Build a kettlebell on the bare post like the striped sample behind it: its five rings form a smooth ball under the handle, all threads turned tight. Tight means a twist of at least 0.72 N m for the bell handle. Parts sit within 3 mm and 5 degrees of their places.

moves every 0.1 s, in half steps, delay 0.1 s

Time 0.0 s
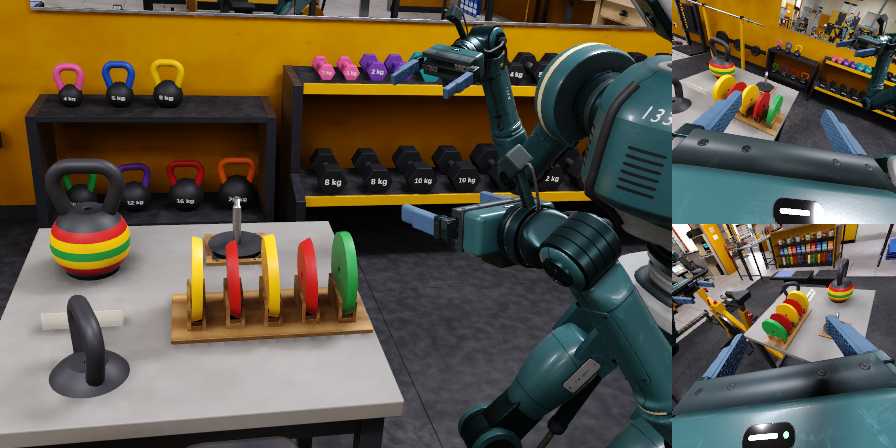C526 R544583566434528430427501569110e609636608 L540592452453519586588500547110e616638402

hold
B505502506
B516507520
B530514537
B541520550
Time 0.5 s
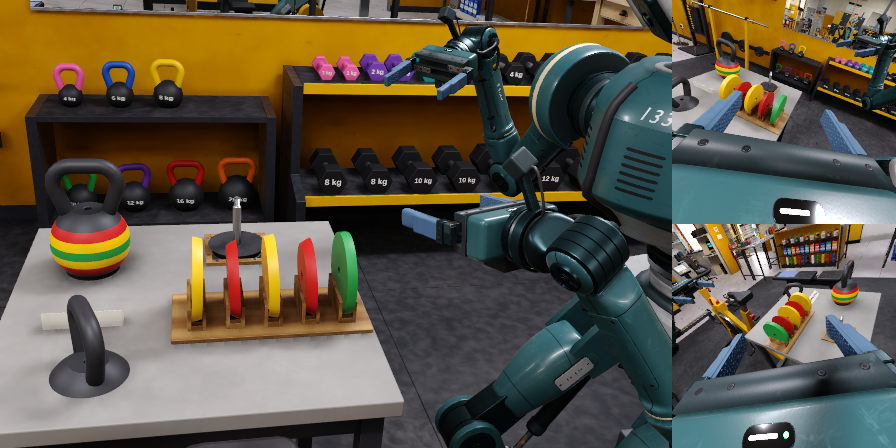C526 R535583557438527426423501564110e598636602 L538591442448519584585500553110e616638396

B546523557
B545522555
B538518547
B525512531
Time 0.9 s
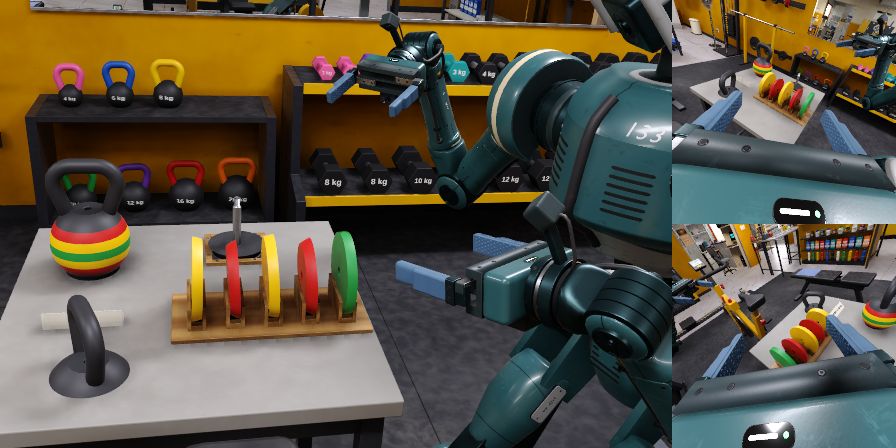C526 R510583521452528417413501550110e567636579 L533592409435519573575500566110e618638380

B510505514
hold
hold
hold
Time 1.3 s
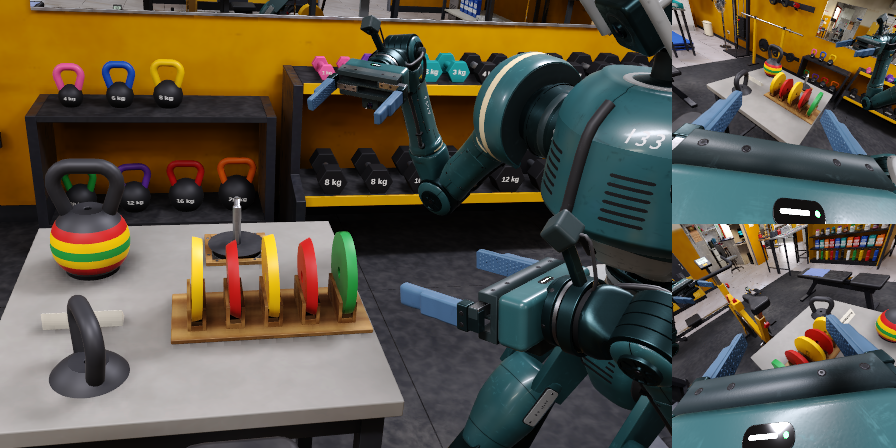C526 R509583520453528416413501549110e563636576 L533591408434519573574500567110e619638377

hold
hold
hold
R486544488515480496465
R471586479532462493460
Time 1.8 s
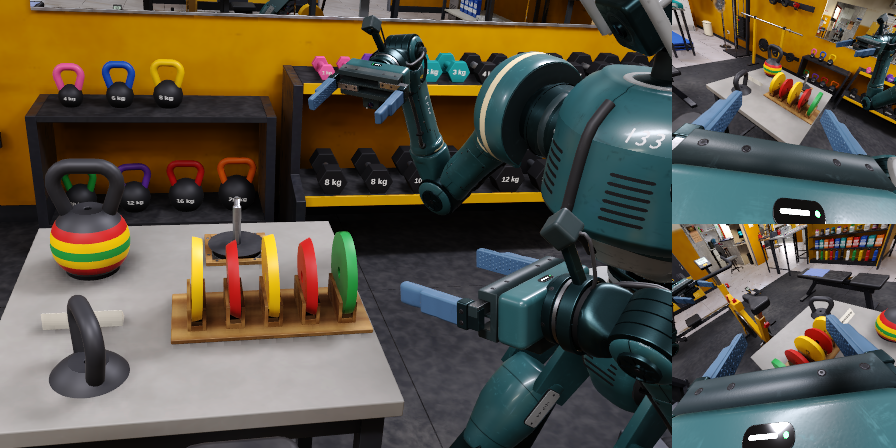C526 R508587518459532415410500544105e563636576 L534591407434519573574500567110e619638377

R466602478537456492460
R468602482538454494460
R469602483540454492460
R468600484540454492462
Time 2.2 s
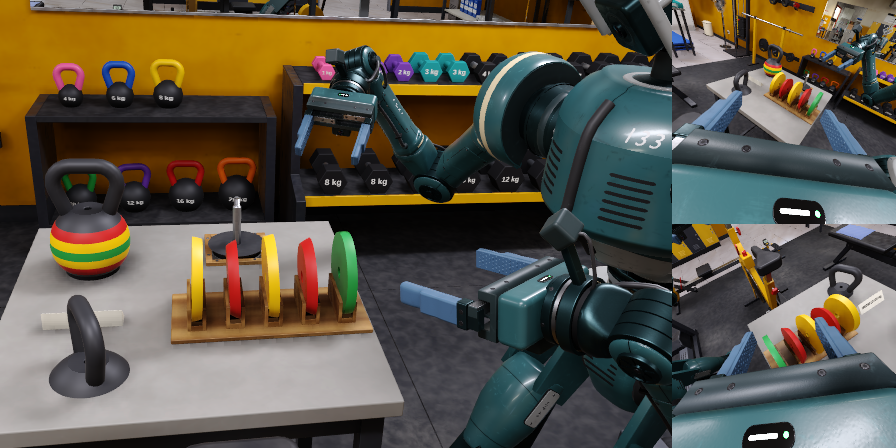C526 R502606514487554417401497514073e556627582 L533592407434519573574500567110e619638377

R466598486537454492500
R470592490535458493500
R480556497523476497500
R493518500
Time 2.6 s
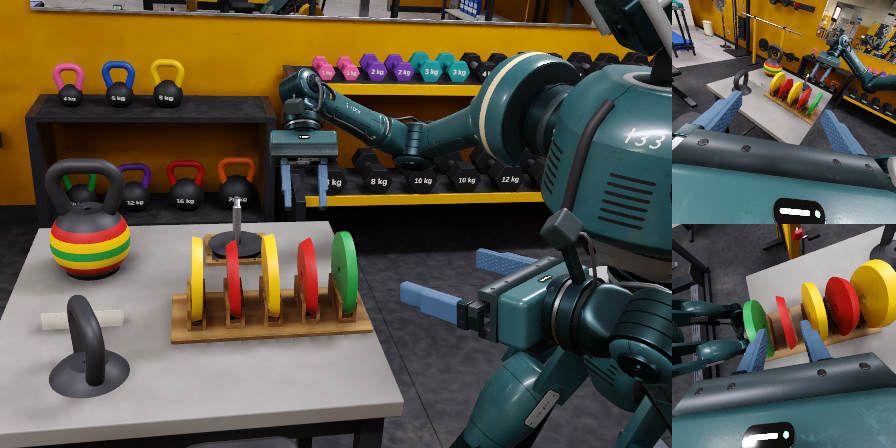C526 R495626511516574434402504481040e544615585 L533592407434519573574500567110e619638377

hold
R500498500500500500500
hold
hold
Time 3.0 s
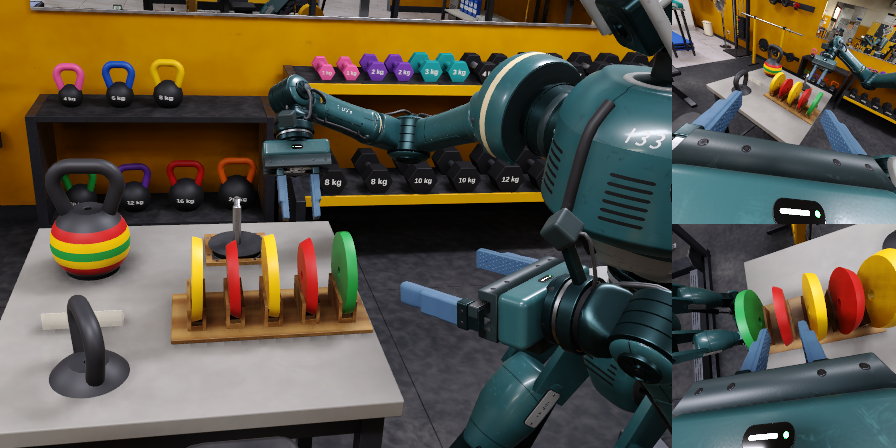C526 R495626511516574435402504480040e544614585 L533592407434519573574500567110e619638377

hold
hold
R505518484
R510534467
R512540463
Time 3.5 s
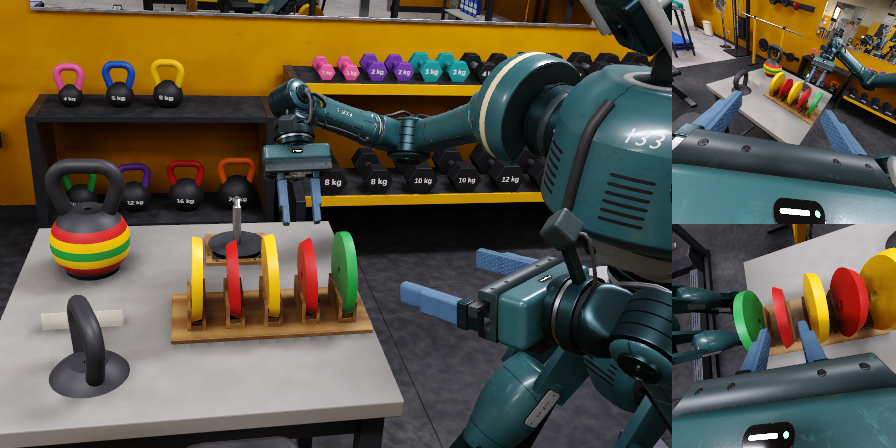C526 R496630507516574435402504481040e544616584 L533592407434519573574500567110e619638377

R510540464
R510538464
R510534467500498500460
R507520480
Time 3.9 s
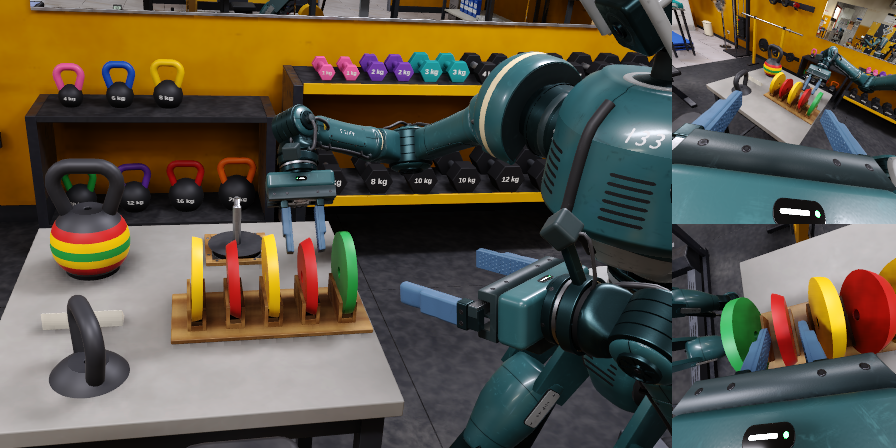C526 R498638500516574435402504480038e544620582 L533592407434519573574500567110e619638377

R502508493
hold
hold
R503500500500500500500
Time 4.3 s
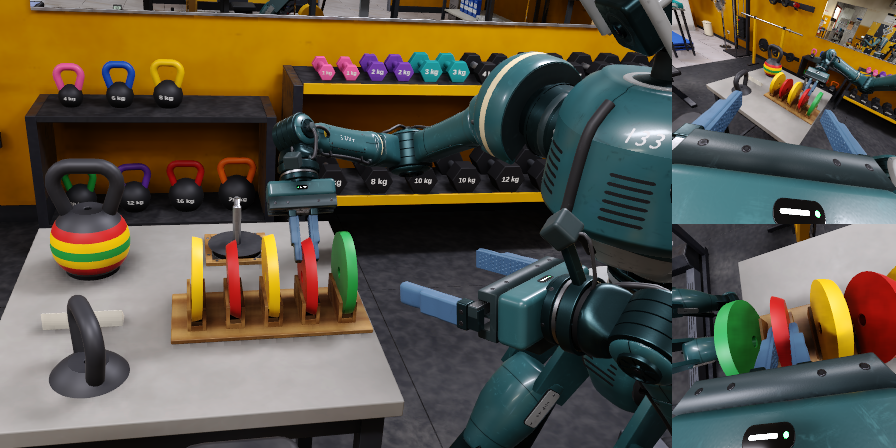C526 R498639499516574435402503480016e544620581 L533592407434519573574500567110e619638377

hold
hold
hold
R500474503e493498498
R498448504
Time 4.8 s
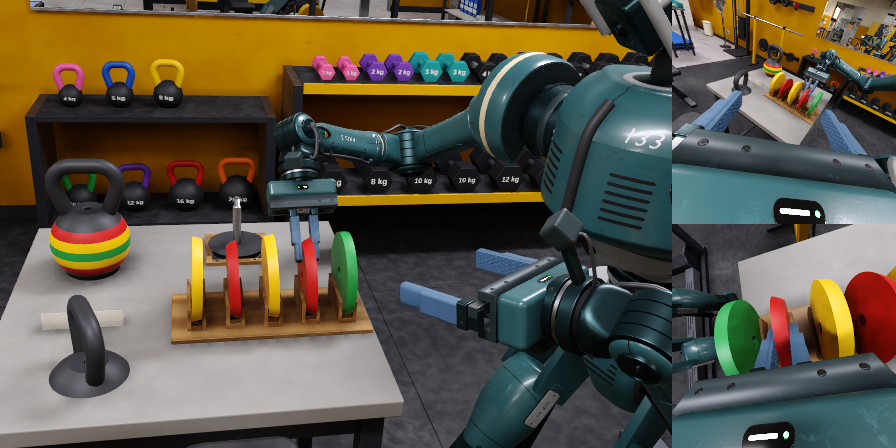C526 R498639499516575435402503480016e544620581 L533592407434519573574500567110e619638377

R498424507498502497500
R497422515494506495500
R493428533487512487500
R488444550484520479500
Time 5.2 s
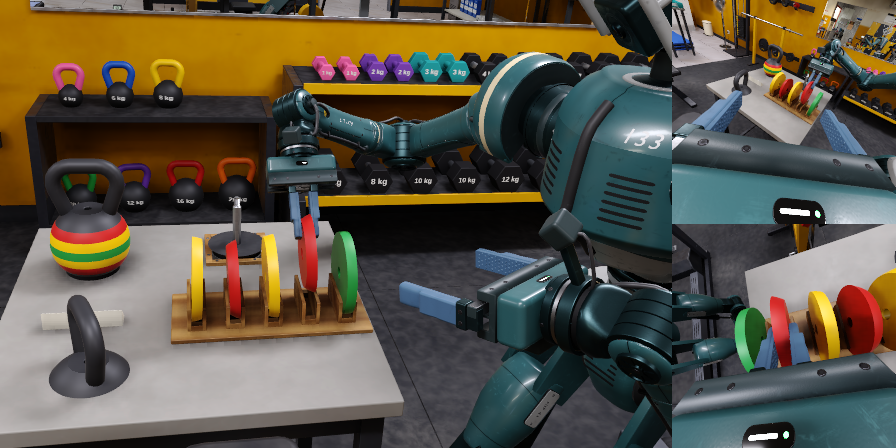C526 R497624503517571432402508484016e541616583 L533592407434519573574500567110e619638377

R479462559481526475500
R477476563477530470500
R472486559474532467500
R469494554474532467500
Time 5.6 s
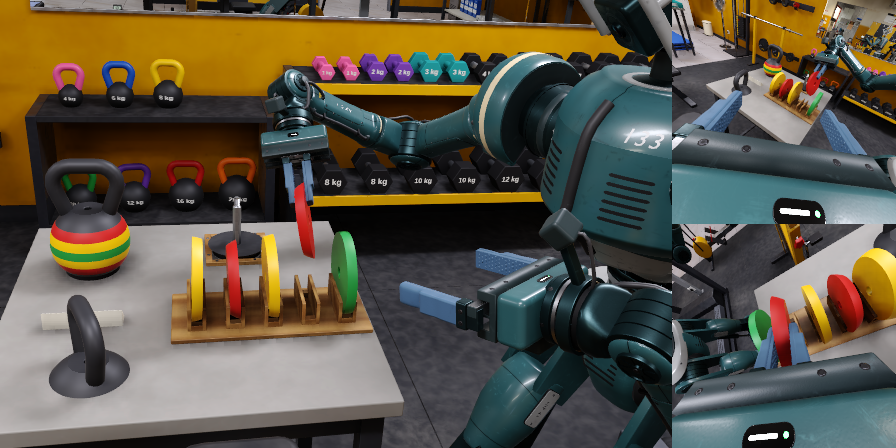C526 R493619515516559421403525499016e548619584 L533592407434519573574500567110e619638377

R467498548474532467500
R464500545474532467500
R462500546474532467500
R464500545474532467500
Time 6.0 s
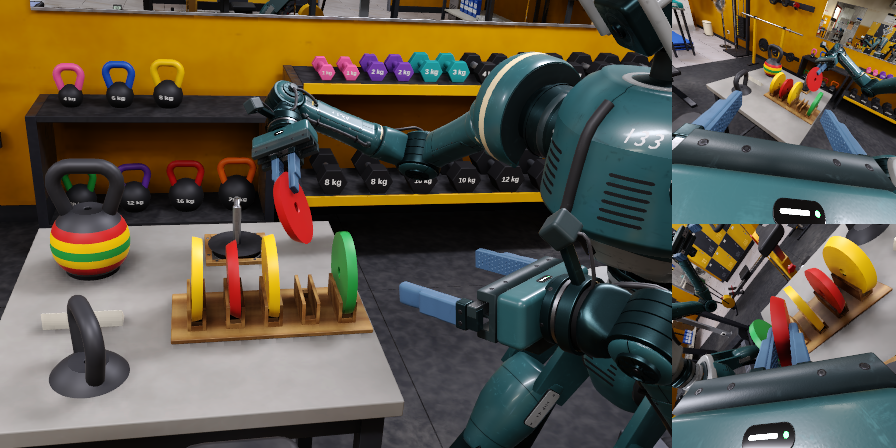C526 R484620527507538408417553516016e551623583 L533592407434519573574500567110e619638377

R464500545473532468500
R464500545473532468500
R464498545474532467500
R466498544474532467500
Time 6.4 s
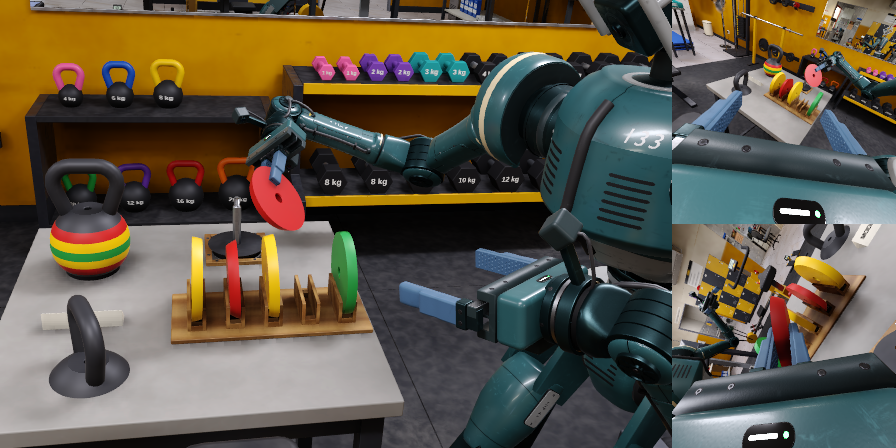C526 R476622537491521403438575522016e553626582 L533592408434519573574500567110e619638377

R467498546473532468500
R468498544473532468500
R468496544473530468500
R470498543473530468500
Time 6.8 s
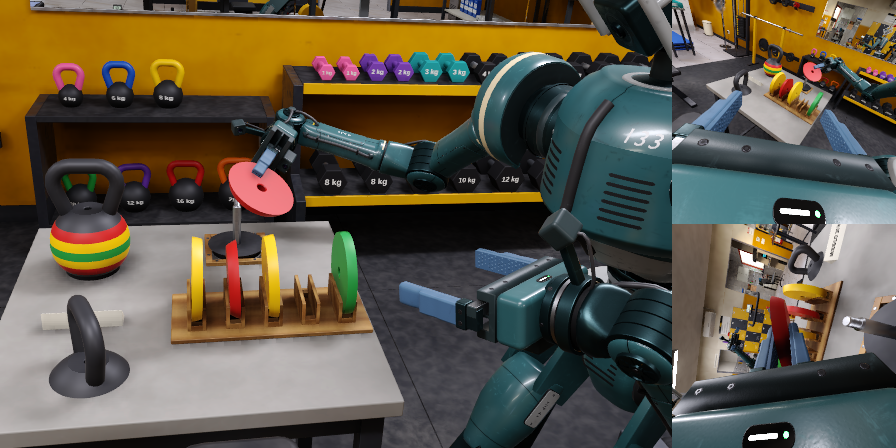C526 R468623547471509405464591519016e556628582 L533592408434519573574500567110e619638377

R472502542473532468500
R475508537473532468500
R482518532473530468500
R487528525475528471500
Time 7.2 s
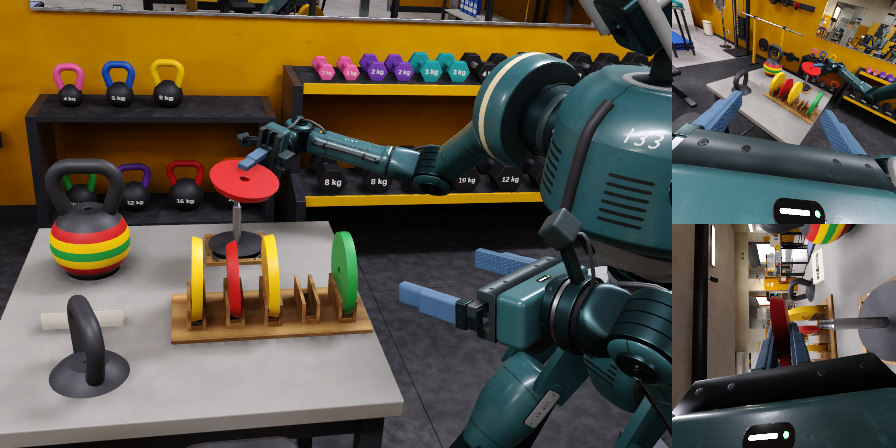C526 R462627556450502413492599507016e561630581 L533592408434519573574500567110e619638377

R495516514484516482500e515520486
R501500502492504496500e503512490
hold
hold
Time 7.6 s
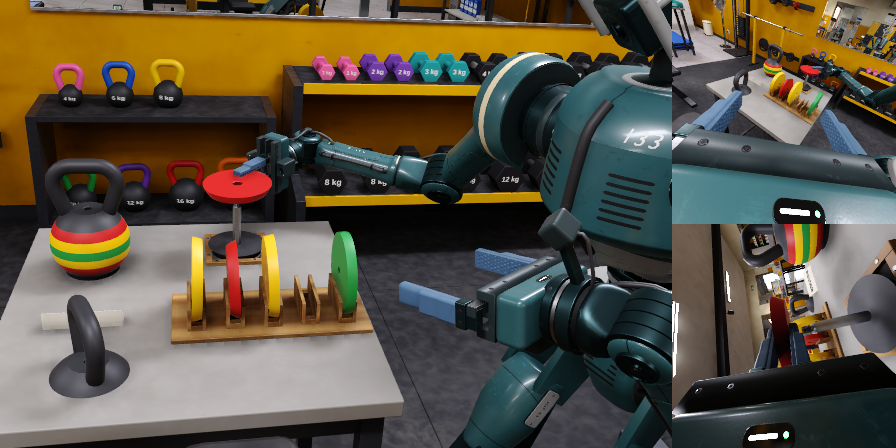C526 R462630558444502417501600502016e563632580 L533592408434519573574500567110e619638377

R502492499496500501500
hold
R501492502
R499500508
R498510514
R500516510494500502500
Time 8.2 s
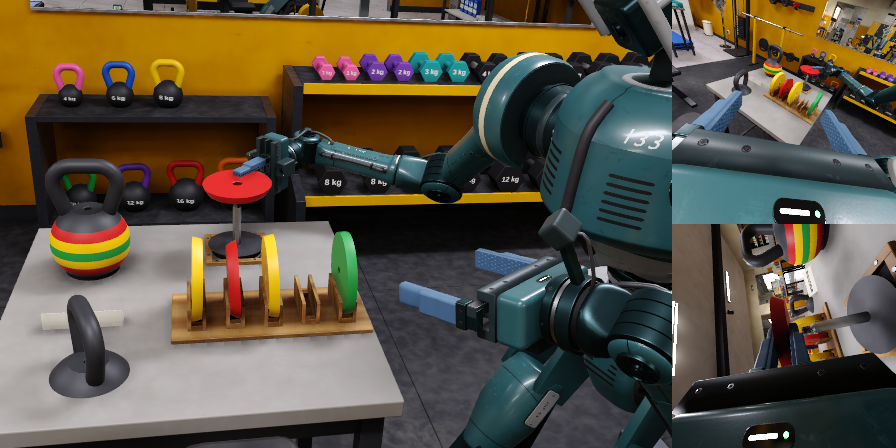C526 R461632560444502417501600502016e562632580 L533592408434519573574500567110e619638377

R501518502
R502520499
R502522499
R503524500496500501500
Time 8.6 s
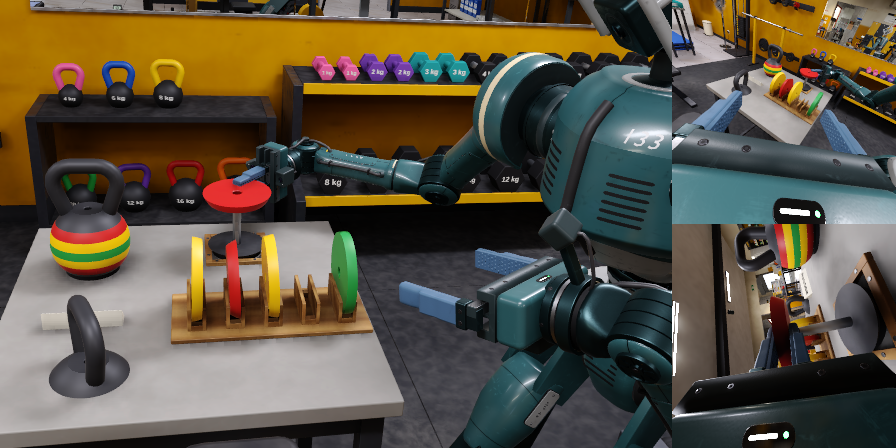C526 R461638560444501417500600501016e561633579 L533592408434519573574500567110e619638377

R503528500497500500500
R503536500500500497500
R503538500505500496540
R503522500502498499540
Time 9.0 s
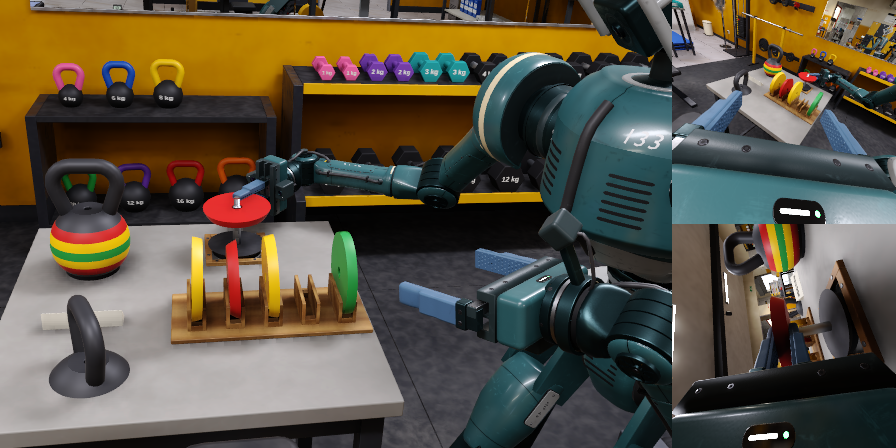C526 R461645560444504417502600503016e561634578 L533592408434519573574500567110e619638377

R503506500499498498540
R503500500497500500539
R503498500
hold
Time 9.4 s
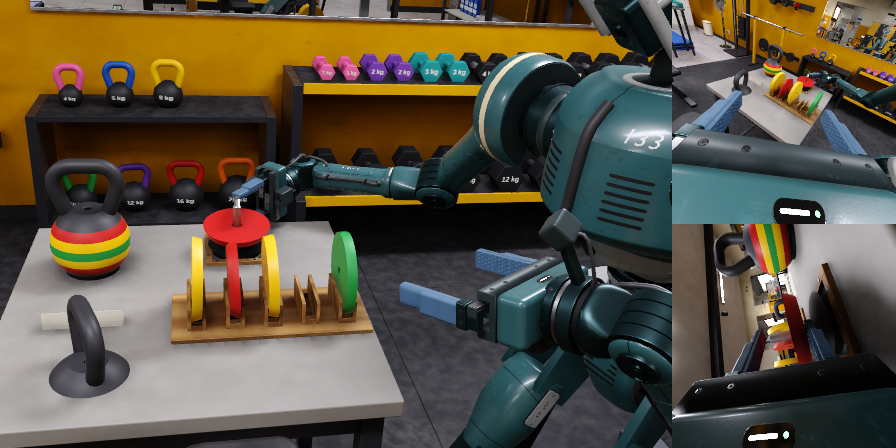C526 R461647560444505417502600504075e560634577 L533592407434519573574500567110e619638377

hold
hold
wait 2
R518496527
R535496552
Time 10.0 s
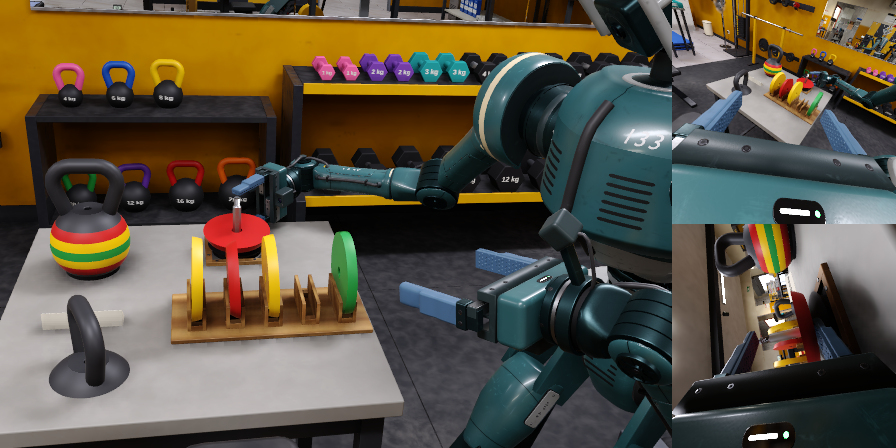C526 R462647561444504417502600504075e561634578 L533592407434519573574500567110e619638377

R543496563
R542490561501498502483
R532466541509486511500
R518440514518474524474
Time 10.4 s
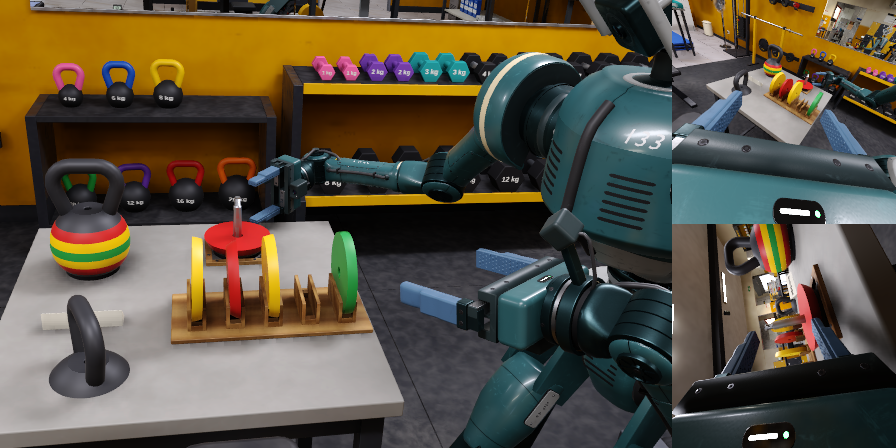C526 R470645573445504416500600505065e563630583 L533591408434519573574500567110e619638377

R512432496522468531500
R513436487522468531489
R512448476522468531500
R511458461522468531500e474484499
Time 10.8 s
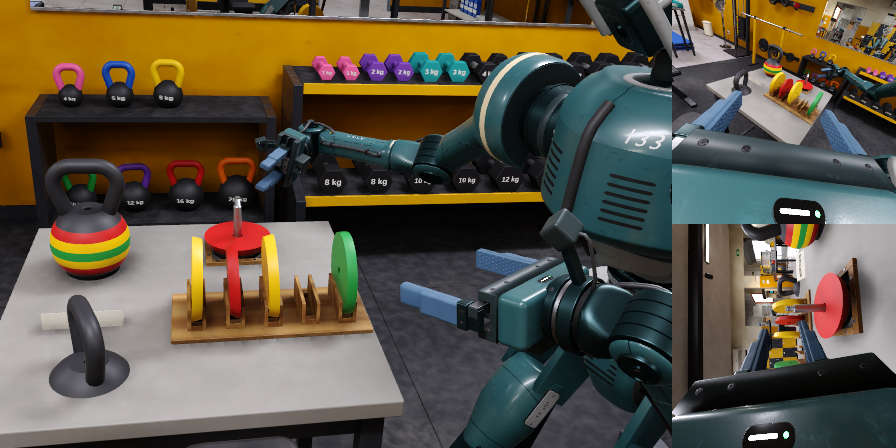C526 R473629571467509406471594519040e557622587 L533592408434519573574500567110e619638377

R511472446522468531500
R511480436520468533500
R510484431520468533500
R510488431522468531500
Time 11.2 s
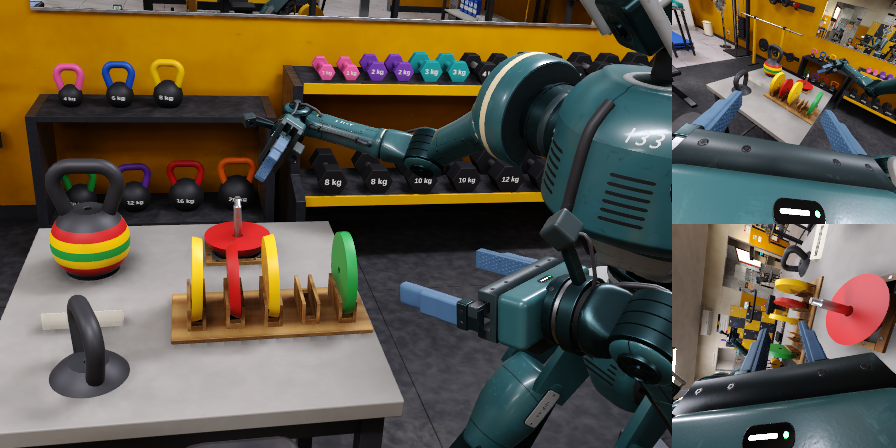C526 R475624557486519403444579523040e553621585 L533592407434519573574500567110e619638377

R509490433522470531500
R509490433522470531500
R509494433522468531500
R509498433522468531500
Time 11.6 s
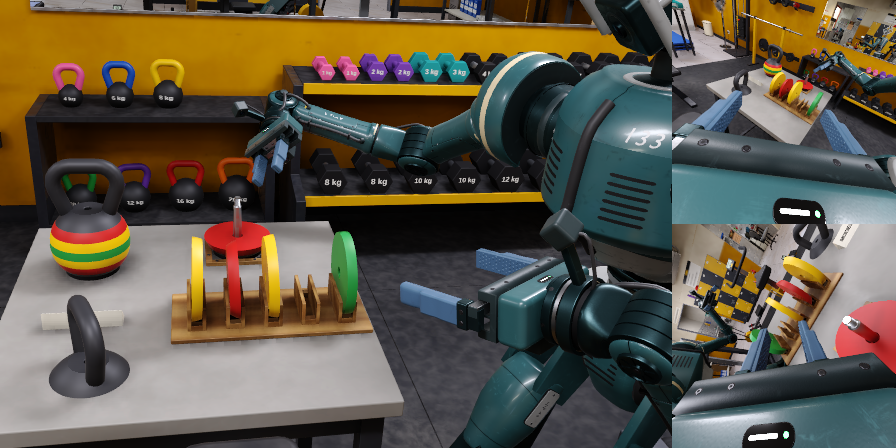C526 R477622544501532405424562520040e548619585 L533592407434519573574500567110e619638377

R507500434520470533500
R509504436520470533500
R507506437522470531500
R506506435523468533500
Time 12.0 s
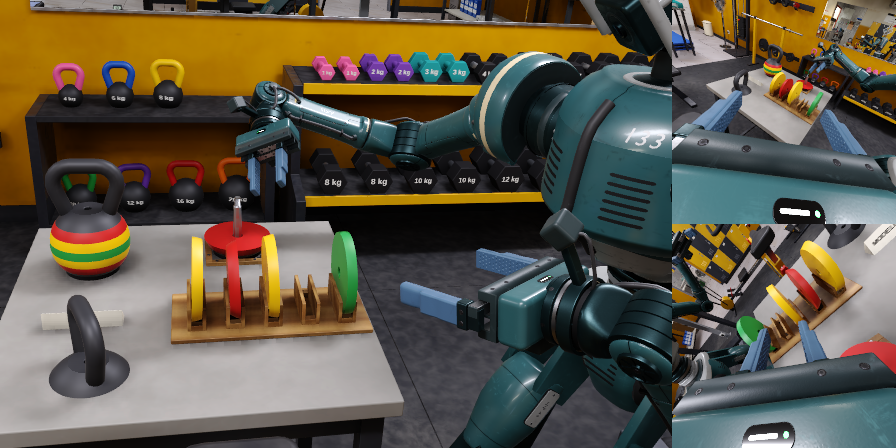C526 R479623527513551415407535506040e543616583 L533592407434519573574500567110e619638377

R506508435523468533500
R504508436522470531500e467490483
R503508438520470533500e465494477
R502506440519472531500
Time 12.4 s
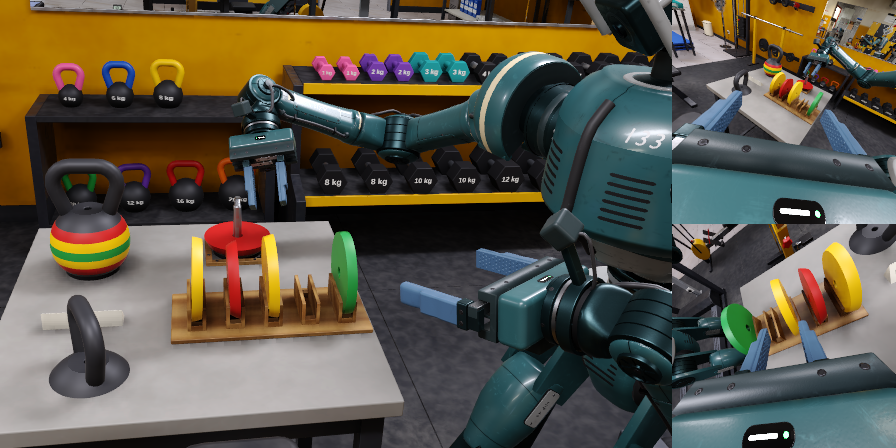C526 R480625512517568429401511487040e535613580 L533592407434519573574500567110e619638377

R502504463512484519500
R500502487
R500500500500500500500
hold
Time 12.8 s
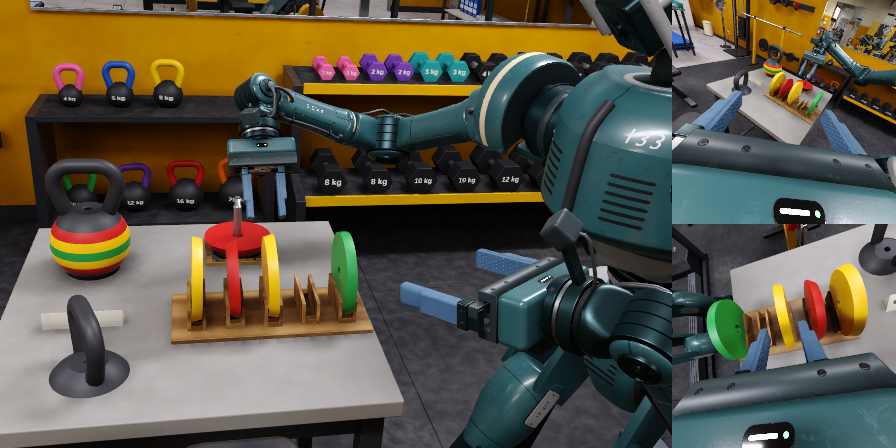C526 R481626507516573434402504480040e533613578 L533592407434519573574500567110e619638377

hold
R503520485
R508538468
R511546461500498500500
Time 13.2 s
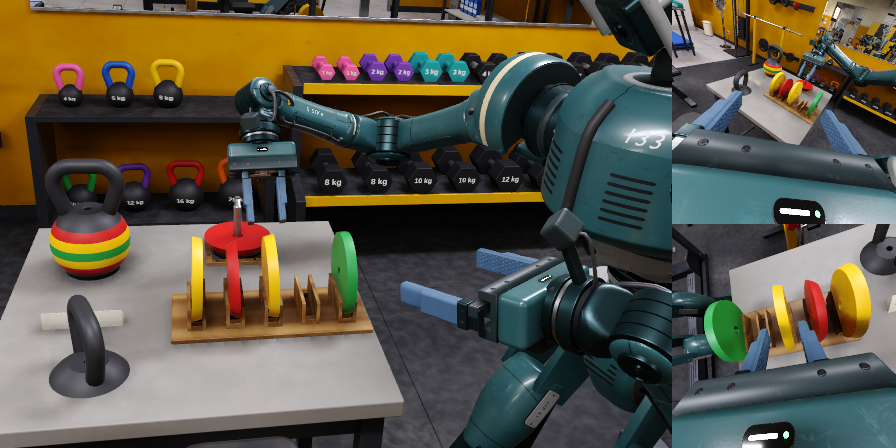C526 R482631503516573434402504480040e533615577 L533592407434519573574500567110e619638377

R509544463
R510544464
R508538468500500500460
R504524479
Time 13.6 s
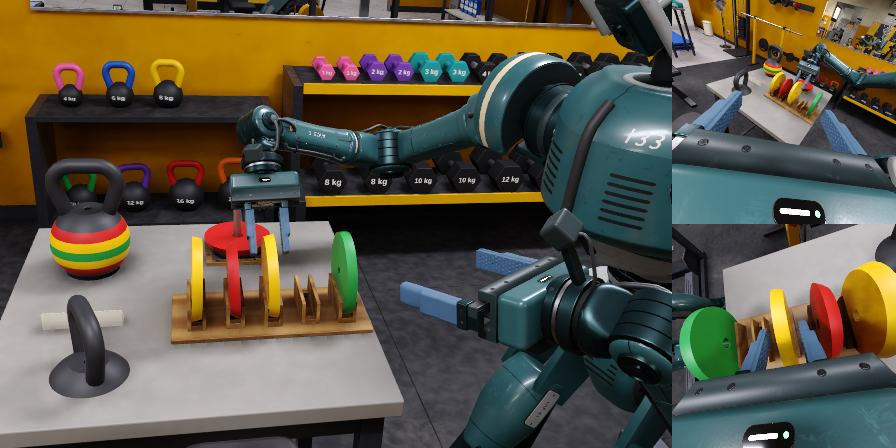C526 R483639496517573434402504479040e534620574 L533592407434519573574500567110e619638377

R503508490
hold
hold
R501500502
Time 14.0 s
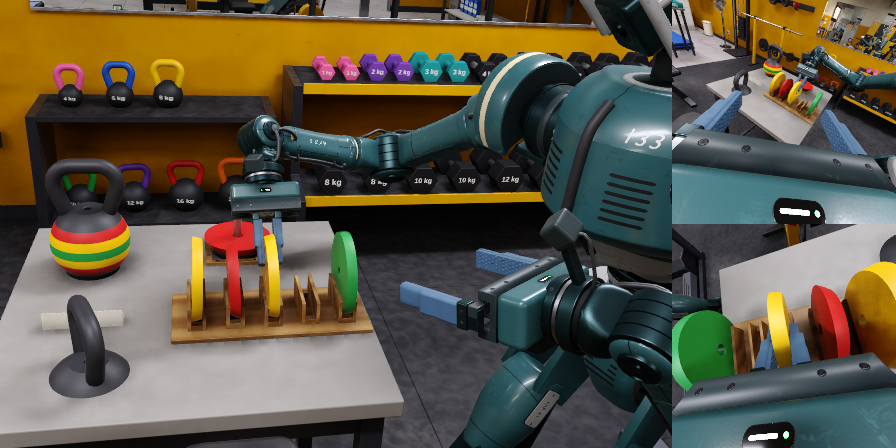C526 R483640495516573434402503480016e534620573 L533592407434519573574500567110e619638377

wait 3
R500474503
R498448504
R497420510498502497500
R496408518494506495500
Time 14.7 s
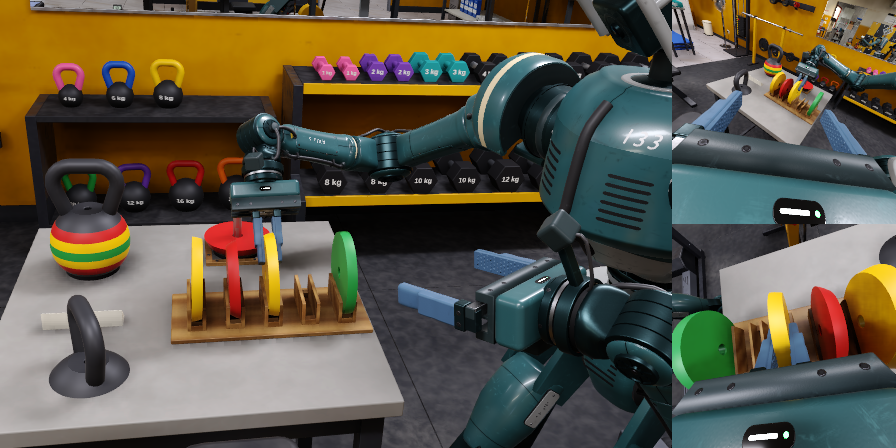C526 R483633496517573434402505480016e531618573 L533592407434519573574500567110e619638377

R493428533489512489500e500482513
R487446548483520481500e512490519
R483456561478526474500e523496523
R483466566477528470500
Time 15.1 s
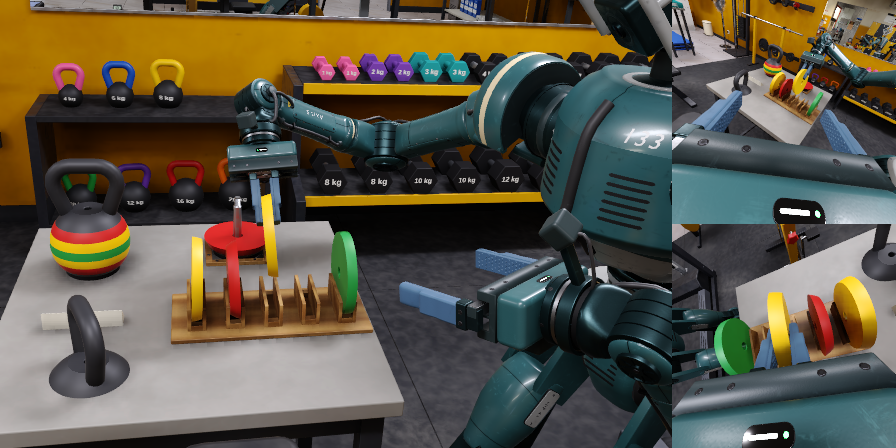C526 R480622506517563425402517492016e534615577 L533592408434519573574500567110e619638377

R486480564476530468500
R489490559476532468500
R491494554474532467500
R491494554474532467500
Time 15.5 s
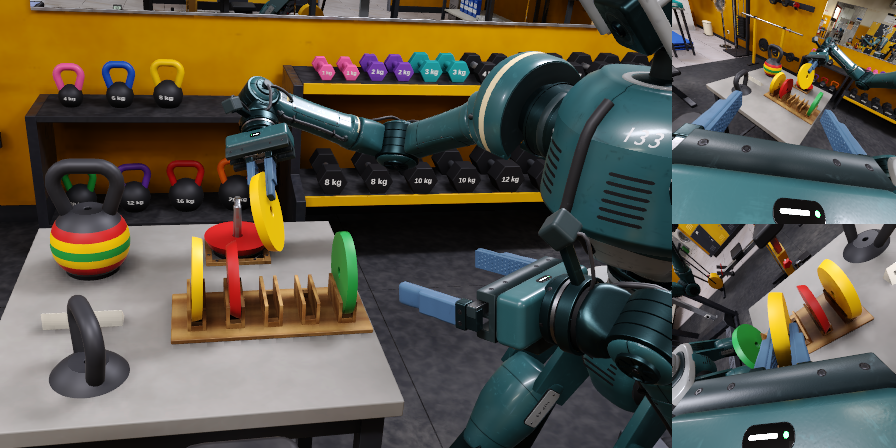C526 R478620518513548413408538508016e541618581 L533592408434519573574500567110e619638377

R493496553474530467500
R492496552474530467500
R490496553474530467500
R489496554474532467500
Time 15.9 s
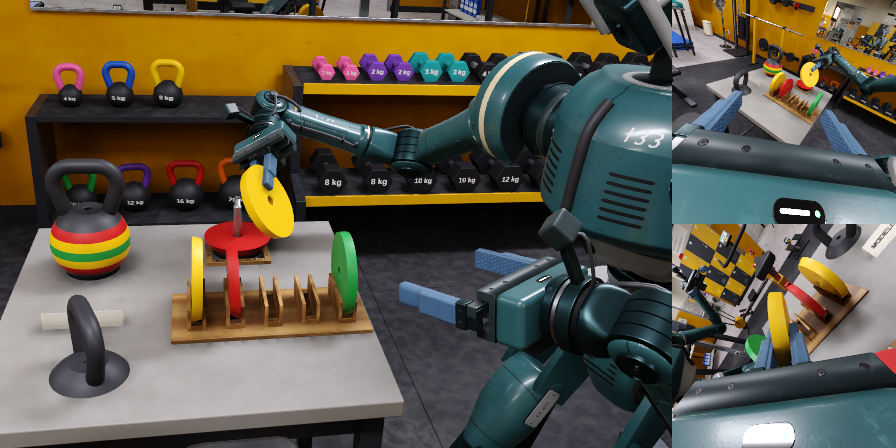C526 R475621530501531405424562519016e548622583 L533592408434519573574500567110e619638377

R485496552474532467500
R481496547473532468500
R476496544473530468500
R474496542473530468500
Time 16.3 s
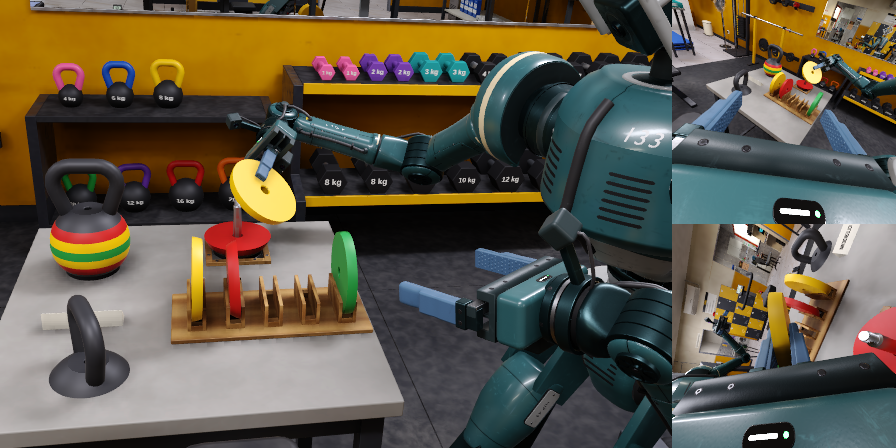C526 R471623541483516403447582522016e554625583 L533592408434519573574500567110e619638377

R473496543473532468500
R473498543473532468500
R474502542473530468500
R476508538473530468500
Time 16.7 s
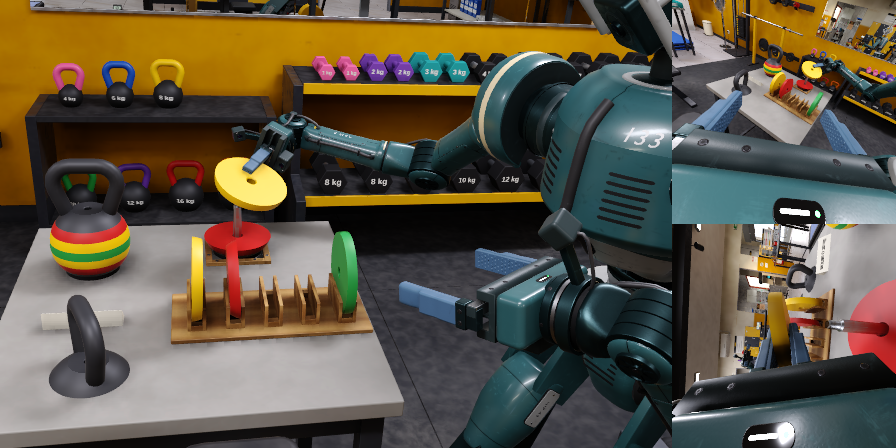C526 R464624553461505408478596514016e557627583 L533592408434519573574500567110e619638377

R483520531473530468500
R488524524474528472500
R495514514482518483500
hold
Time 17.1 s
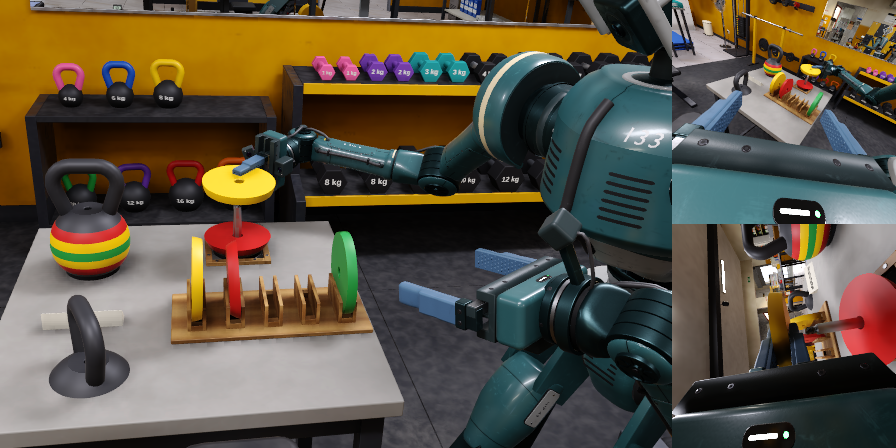C526 R461631558444502417501600502016e563630582 L533592408434519573574500567110e619638377

hold
hold
R502490499
R502490499494500502500
R502492499
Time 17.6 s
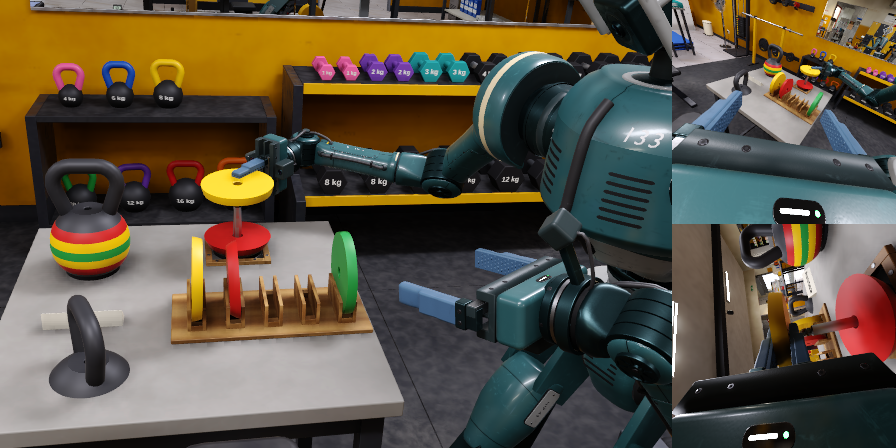C526 R461630558444502417500600502016e563630582 L533592408434519573574500567110e619638377

R502502499
R500512500493500500500
R500516500
R502516499494500502500
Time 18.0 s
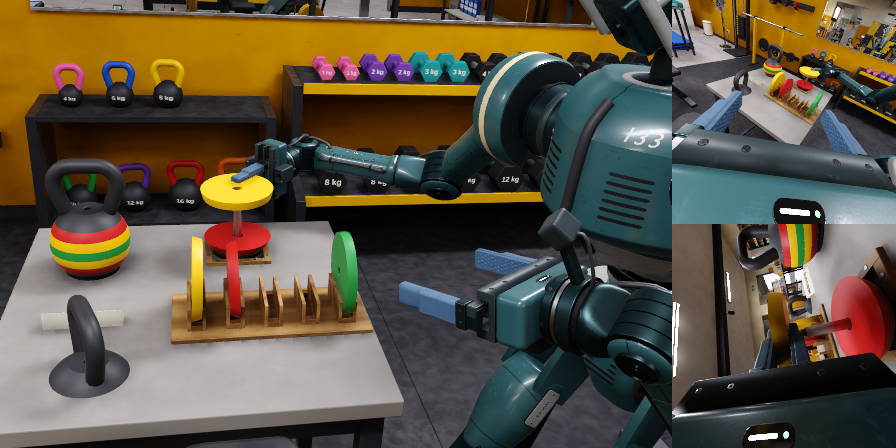C526 R460634559444501417501600501016e562631581 L533592408434519573574500567110e619638377

R503516498
R503518498
R503522500496500501500e494510489
R503526500497500500500e493510490
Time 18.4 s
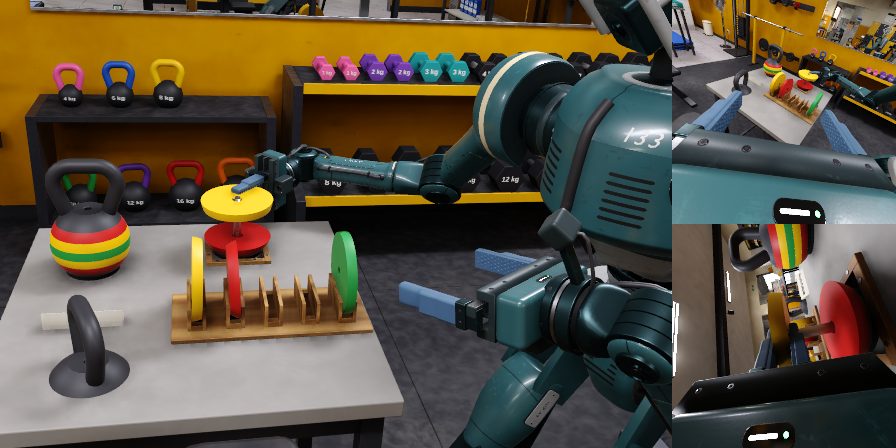C526 R461641559444501417501600501016e561633579 L533592408434519573574500567110e619638377

R502534499500500497500e494508492
R502530499505498496526e492504493
R503516498
hold
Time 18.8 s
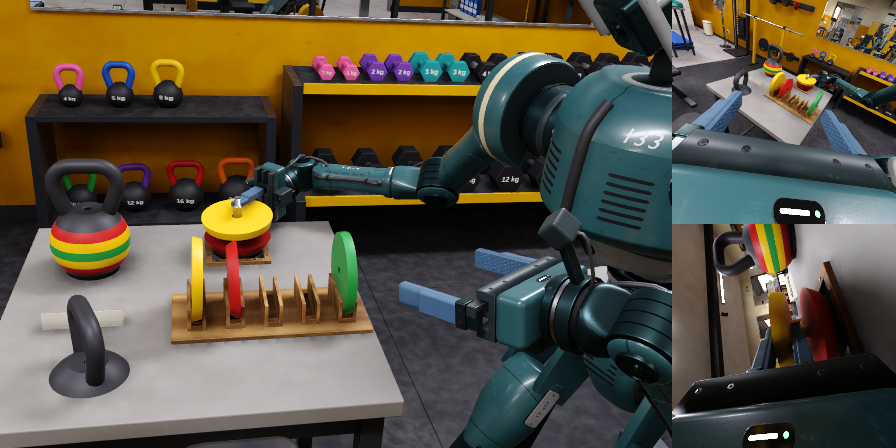C526 R460647558445506417503600505036e560634578 L533592408434519573574500567110e619638377

hold
hold
hold
R518494524
R535494549
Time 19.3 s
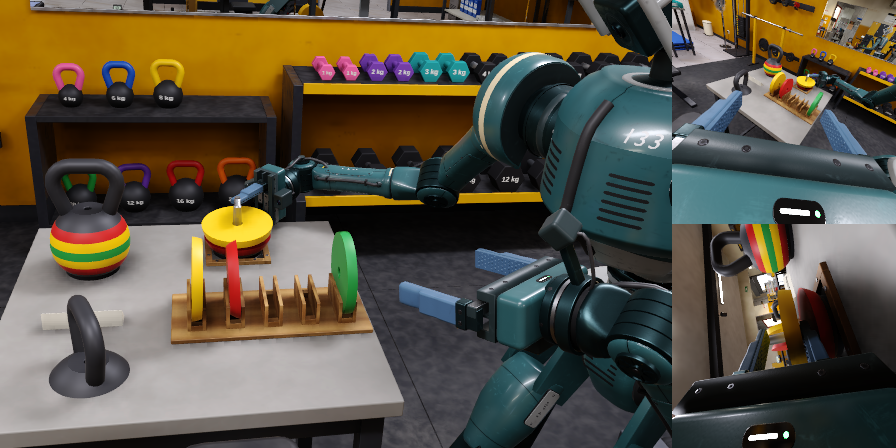C526 R461648559445505417503600505043e560634578 L533592407434519573574500567110e619638377

R547494568
R543490563500498503500
R532462541508486514500
R522436516518474524500
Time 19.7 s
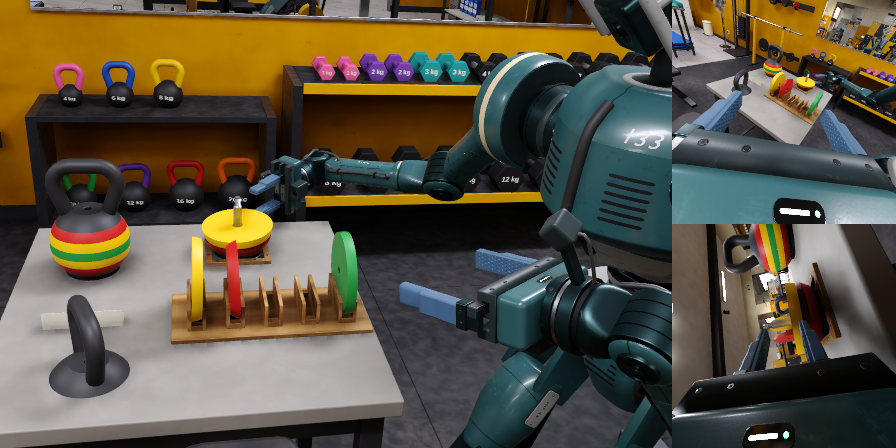C526 R470641572450504414494599508042e563630583 L533591408434519573574500567110e619638377

R516432498523470530500
R519436488523468533500
R525448476522468531500
R529460465522468531500
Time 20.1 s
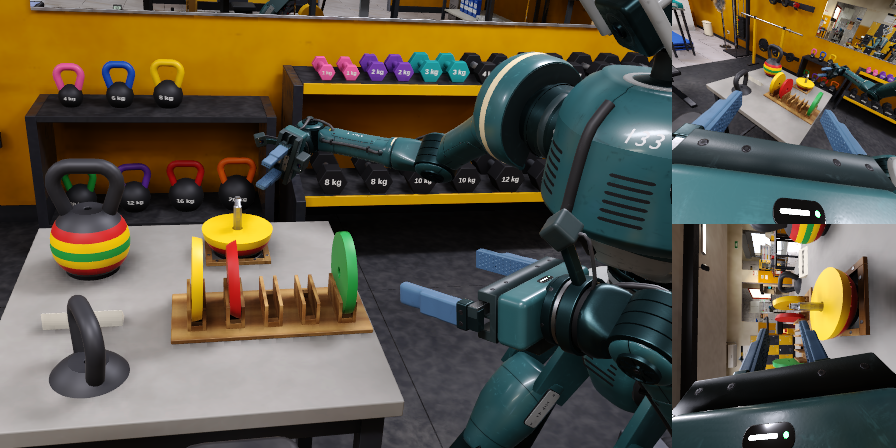C526 R474629569467509406470593520042e559623587 L533592407434519573574500567110e619638377

R535470453523468533500
R537478444523468533500
R541486438522468531500
R543488437522468531500
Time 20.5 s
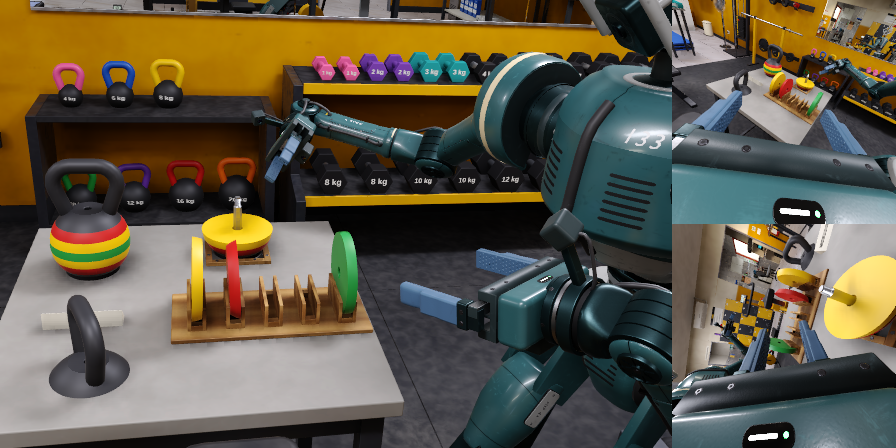C526 R482624557486520403443578525042e560622588 L533592407434519573574500567110e619638377

R543488437522468531500e506508495
R541488438520468533500
R539492440521468534500
R541496441523468533500
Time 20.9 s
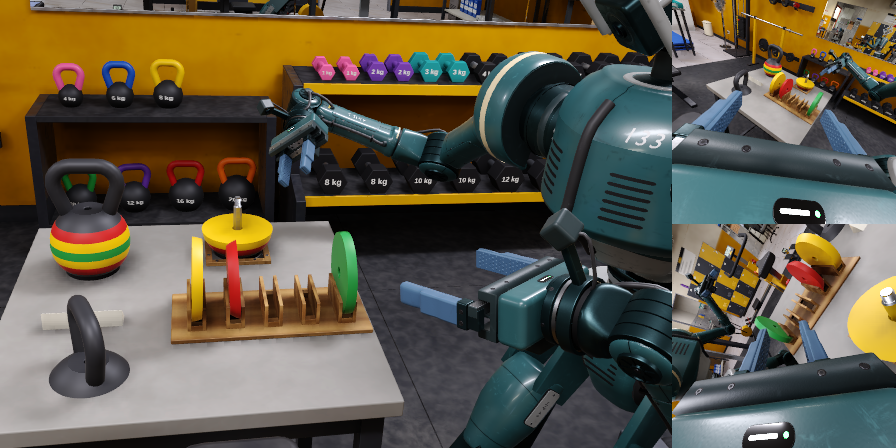C526 R492622542503537407418554519042e562623587 L533592407434519573574500567110e619638377

R541500441523468533500
R539504440523468533500
R538506441522468531500
R538506441520468533500
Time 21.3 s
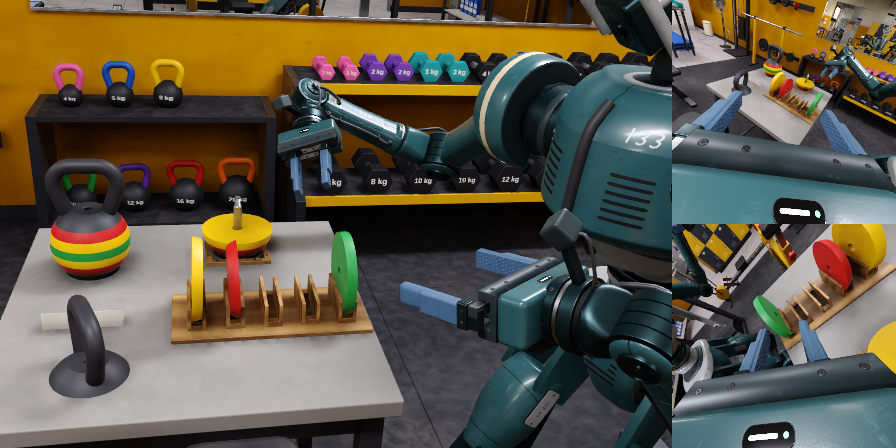C526 R500623530512553416405532507042e561623587 L533592407434519573574500567110e619638377

R536506442520470533500
R537508444523470533500
R537508444523468533500
R533506447520470530500
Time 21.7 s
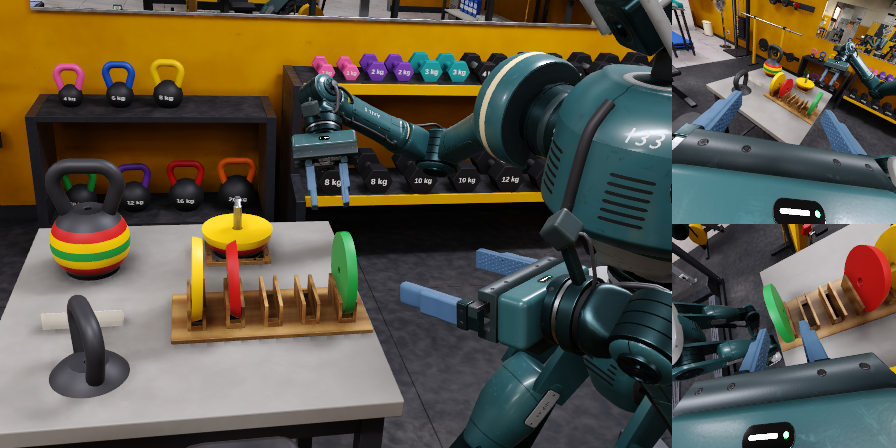C526 R509625516515571432401505484042e558620588 L533592407434519573574500567110e619638377

R520504467512482519500
hold
hold
hold
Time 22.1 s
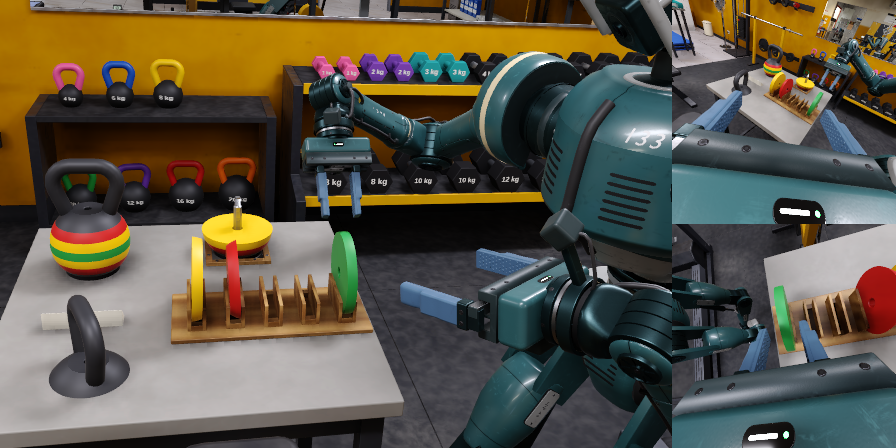C526 R511625513514574435402500479042e556619589 L533592408434519573574500567110e619638377

hold
R502518486
R507538472
R508546468
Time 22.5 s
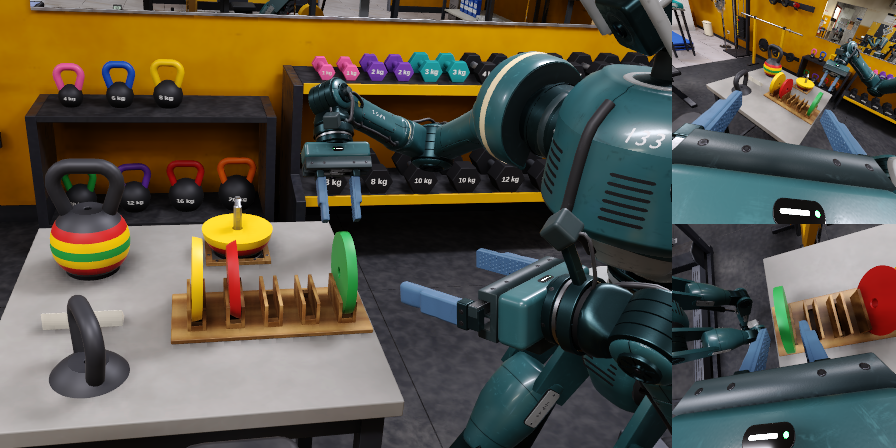C526 R512630509514574434402500479042e557620588 L533592407434519573574500567110e619638377

R508546468
R507544470500502500500
R507538472500502500460
R505526481500500500460
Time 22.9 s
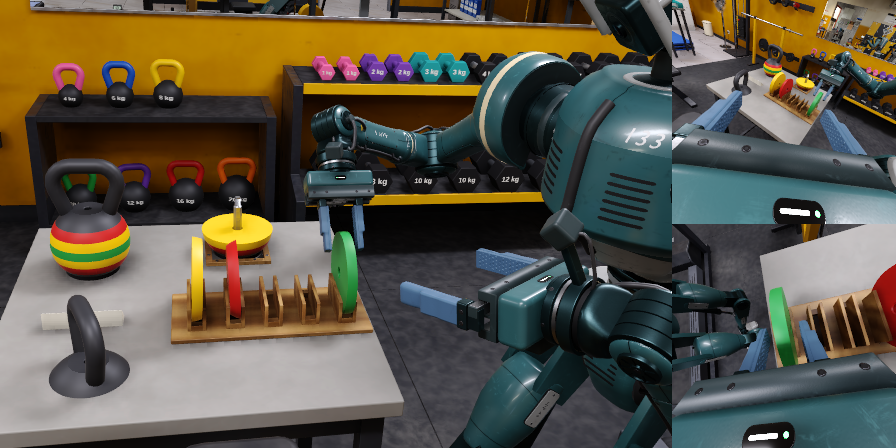C526 R513639503514574434402501480034e558623587 L533592407434519573574500567110e619638377

R502510493500500500462
hold
R500500500
hold
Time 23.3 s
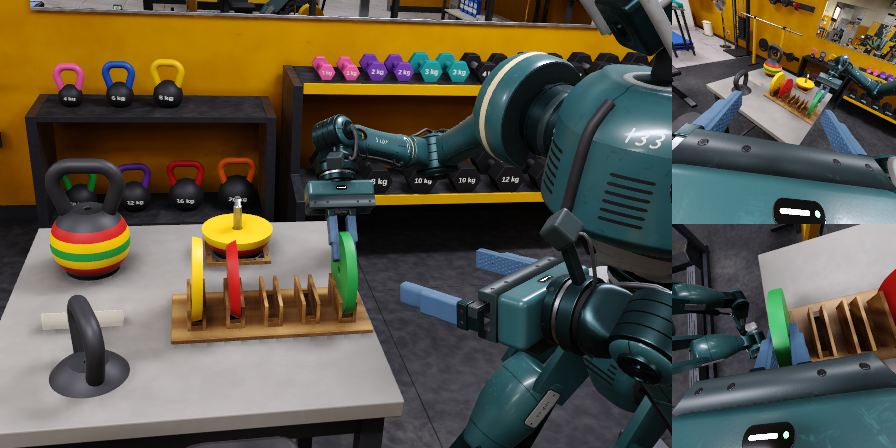C526 R513640502513574434402500480016e558623586 L533592407434519573574500567110e619638377

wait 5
R503500500
hold
hold
R501474502
R501448504
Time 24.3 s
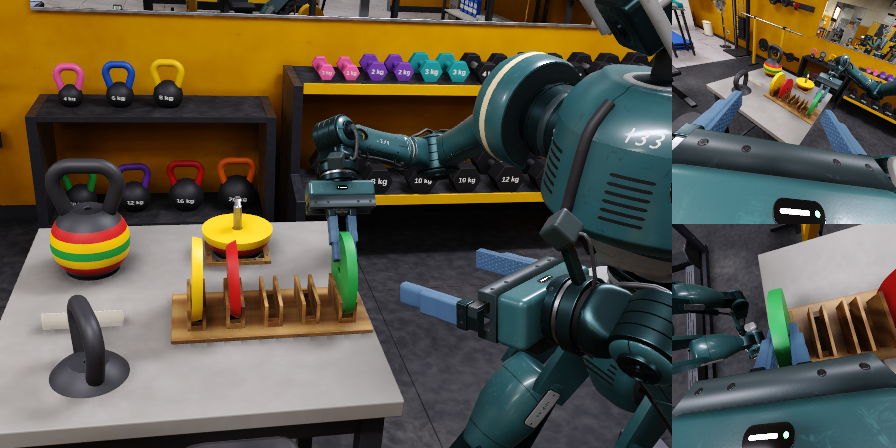C526 R513639502513575435402500480016e558623586 L533592407434519573574500567110e619638377

R499422508498502497500
R496410518494506495500
R490424533487512487500
R487444548483520478500
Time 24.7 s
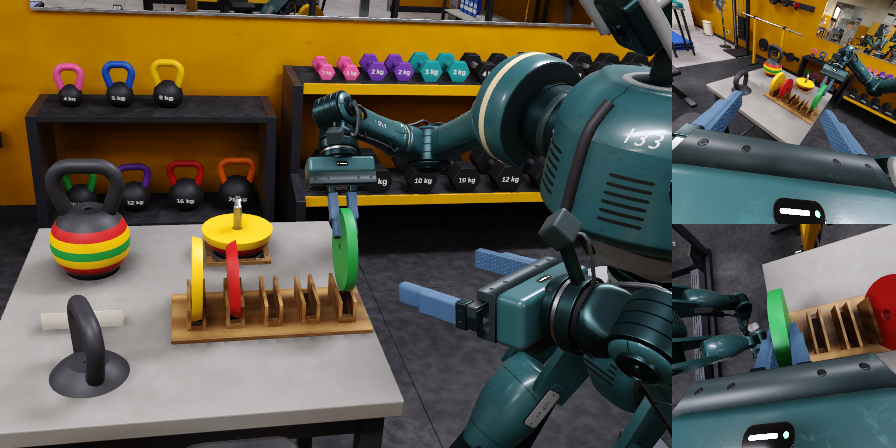C526 R513626505514573433402503483016e555619588 L533592407434519573574500567110e619638377

R478464557478526474500
R473474561474530469500
R465482557473532468500
R456490551474532467500
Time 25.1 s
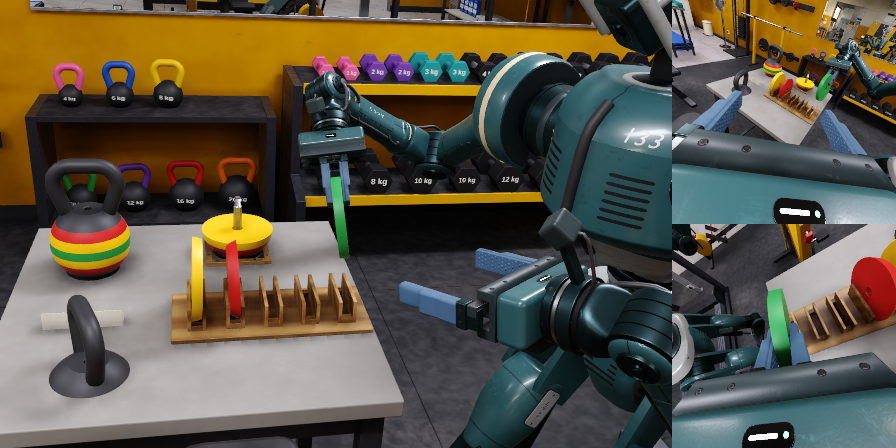C526 R508620518514559420403523500016e561624586 L533592408434519573574500567110e619638377

R450494546474532467500
R448496545474532467500
R447496543472532466500
R447498543472532466500
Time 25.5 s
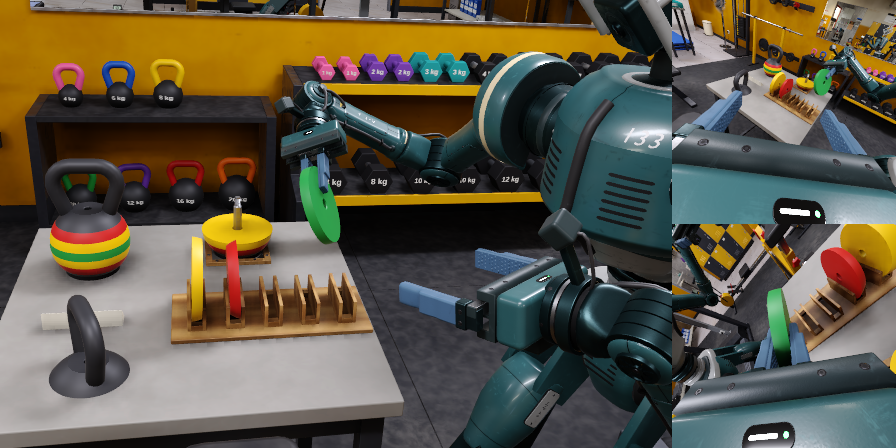C526 R495621529505538408416552517016e562626585 L533592408434519573574500567110e619638377

R447498543473532468500
R447496543474530467500
R449496542474530467500
R449496542473532468500
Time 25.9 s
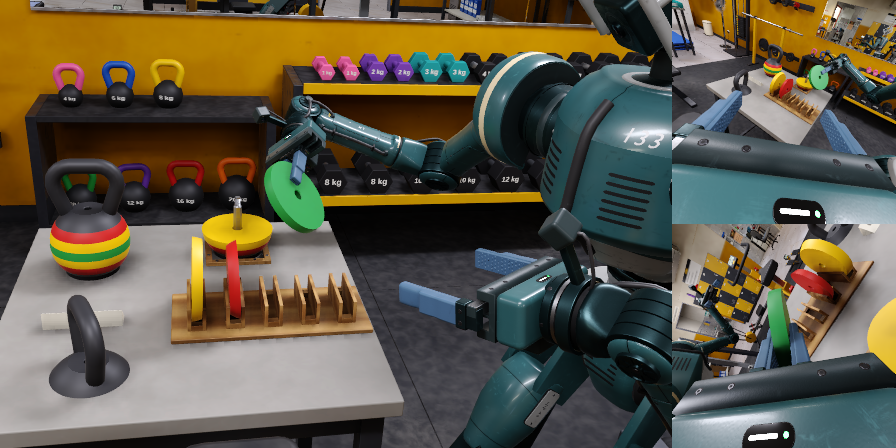C526 R485622538493524403434572523016e561627584 L533592408434519573574500567110e619638377

R450496543470532468500
R452498542472530466500
R452498542473530468500
R452498542473532468500
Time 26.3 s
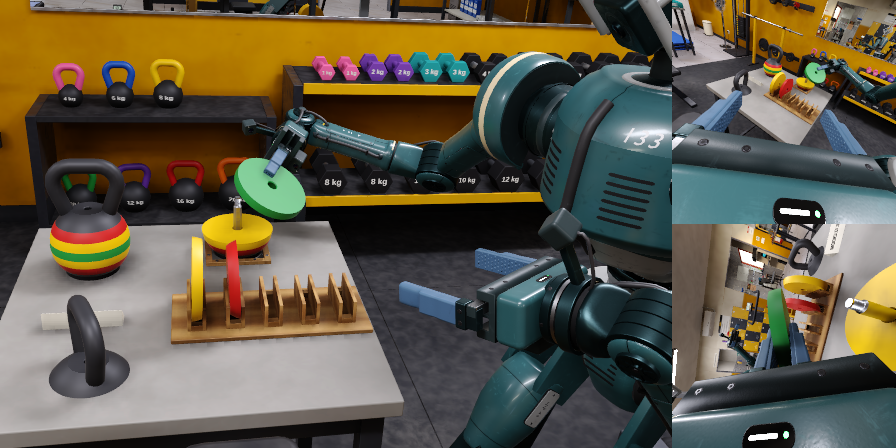C526 R472624549471509405464591520016e560628583 L533592408434519573574500567110e619638377

R455502540473532468500
R461508535471530469500
R469516529471530469500
R481522522472528471500
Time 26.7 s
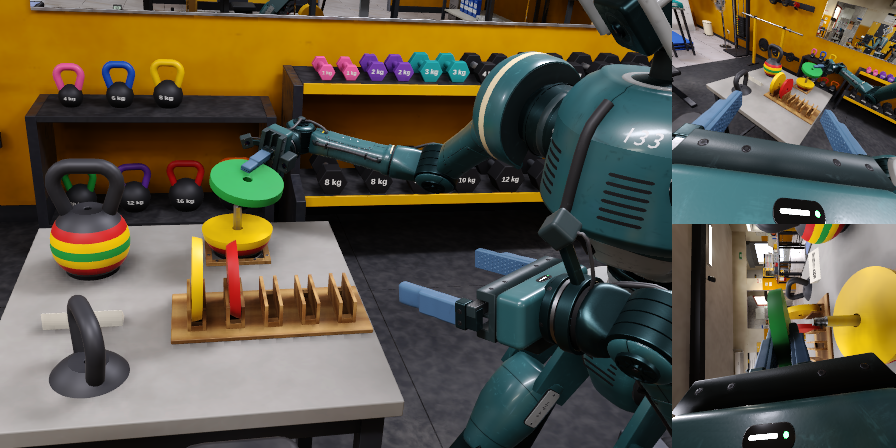C526 R462628557451503413492599508016e561629582 L533592408434519573574500567110e619638377

R493514510481518482500
hold
hold
hold
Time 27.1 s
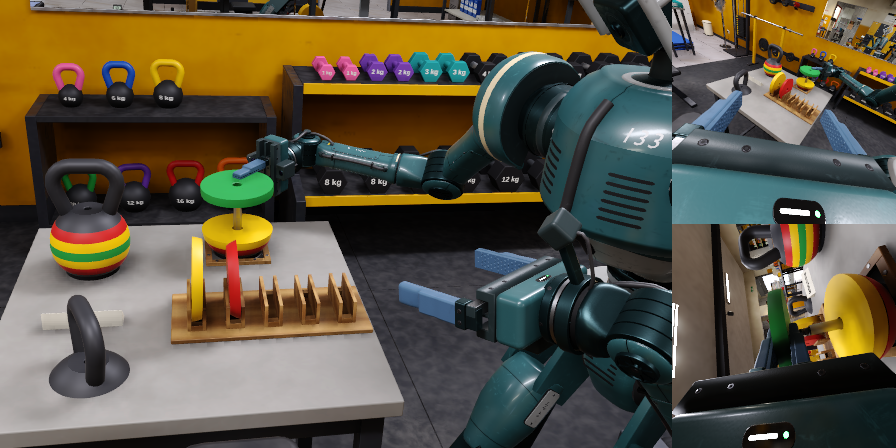C526 R461631559444503417501600502016e563631582 L533592408434519573574500567110e619638377

R502488499492500503500
R502494499
R503504500492500503500
R504512499
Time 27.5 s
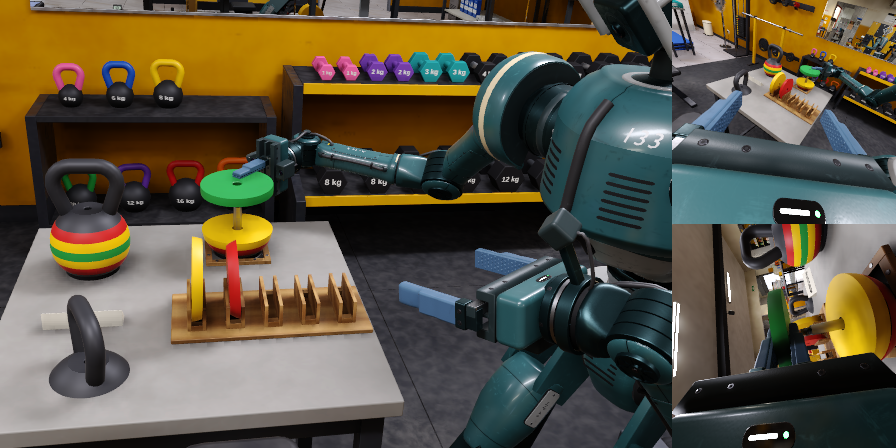C526 R461632559444501417500600501016e563631581 L533592408434519573574500567110e619638377

R503514498
R503514498
R502512499
R502514499
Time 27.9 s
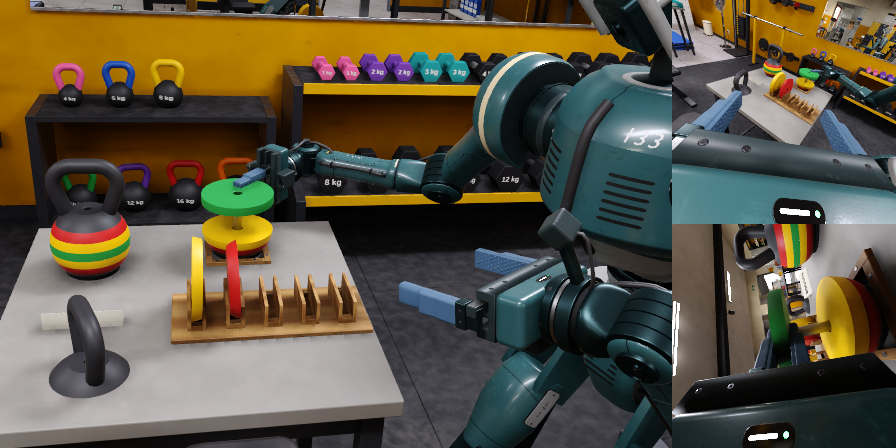C526 R461638559444501417500600501016e563633580 L533592408434519573574500567110e619638377

R502518499496498501500
R504522499499498498500
R503524500499500498500
R502522499503500498510
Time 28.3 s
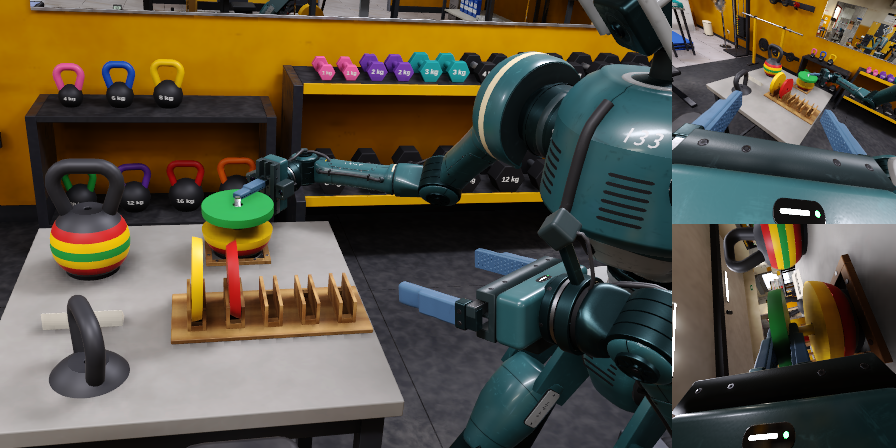C526 R461643559444503417501600503016e561633579 L533592408434519573574500567110e619638377

R502510499
hold
R504496499
hold
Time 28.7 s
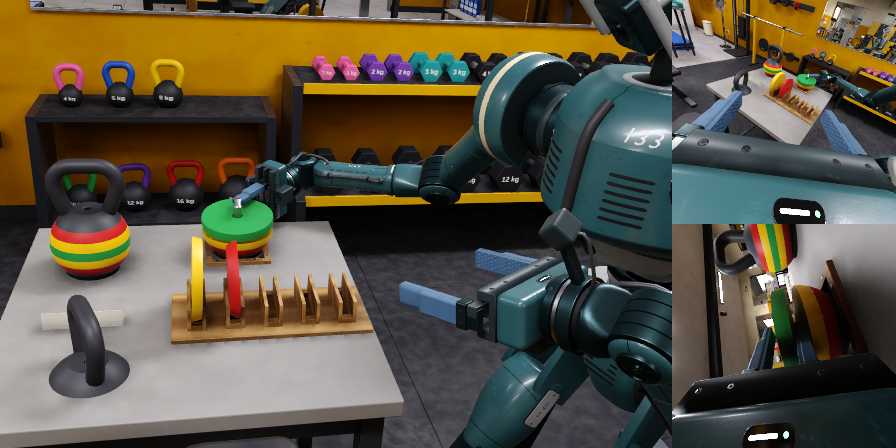C526 R461646559445506417503600505027e561633579 L533592408434519573574500567110e619638377

hold
R521496524
R538496549
R549496571
R550492568497498502505
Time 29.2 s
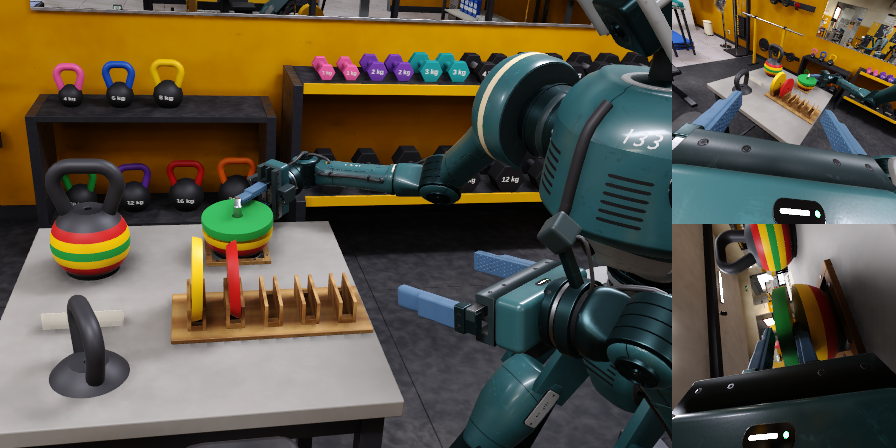C526 R465646565445505417502600505027e564631581 L533592407434519573574500567110e619638377

R530468540507488512500
R517444512517476525512
R510436497522470531500
R506440488523468533500
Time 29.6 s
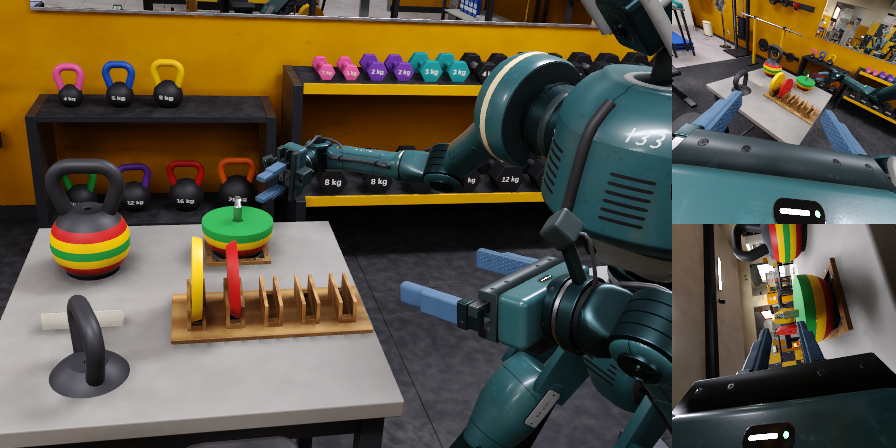C526 R471636572453504412487599511039e561625586 L533592407434519573574500567110e619638377

R501446474523468533500
R495456461523470533500
R490464445521470534500e461486492
R486472435521470534500
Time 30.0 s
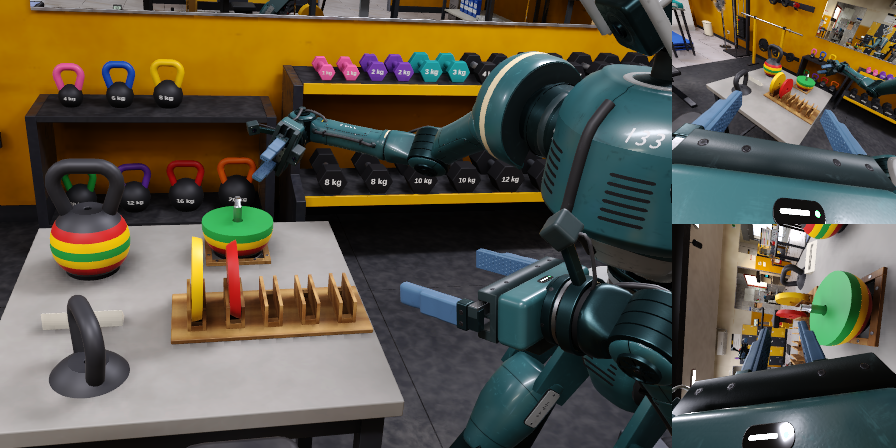C526 R471625565473511404459588522039e553620586 L533592407434519573574500567110e619638377

R484474429521470534500
R482476428523470533500
R481478429523470533500
R479482430521472534500
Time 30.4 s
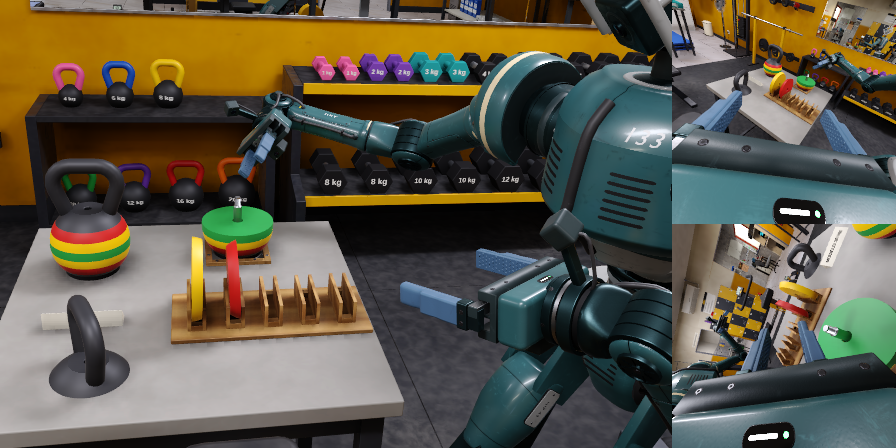C526 R467620549491523403432570523039e543615584 L533592407434519573574500567110e619638377

R480490432521472534500
R480496432521472534500
R479504433521472534500
R479512433523470533500
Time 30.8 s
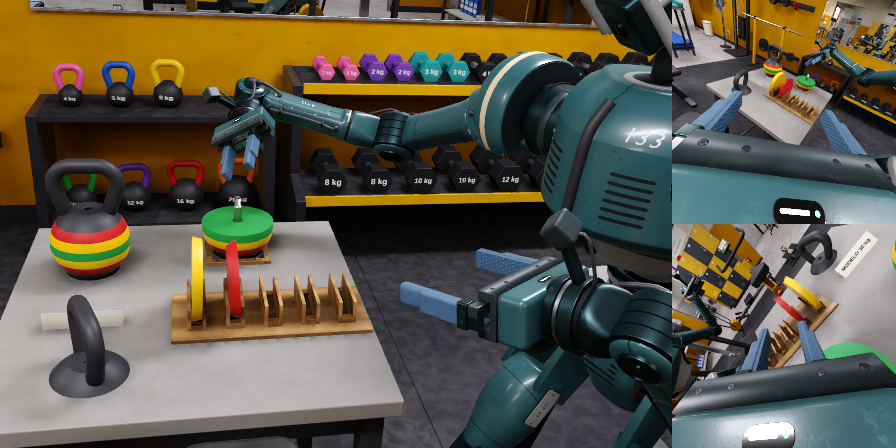C526 R462618531505540408410543513039e533611579 L533592407434519573574500567110e619638377

R479518433523470533500
R478520431521472534500
R476522433521472534500
R476522433521470534500
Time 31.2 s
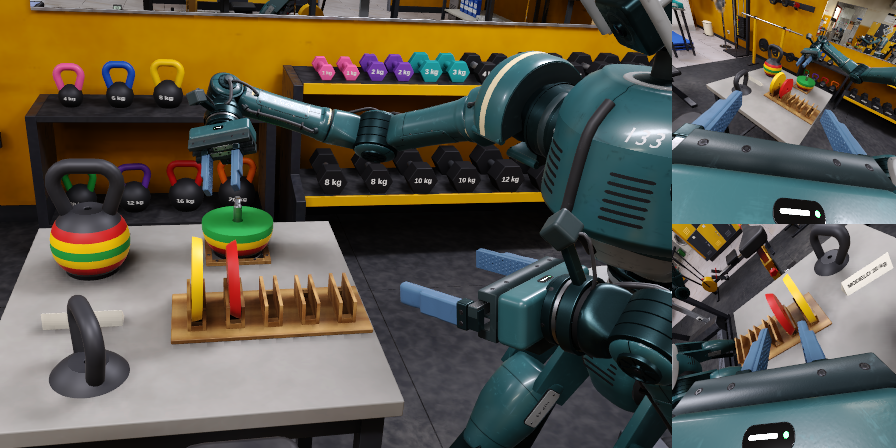C526 R458622516512557419401517497039e523610569 L533592407434519573574500567110e619638377

R476520433523470533500
R477518437522474531500
R486510463513484520500
R496504488
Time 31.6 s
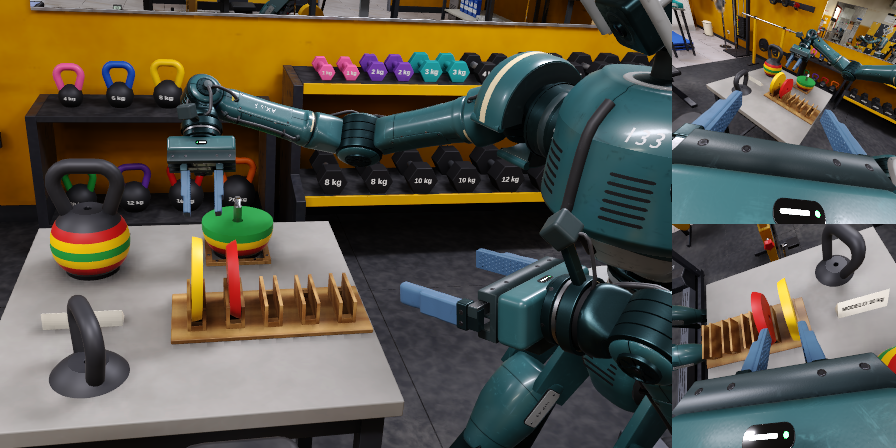C526 R453626504513570430402498480039e516608560 L533592407434519573574500567110e619638377

hold
hold
hold
hold
hold
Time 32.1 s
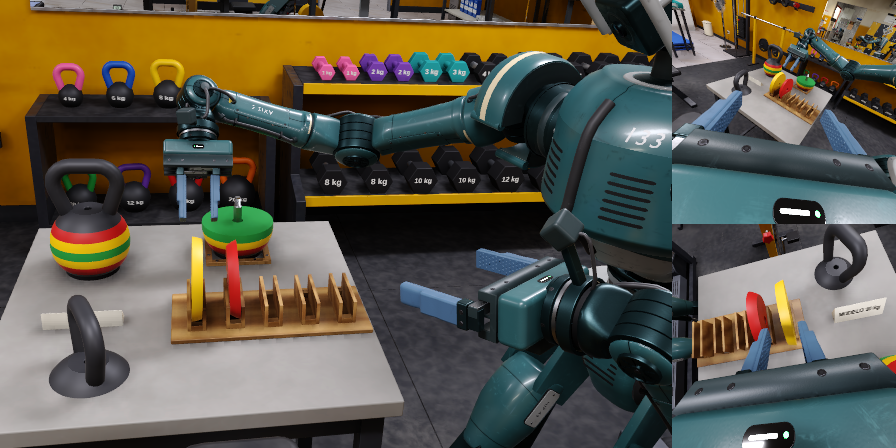C526 R453626503512570430402497479039e517608560 L533592407434519573574500567110e619638377

hold
R498500501
hold
hold
R500500500
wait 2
R504518482
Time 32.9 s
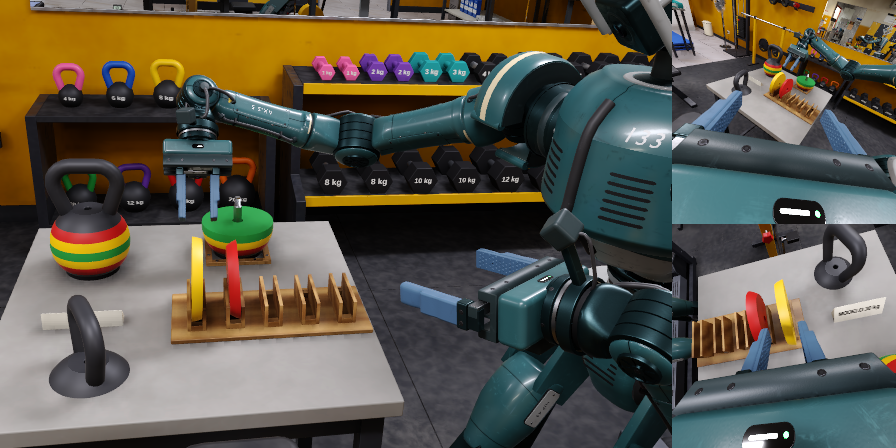C526 R453626503512570430402497479039e516608560 L533592407434519573574500567110e619638377

R506536462
R508544454
R506542455
R506540458e503526478
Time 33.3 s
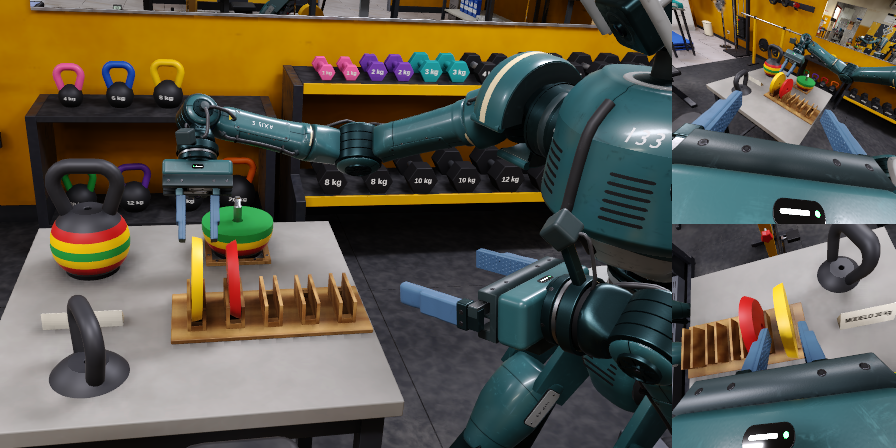C526 R454635495513570430402497480039e517613557 L533592407434519573574500567110e619638377

R506536462498498501461
R505522476
R503510490
hold
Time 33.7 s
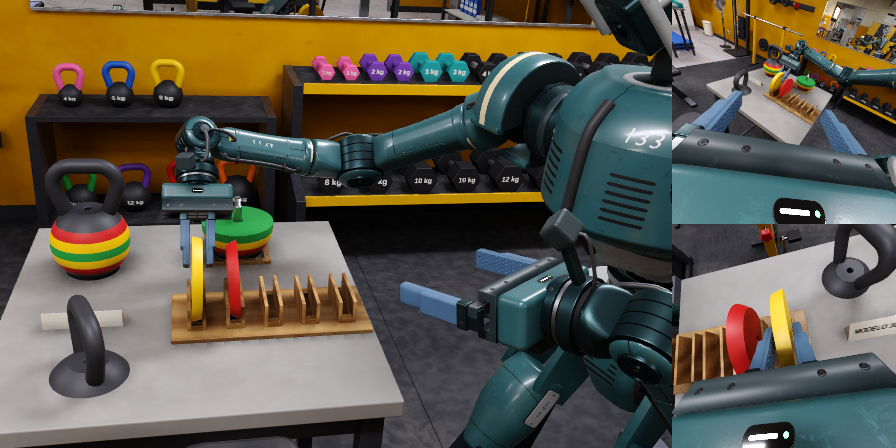C526 R455640489512570429402496479016e518616554 L533592407434519573574500567110e619638377

R503500500502500499500
hold
hold
R501476502
R501448504
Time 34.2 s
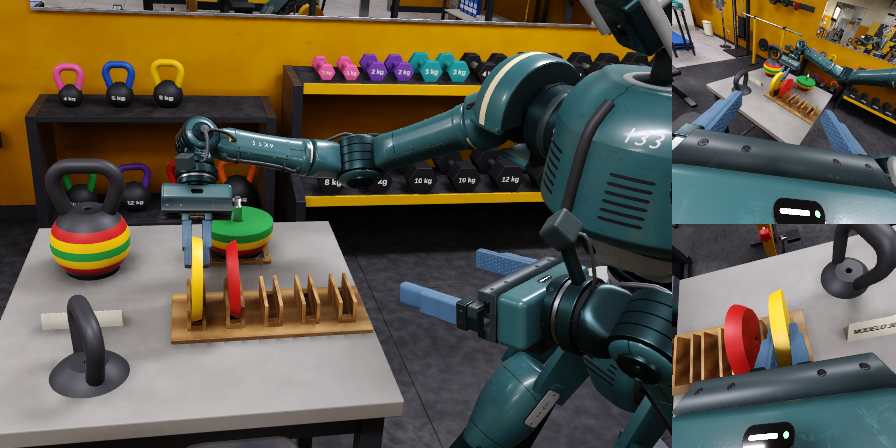C526 R455640489512571430402497479016e517616554 L533592407434519573574500567110e619638377

R499420508498502497500
R498408517491504494500
R491416534487512487500
R486436551484520479500
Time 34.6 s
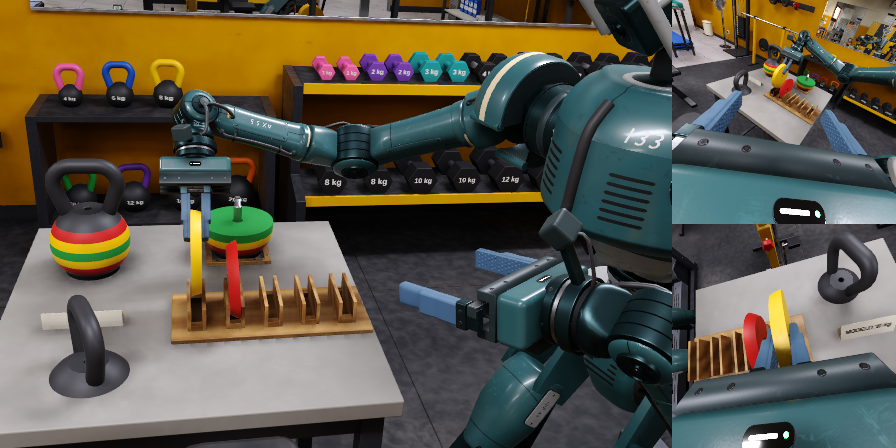C526 R454625493514568428401502483016e515610555 L533592407434519573574500567110e619638377

R485456562478526474500
R487472565476528468500
R489482564474530467500
R492486562474530467500
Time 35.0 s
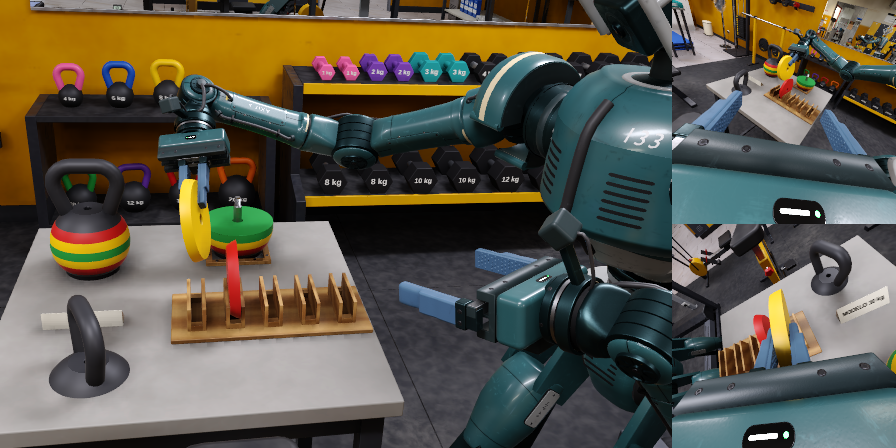C526 R450620509511550414404527503016e517609561 L533592407434519573574500567110e619638377

R497494562474530467500
R498494560474530467500e521518521
R498494560473528465500e521516517
R498494557473528465500
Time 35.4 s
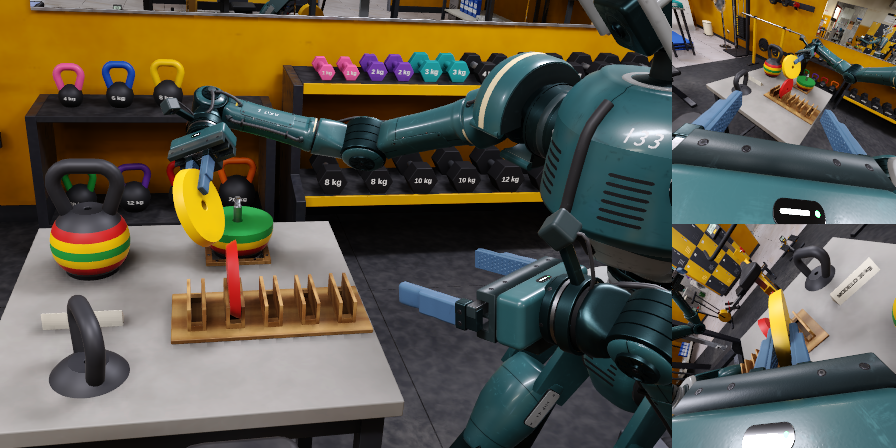C526 R449621520503534406415550515016e522612566 L533592408434519573574500567110e619638377

R499496558473530465500
R499496558473530465500
R507494558474530467500
R514494555474528467500
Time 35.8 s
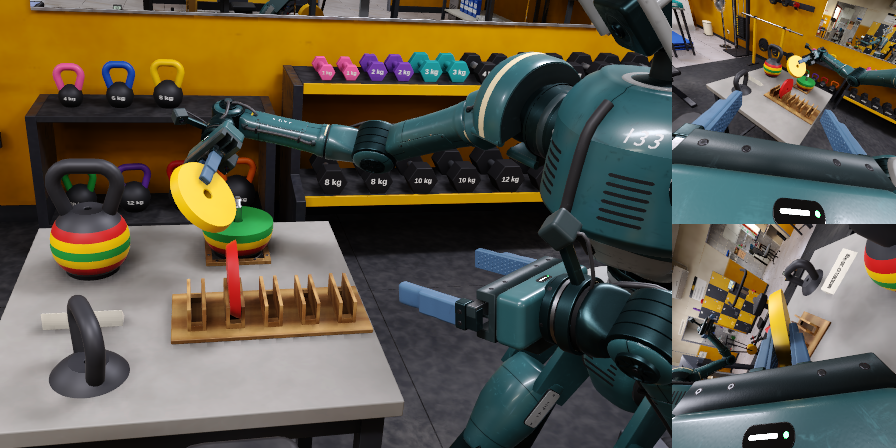C526 R449622534488519403436573522016e529615573 L533592408434519573574500567110e619638377

R523496553472528466500
R527496552472530466500
R530496552472530466500
R529496554472528466500
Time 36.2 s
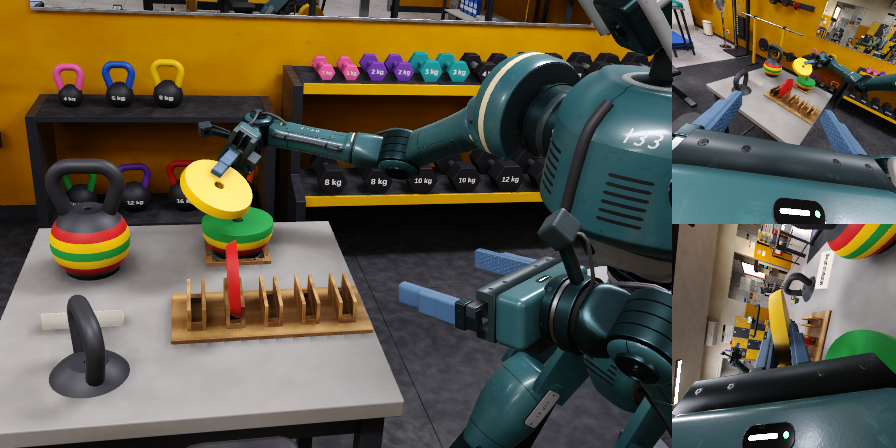C526 R454624546469508405463591519016e544622580 L533592408434519573574500567110e619638377

R526500551472528466500
R525506546472528466500
R525516539471528469500
R522522531474528472500
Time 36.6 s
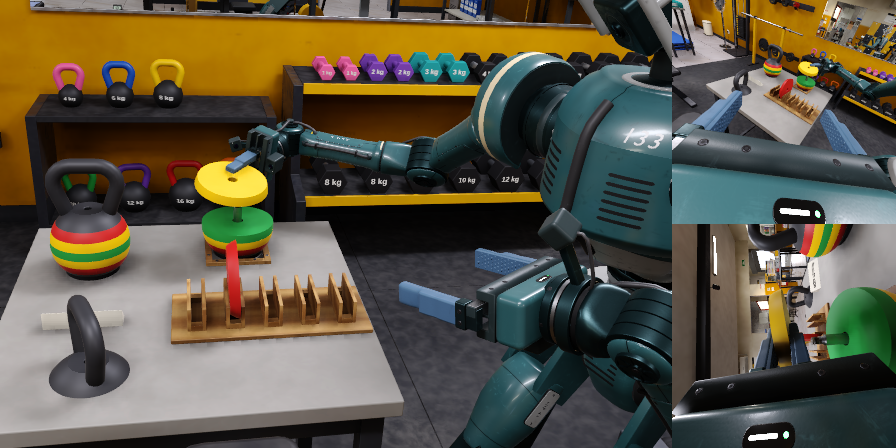C526 R459628557451502413492599507016e559627584 L533592408434519573574500567110e619638377

R513514517482516483500
R505496504489504496500
hold
hold
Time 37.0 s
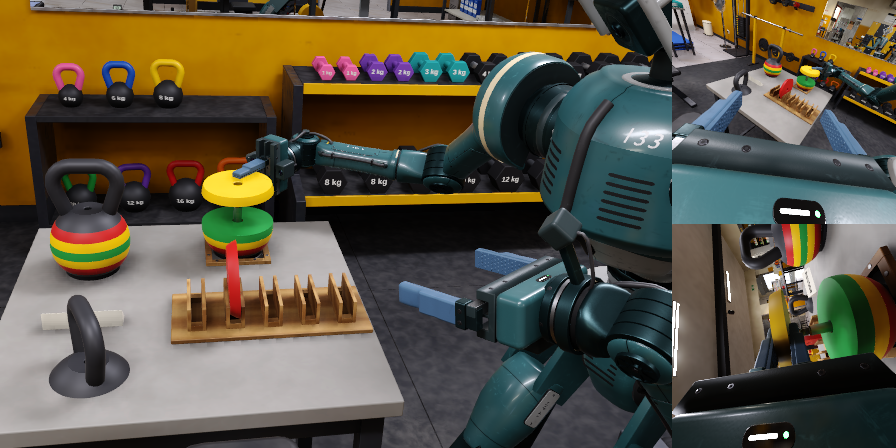C526 R461631559444501417501600501016e563629584 L533592408434519573574500567110e619638377

hold
R502490499494500502500
hold
R502496499
R503506498494500502500
R502512496
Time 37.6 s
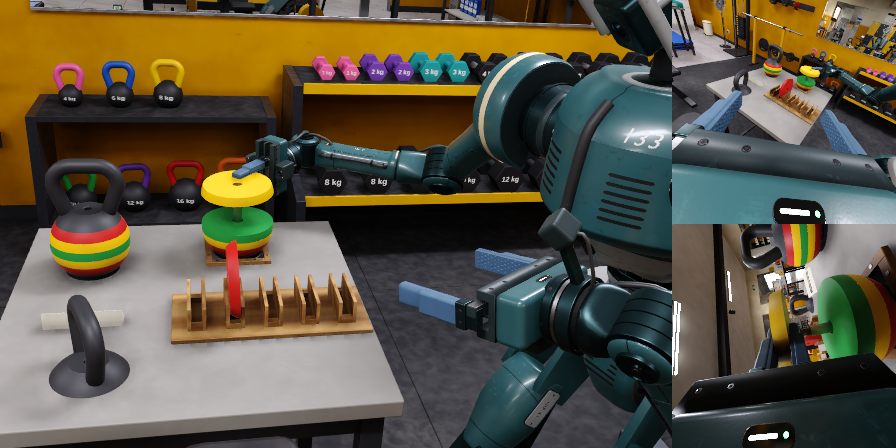C526 R461633559444500417500600500016e563629583 L533592408434519573574500567110e619638377

R503514498
R502512499
R502514499
R502516499497500500500
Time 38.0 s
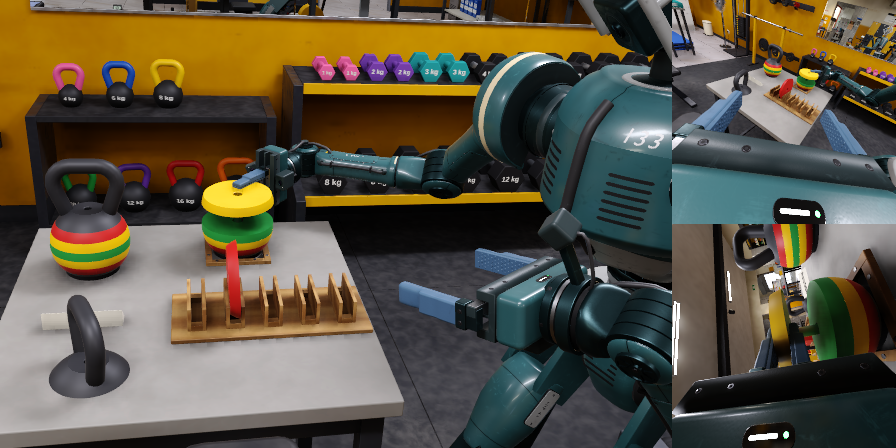C526 R461637559444500417500600500016e562631581 L533592408434519573574500567110e619638377

R503520500500500497500
R503518500505500496510e498502497
R502508499503500498500e499504496
hold
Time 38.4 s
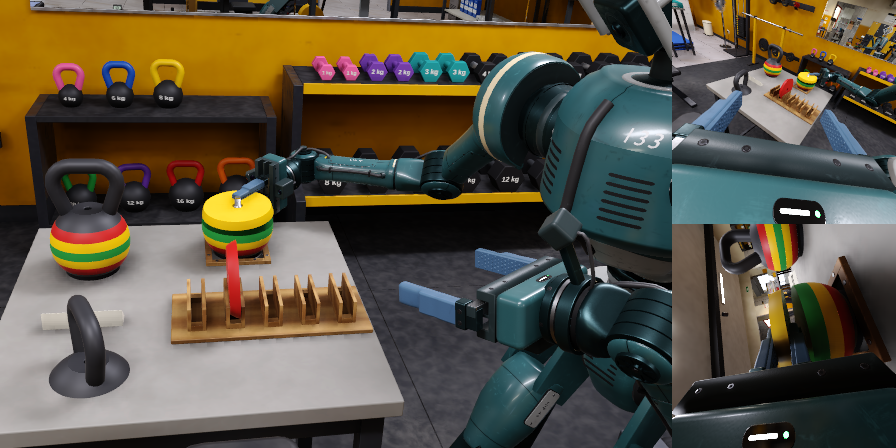C526 R461642559444506417503600505027e562631581 L533592408434519573574500567110e619638377

hold
hold
hold
R519496525
R535496549
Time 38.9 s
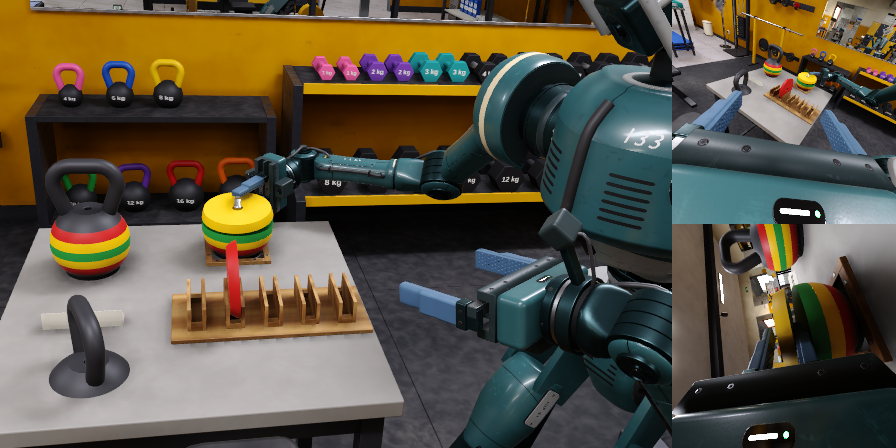C526 R462642561445506417503600505027e562631581 L533592407434519573574500567110e619638377

R547496568
R544492564500498503505
R533472543508486514500
R522454519515474526508
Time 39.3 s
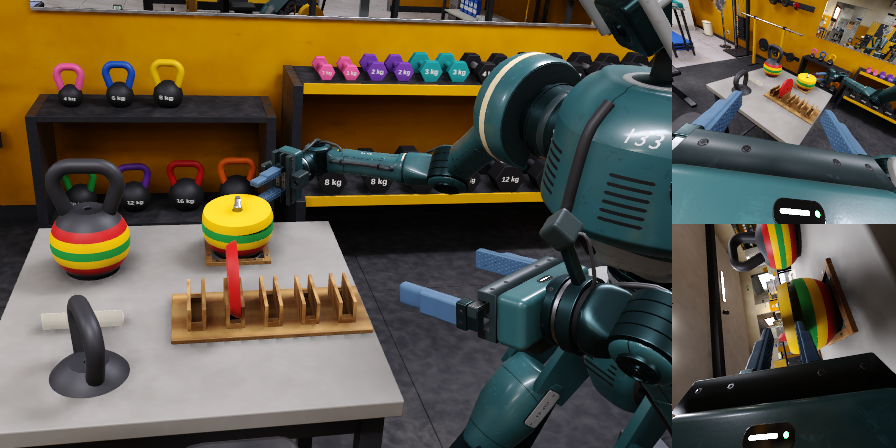C526 R471637572450504414494599508036e565627585 L533591408434519573574500567110e619638377

R513452497520468530500
R510456487522468531500
R512462473522468531500
R512470460520470533500
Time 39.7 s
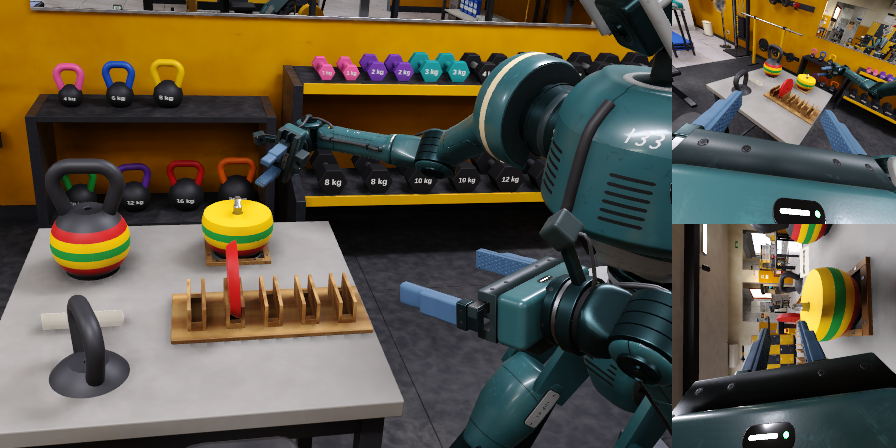C526 R473629569467508406471594519039e558621588 L533592407434519573574500567110e619638377

R512478443520468533500
R512486433522468531500
R510488427522470531500
R510490427520470533500
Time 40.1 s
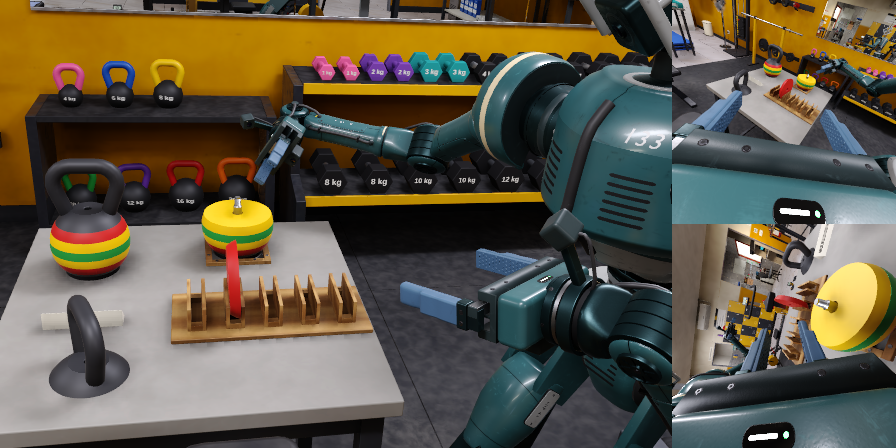C526 R476625553488520403441577523039e554620587 L533592407434519573574500567110e619638377

R508492426520468533500
R505494428522468531500
R500496432523470533500
R496498432520470533500e465490487
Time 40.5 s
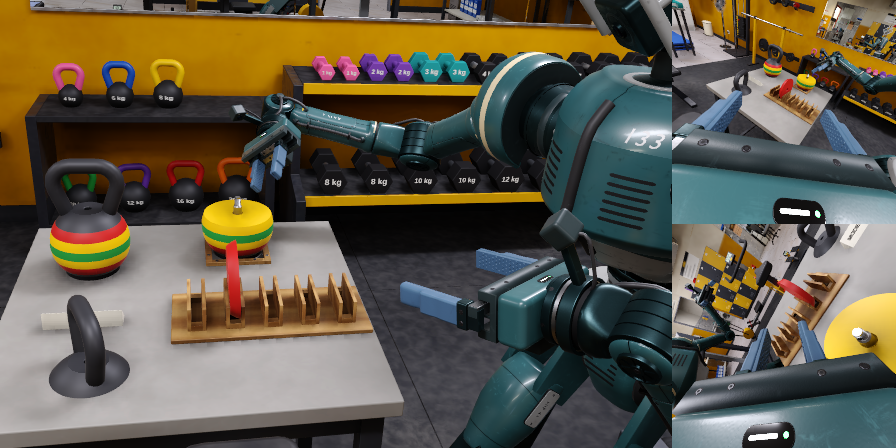C526 R476624538503533406421559518039e549617586 L533592407434519573574500567110e619638377

R489502433520470533500
R483504435522470531500
R480506435522470531500
R477508437522470531500
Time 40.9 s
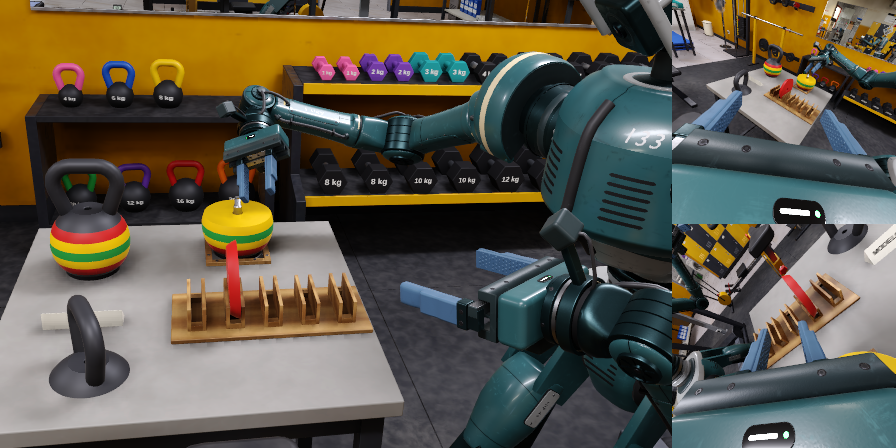C526 R473625521515551416405532503039e538613582 L533592407434519573574500567110e619638377

R475510438520470533500
R473508438520470533500
R473508435522470531500
R475506441520474530500
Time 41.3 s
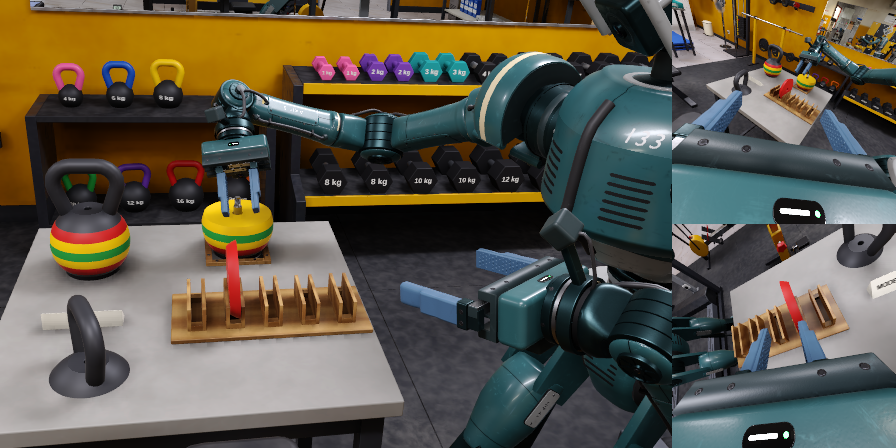C526 R468626509518566427402512486039e526611572 L533592407434519573574500567110e619638377

R485504464512484519500
R495502486503494508500
hold
hold
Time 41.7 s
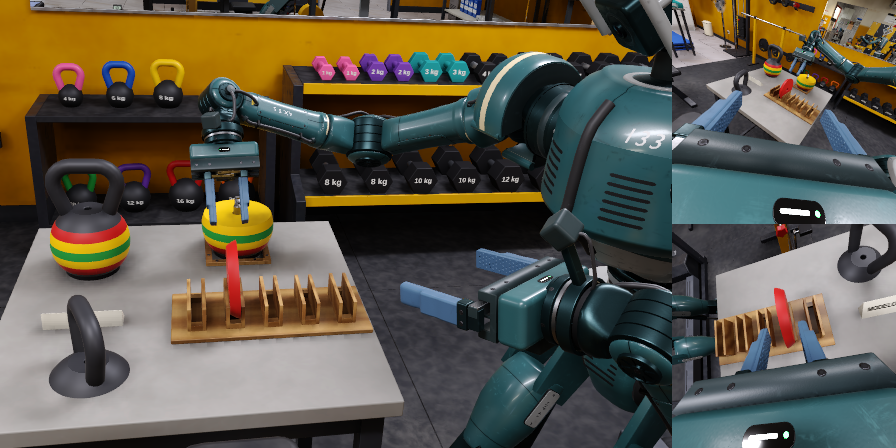C526 R466627504517572432402504479039e523611568 L533592407434519573574500567110e619638377

hold
R505516486
R508534471
R509544463
R509542463
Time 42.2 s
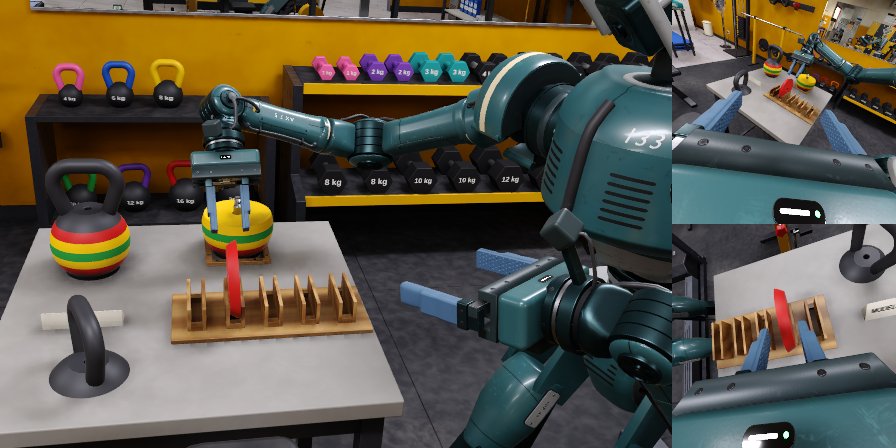C526 R467633499517571432402504479039e523614566 L533592407434519573574500567110e619638377

R509540466500500503500
R508538468500500503461
R505524481
R502510493
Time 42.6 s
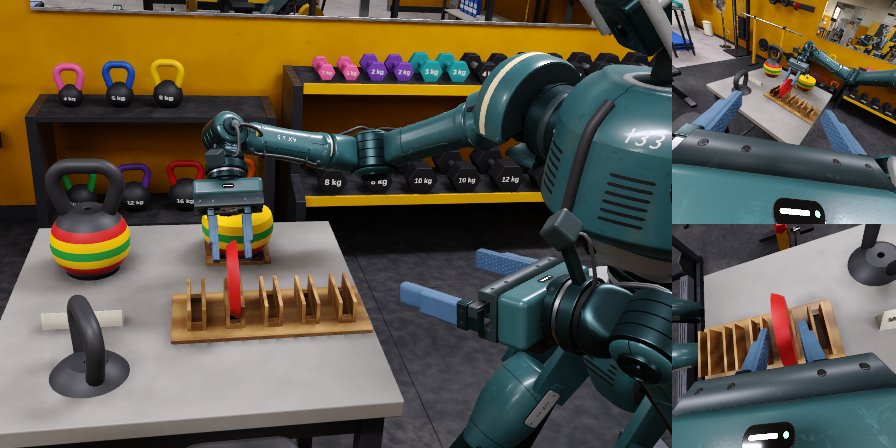C526 R469640492517571432402503479034e524618564 L533592407434519573574500567110e619638377

hold
R500500500
hold
hold
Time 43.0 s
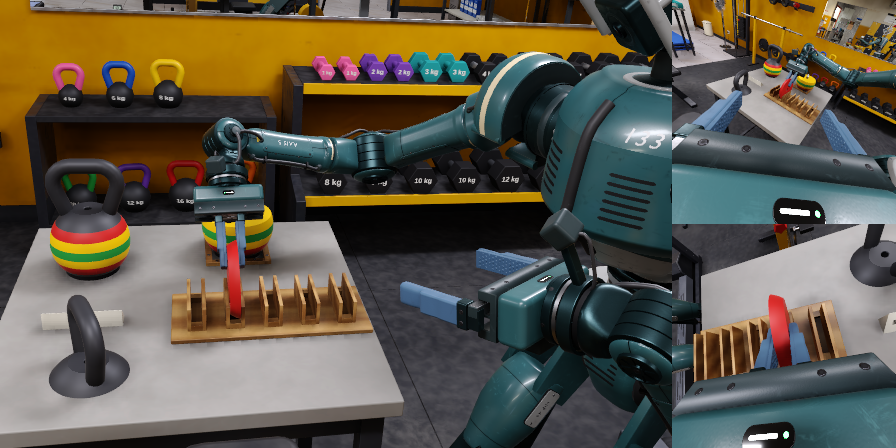C526 R469641492516571432402503479016e525618564 L533592407434519573574500567110e619638377

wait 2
R501474502
R500448503
R499422508498500501500e488480501
R497412520498500507500
R496424538496502518500
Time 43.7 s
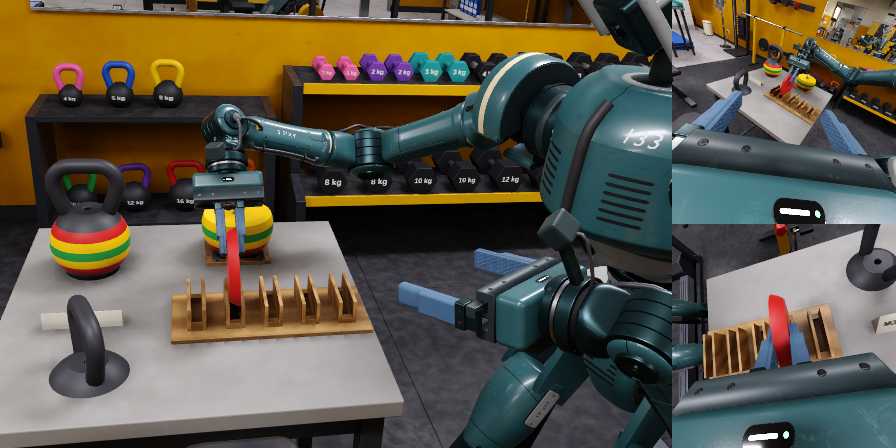C526 R469629494515573433402501479016e523614565 L533592407434519573574500567110e619638377

R494440555495504529500
R497462568495504539500
R498474570495504546500e565496569
R503486566495502549500e573524550
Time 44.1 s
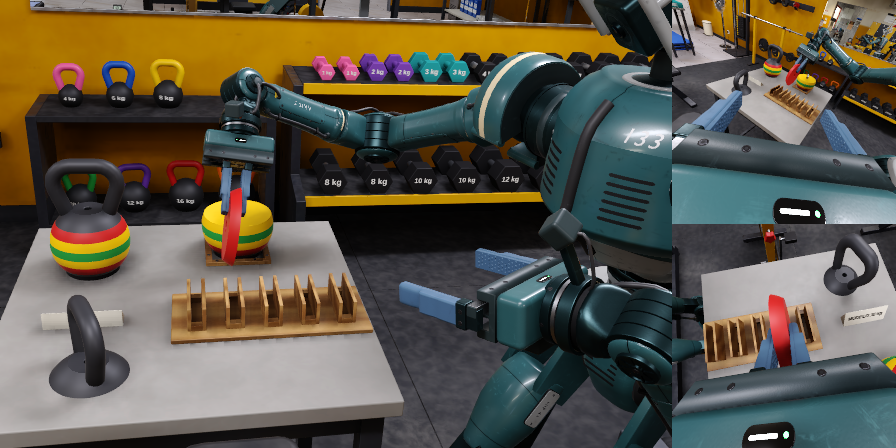C526 R468621508491572431405473484016e533611580 L533592408434519573574500567110e619638377

R503490560495502549500e576544530
R504496558495504549500
R503496560493504550500
R505498562493504550500
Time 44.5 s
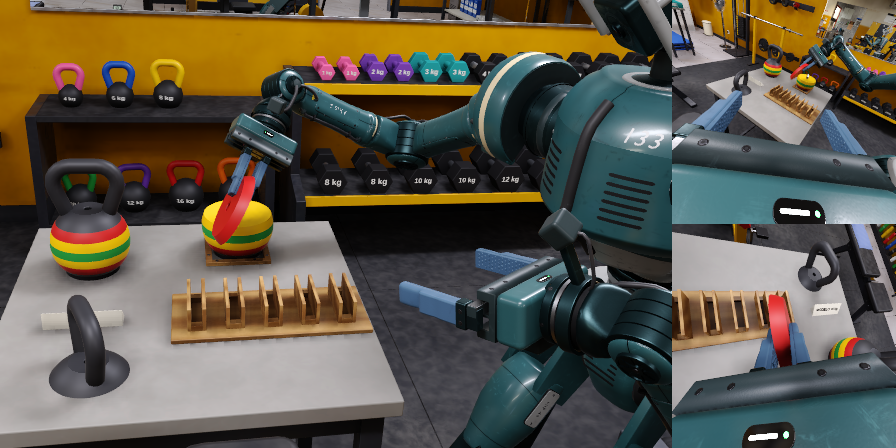C526 R468622521464561429421440488016e550622583 L533592407434519573574500567110e619638377

R503496563493506550500
R502498562495506552500
R501500560495506552500
R499502561493504550500
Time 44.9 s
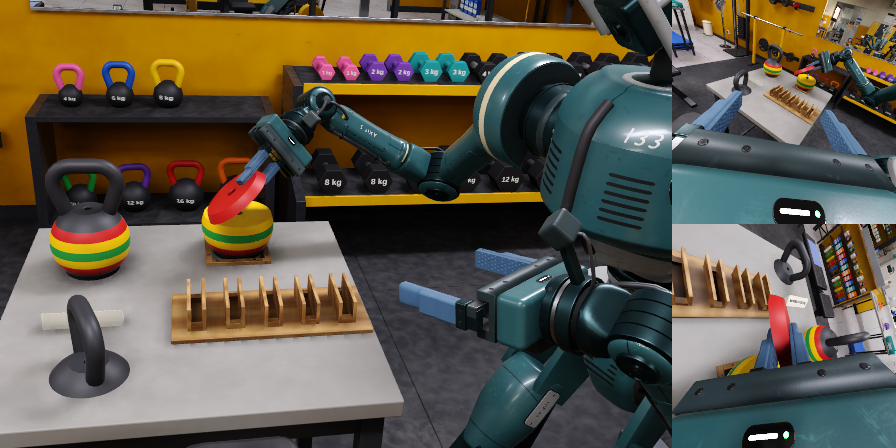C526 R469623535441540430449414494016e567636577 L533592408434519573574500567110e619638377

R500502563495506549500
R501506557497506548500
R501512547497504548500e521544436
R500522536495504546500e504546424
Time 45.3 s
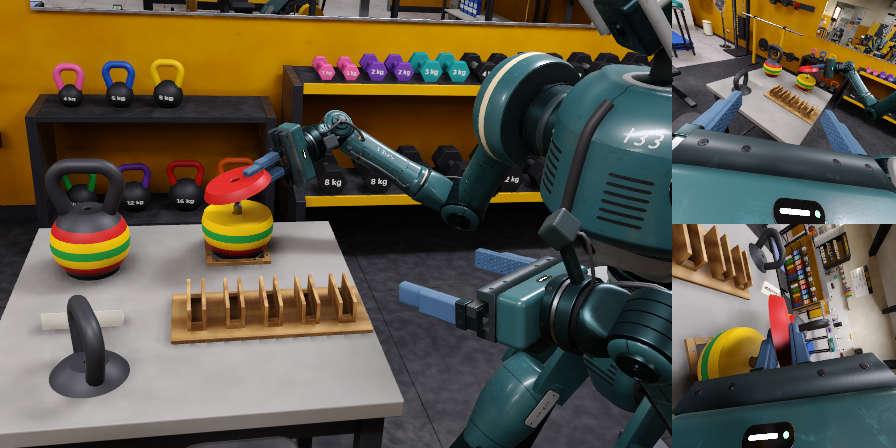C526 R469626549428515433481402498016e575645566 L533592408434519573574500567110e619638377

R499528526496504538500e498536431
R501516512498502524500e497518460
hold
hold
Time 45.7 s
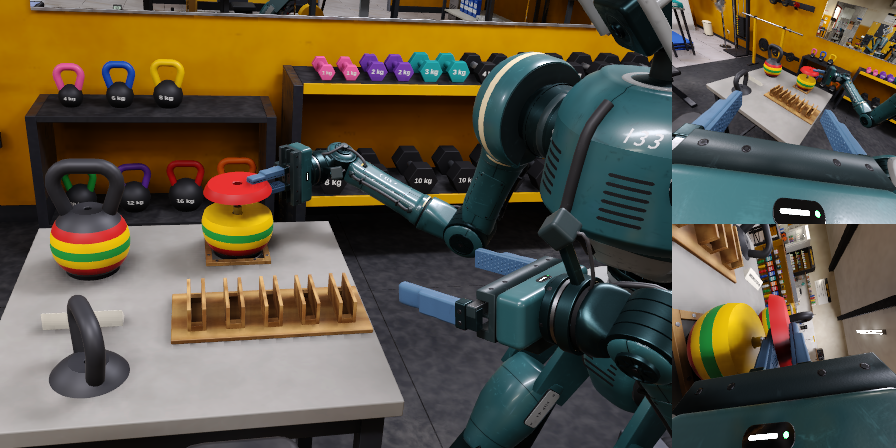C526 R469631553424502434498400499016e575650557 L533592408434519573574500567110e619638377

hold
hold
R500504500
R500514503
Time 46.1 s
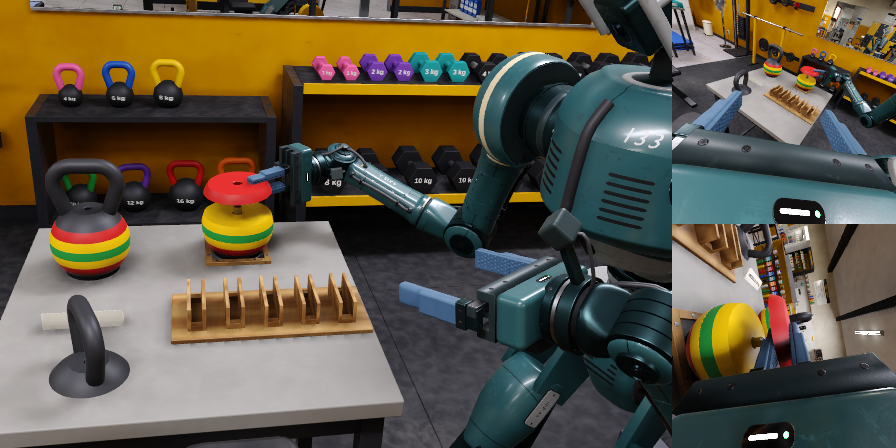C526 R469631552425502434498400499016e575650557 L533592408434519573574500567110e619638377

R501518502498500501500
R503514500501500502500
R502514499503500500500
R502514499503500500510
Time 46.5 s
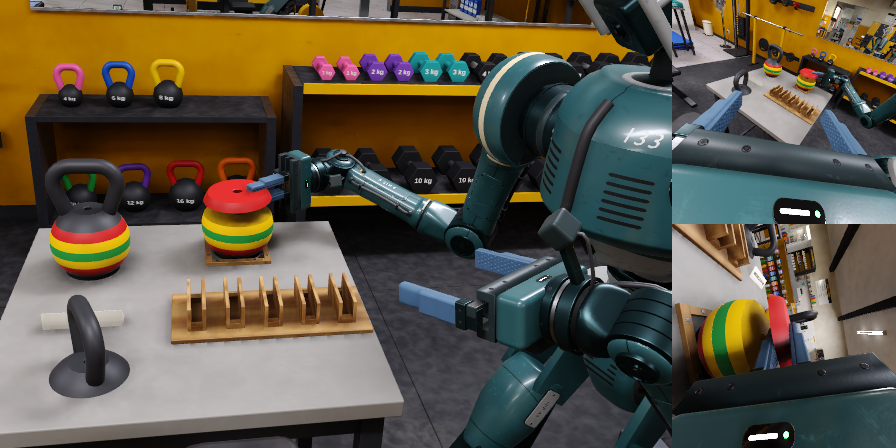C526 R468636553425504434497400498016e575650557 L533592408434519573574500567110e619638377

R502506499501500502500
hold
hold
hold
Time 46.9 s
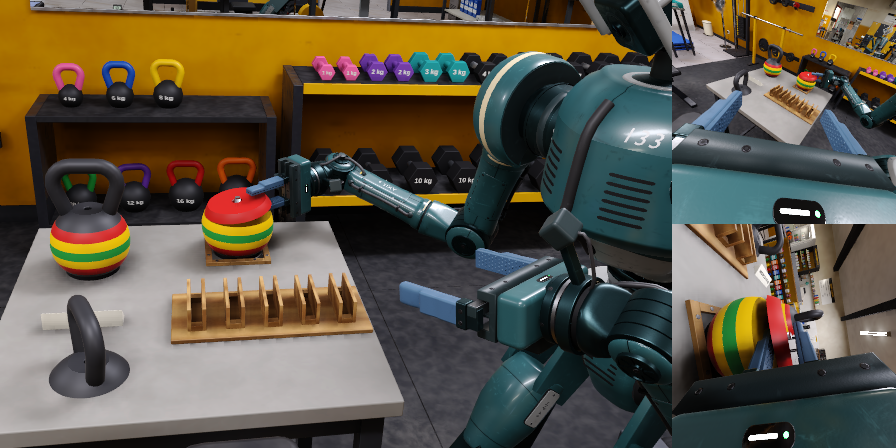C526 R468638553425505434496400497027e575650557 L533592408434519573574500567110e619638377

hold
R523496520
R546496540
R559498551
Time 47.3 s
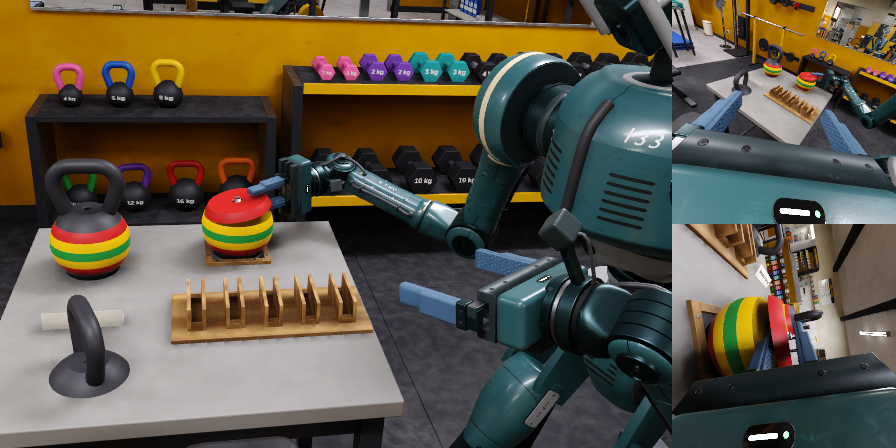C526 R473638556425505434496400497027e578650558 L533592407434519573574500567110e619638377

R555490546500500500528
R531458517506498488500
R504432482513498477500
R480428447515498476500
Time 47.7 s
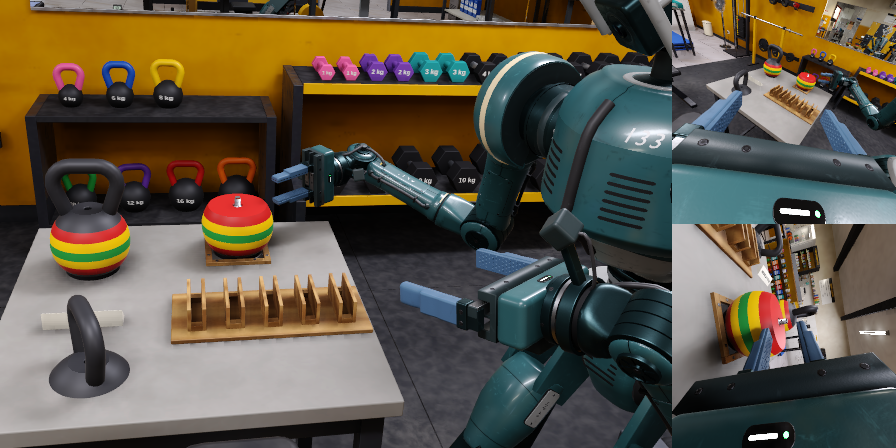C526 R479629560426514434489401492049e583646566 L533592408434519573574500567110e619638377

R467438424511500479500e463474541
R458446409511500481500
R452450401509500483500
R449450398508500484500
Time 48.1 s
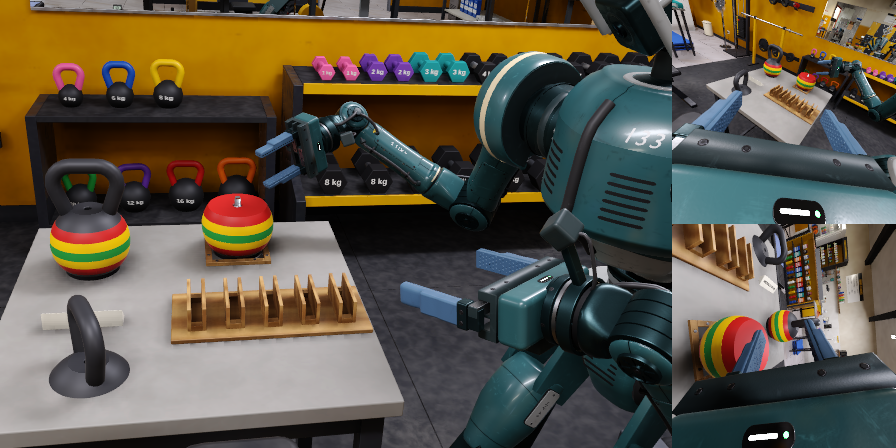C526 R470617541430531435473405484055e572639575 L533592407434519573574500567110e619638377

R448452396509498486500
R449458398511498484500
R449466398509500483500e390432511
R449484398508500484500e395436495
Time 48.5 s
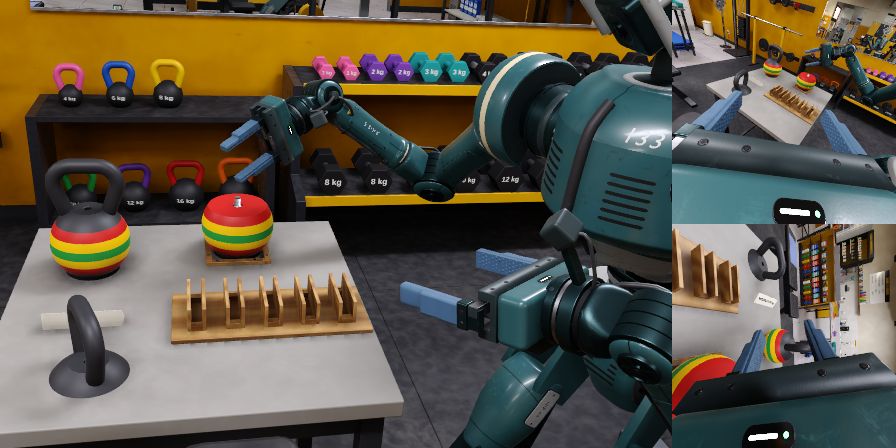C526 R459608517436544437462411476055e549626580 L533592407434519573574500567110e619638377

R448502399509500486500e400442478
R447522402509500486500e409464454
R447538402508500484500e418492426
R446550397508500484500e427508405
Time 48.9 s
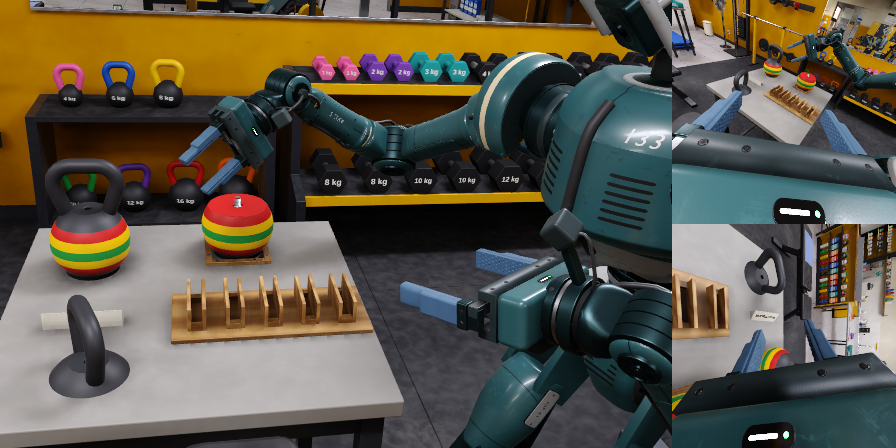C526 R448611495442555440452418470055e529618571 L533592408434519573574500567110e619638377

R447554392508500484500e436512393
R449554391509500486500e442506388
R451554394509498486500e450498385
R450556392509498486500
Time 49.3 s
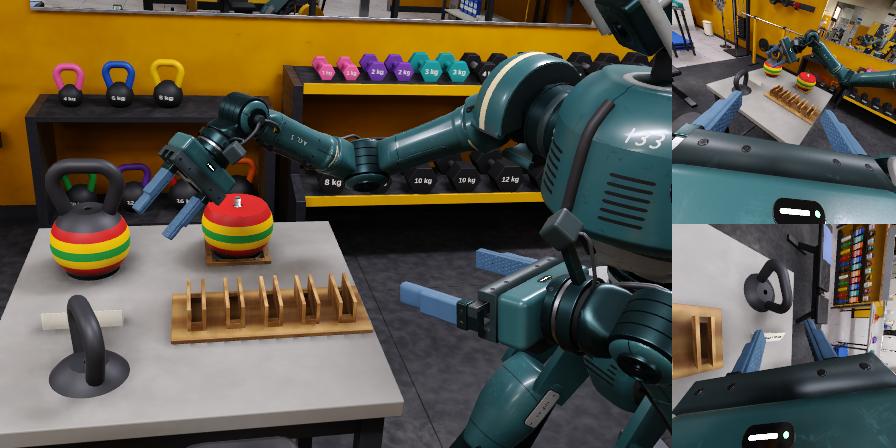C526 R438621474449564443444425466055e516619547 L533592407434519573574500567110e619638377

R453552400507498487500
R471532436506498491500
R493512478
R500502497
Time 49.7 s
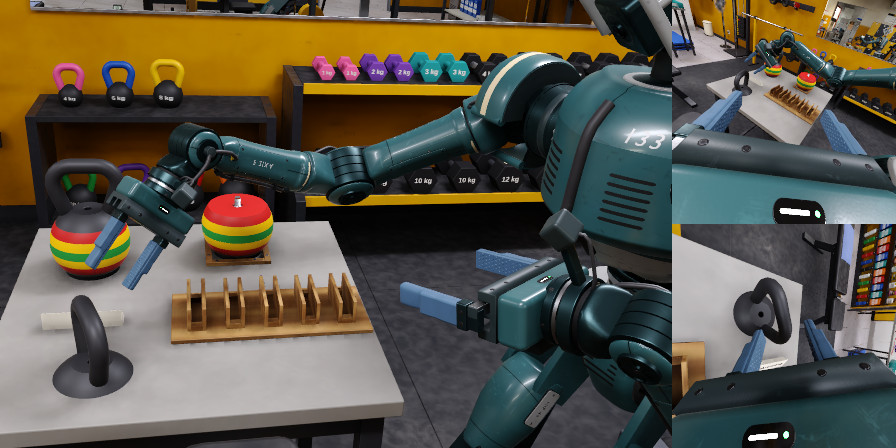C526 R430629458455571446438431462055e511615531 L533592407434519573574500567110e619638377

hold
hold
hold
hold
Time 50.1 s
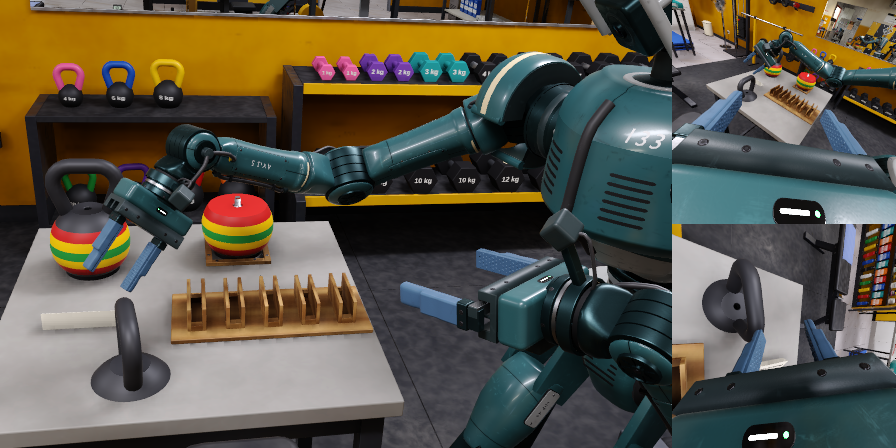C526 R430629457455571445438431461055e511615531 L533592407434519573574500567110e619638377

R514508495492500486503
R528514491485498471504
R533514490483498468500
R531514491484498469500
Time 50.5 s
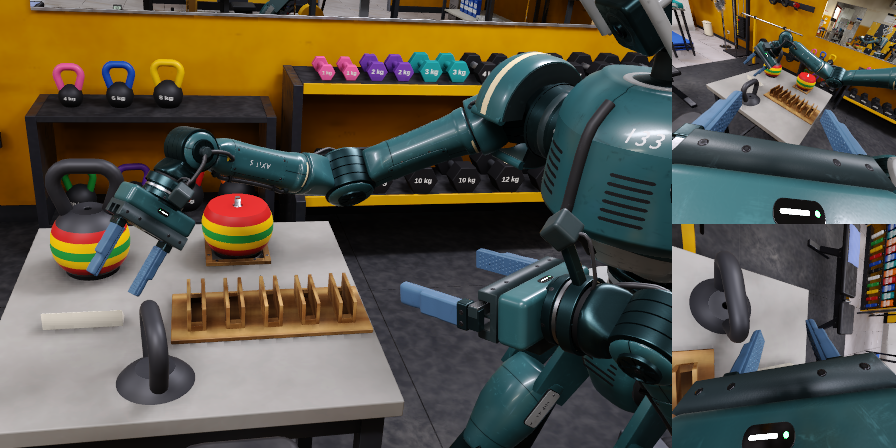C526 R435631456468572439428439466059e511616531 L533592407434519573574500567110e619638377

R526518488487498473500
R524526479489496476500
R518540464492496483500
R509554453497498490497
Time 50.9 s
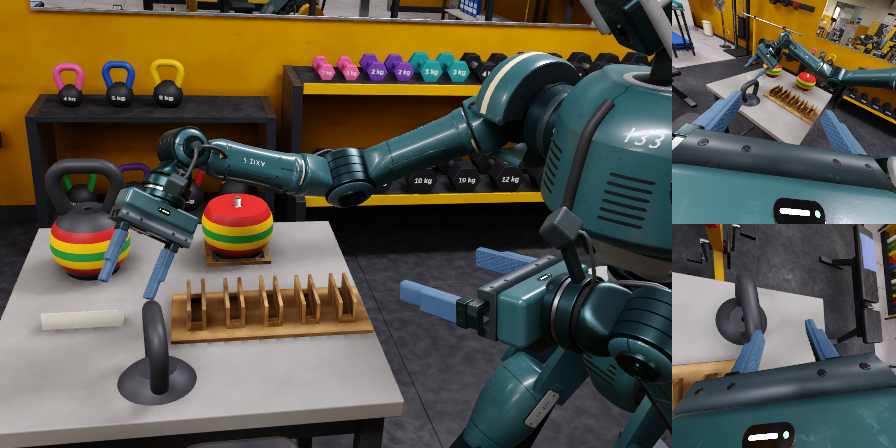C526 R438632455479571432420447470057e511615529 L533591408434519573574500567110e619638377

R502570443
R494582449503500498460
R495584461504500499460
R493578475504502499464
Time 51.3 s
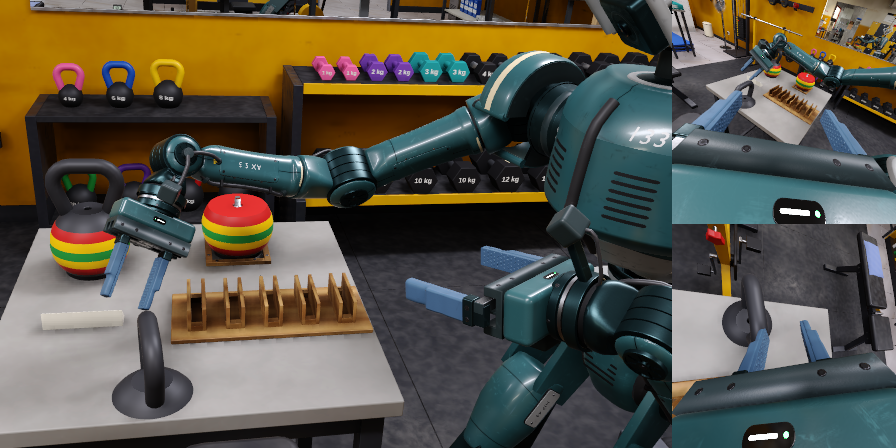C526 R438634448482569430420449470028e511614522 L535591408434518573574501567110e619638377

hold
hold
hold
hold
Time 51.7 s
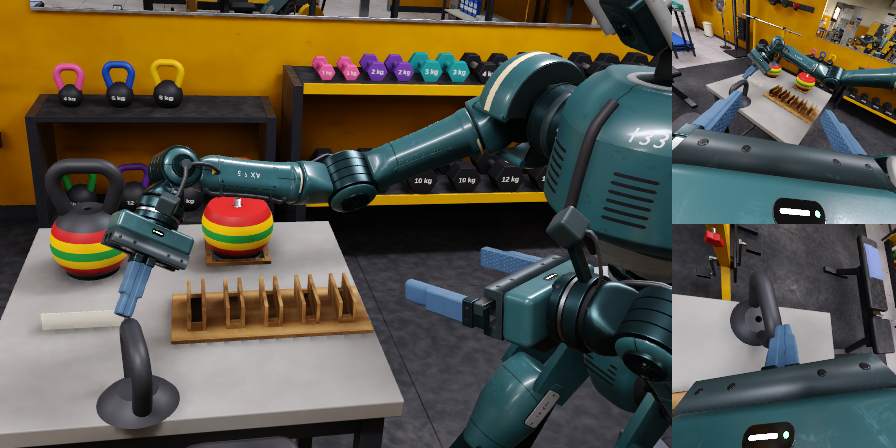C526 R438636446481568430420448471000e511615522 L535591408434518573574501567110e619638377

R496532498
R498506504e502502499
R500482507
R506462508501502502540
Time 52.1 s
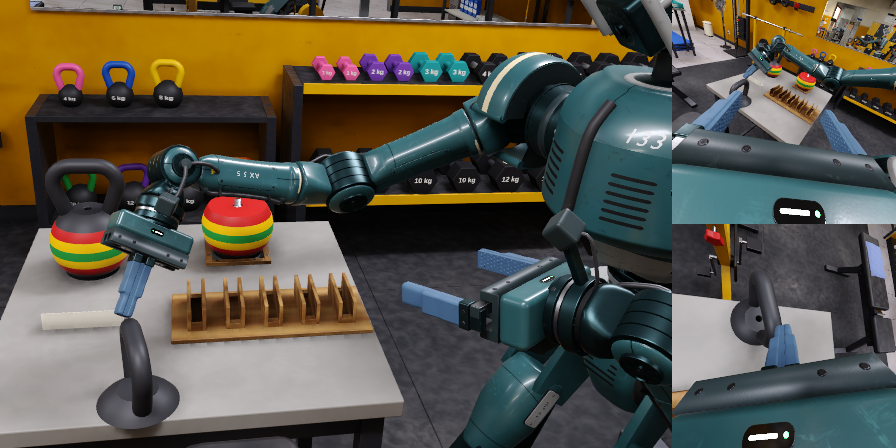C526 R438635447482571432419450470000e511615522 L533592407434519573574500567110e619638377

R522456503501498504540
R535472496502496506540
R540490490502494506540
R538500491501494504540
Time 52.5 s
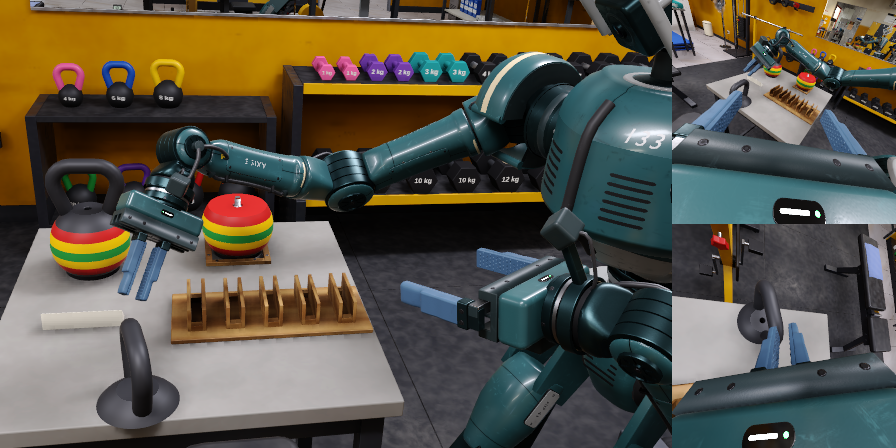C526 R445628447481571432422447467028e512617527 L533591407434519573574500567110e619638377

R525504496501498502537
R507502500
hold
hold
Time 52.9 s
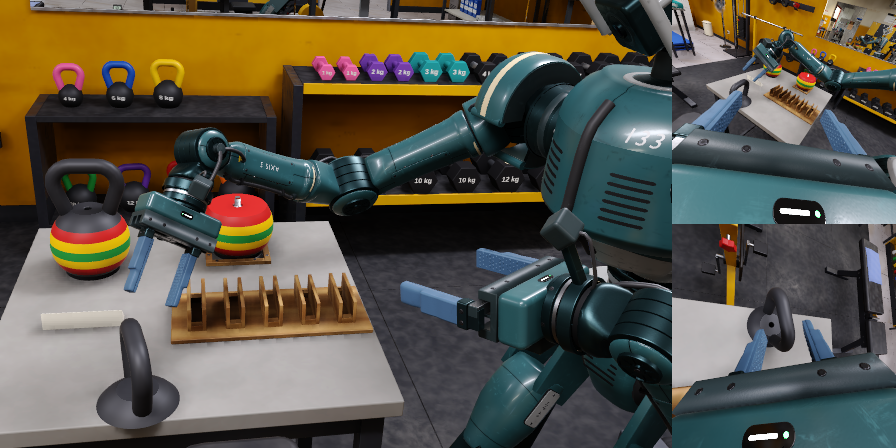C526 R448629446481571432422447467060e513618528 L533591407434519573574500567110e619638377

hold
hold
R495518484
R492536466
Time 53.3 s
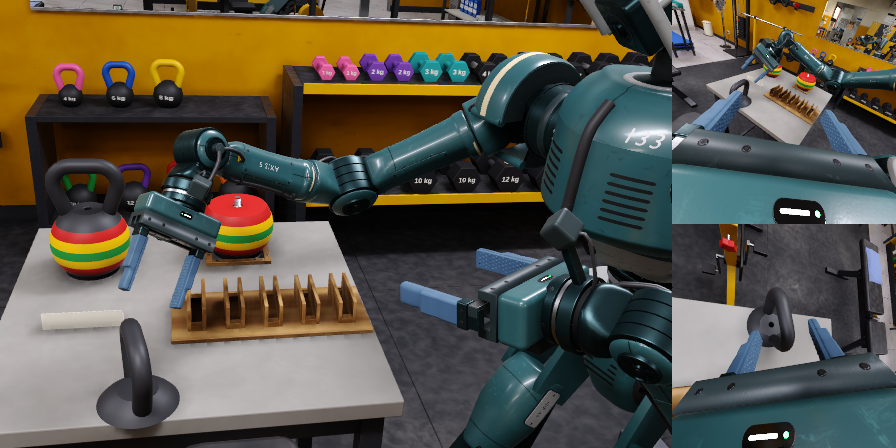C526 R448631444481571432422447466065e513618527 L533591408434519573574500567110e619638377

R488544459
R487542460
R489540463
R492538466500500500460
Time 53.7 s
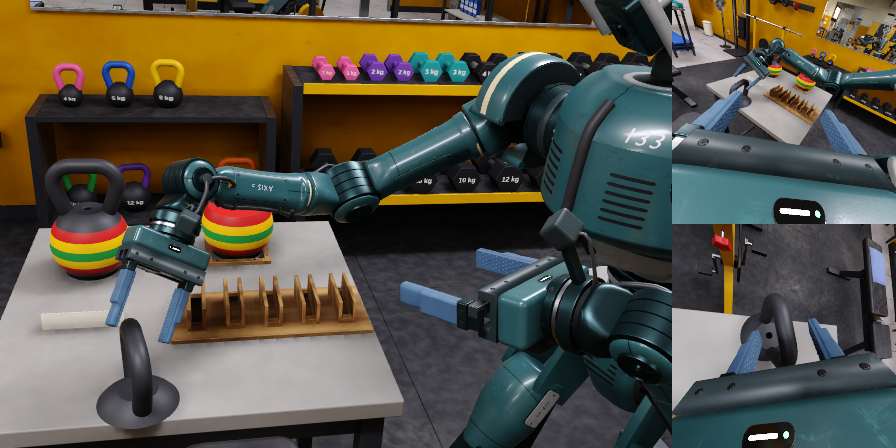C526 R445639436481571432422447466065e513618519 L533592407434519573574500567110e619638377

R494526479500500500460
R497508492500502503460
R499500498500502503460
R500500500500500500460
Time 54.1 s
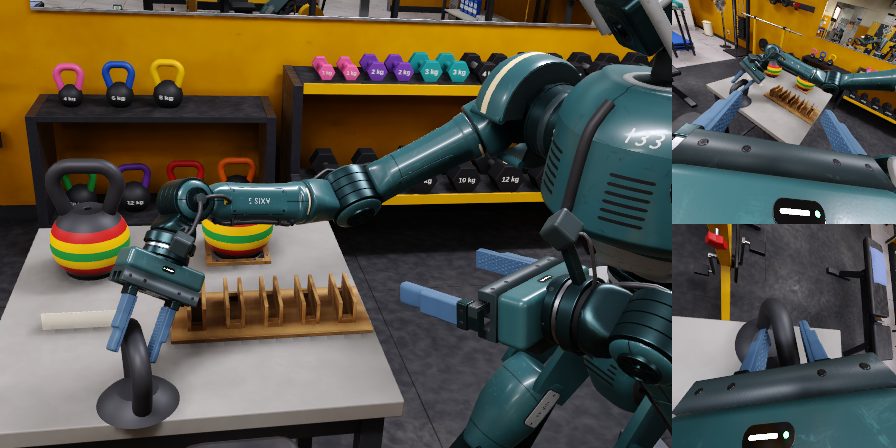C526 R444642433480571432422446467029e513618516 L533591407434519573574500567110e619638377

R500500500500500500467
R501502502
R501496502
R505472504
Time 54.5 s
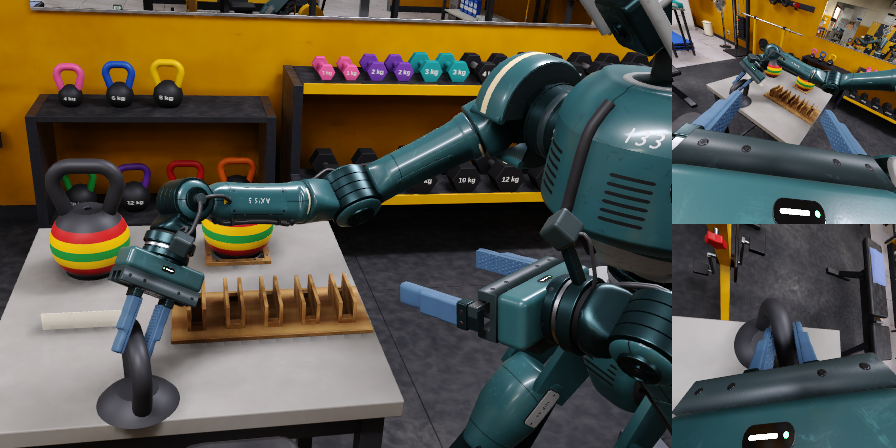C526 R444642433480571432422447467026e513618516 L533592407434519573574500567110e619638377

R512440509499502498500e494494509
R512414519497506500500e493492518
R510404530495510504500e493492530
R509412558496520505500e500504553
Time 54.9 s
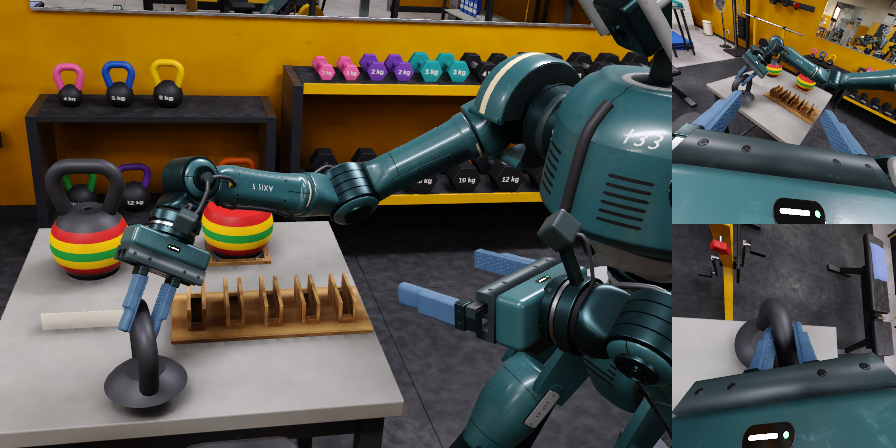C526 R447630439478572434419449471026e513617520 L533592407434519573574500567110e619638377

R509424581496530505500
R508438600495538504500
R508446610495544504500
R509446614498546504500
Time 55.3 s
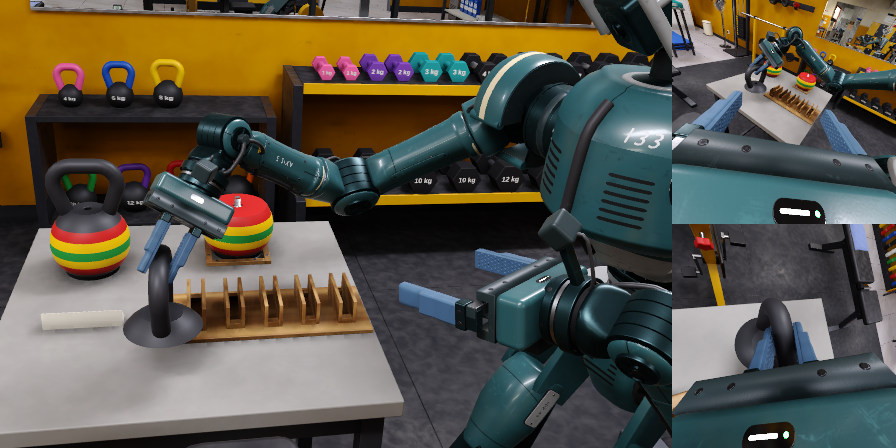C526 R448622458461572442415448493026e515621537 L533592407434519573574500567110e619638377

R512446614498544504500e521506570
R512446617496544505500
R510450615496544505500
R510452618498546504500
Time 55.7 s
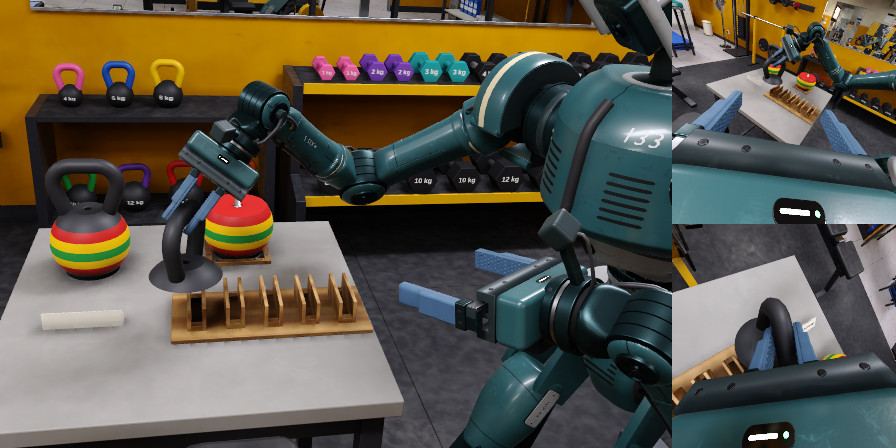C526 R451615486443572461418448525026e520621552 L533592407434519573574500567110e619638377

R512456617498546504500e522494559
R513462616499544506500e527496555
R513468616499542506500e529490558
R513468619501544504500e530472572
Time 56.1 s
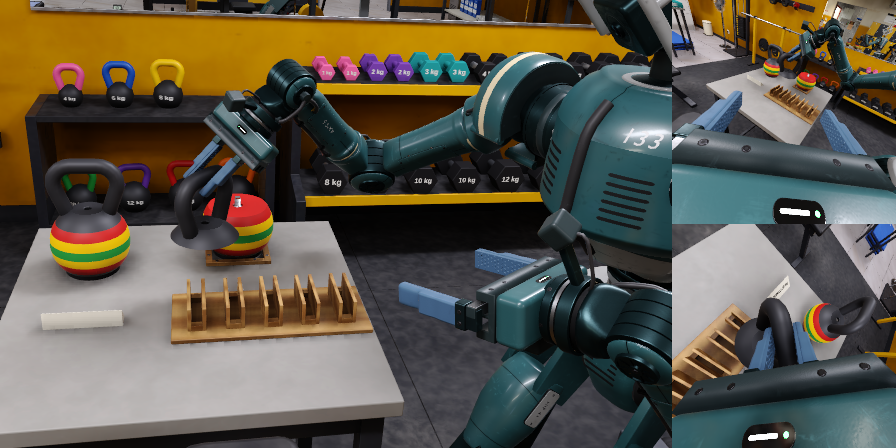C526 R453611508434572479429448547026e526620564 L533592407434519573574500567110e619638377

R514470617501544504500e533462576
R517470618501544504500e537452578
R519472617501544504500e540446575
R517474608501542504500e538458559
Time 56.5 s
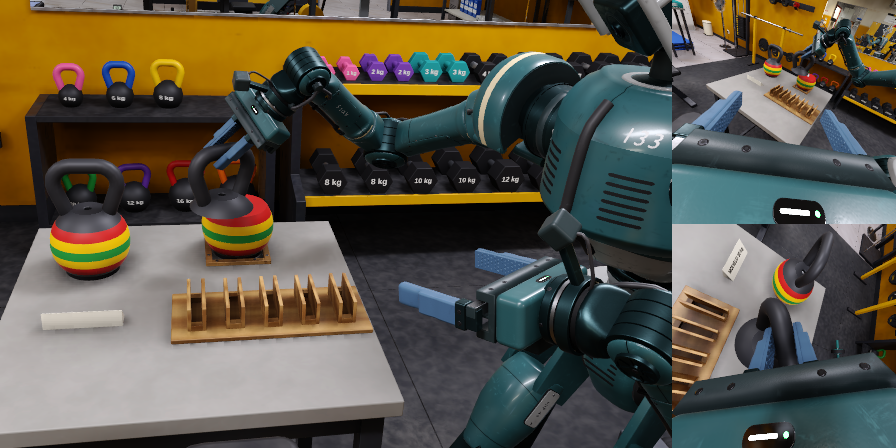C526 R456609534430572502448448567026e535611580 L533592408434519573574500567110e619638377

R515484592501536504500e534486534
R511496577501530504500e532488528
R511504560501524502500e527494522
R508498534501514502500e514498512
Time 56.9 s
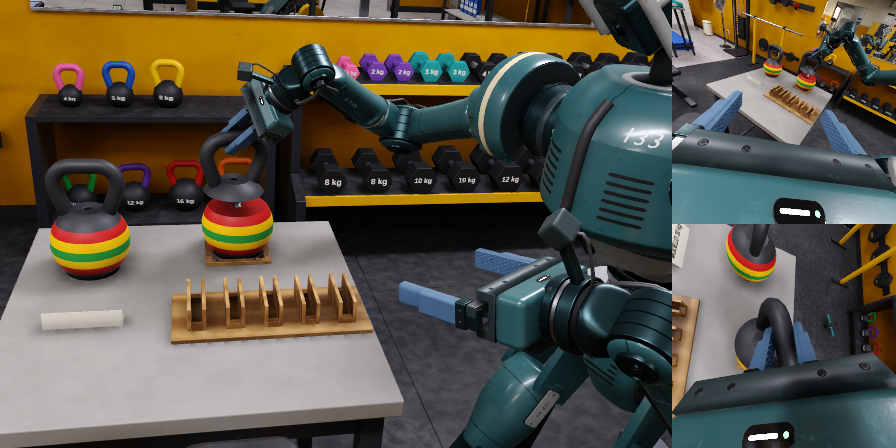C526 R458612551433572518464448577026e542610586 L533592408434519573574500567110e619638377

R506488511e504496505
hold
hold
hold
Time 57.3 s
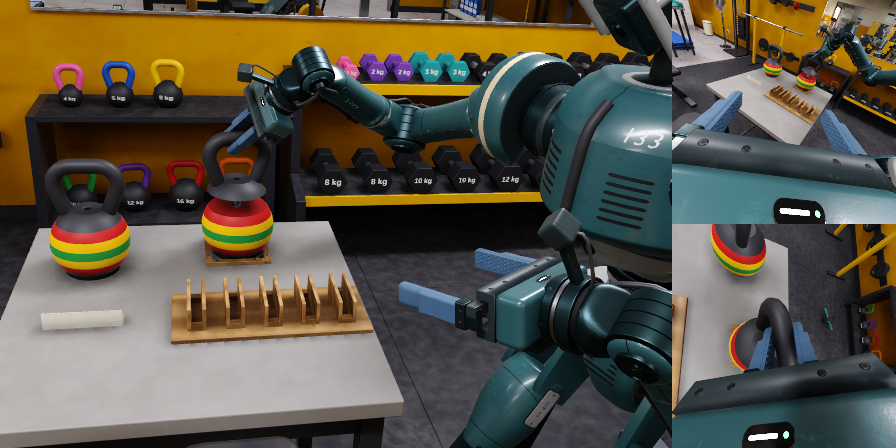C526 R459612552433571519466447578026e542609587 L533592408434519573574500567110e619638377

hold
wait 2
R505484496
hold
R506486498
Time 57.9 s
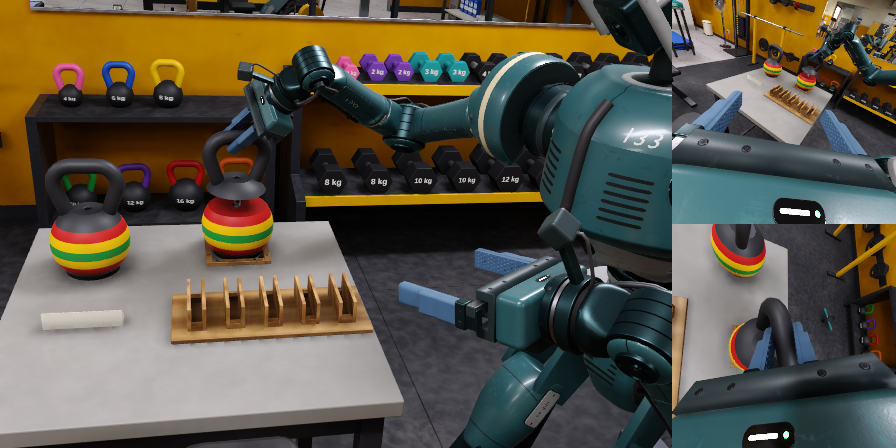C526 R459611552433571519466447578026e542609587 L533592408434519573574500567110e619638377

R506488498
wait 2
R504492499
R506496501
R504500502502502499500
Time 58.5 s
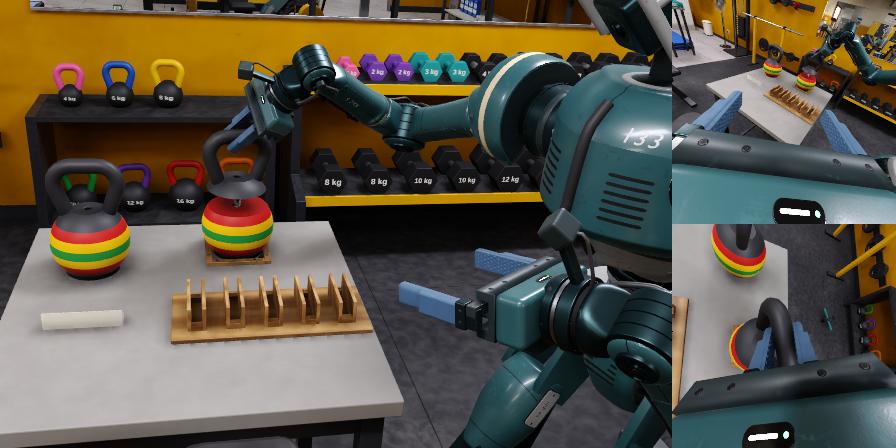C526 R459611552433571519466447578026e542609587 L533592408434519573574500567110e619638377

R504500502
R506500501500500497500
R506502498
R504502499
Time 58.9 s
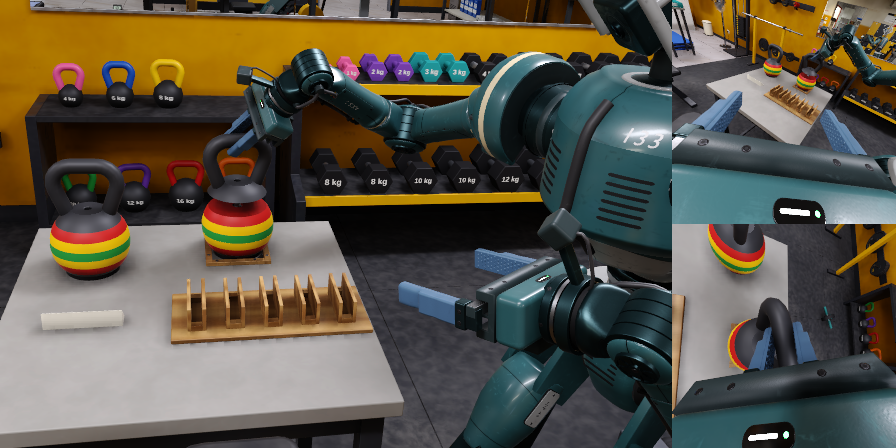C526 R459614553434573519465448578026e543610587 L533592408434519573574500567110e619638377

R504502499
R504500499
R503498498500500500500
R503500498
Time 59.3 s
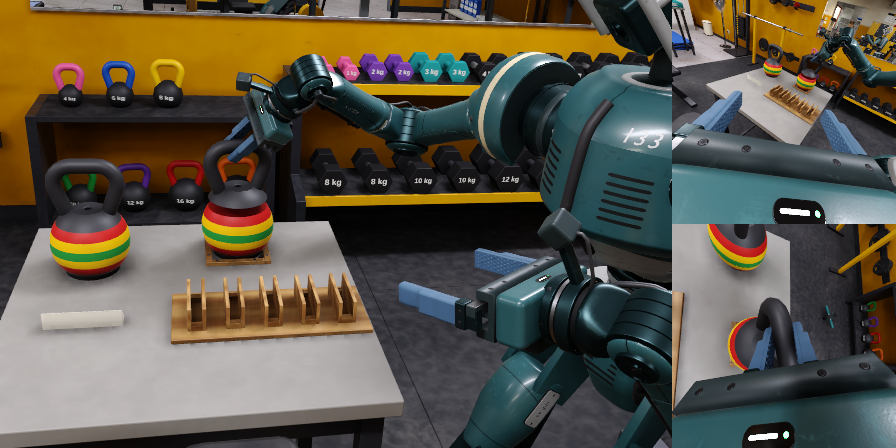C526 R459617553435573519465448578026e543611587 L533592408434519573574500567110e619638377

R504500499
R506500498
R506494498
hold
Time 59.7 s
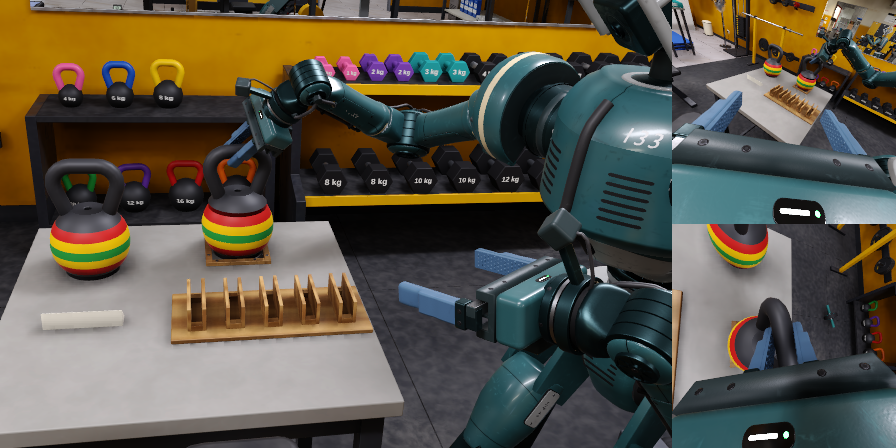C526 R458618553434573519466448578026e544612587 L533592408434519573574500567110e619638377

hold
R506488498
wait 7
R502496499500500500522
hold
R504498499
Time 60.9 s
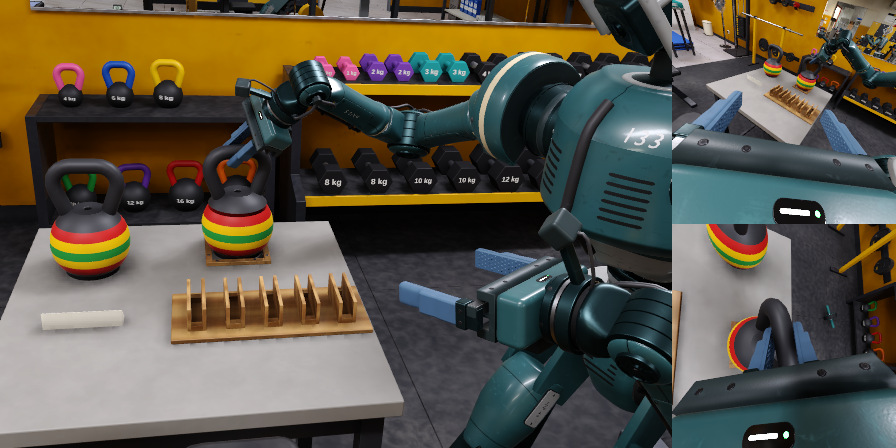C526 R458617553434572520466448578040e544612587 L533592407434519573574500567110e619638377

hold
hold
R500504500
R502500499
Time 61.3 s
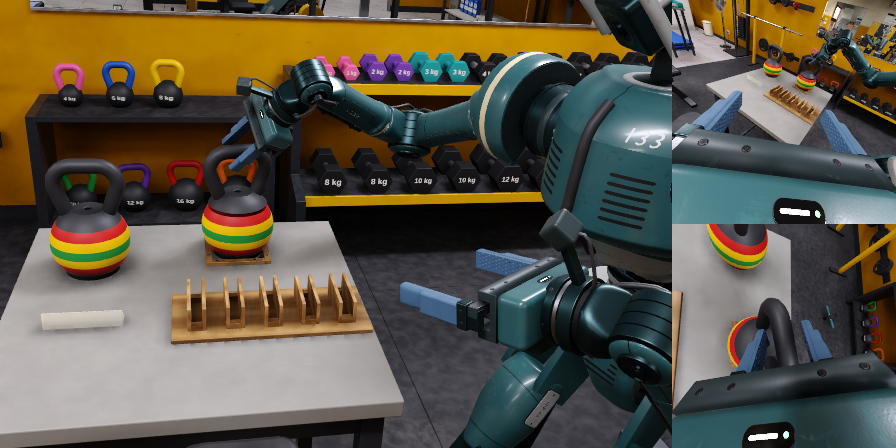C526 R459618553434573519466448578048e544612587 L533592407434519573574500567110e619638377

R518478494
R537456489499500498497e499468516
R537450486497500492500e490446520
R526458485495500484490e478432514
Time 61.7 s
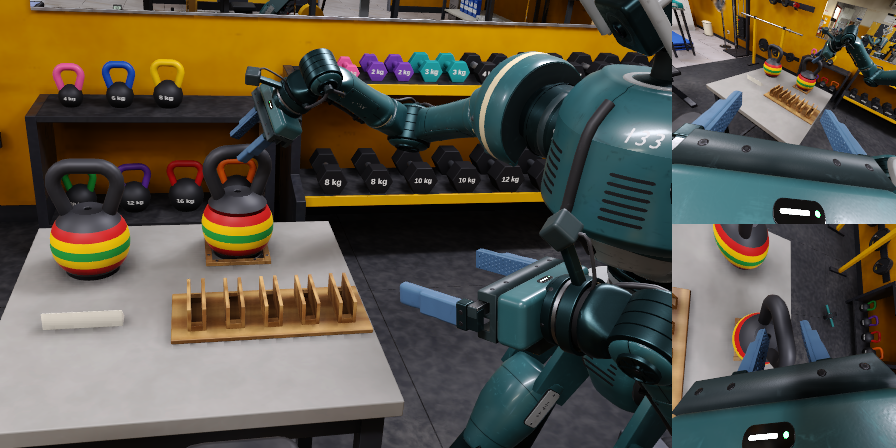C526 R465611551436574519464450579045e543606589 L533592407434519573574500567110e619638377

R511470484492500470500e469408512
R499482483490500460488e469368512
R494488489488502461500e490330513 Le499502498
R495490496489502466500e503326498
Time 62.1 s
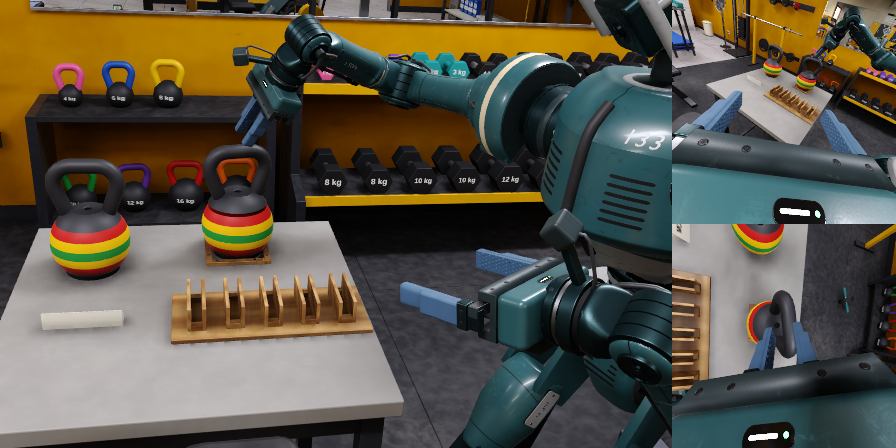C526 R465606547460591513453468582024e539578592 L533592407434519573574500567110e619638377

R496494491490502467486e497358477
R487506480486500463500
R480518470486500458485
R478534469488500461500
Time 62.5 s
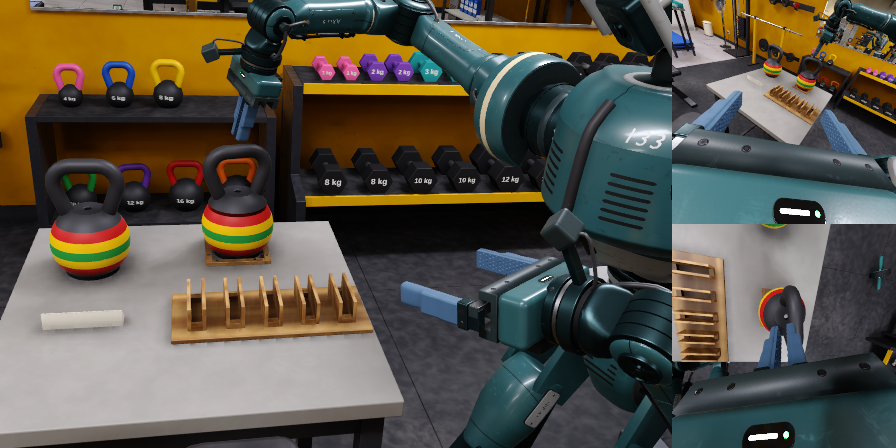C526 R463607544485599505447487584001e534552582 L533592407434519573574500567110e619638377

R482546473490498470500
R489554483492498483500
R495554494
R500534500499500498500
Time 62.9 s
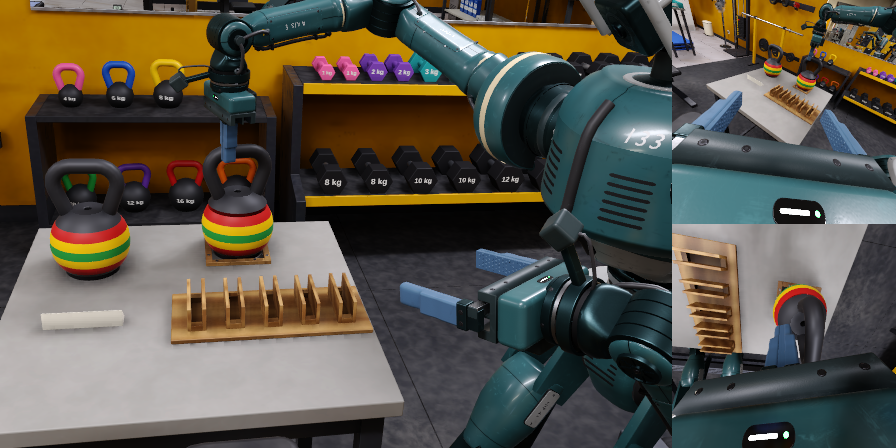C526 R460618540500600500446500584000e526551574 L533592407434519573574500567110e619638377

R501514502
hold
hold
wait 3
R497502500
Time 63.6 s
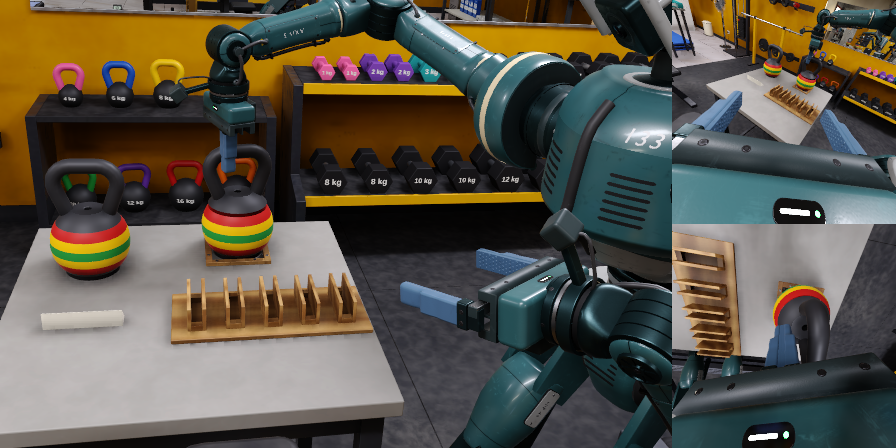C526 R461620540500600500446500584000e525552574 L533592407434519573574500567110e619638377

R497504500
hold
R500500500
hold
R494500505
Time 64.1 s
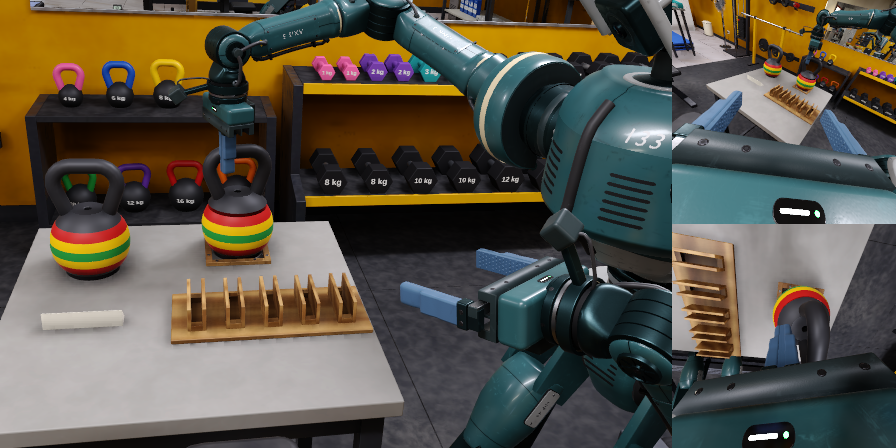C526 R460620540500600500446500584000e525552574 L533592407434519573574500567110e619638377

R463500531501492502500
R438500557501486502500
R462500585502484499500
R499500604502484499500
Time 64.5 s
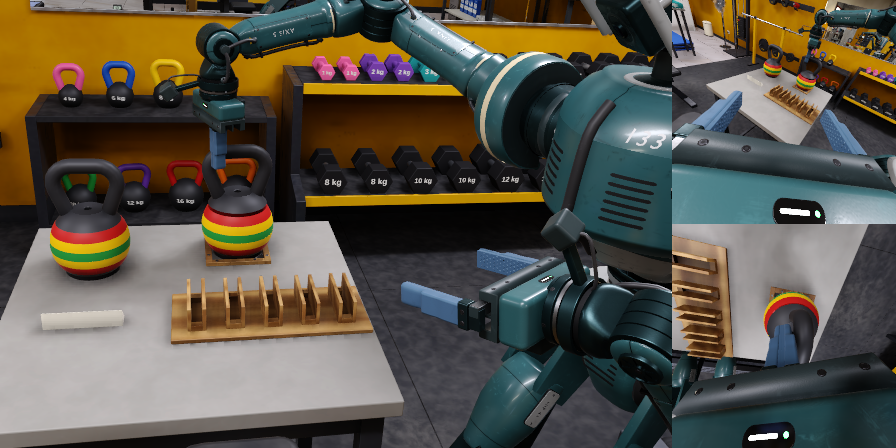C526 R452620548500600500440500580000e523553572 L534592407434519573574500567110e619638377

R551502592502484499500e558548582
R587504557499484498500e575592601
R596504500499484498500e566612580
R587504449502484499500
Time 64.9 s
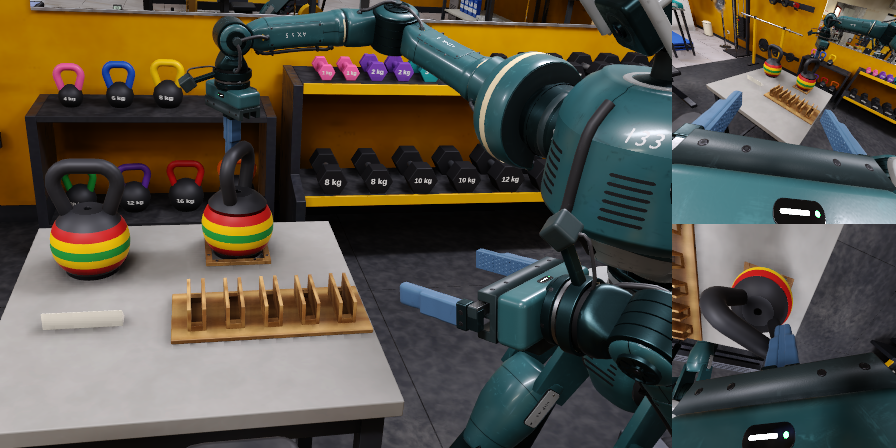C526 R464621563500600499431501572000e536570590 L533591408434519573574500567110e619638377

R552502410502482499500
R508502396502482499500
R457500414502484499500
R417500440500482500500
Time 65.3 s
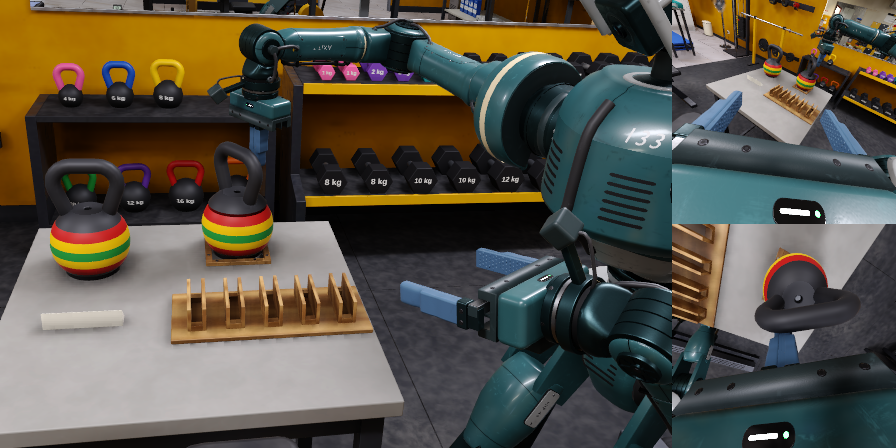C526 R471620546500600501422499563000e531560584 L533591408434519573574500567110e619638377

R400502491498482501500
R406500542498482501500
R445498585498482501500
R493498606500484500500
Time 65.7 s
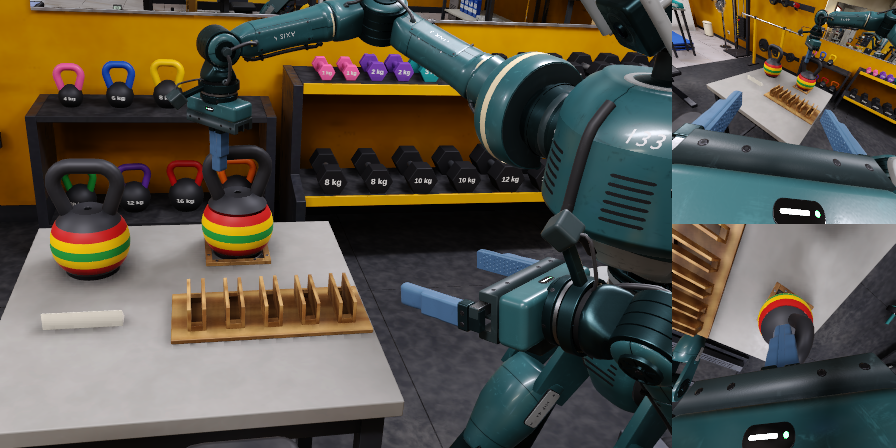C526 R451621550501600500414500550000e522555572 L533592407434519573574500567110e619638377

R546498593500484500500e553542575
R584502564500484500500e576572596
R597504509500484500500e572594581
R590504453502484499500e544594547
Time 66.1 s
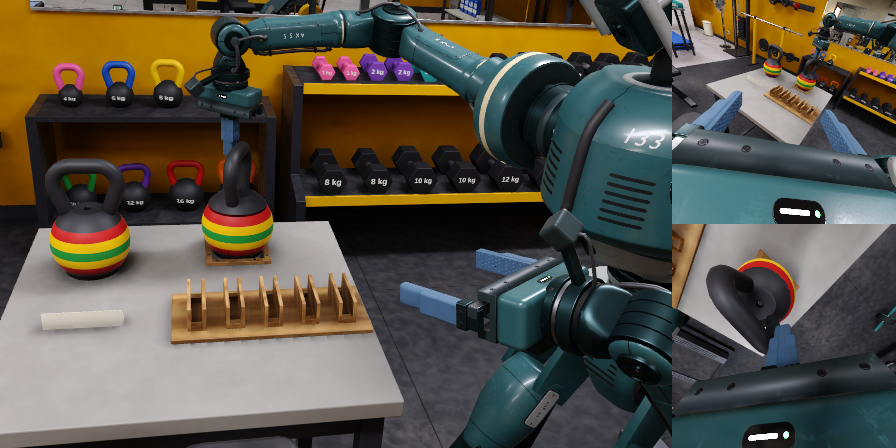C526 R463621563499600499409499541000e536570589 L533591408434519573574500567110e619638377

R558504415502484499500e509520508
R513502399502484499500e474430472
R462500408500482497500e446386436
R420500432499482498500
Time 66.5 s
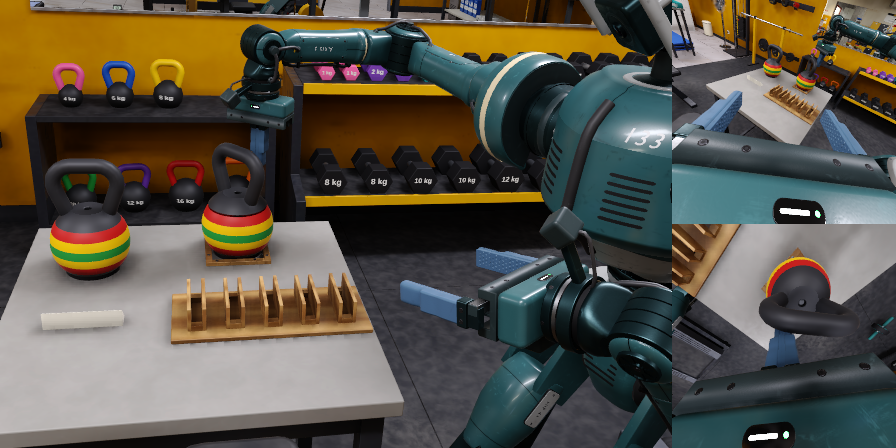C526 R470621545500600501404500527000e532562585 L533591408434519573574500567110e619638377

R401500483497482500500
R402498533498482501500
R440500579500482500500
R488500603501484502500
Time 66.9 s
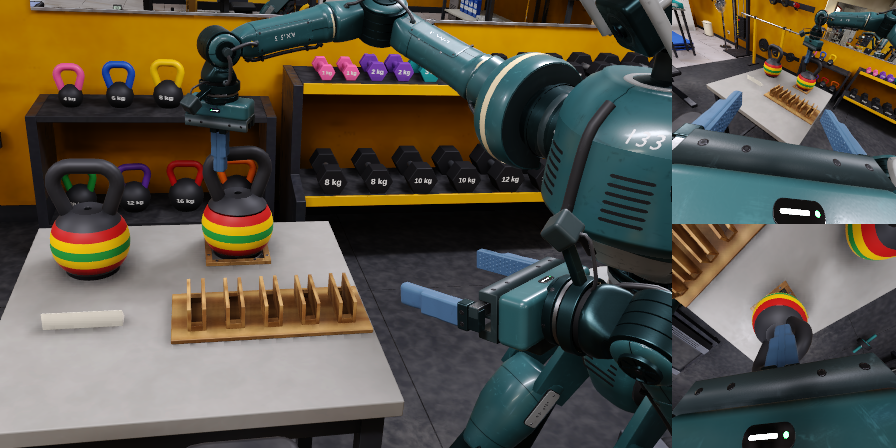C526 R452621549501600500401501514000e522556572 L533592407434519573574500567110e619638377

R540500595501484502500
R581500569500484500500e577568597
R595504515500484500500
R596506464502484499500
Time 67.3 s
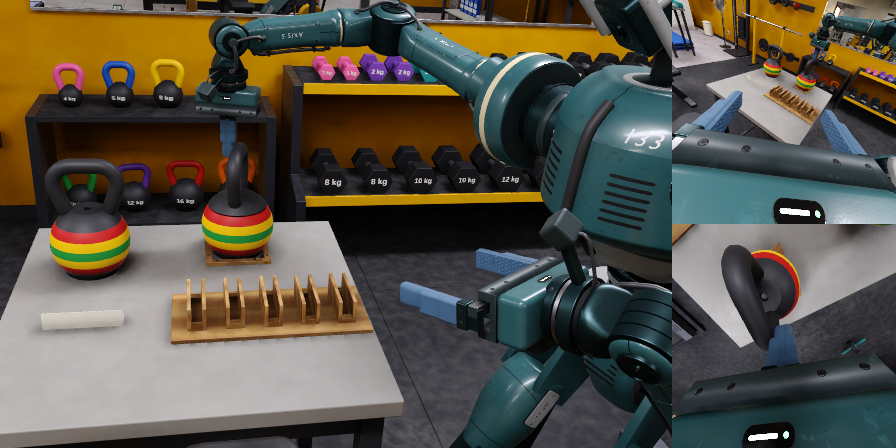C526 R465621563499600500400499502000e535569589 L533591408434519573574500567110e619638377

R562504420502484499500
R518500398500484500500
R470500405500482497500
R425500432500482497500
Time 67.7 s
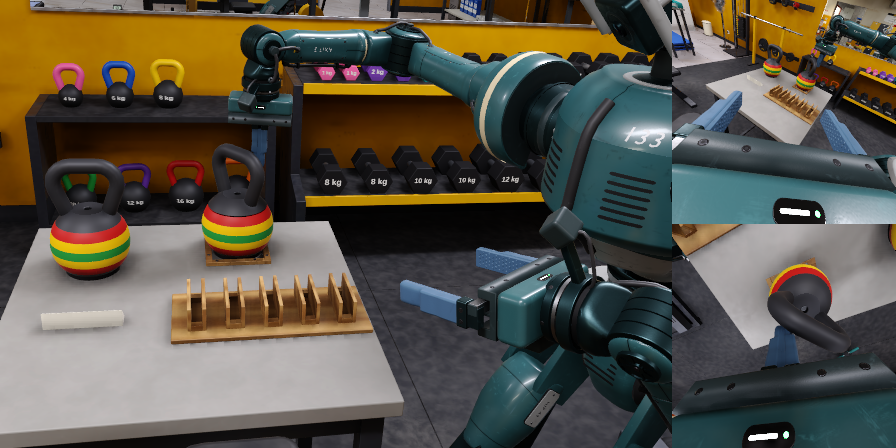C526 R470621545500600501401500490000e532562585 L533592407434519573574500567110e619638377

R402500477497482500500
R399500527498482501500
R435500573500484503500
R478498600501484502500e512526526
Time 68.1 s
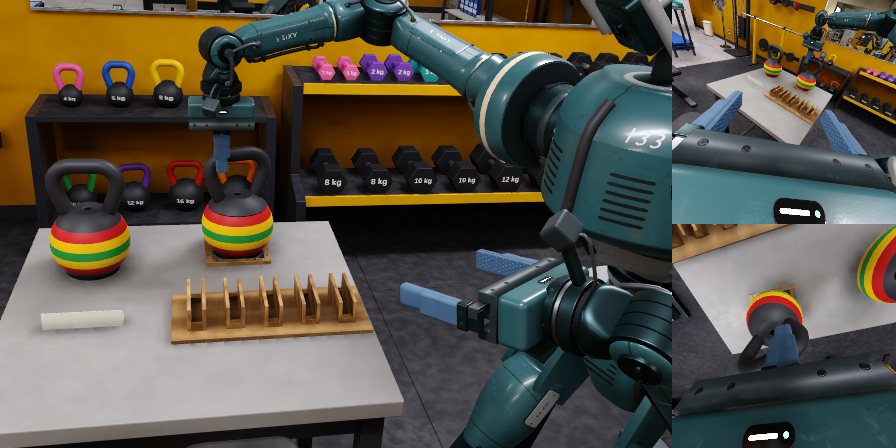C526 R453621546501600500402501478000e522555572 L533592407434519573574500567110e619638377

R531498600500484500500e547540568
R574500574499484498500e572562591
R595504523502484499500
R596506467500484500500
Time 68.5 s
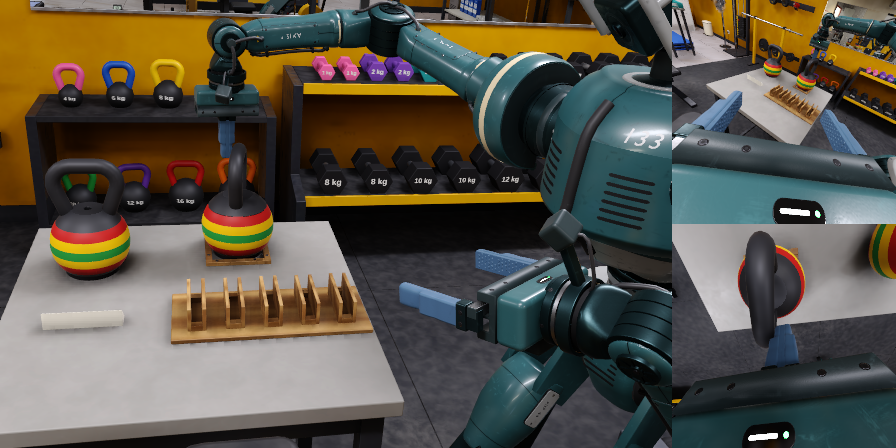C526 R462621564500600500406500466000e535568589 L533591407434519573574500567110e619638377

R568504425502484499500
R528502398502484499500
R503500415500488497500
R500500457499494498500
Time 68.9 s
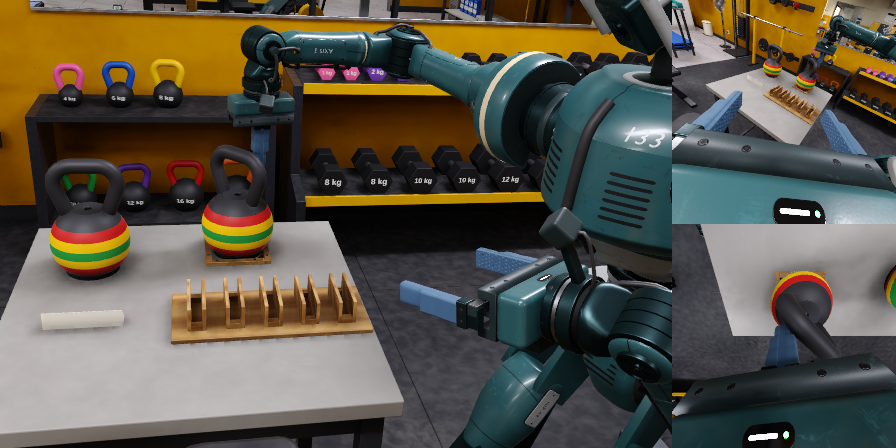C526 R473621547499600501411500455000e534566588 L533592408434519573574500567110e619638377

hold
R500500500
hold
hold
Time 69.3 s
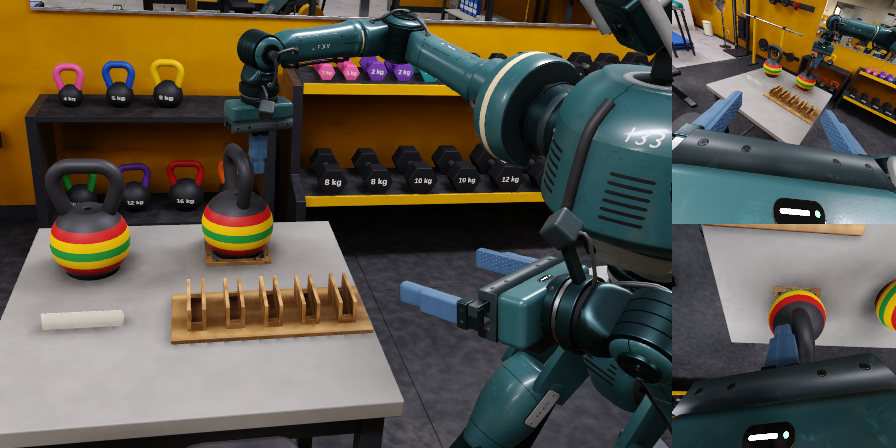C526 R473621545500600500411500454000e534565587 L533592408434519573574500567110e619638377

R501496502
R505470506
R506442511500500500515
R497438512500494500500
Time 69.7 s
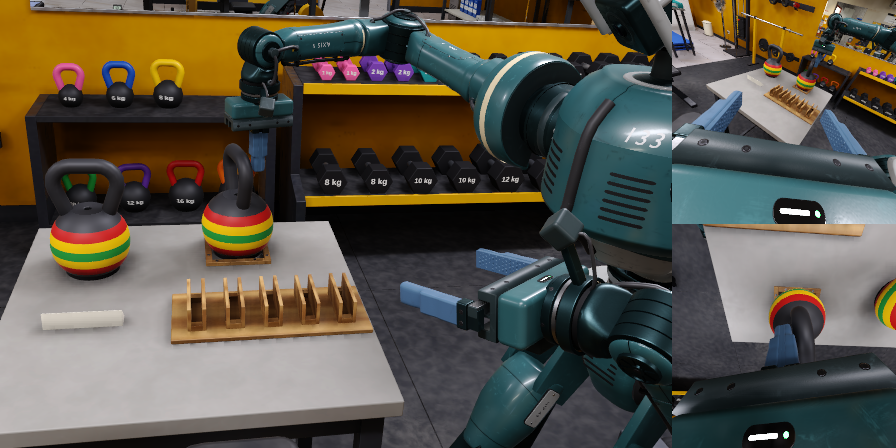C526 R473615546499600500411500454001e535565588 L533592407434519573574500567110e619638377

R483452513502484499539
R466474518502472499500
R457492523502464499533
R460510520500470500500
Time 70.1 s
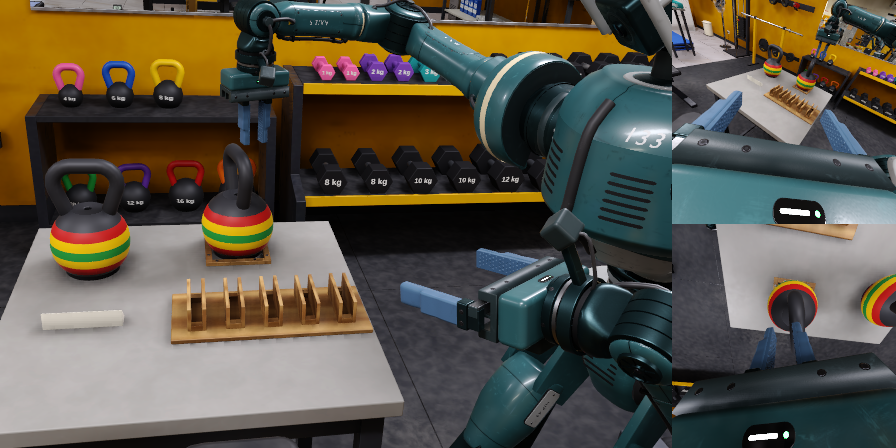C526 R467609550500600500422500438037e533559585 L533592407434519573574500567110e619638377

R473522513500478500500
R486534508500488500500
R495542504
R500546500
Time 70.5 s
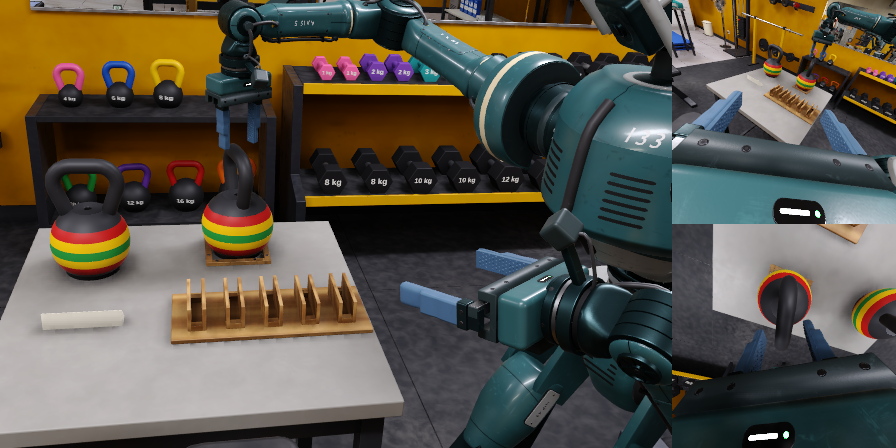C526 R463614552500600500429500430052e531559583 L533592407434519573574500567110e619638377

R500542500500500500460
R500526500500500500460
R500510500500500500460
R500502500500500500463
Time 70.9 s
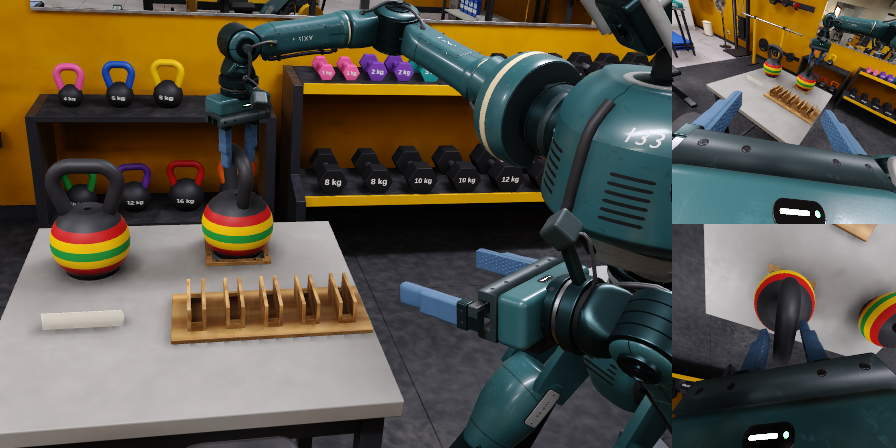C526 R463621552500600500429500430035e531560583 L533592407434519573574500567110e619638377

hold
hold
R498502501500546503500e502506503
R498502501500592503500
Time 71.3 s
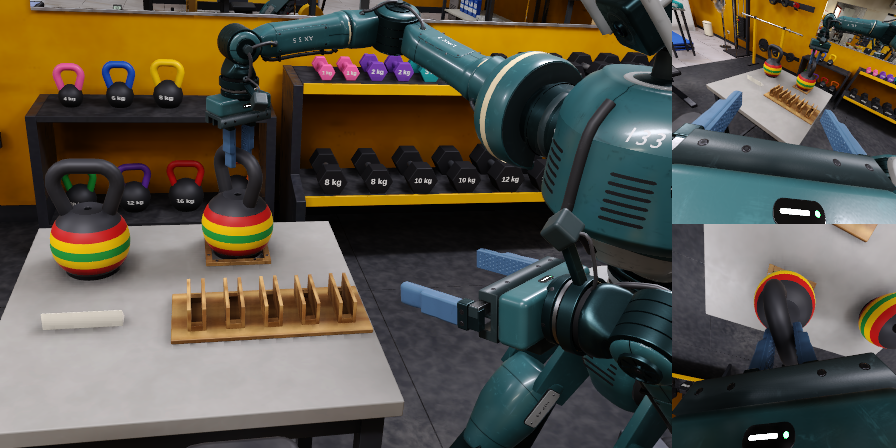C526 R463621552500600500420500440026e531561583 L533592407434519573574500567110e619638377

R498502501500608503500
R498502501498606504500
R500502503499606506500e502502503
R501500502499606506500
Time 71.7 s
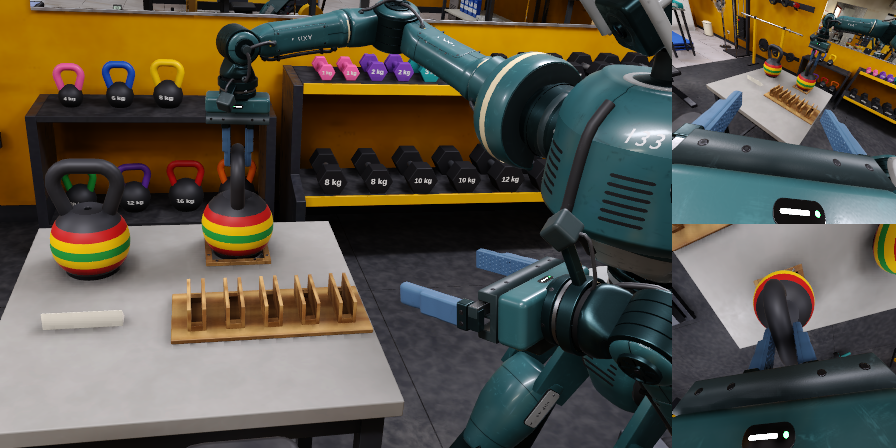C526 R463621552501600500400501508026e530559583 L533592407434519573574500567110e619638377

R501500502498606504500
R502500503500604503500
R504500502500588503500
R504500502500570503500e502502503
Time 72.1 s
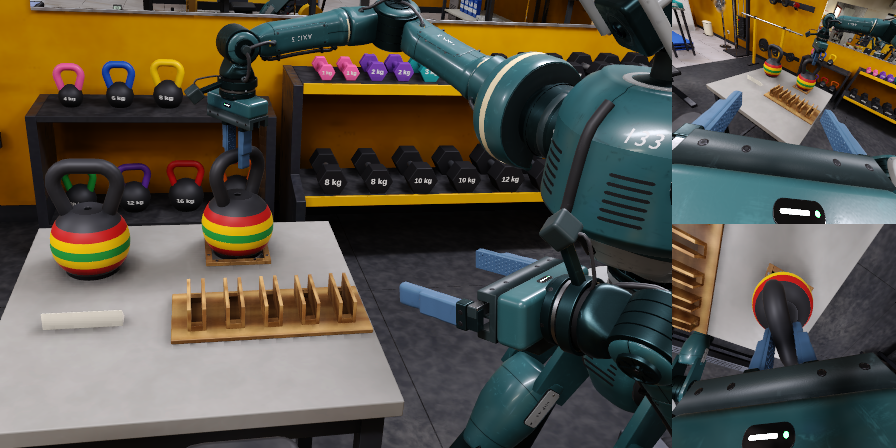C526 R462621552500600500441500580026e530558582 L533592407434519573574500567110e619638377

R504500502500562503500
R506500501498560501500
R506500501498560501500
R506500501498560501500
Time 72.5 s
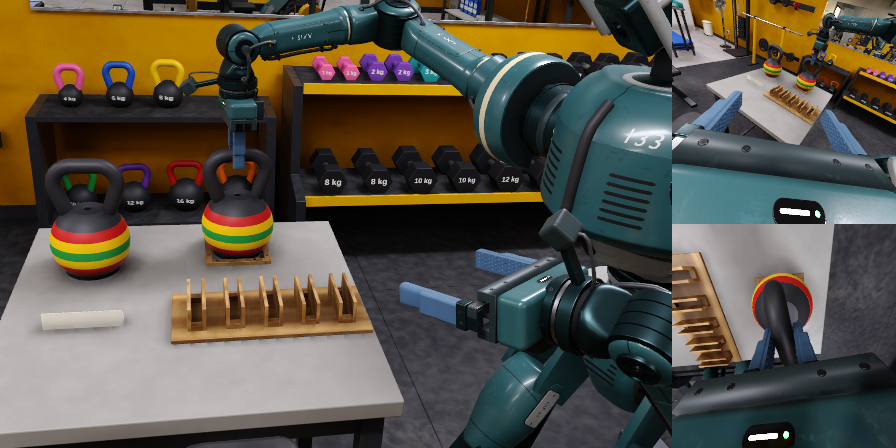C526 R462622552500600500481500598026e531557582 L533592407434519573574500567110e619638377

R504500499498566501500
R500500500500490500500
hold
hold
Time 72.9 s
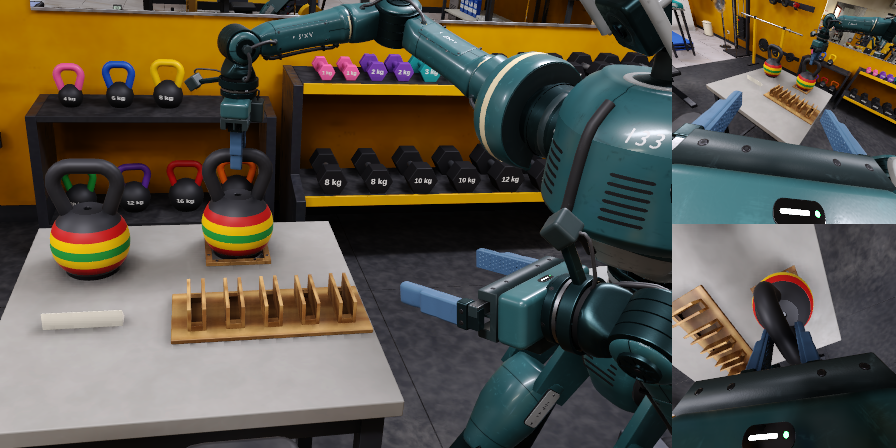C526 R463622552500600499485500599027e531557582 L533592407434519573574500567110e619638377

hold
hold
R500498500502506499520
hold
R500500500501504502500
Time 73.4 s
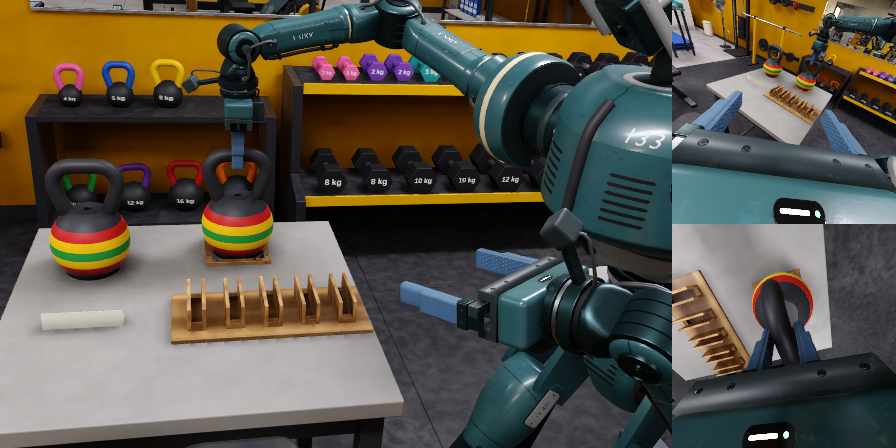C526 R463621552500600500486500599043e531557582 L533592407434519573574500567110e619638377

hold
R500494500500502500508
R499466498
R502438499501500502506
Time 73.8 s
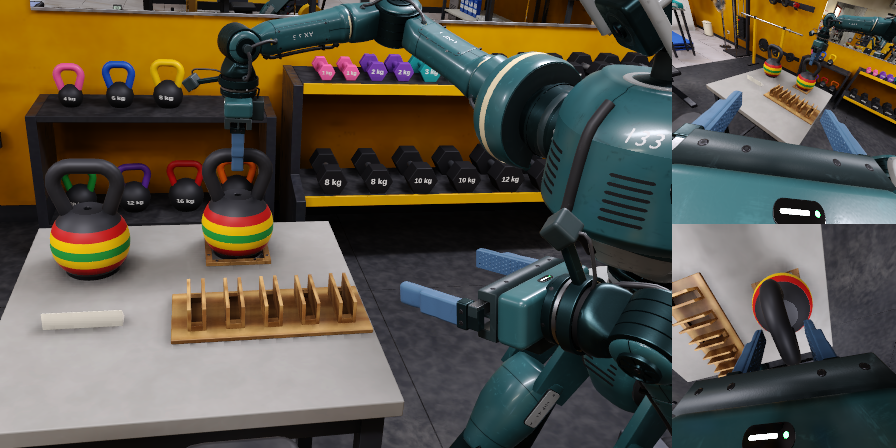C526 R463619552500600500487500599054e531556582 L533592407434519573574500567110e619638377

R509434498502500506500
R518446497504500515503e524510525
R529464495507500525500e535552546
R537478492507500532500e533606553
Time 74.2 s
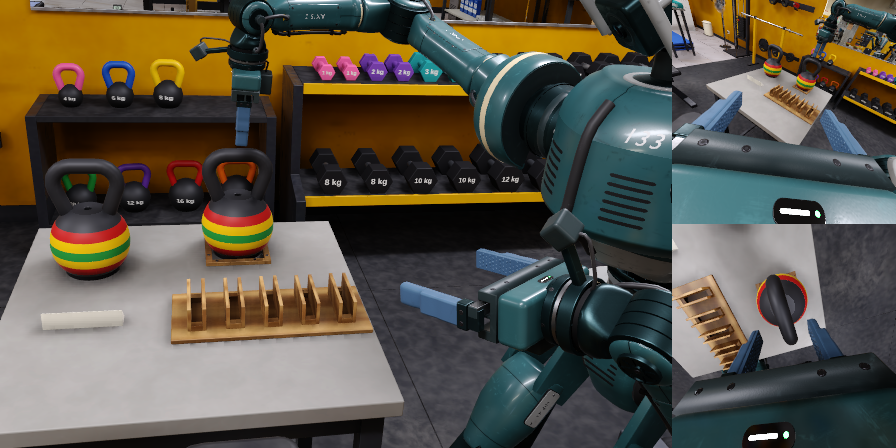C526 R466606551488599503487495599063e537559588 L533592407434519573574500567110e619638377

R539486485510498535500e514654535 Le502500499
R538486484510498535504e501662504
R539484482509498538500e504634492
R545484490510500540500e520592497
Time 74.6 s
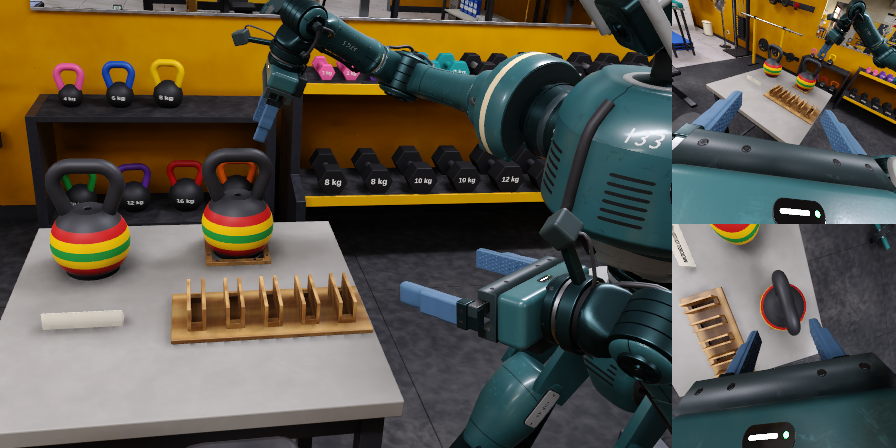C526 R475603548460591509489485598067e539591591 L533592407434519573574500567110e619638377

R547480489510500543500e530562502
R547480489512500541500e535542506
R535484490508500530500e528524507
R516492495503500513503
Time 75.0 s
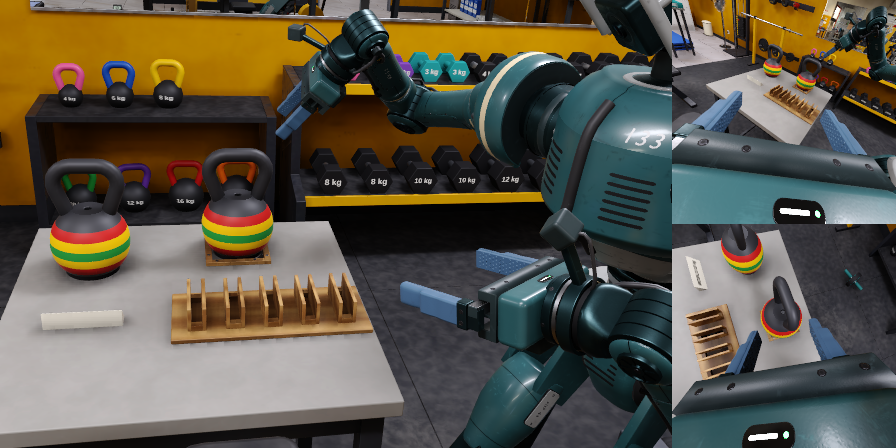C526 R484598546435575516495476597067e546602592 L533591407434519573574500567110e619638377

R503500500501500502500
hold
R500502500
hold
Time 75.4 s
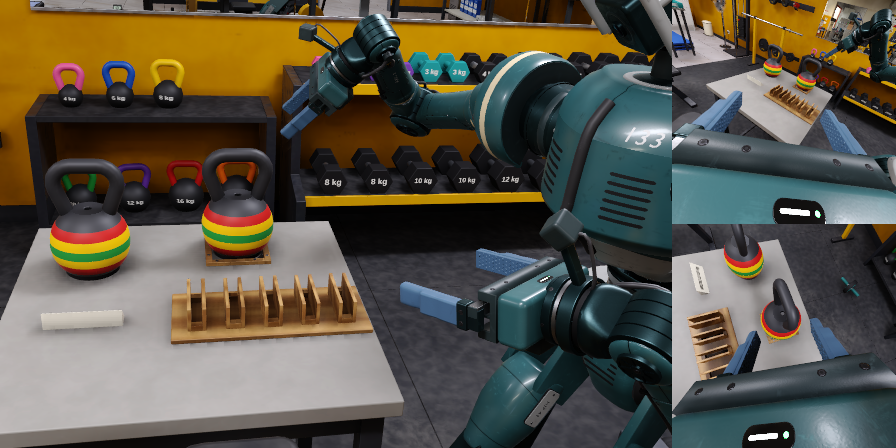C526 R485598546435574516496475597070e546602592 L533592407434519573574500567110e619638377

hold
hold
hold
hold
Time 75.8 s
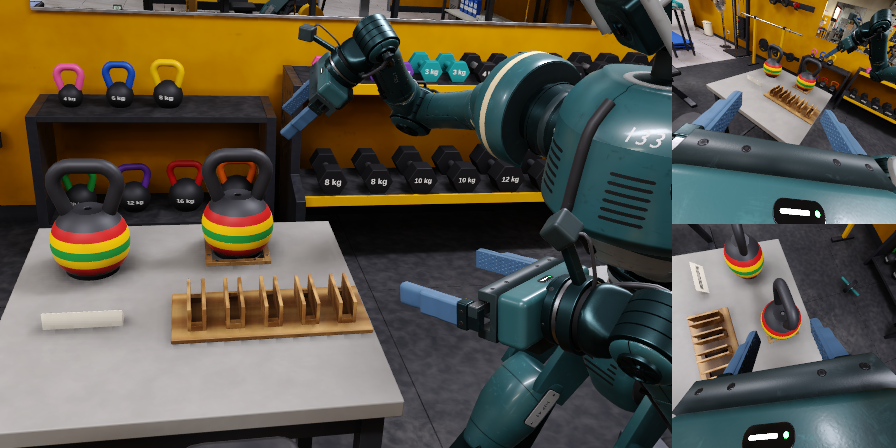C526 R485598546435574516496475597070e546602592 L533592407434519573574500567110e619638377

hold
hold
hold
hold
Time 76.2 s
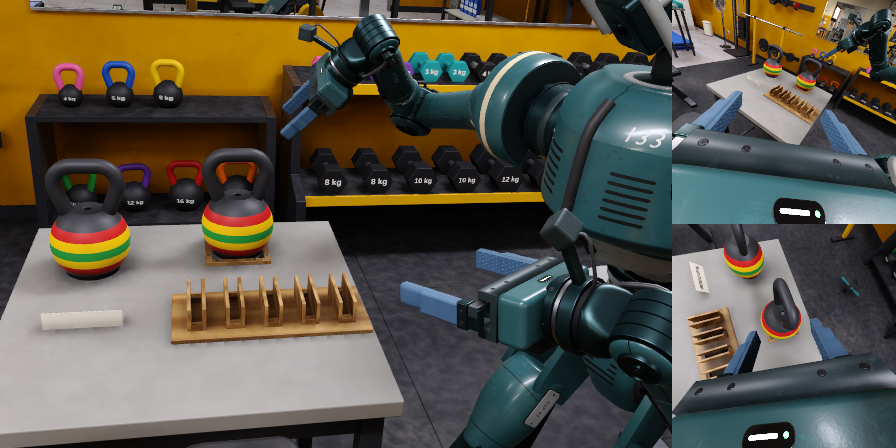C526 R485598546435574516496475597070e546602592 L533592407434519573574500567110e619638377

done
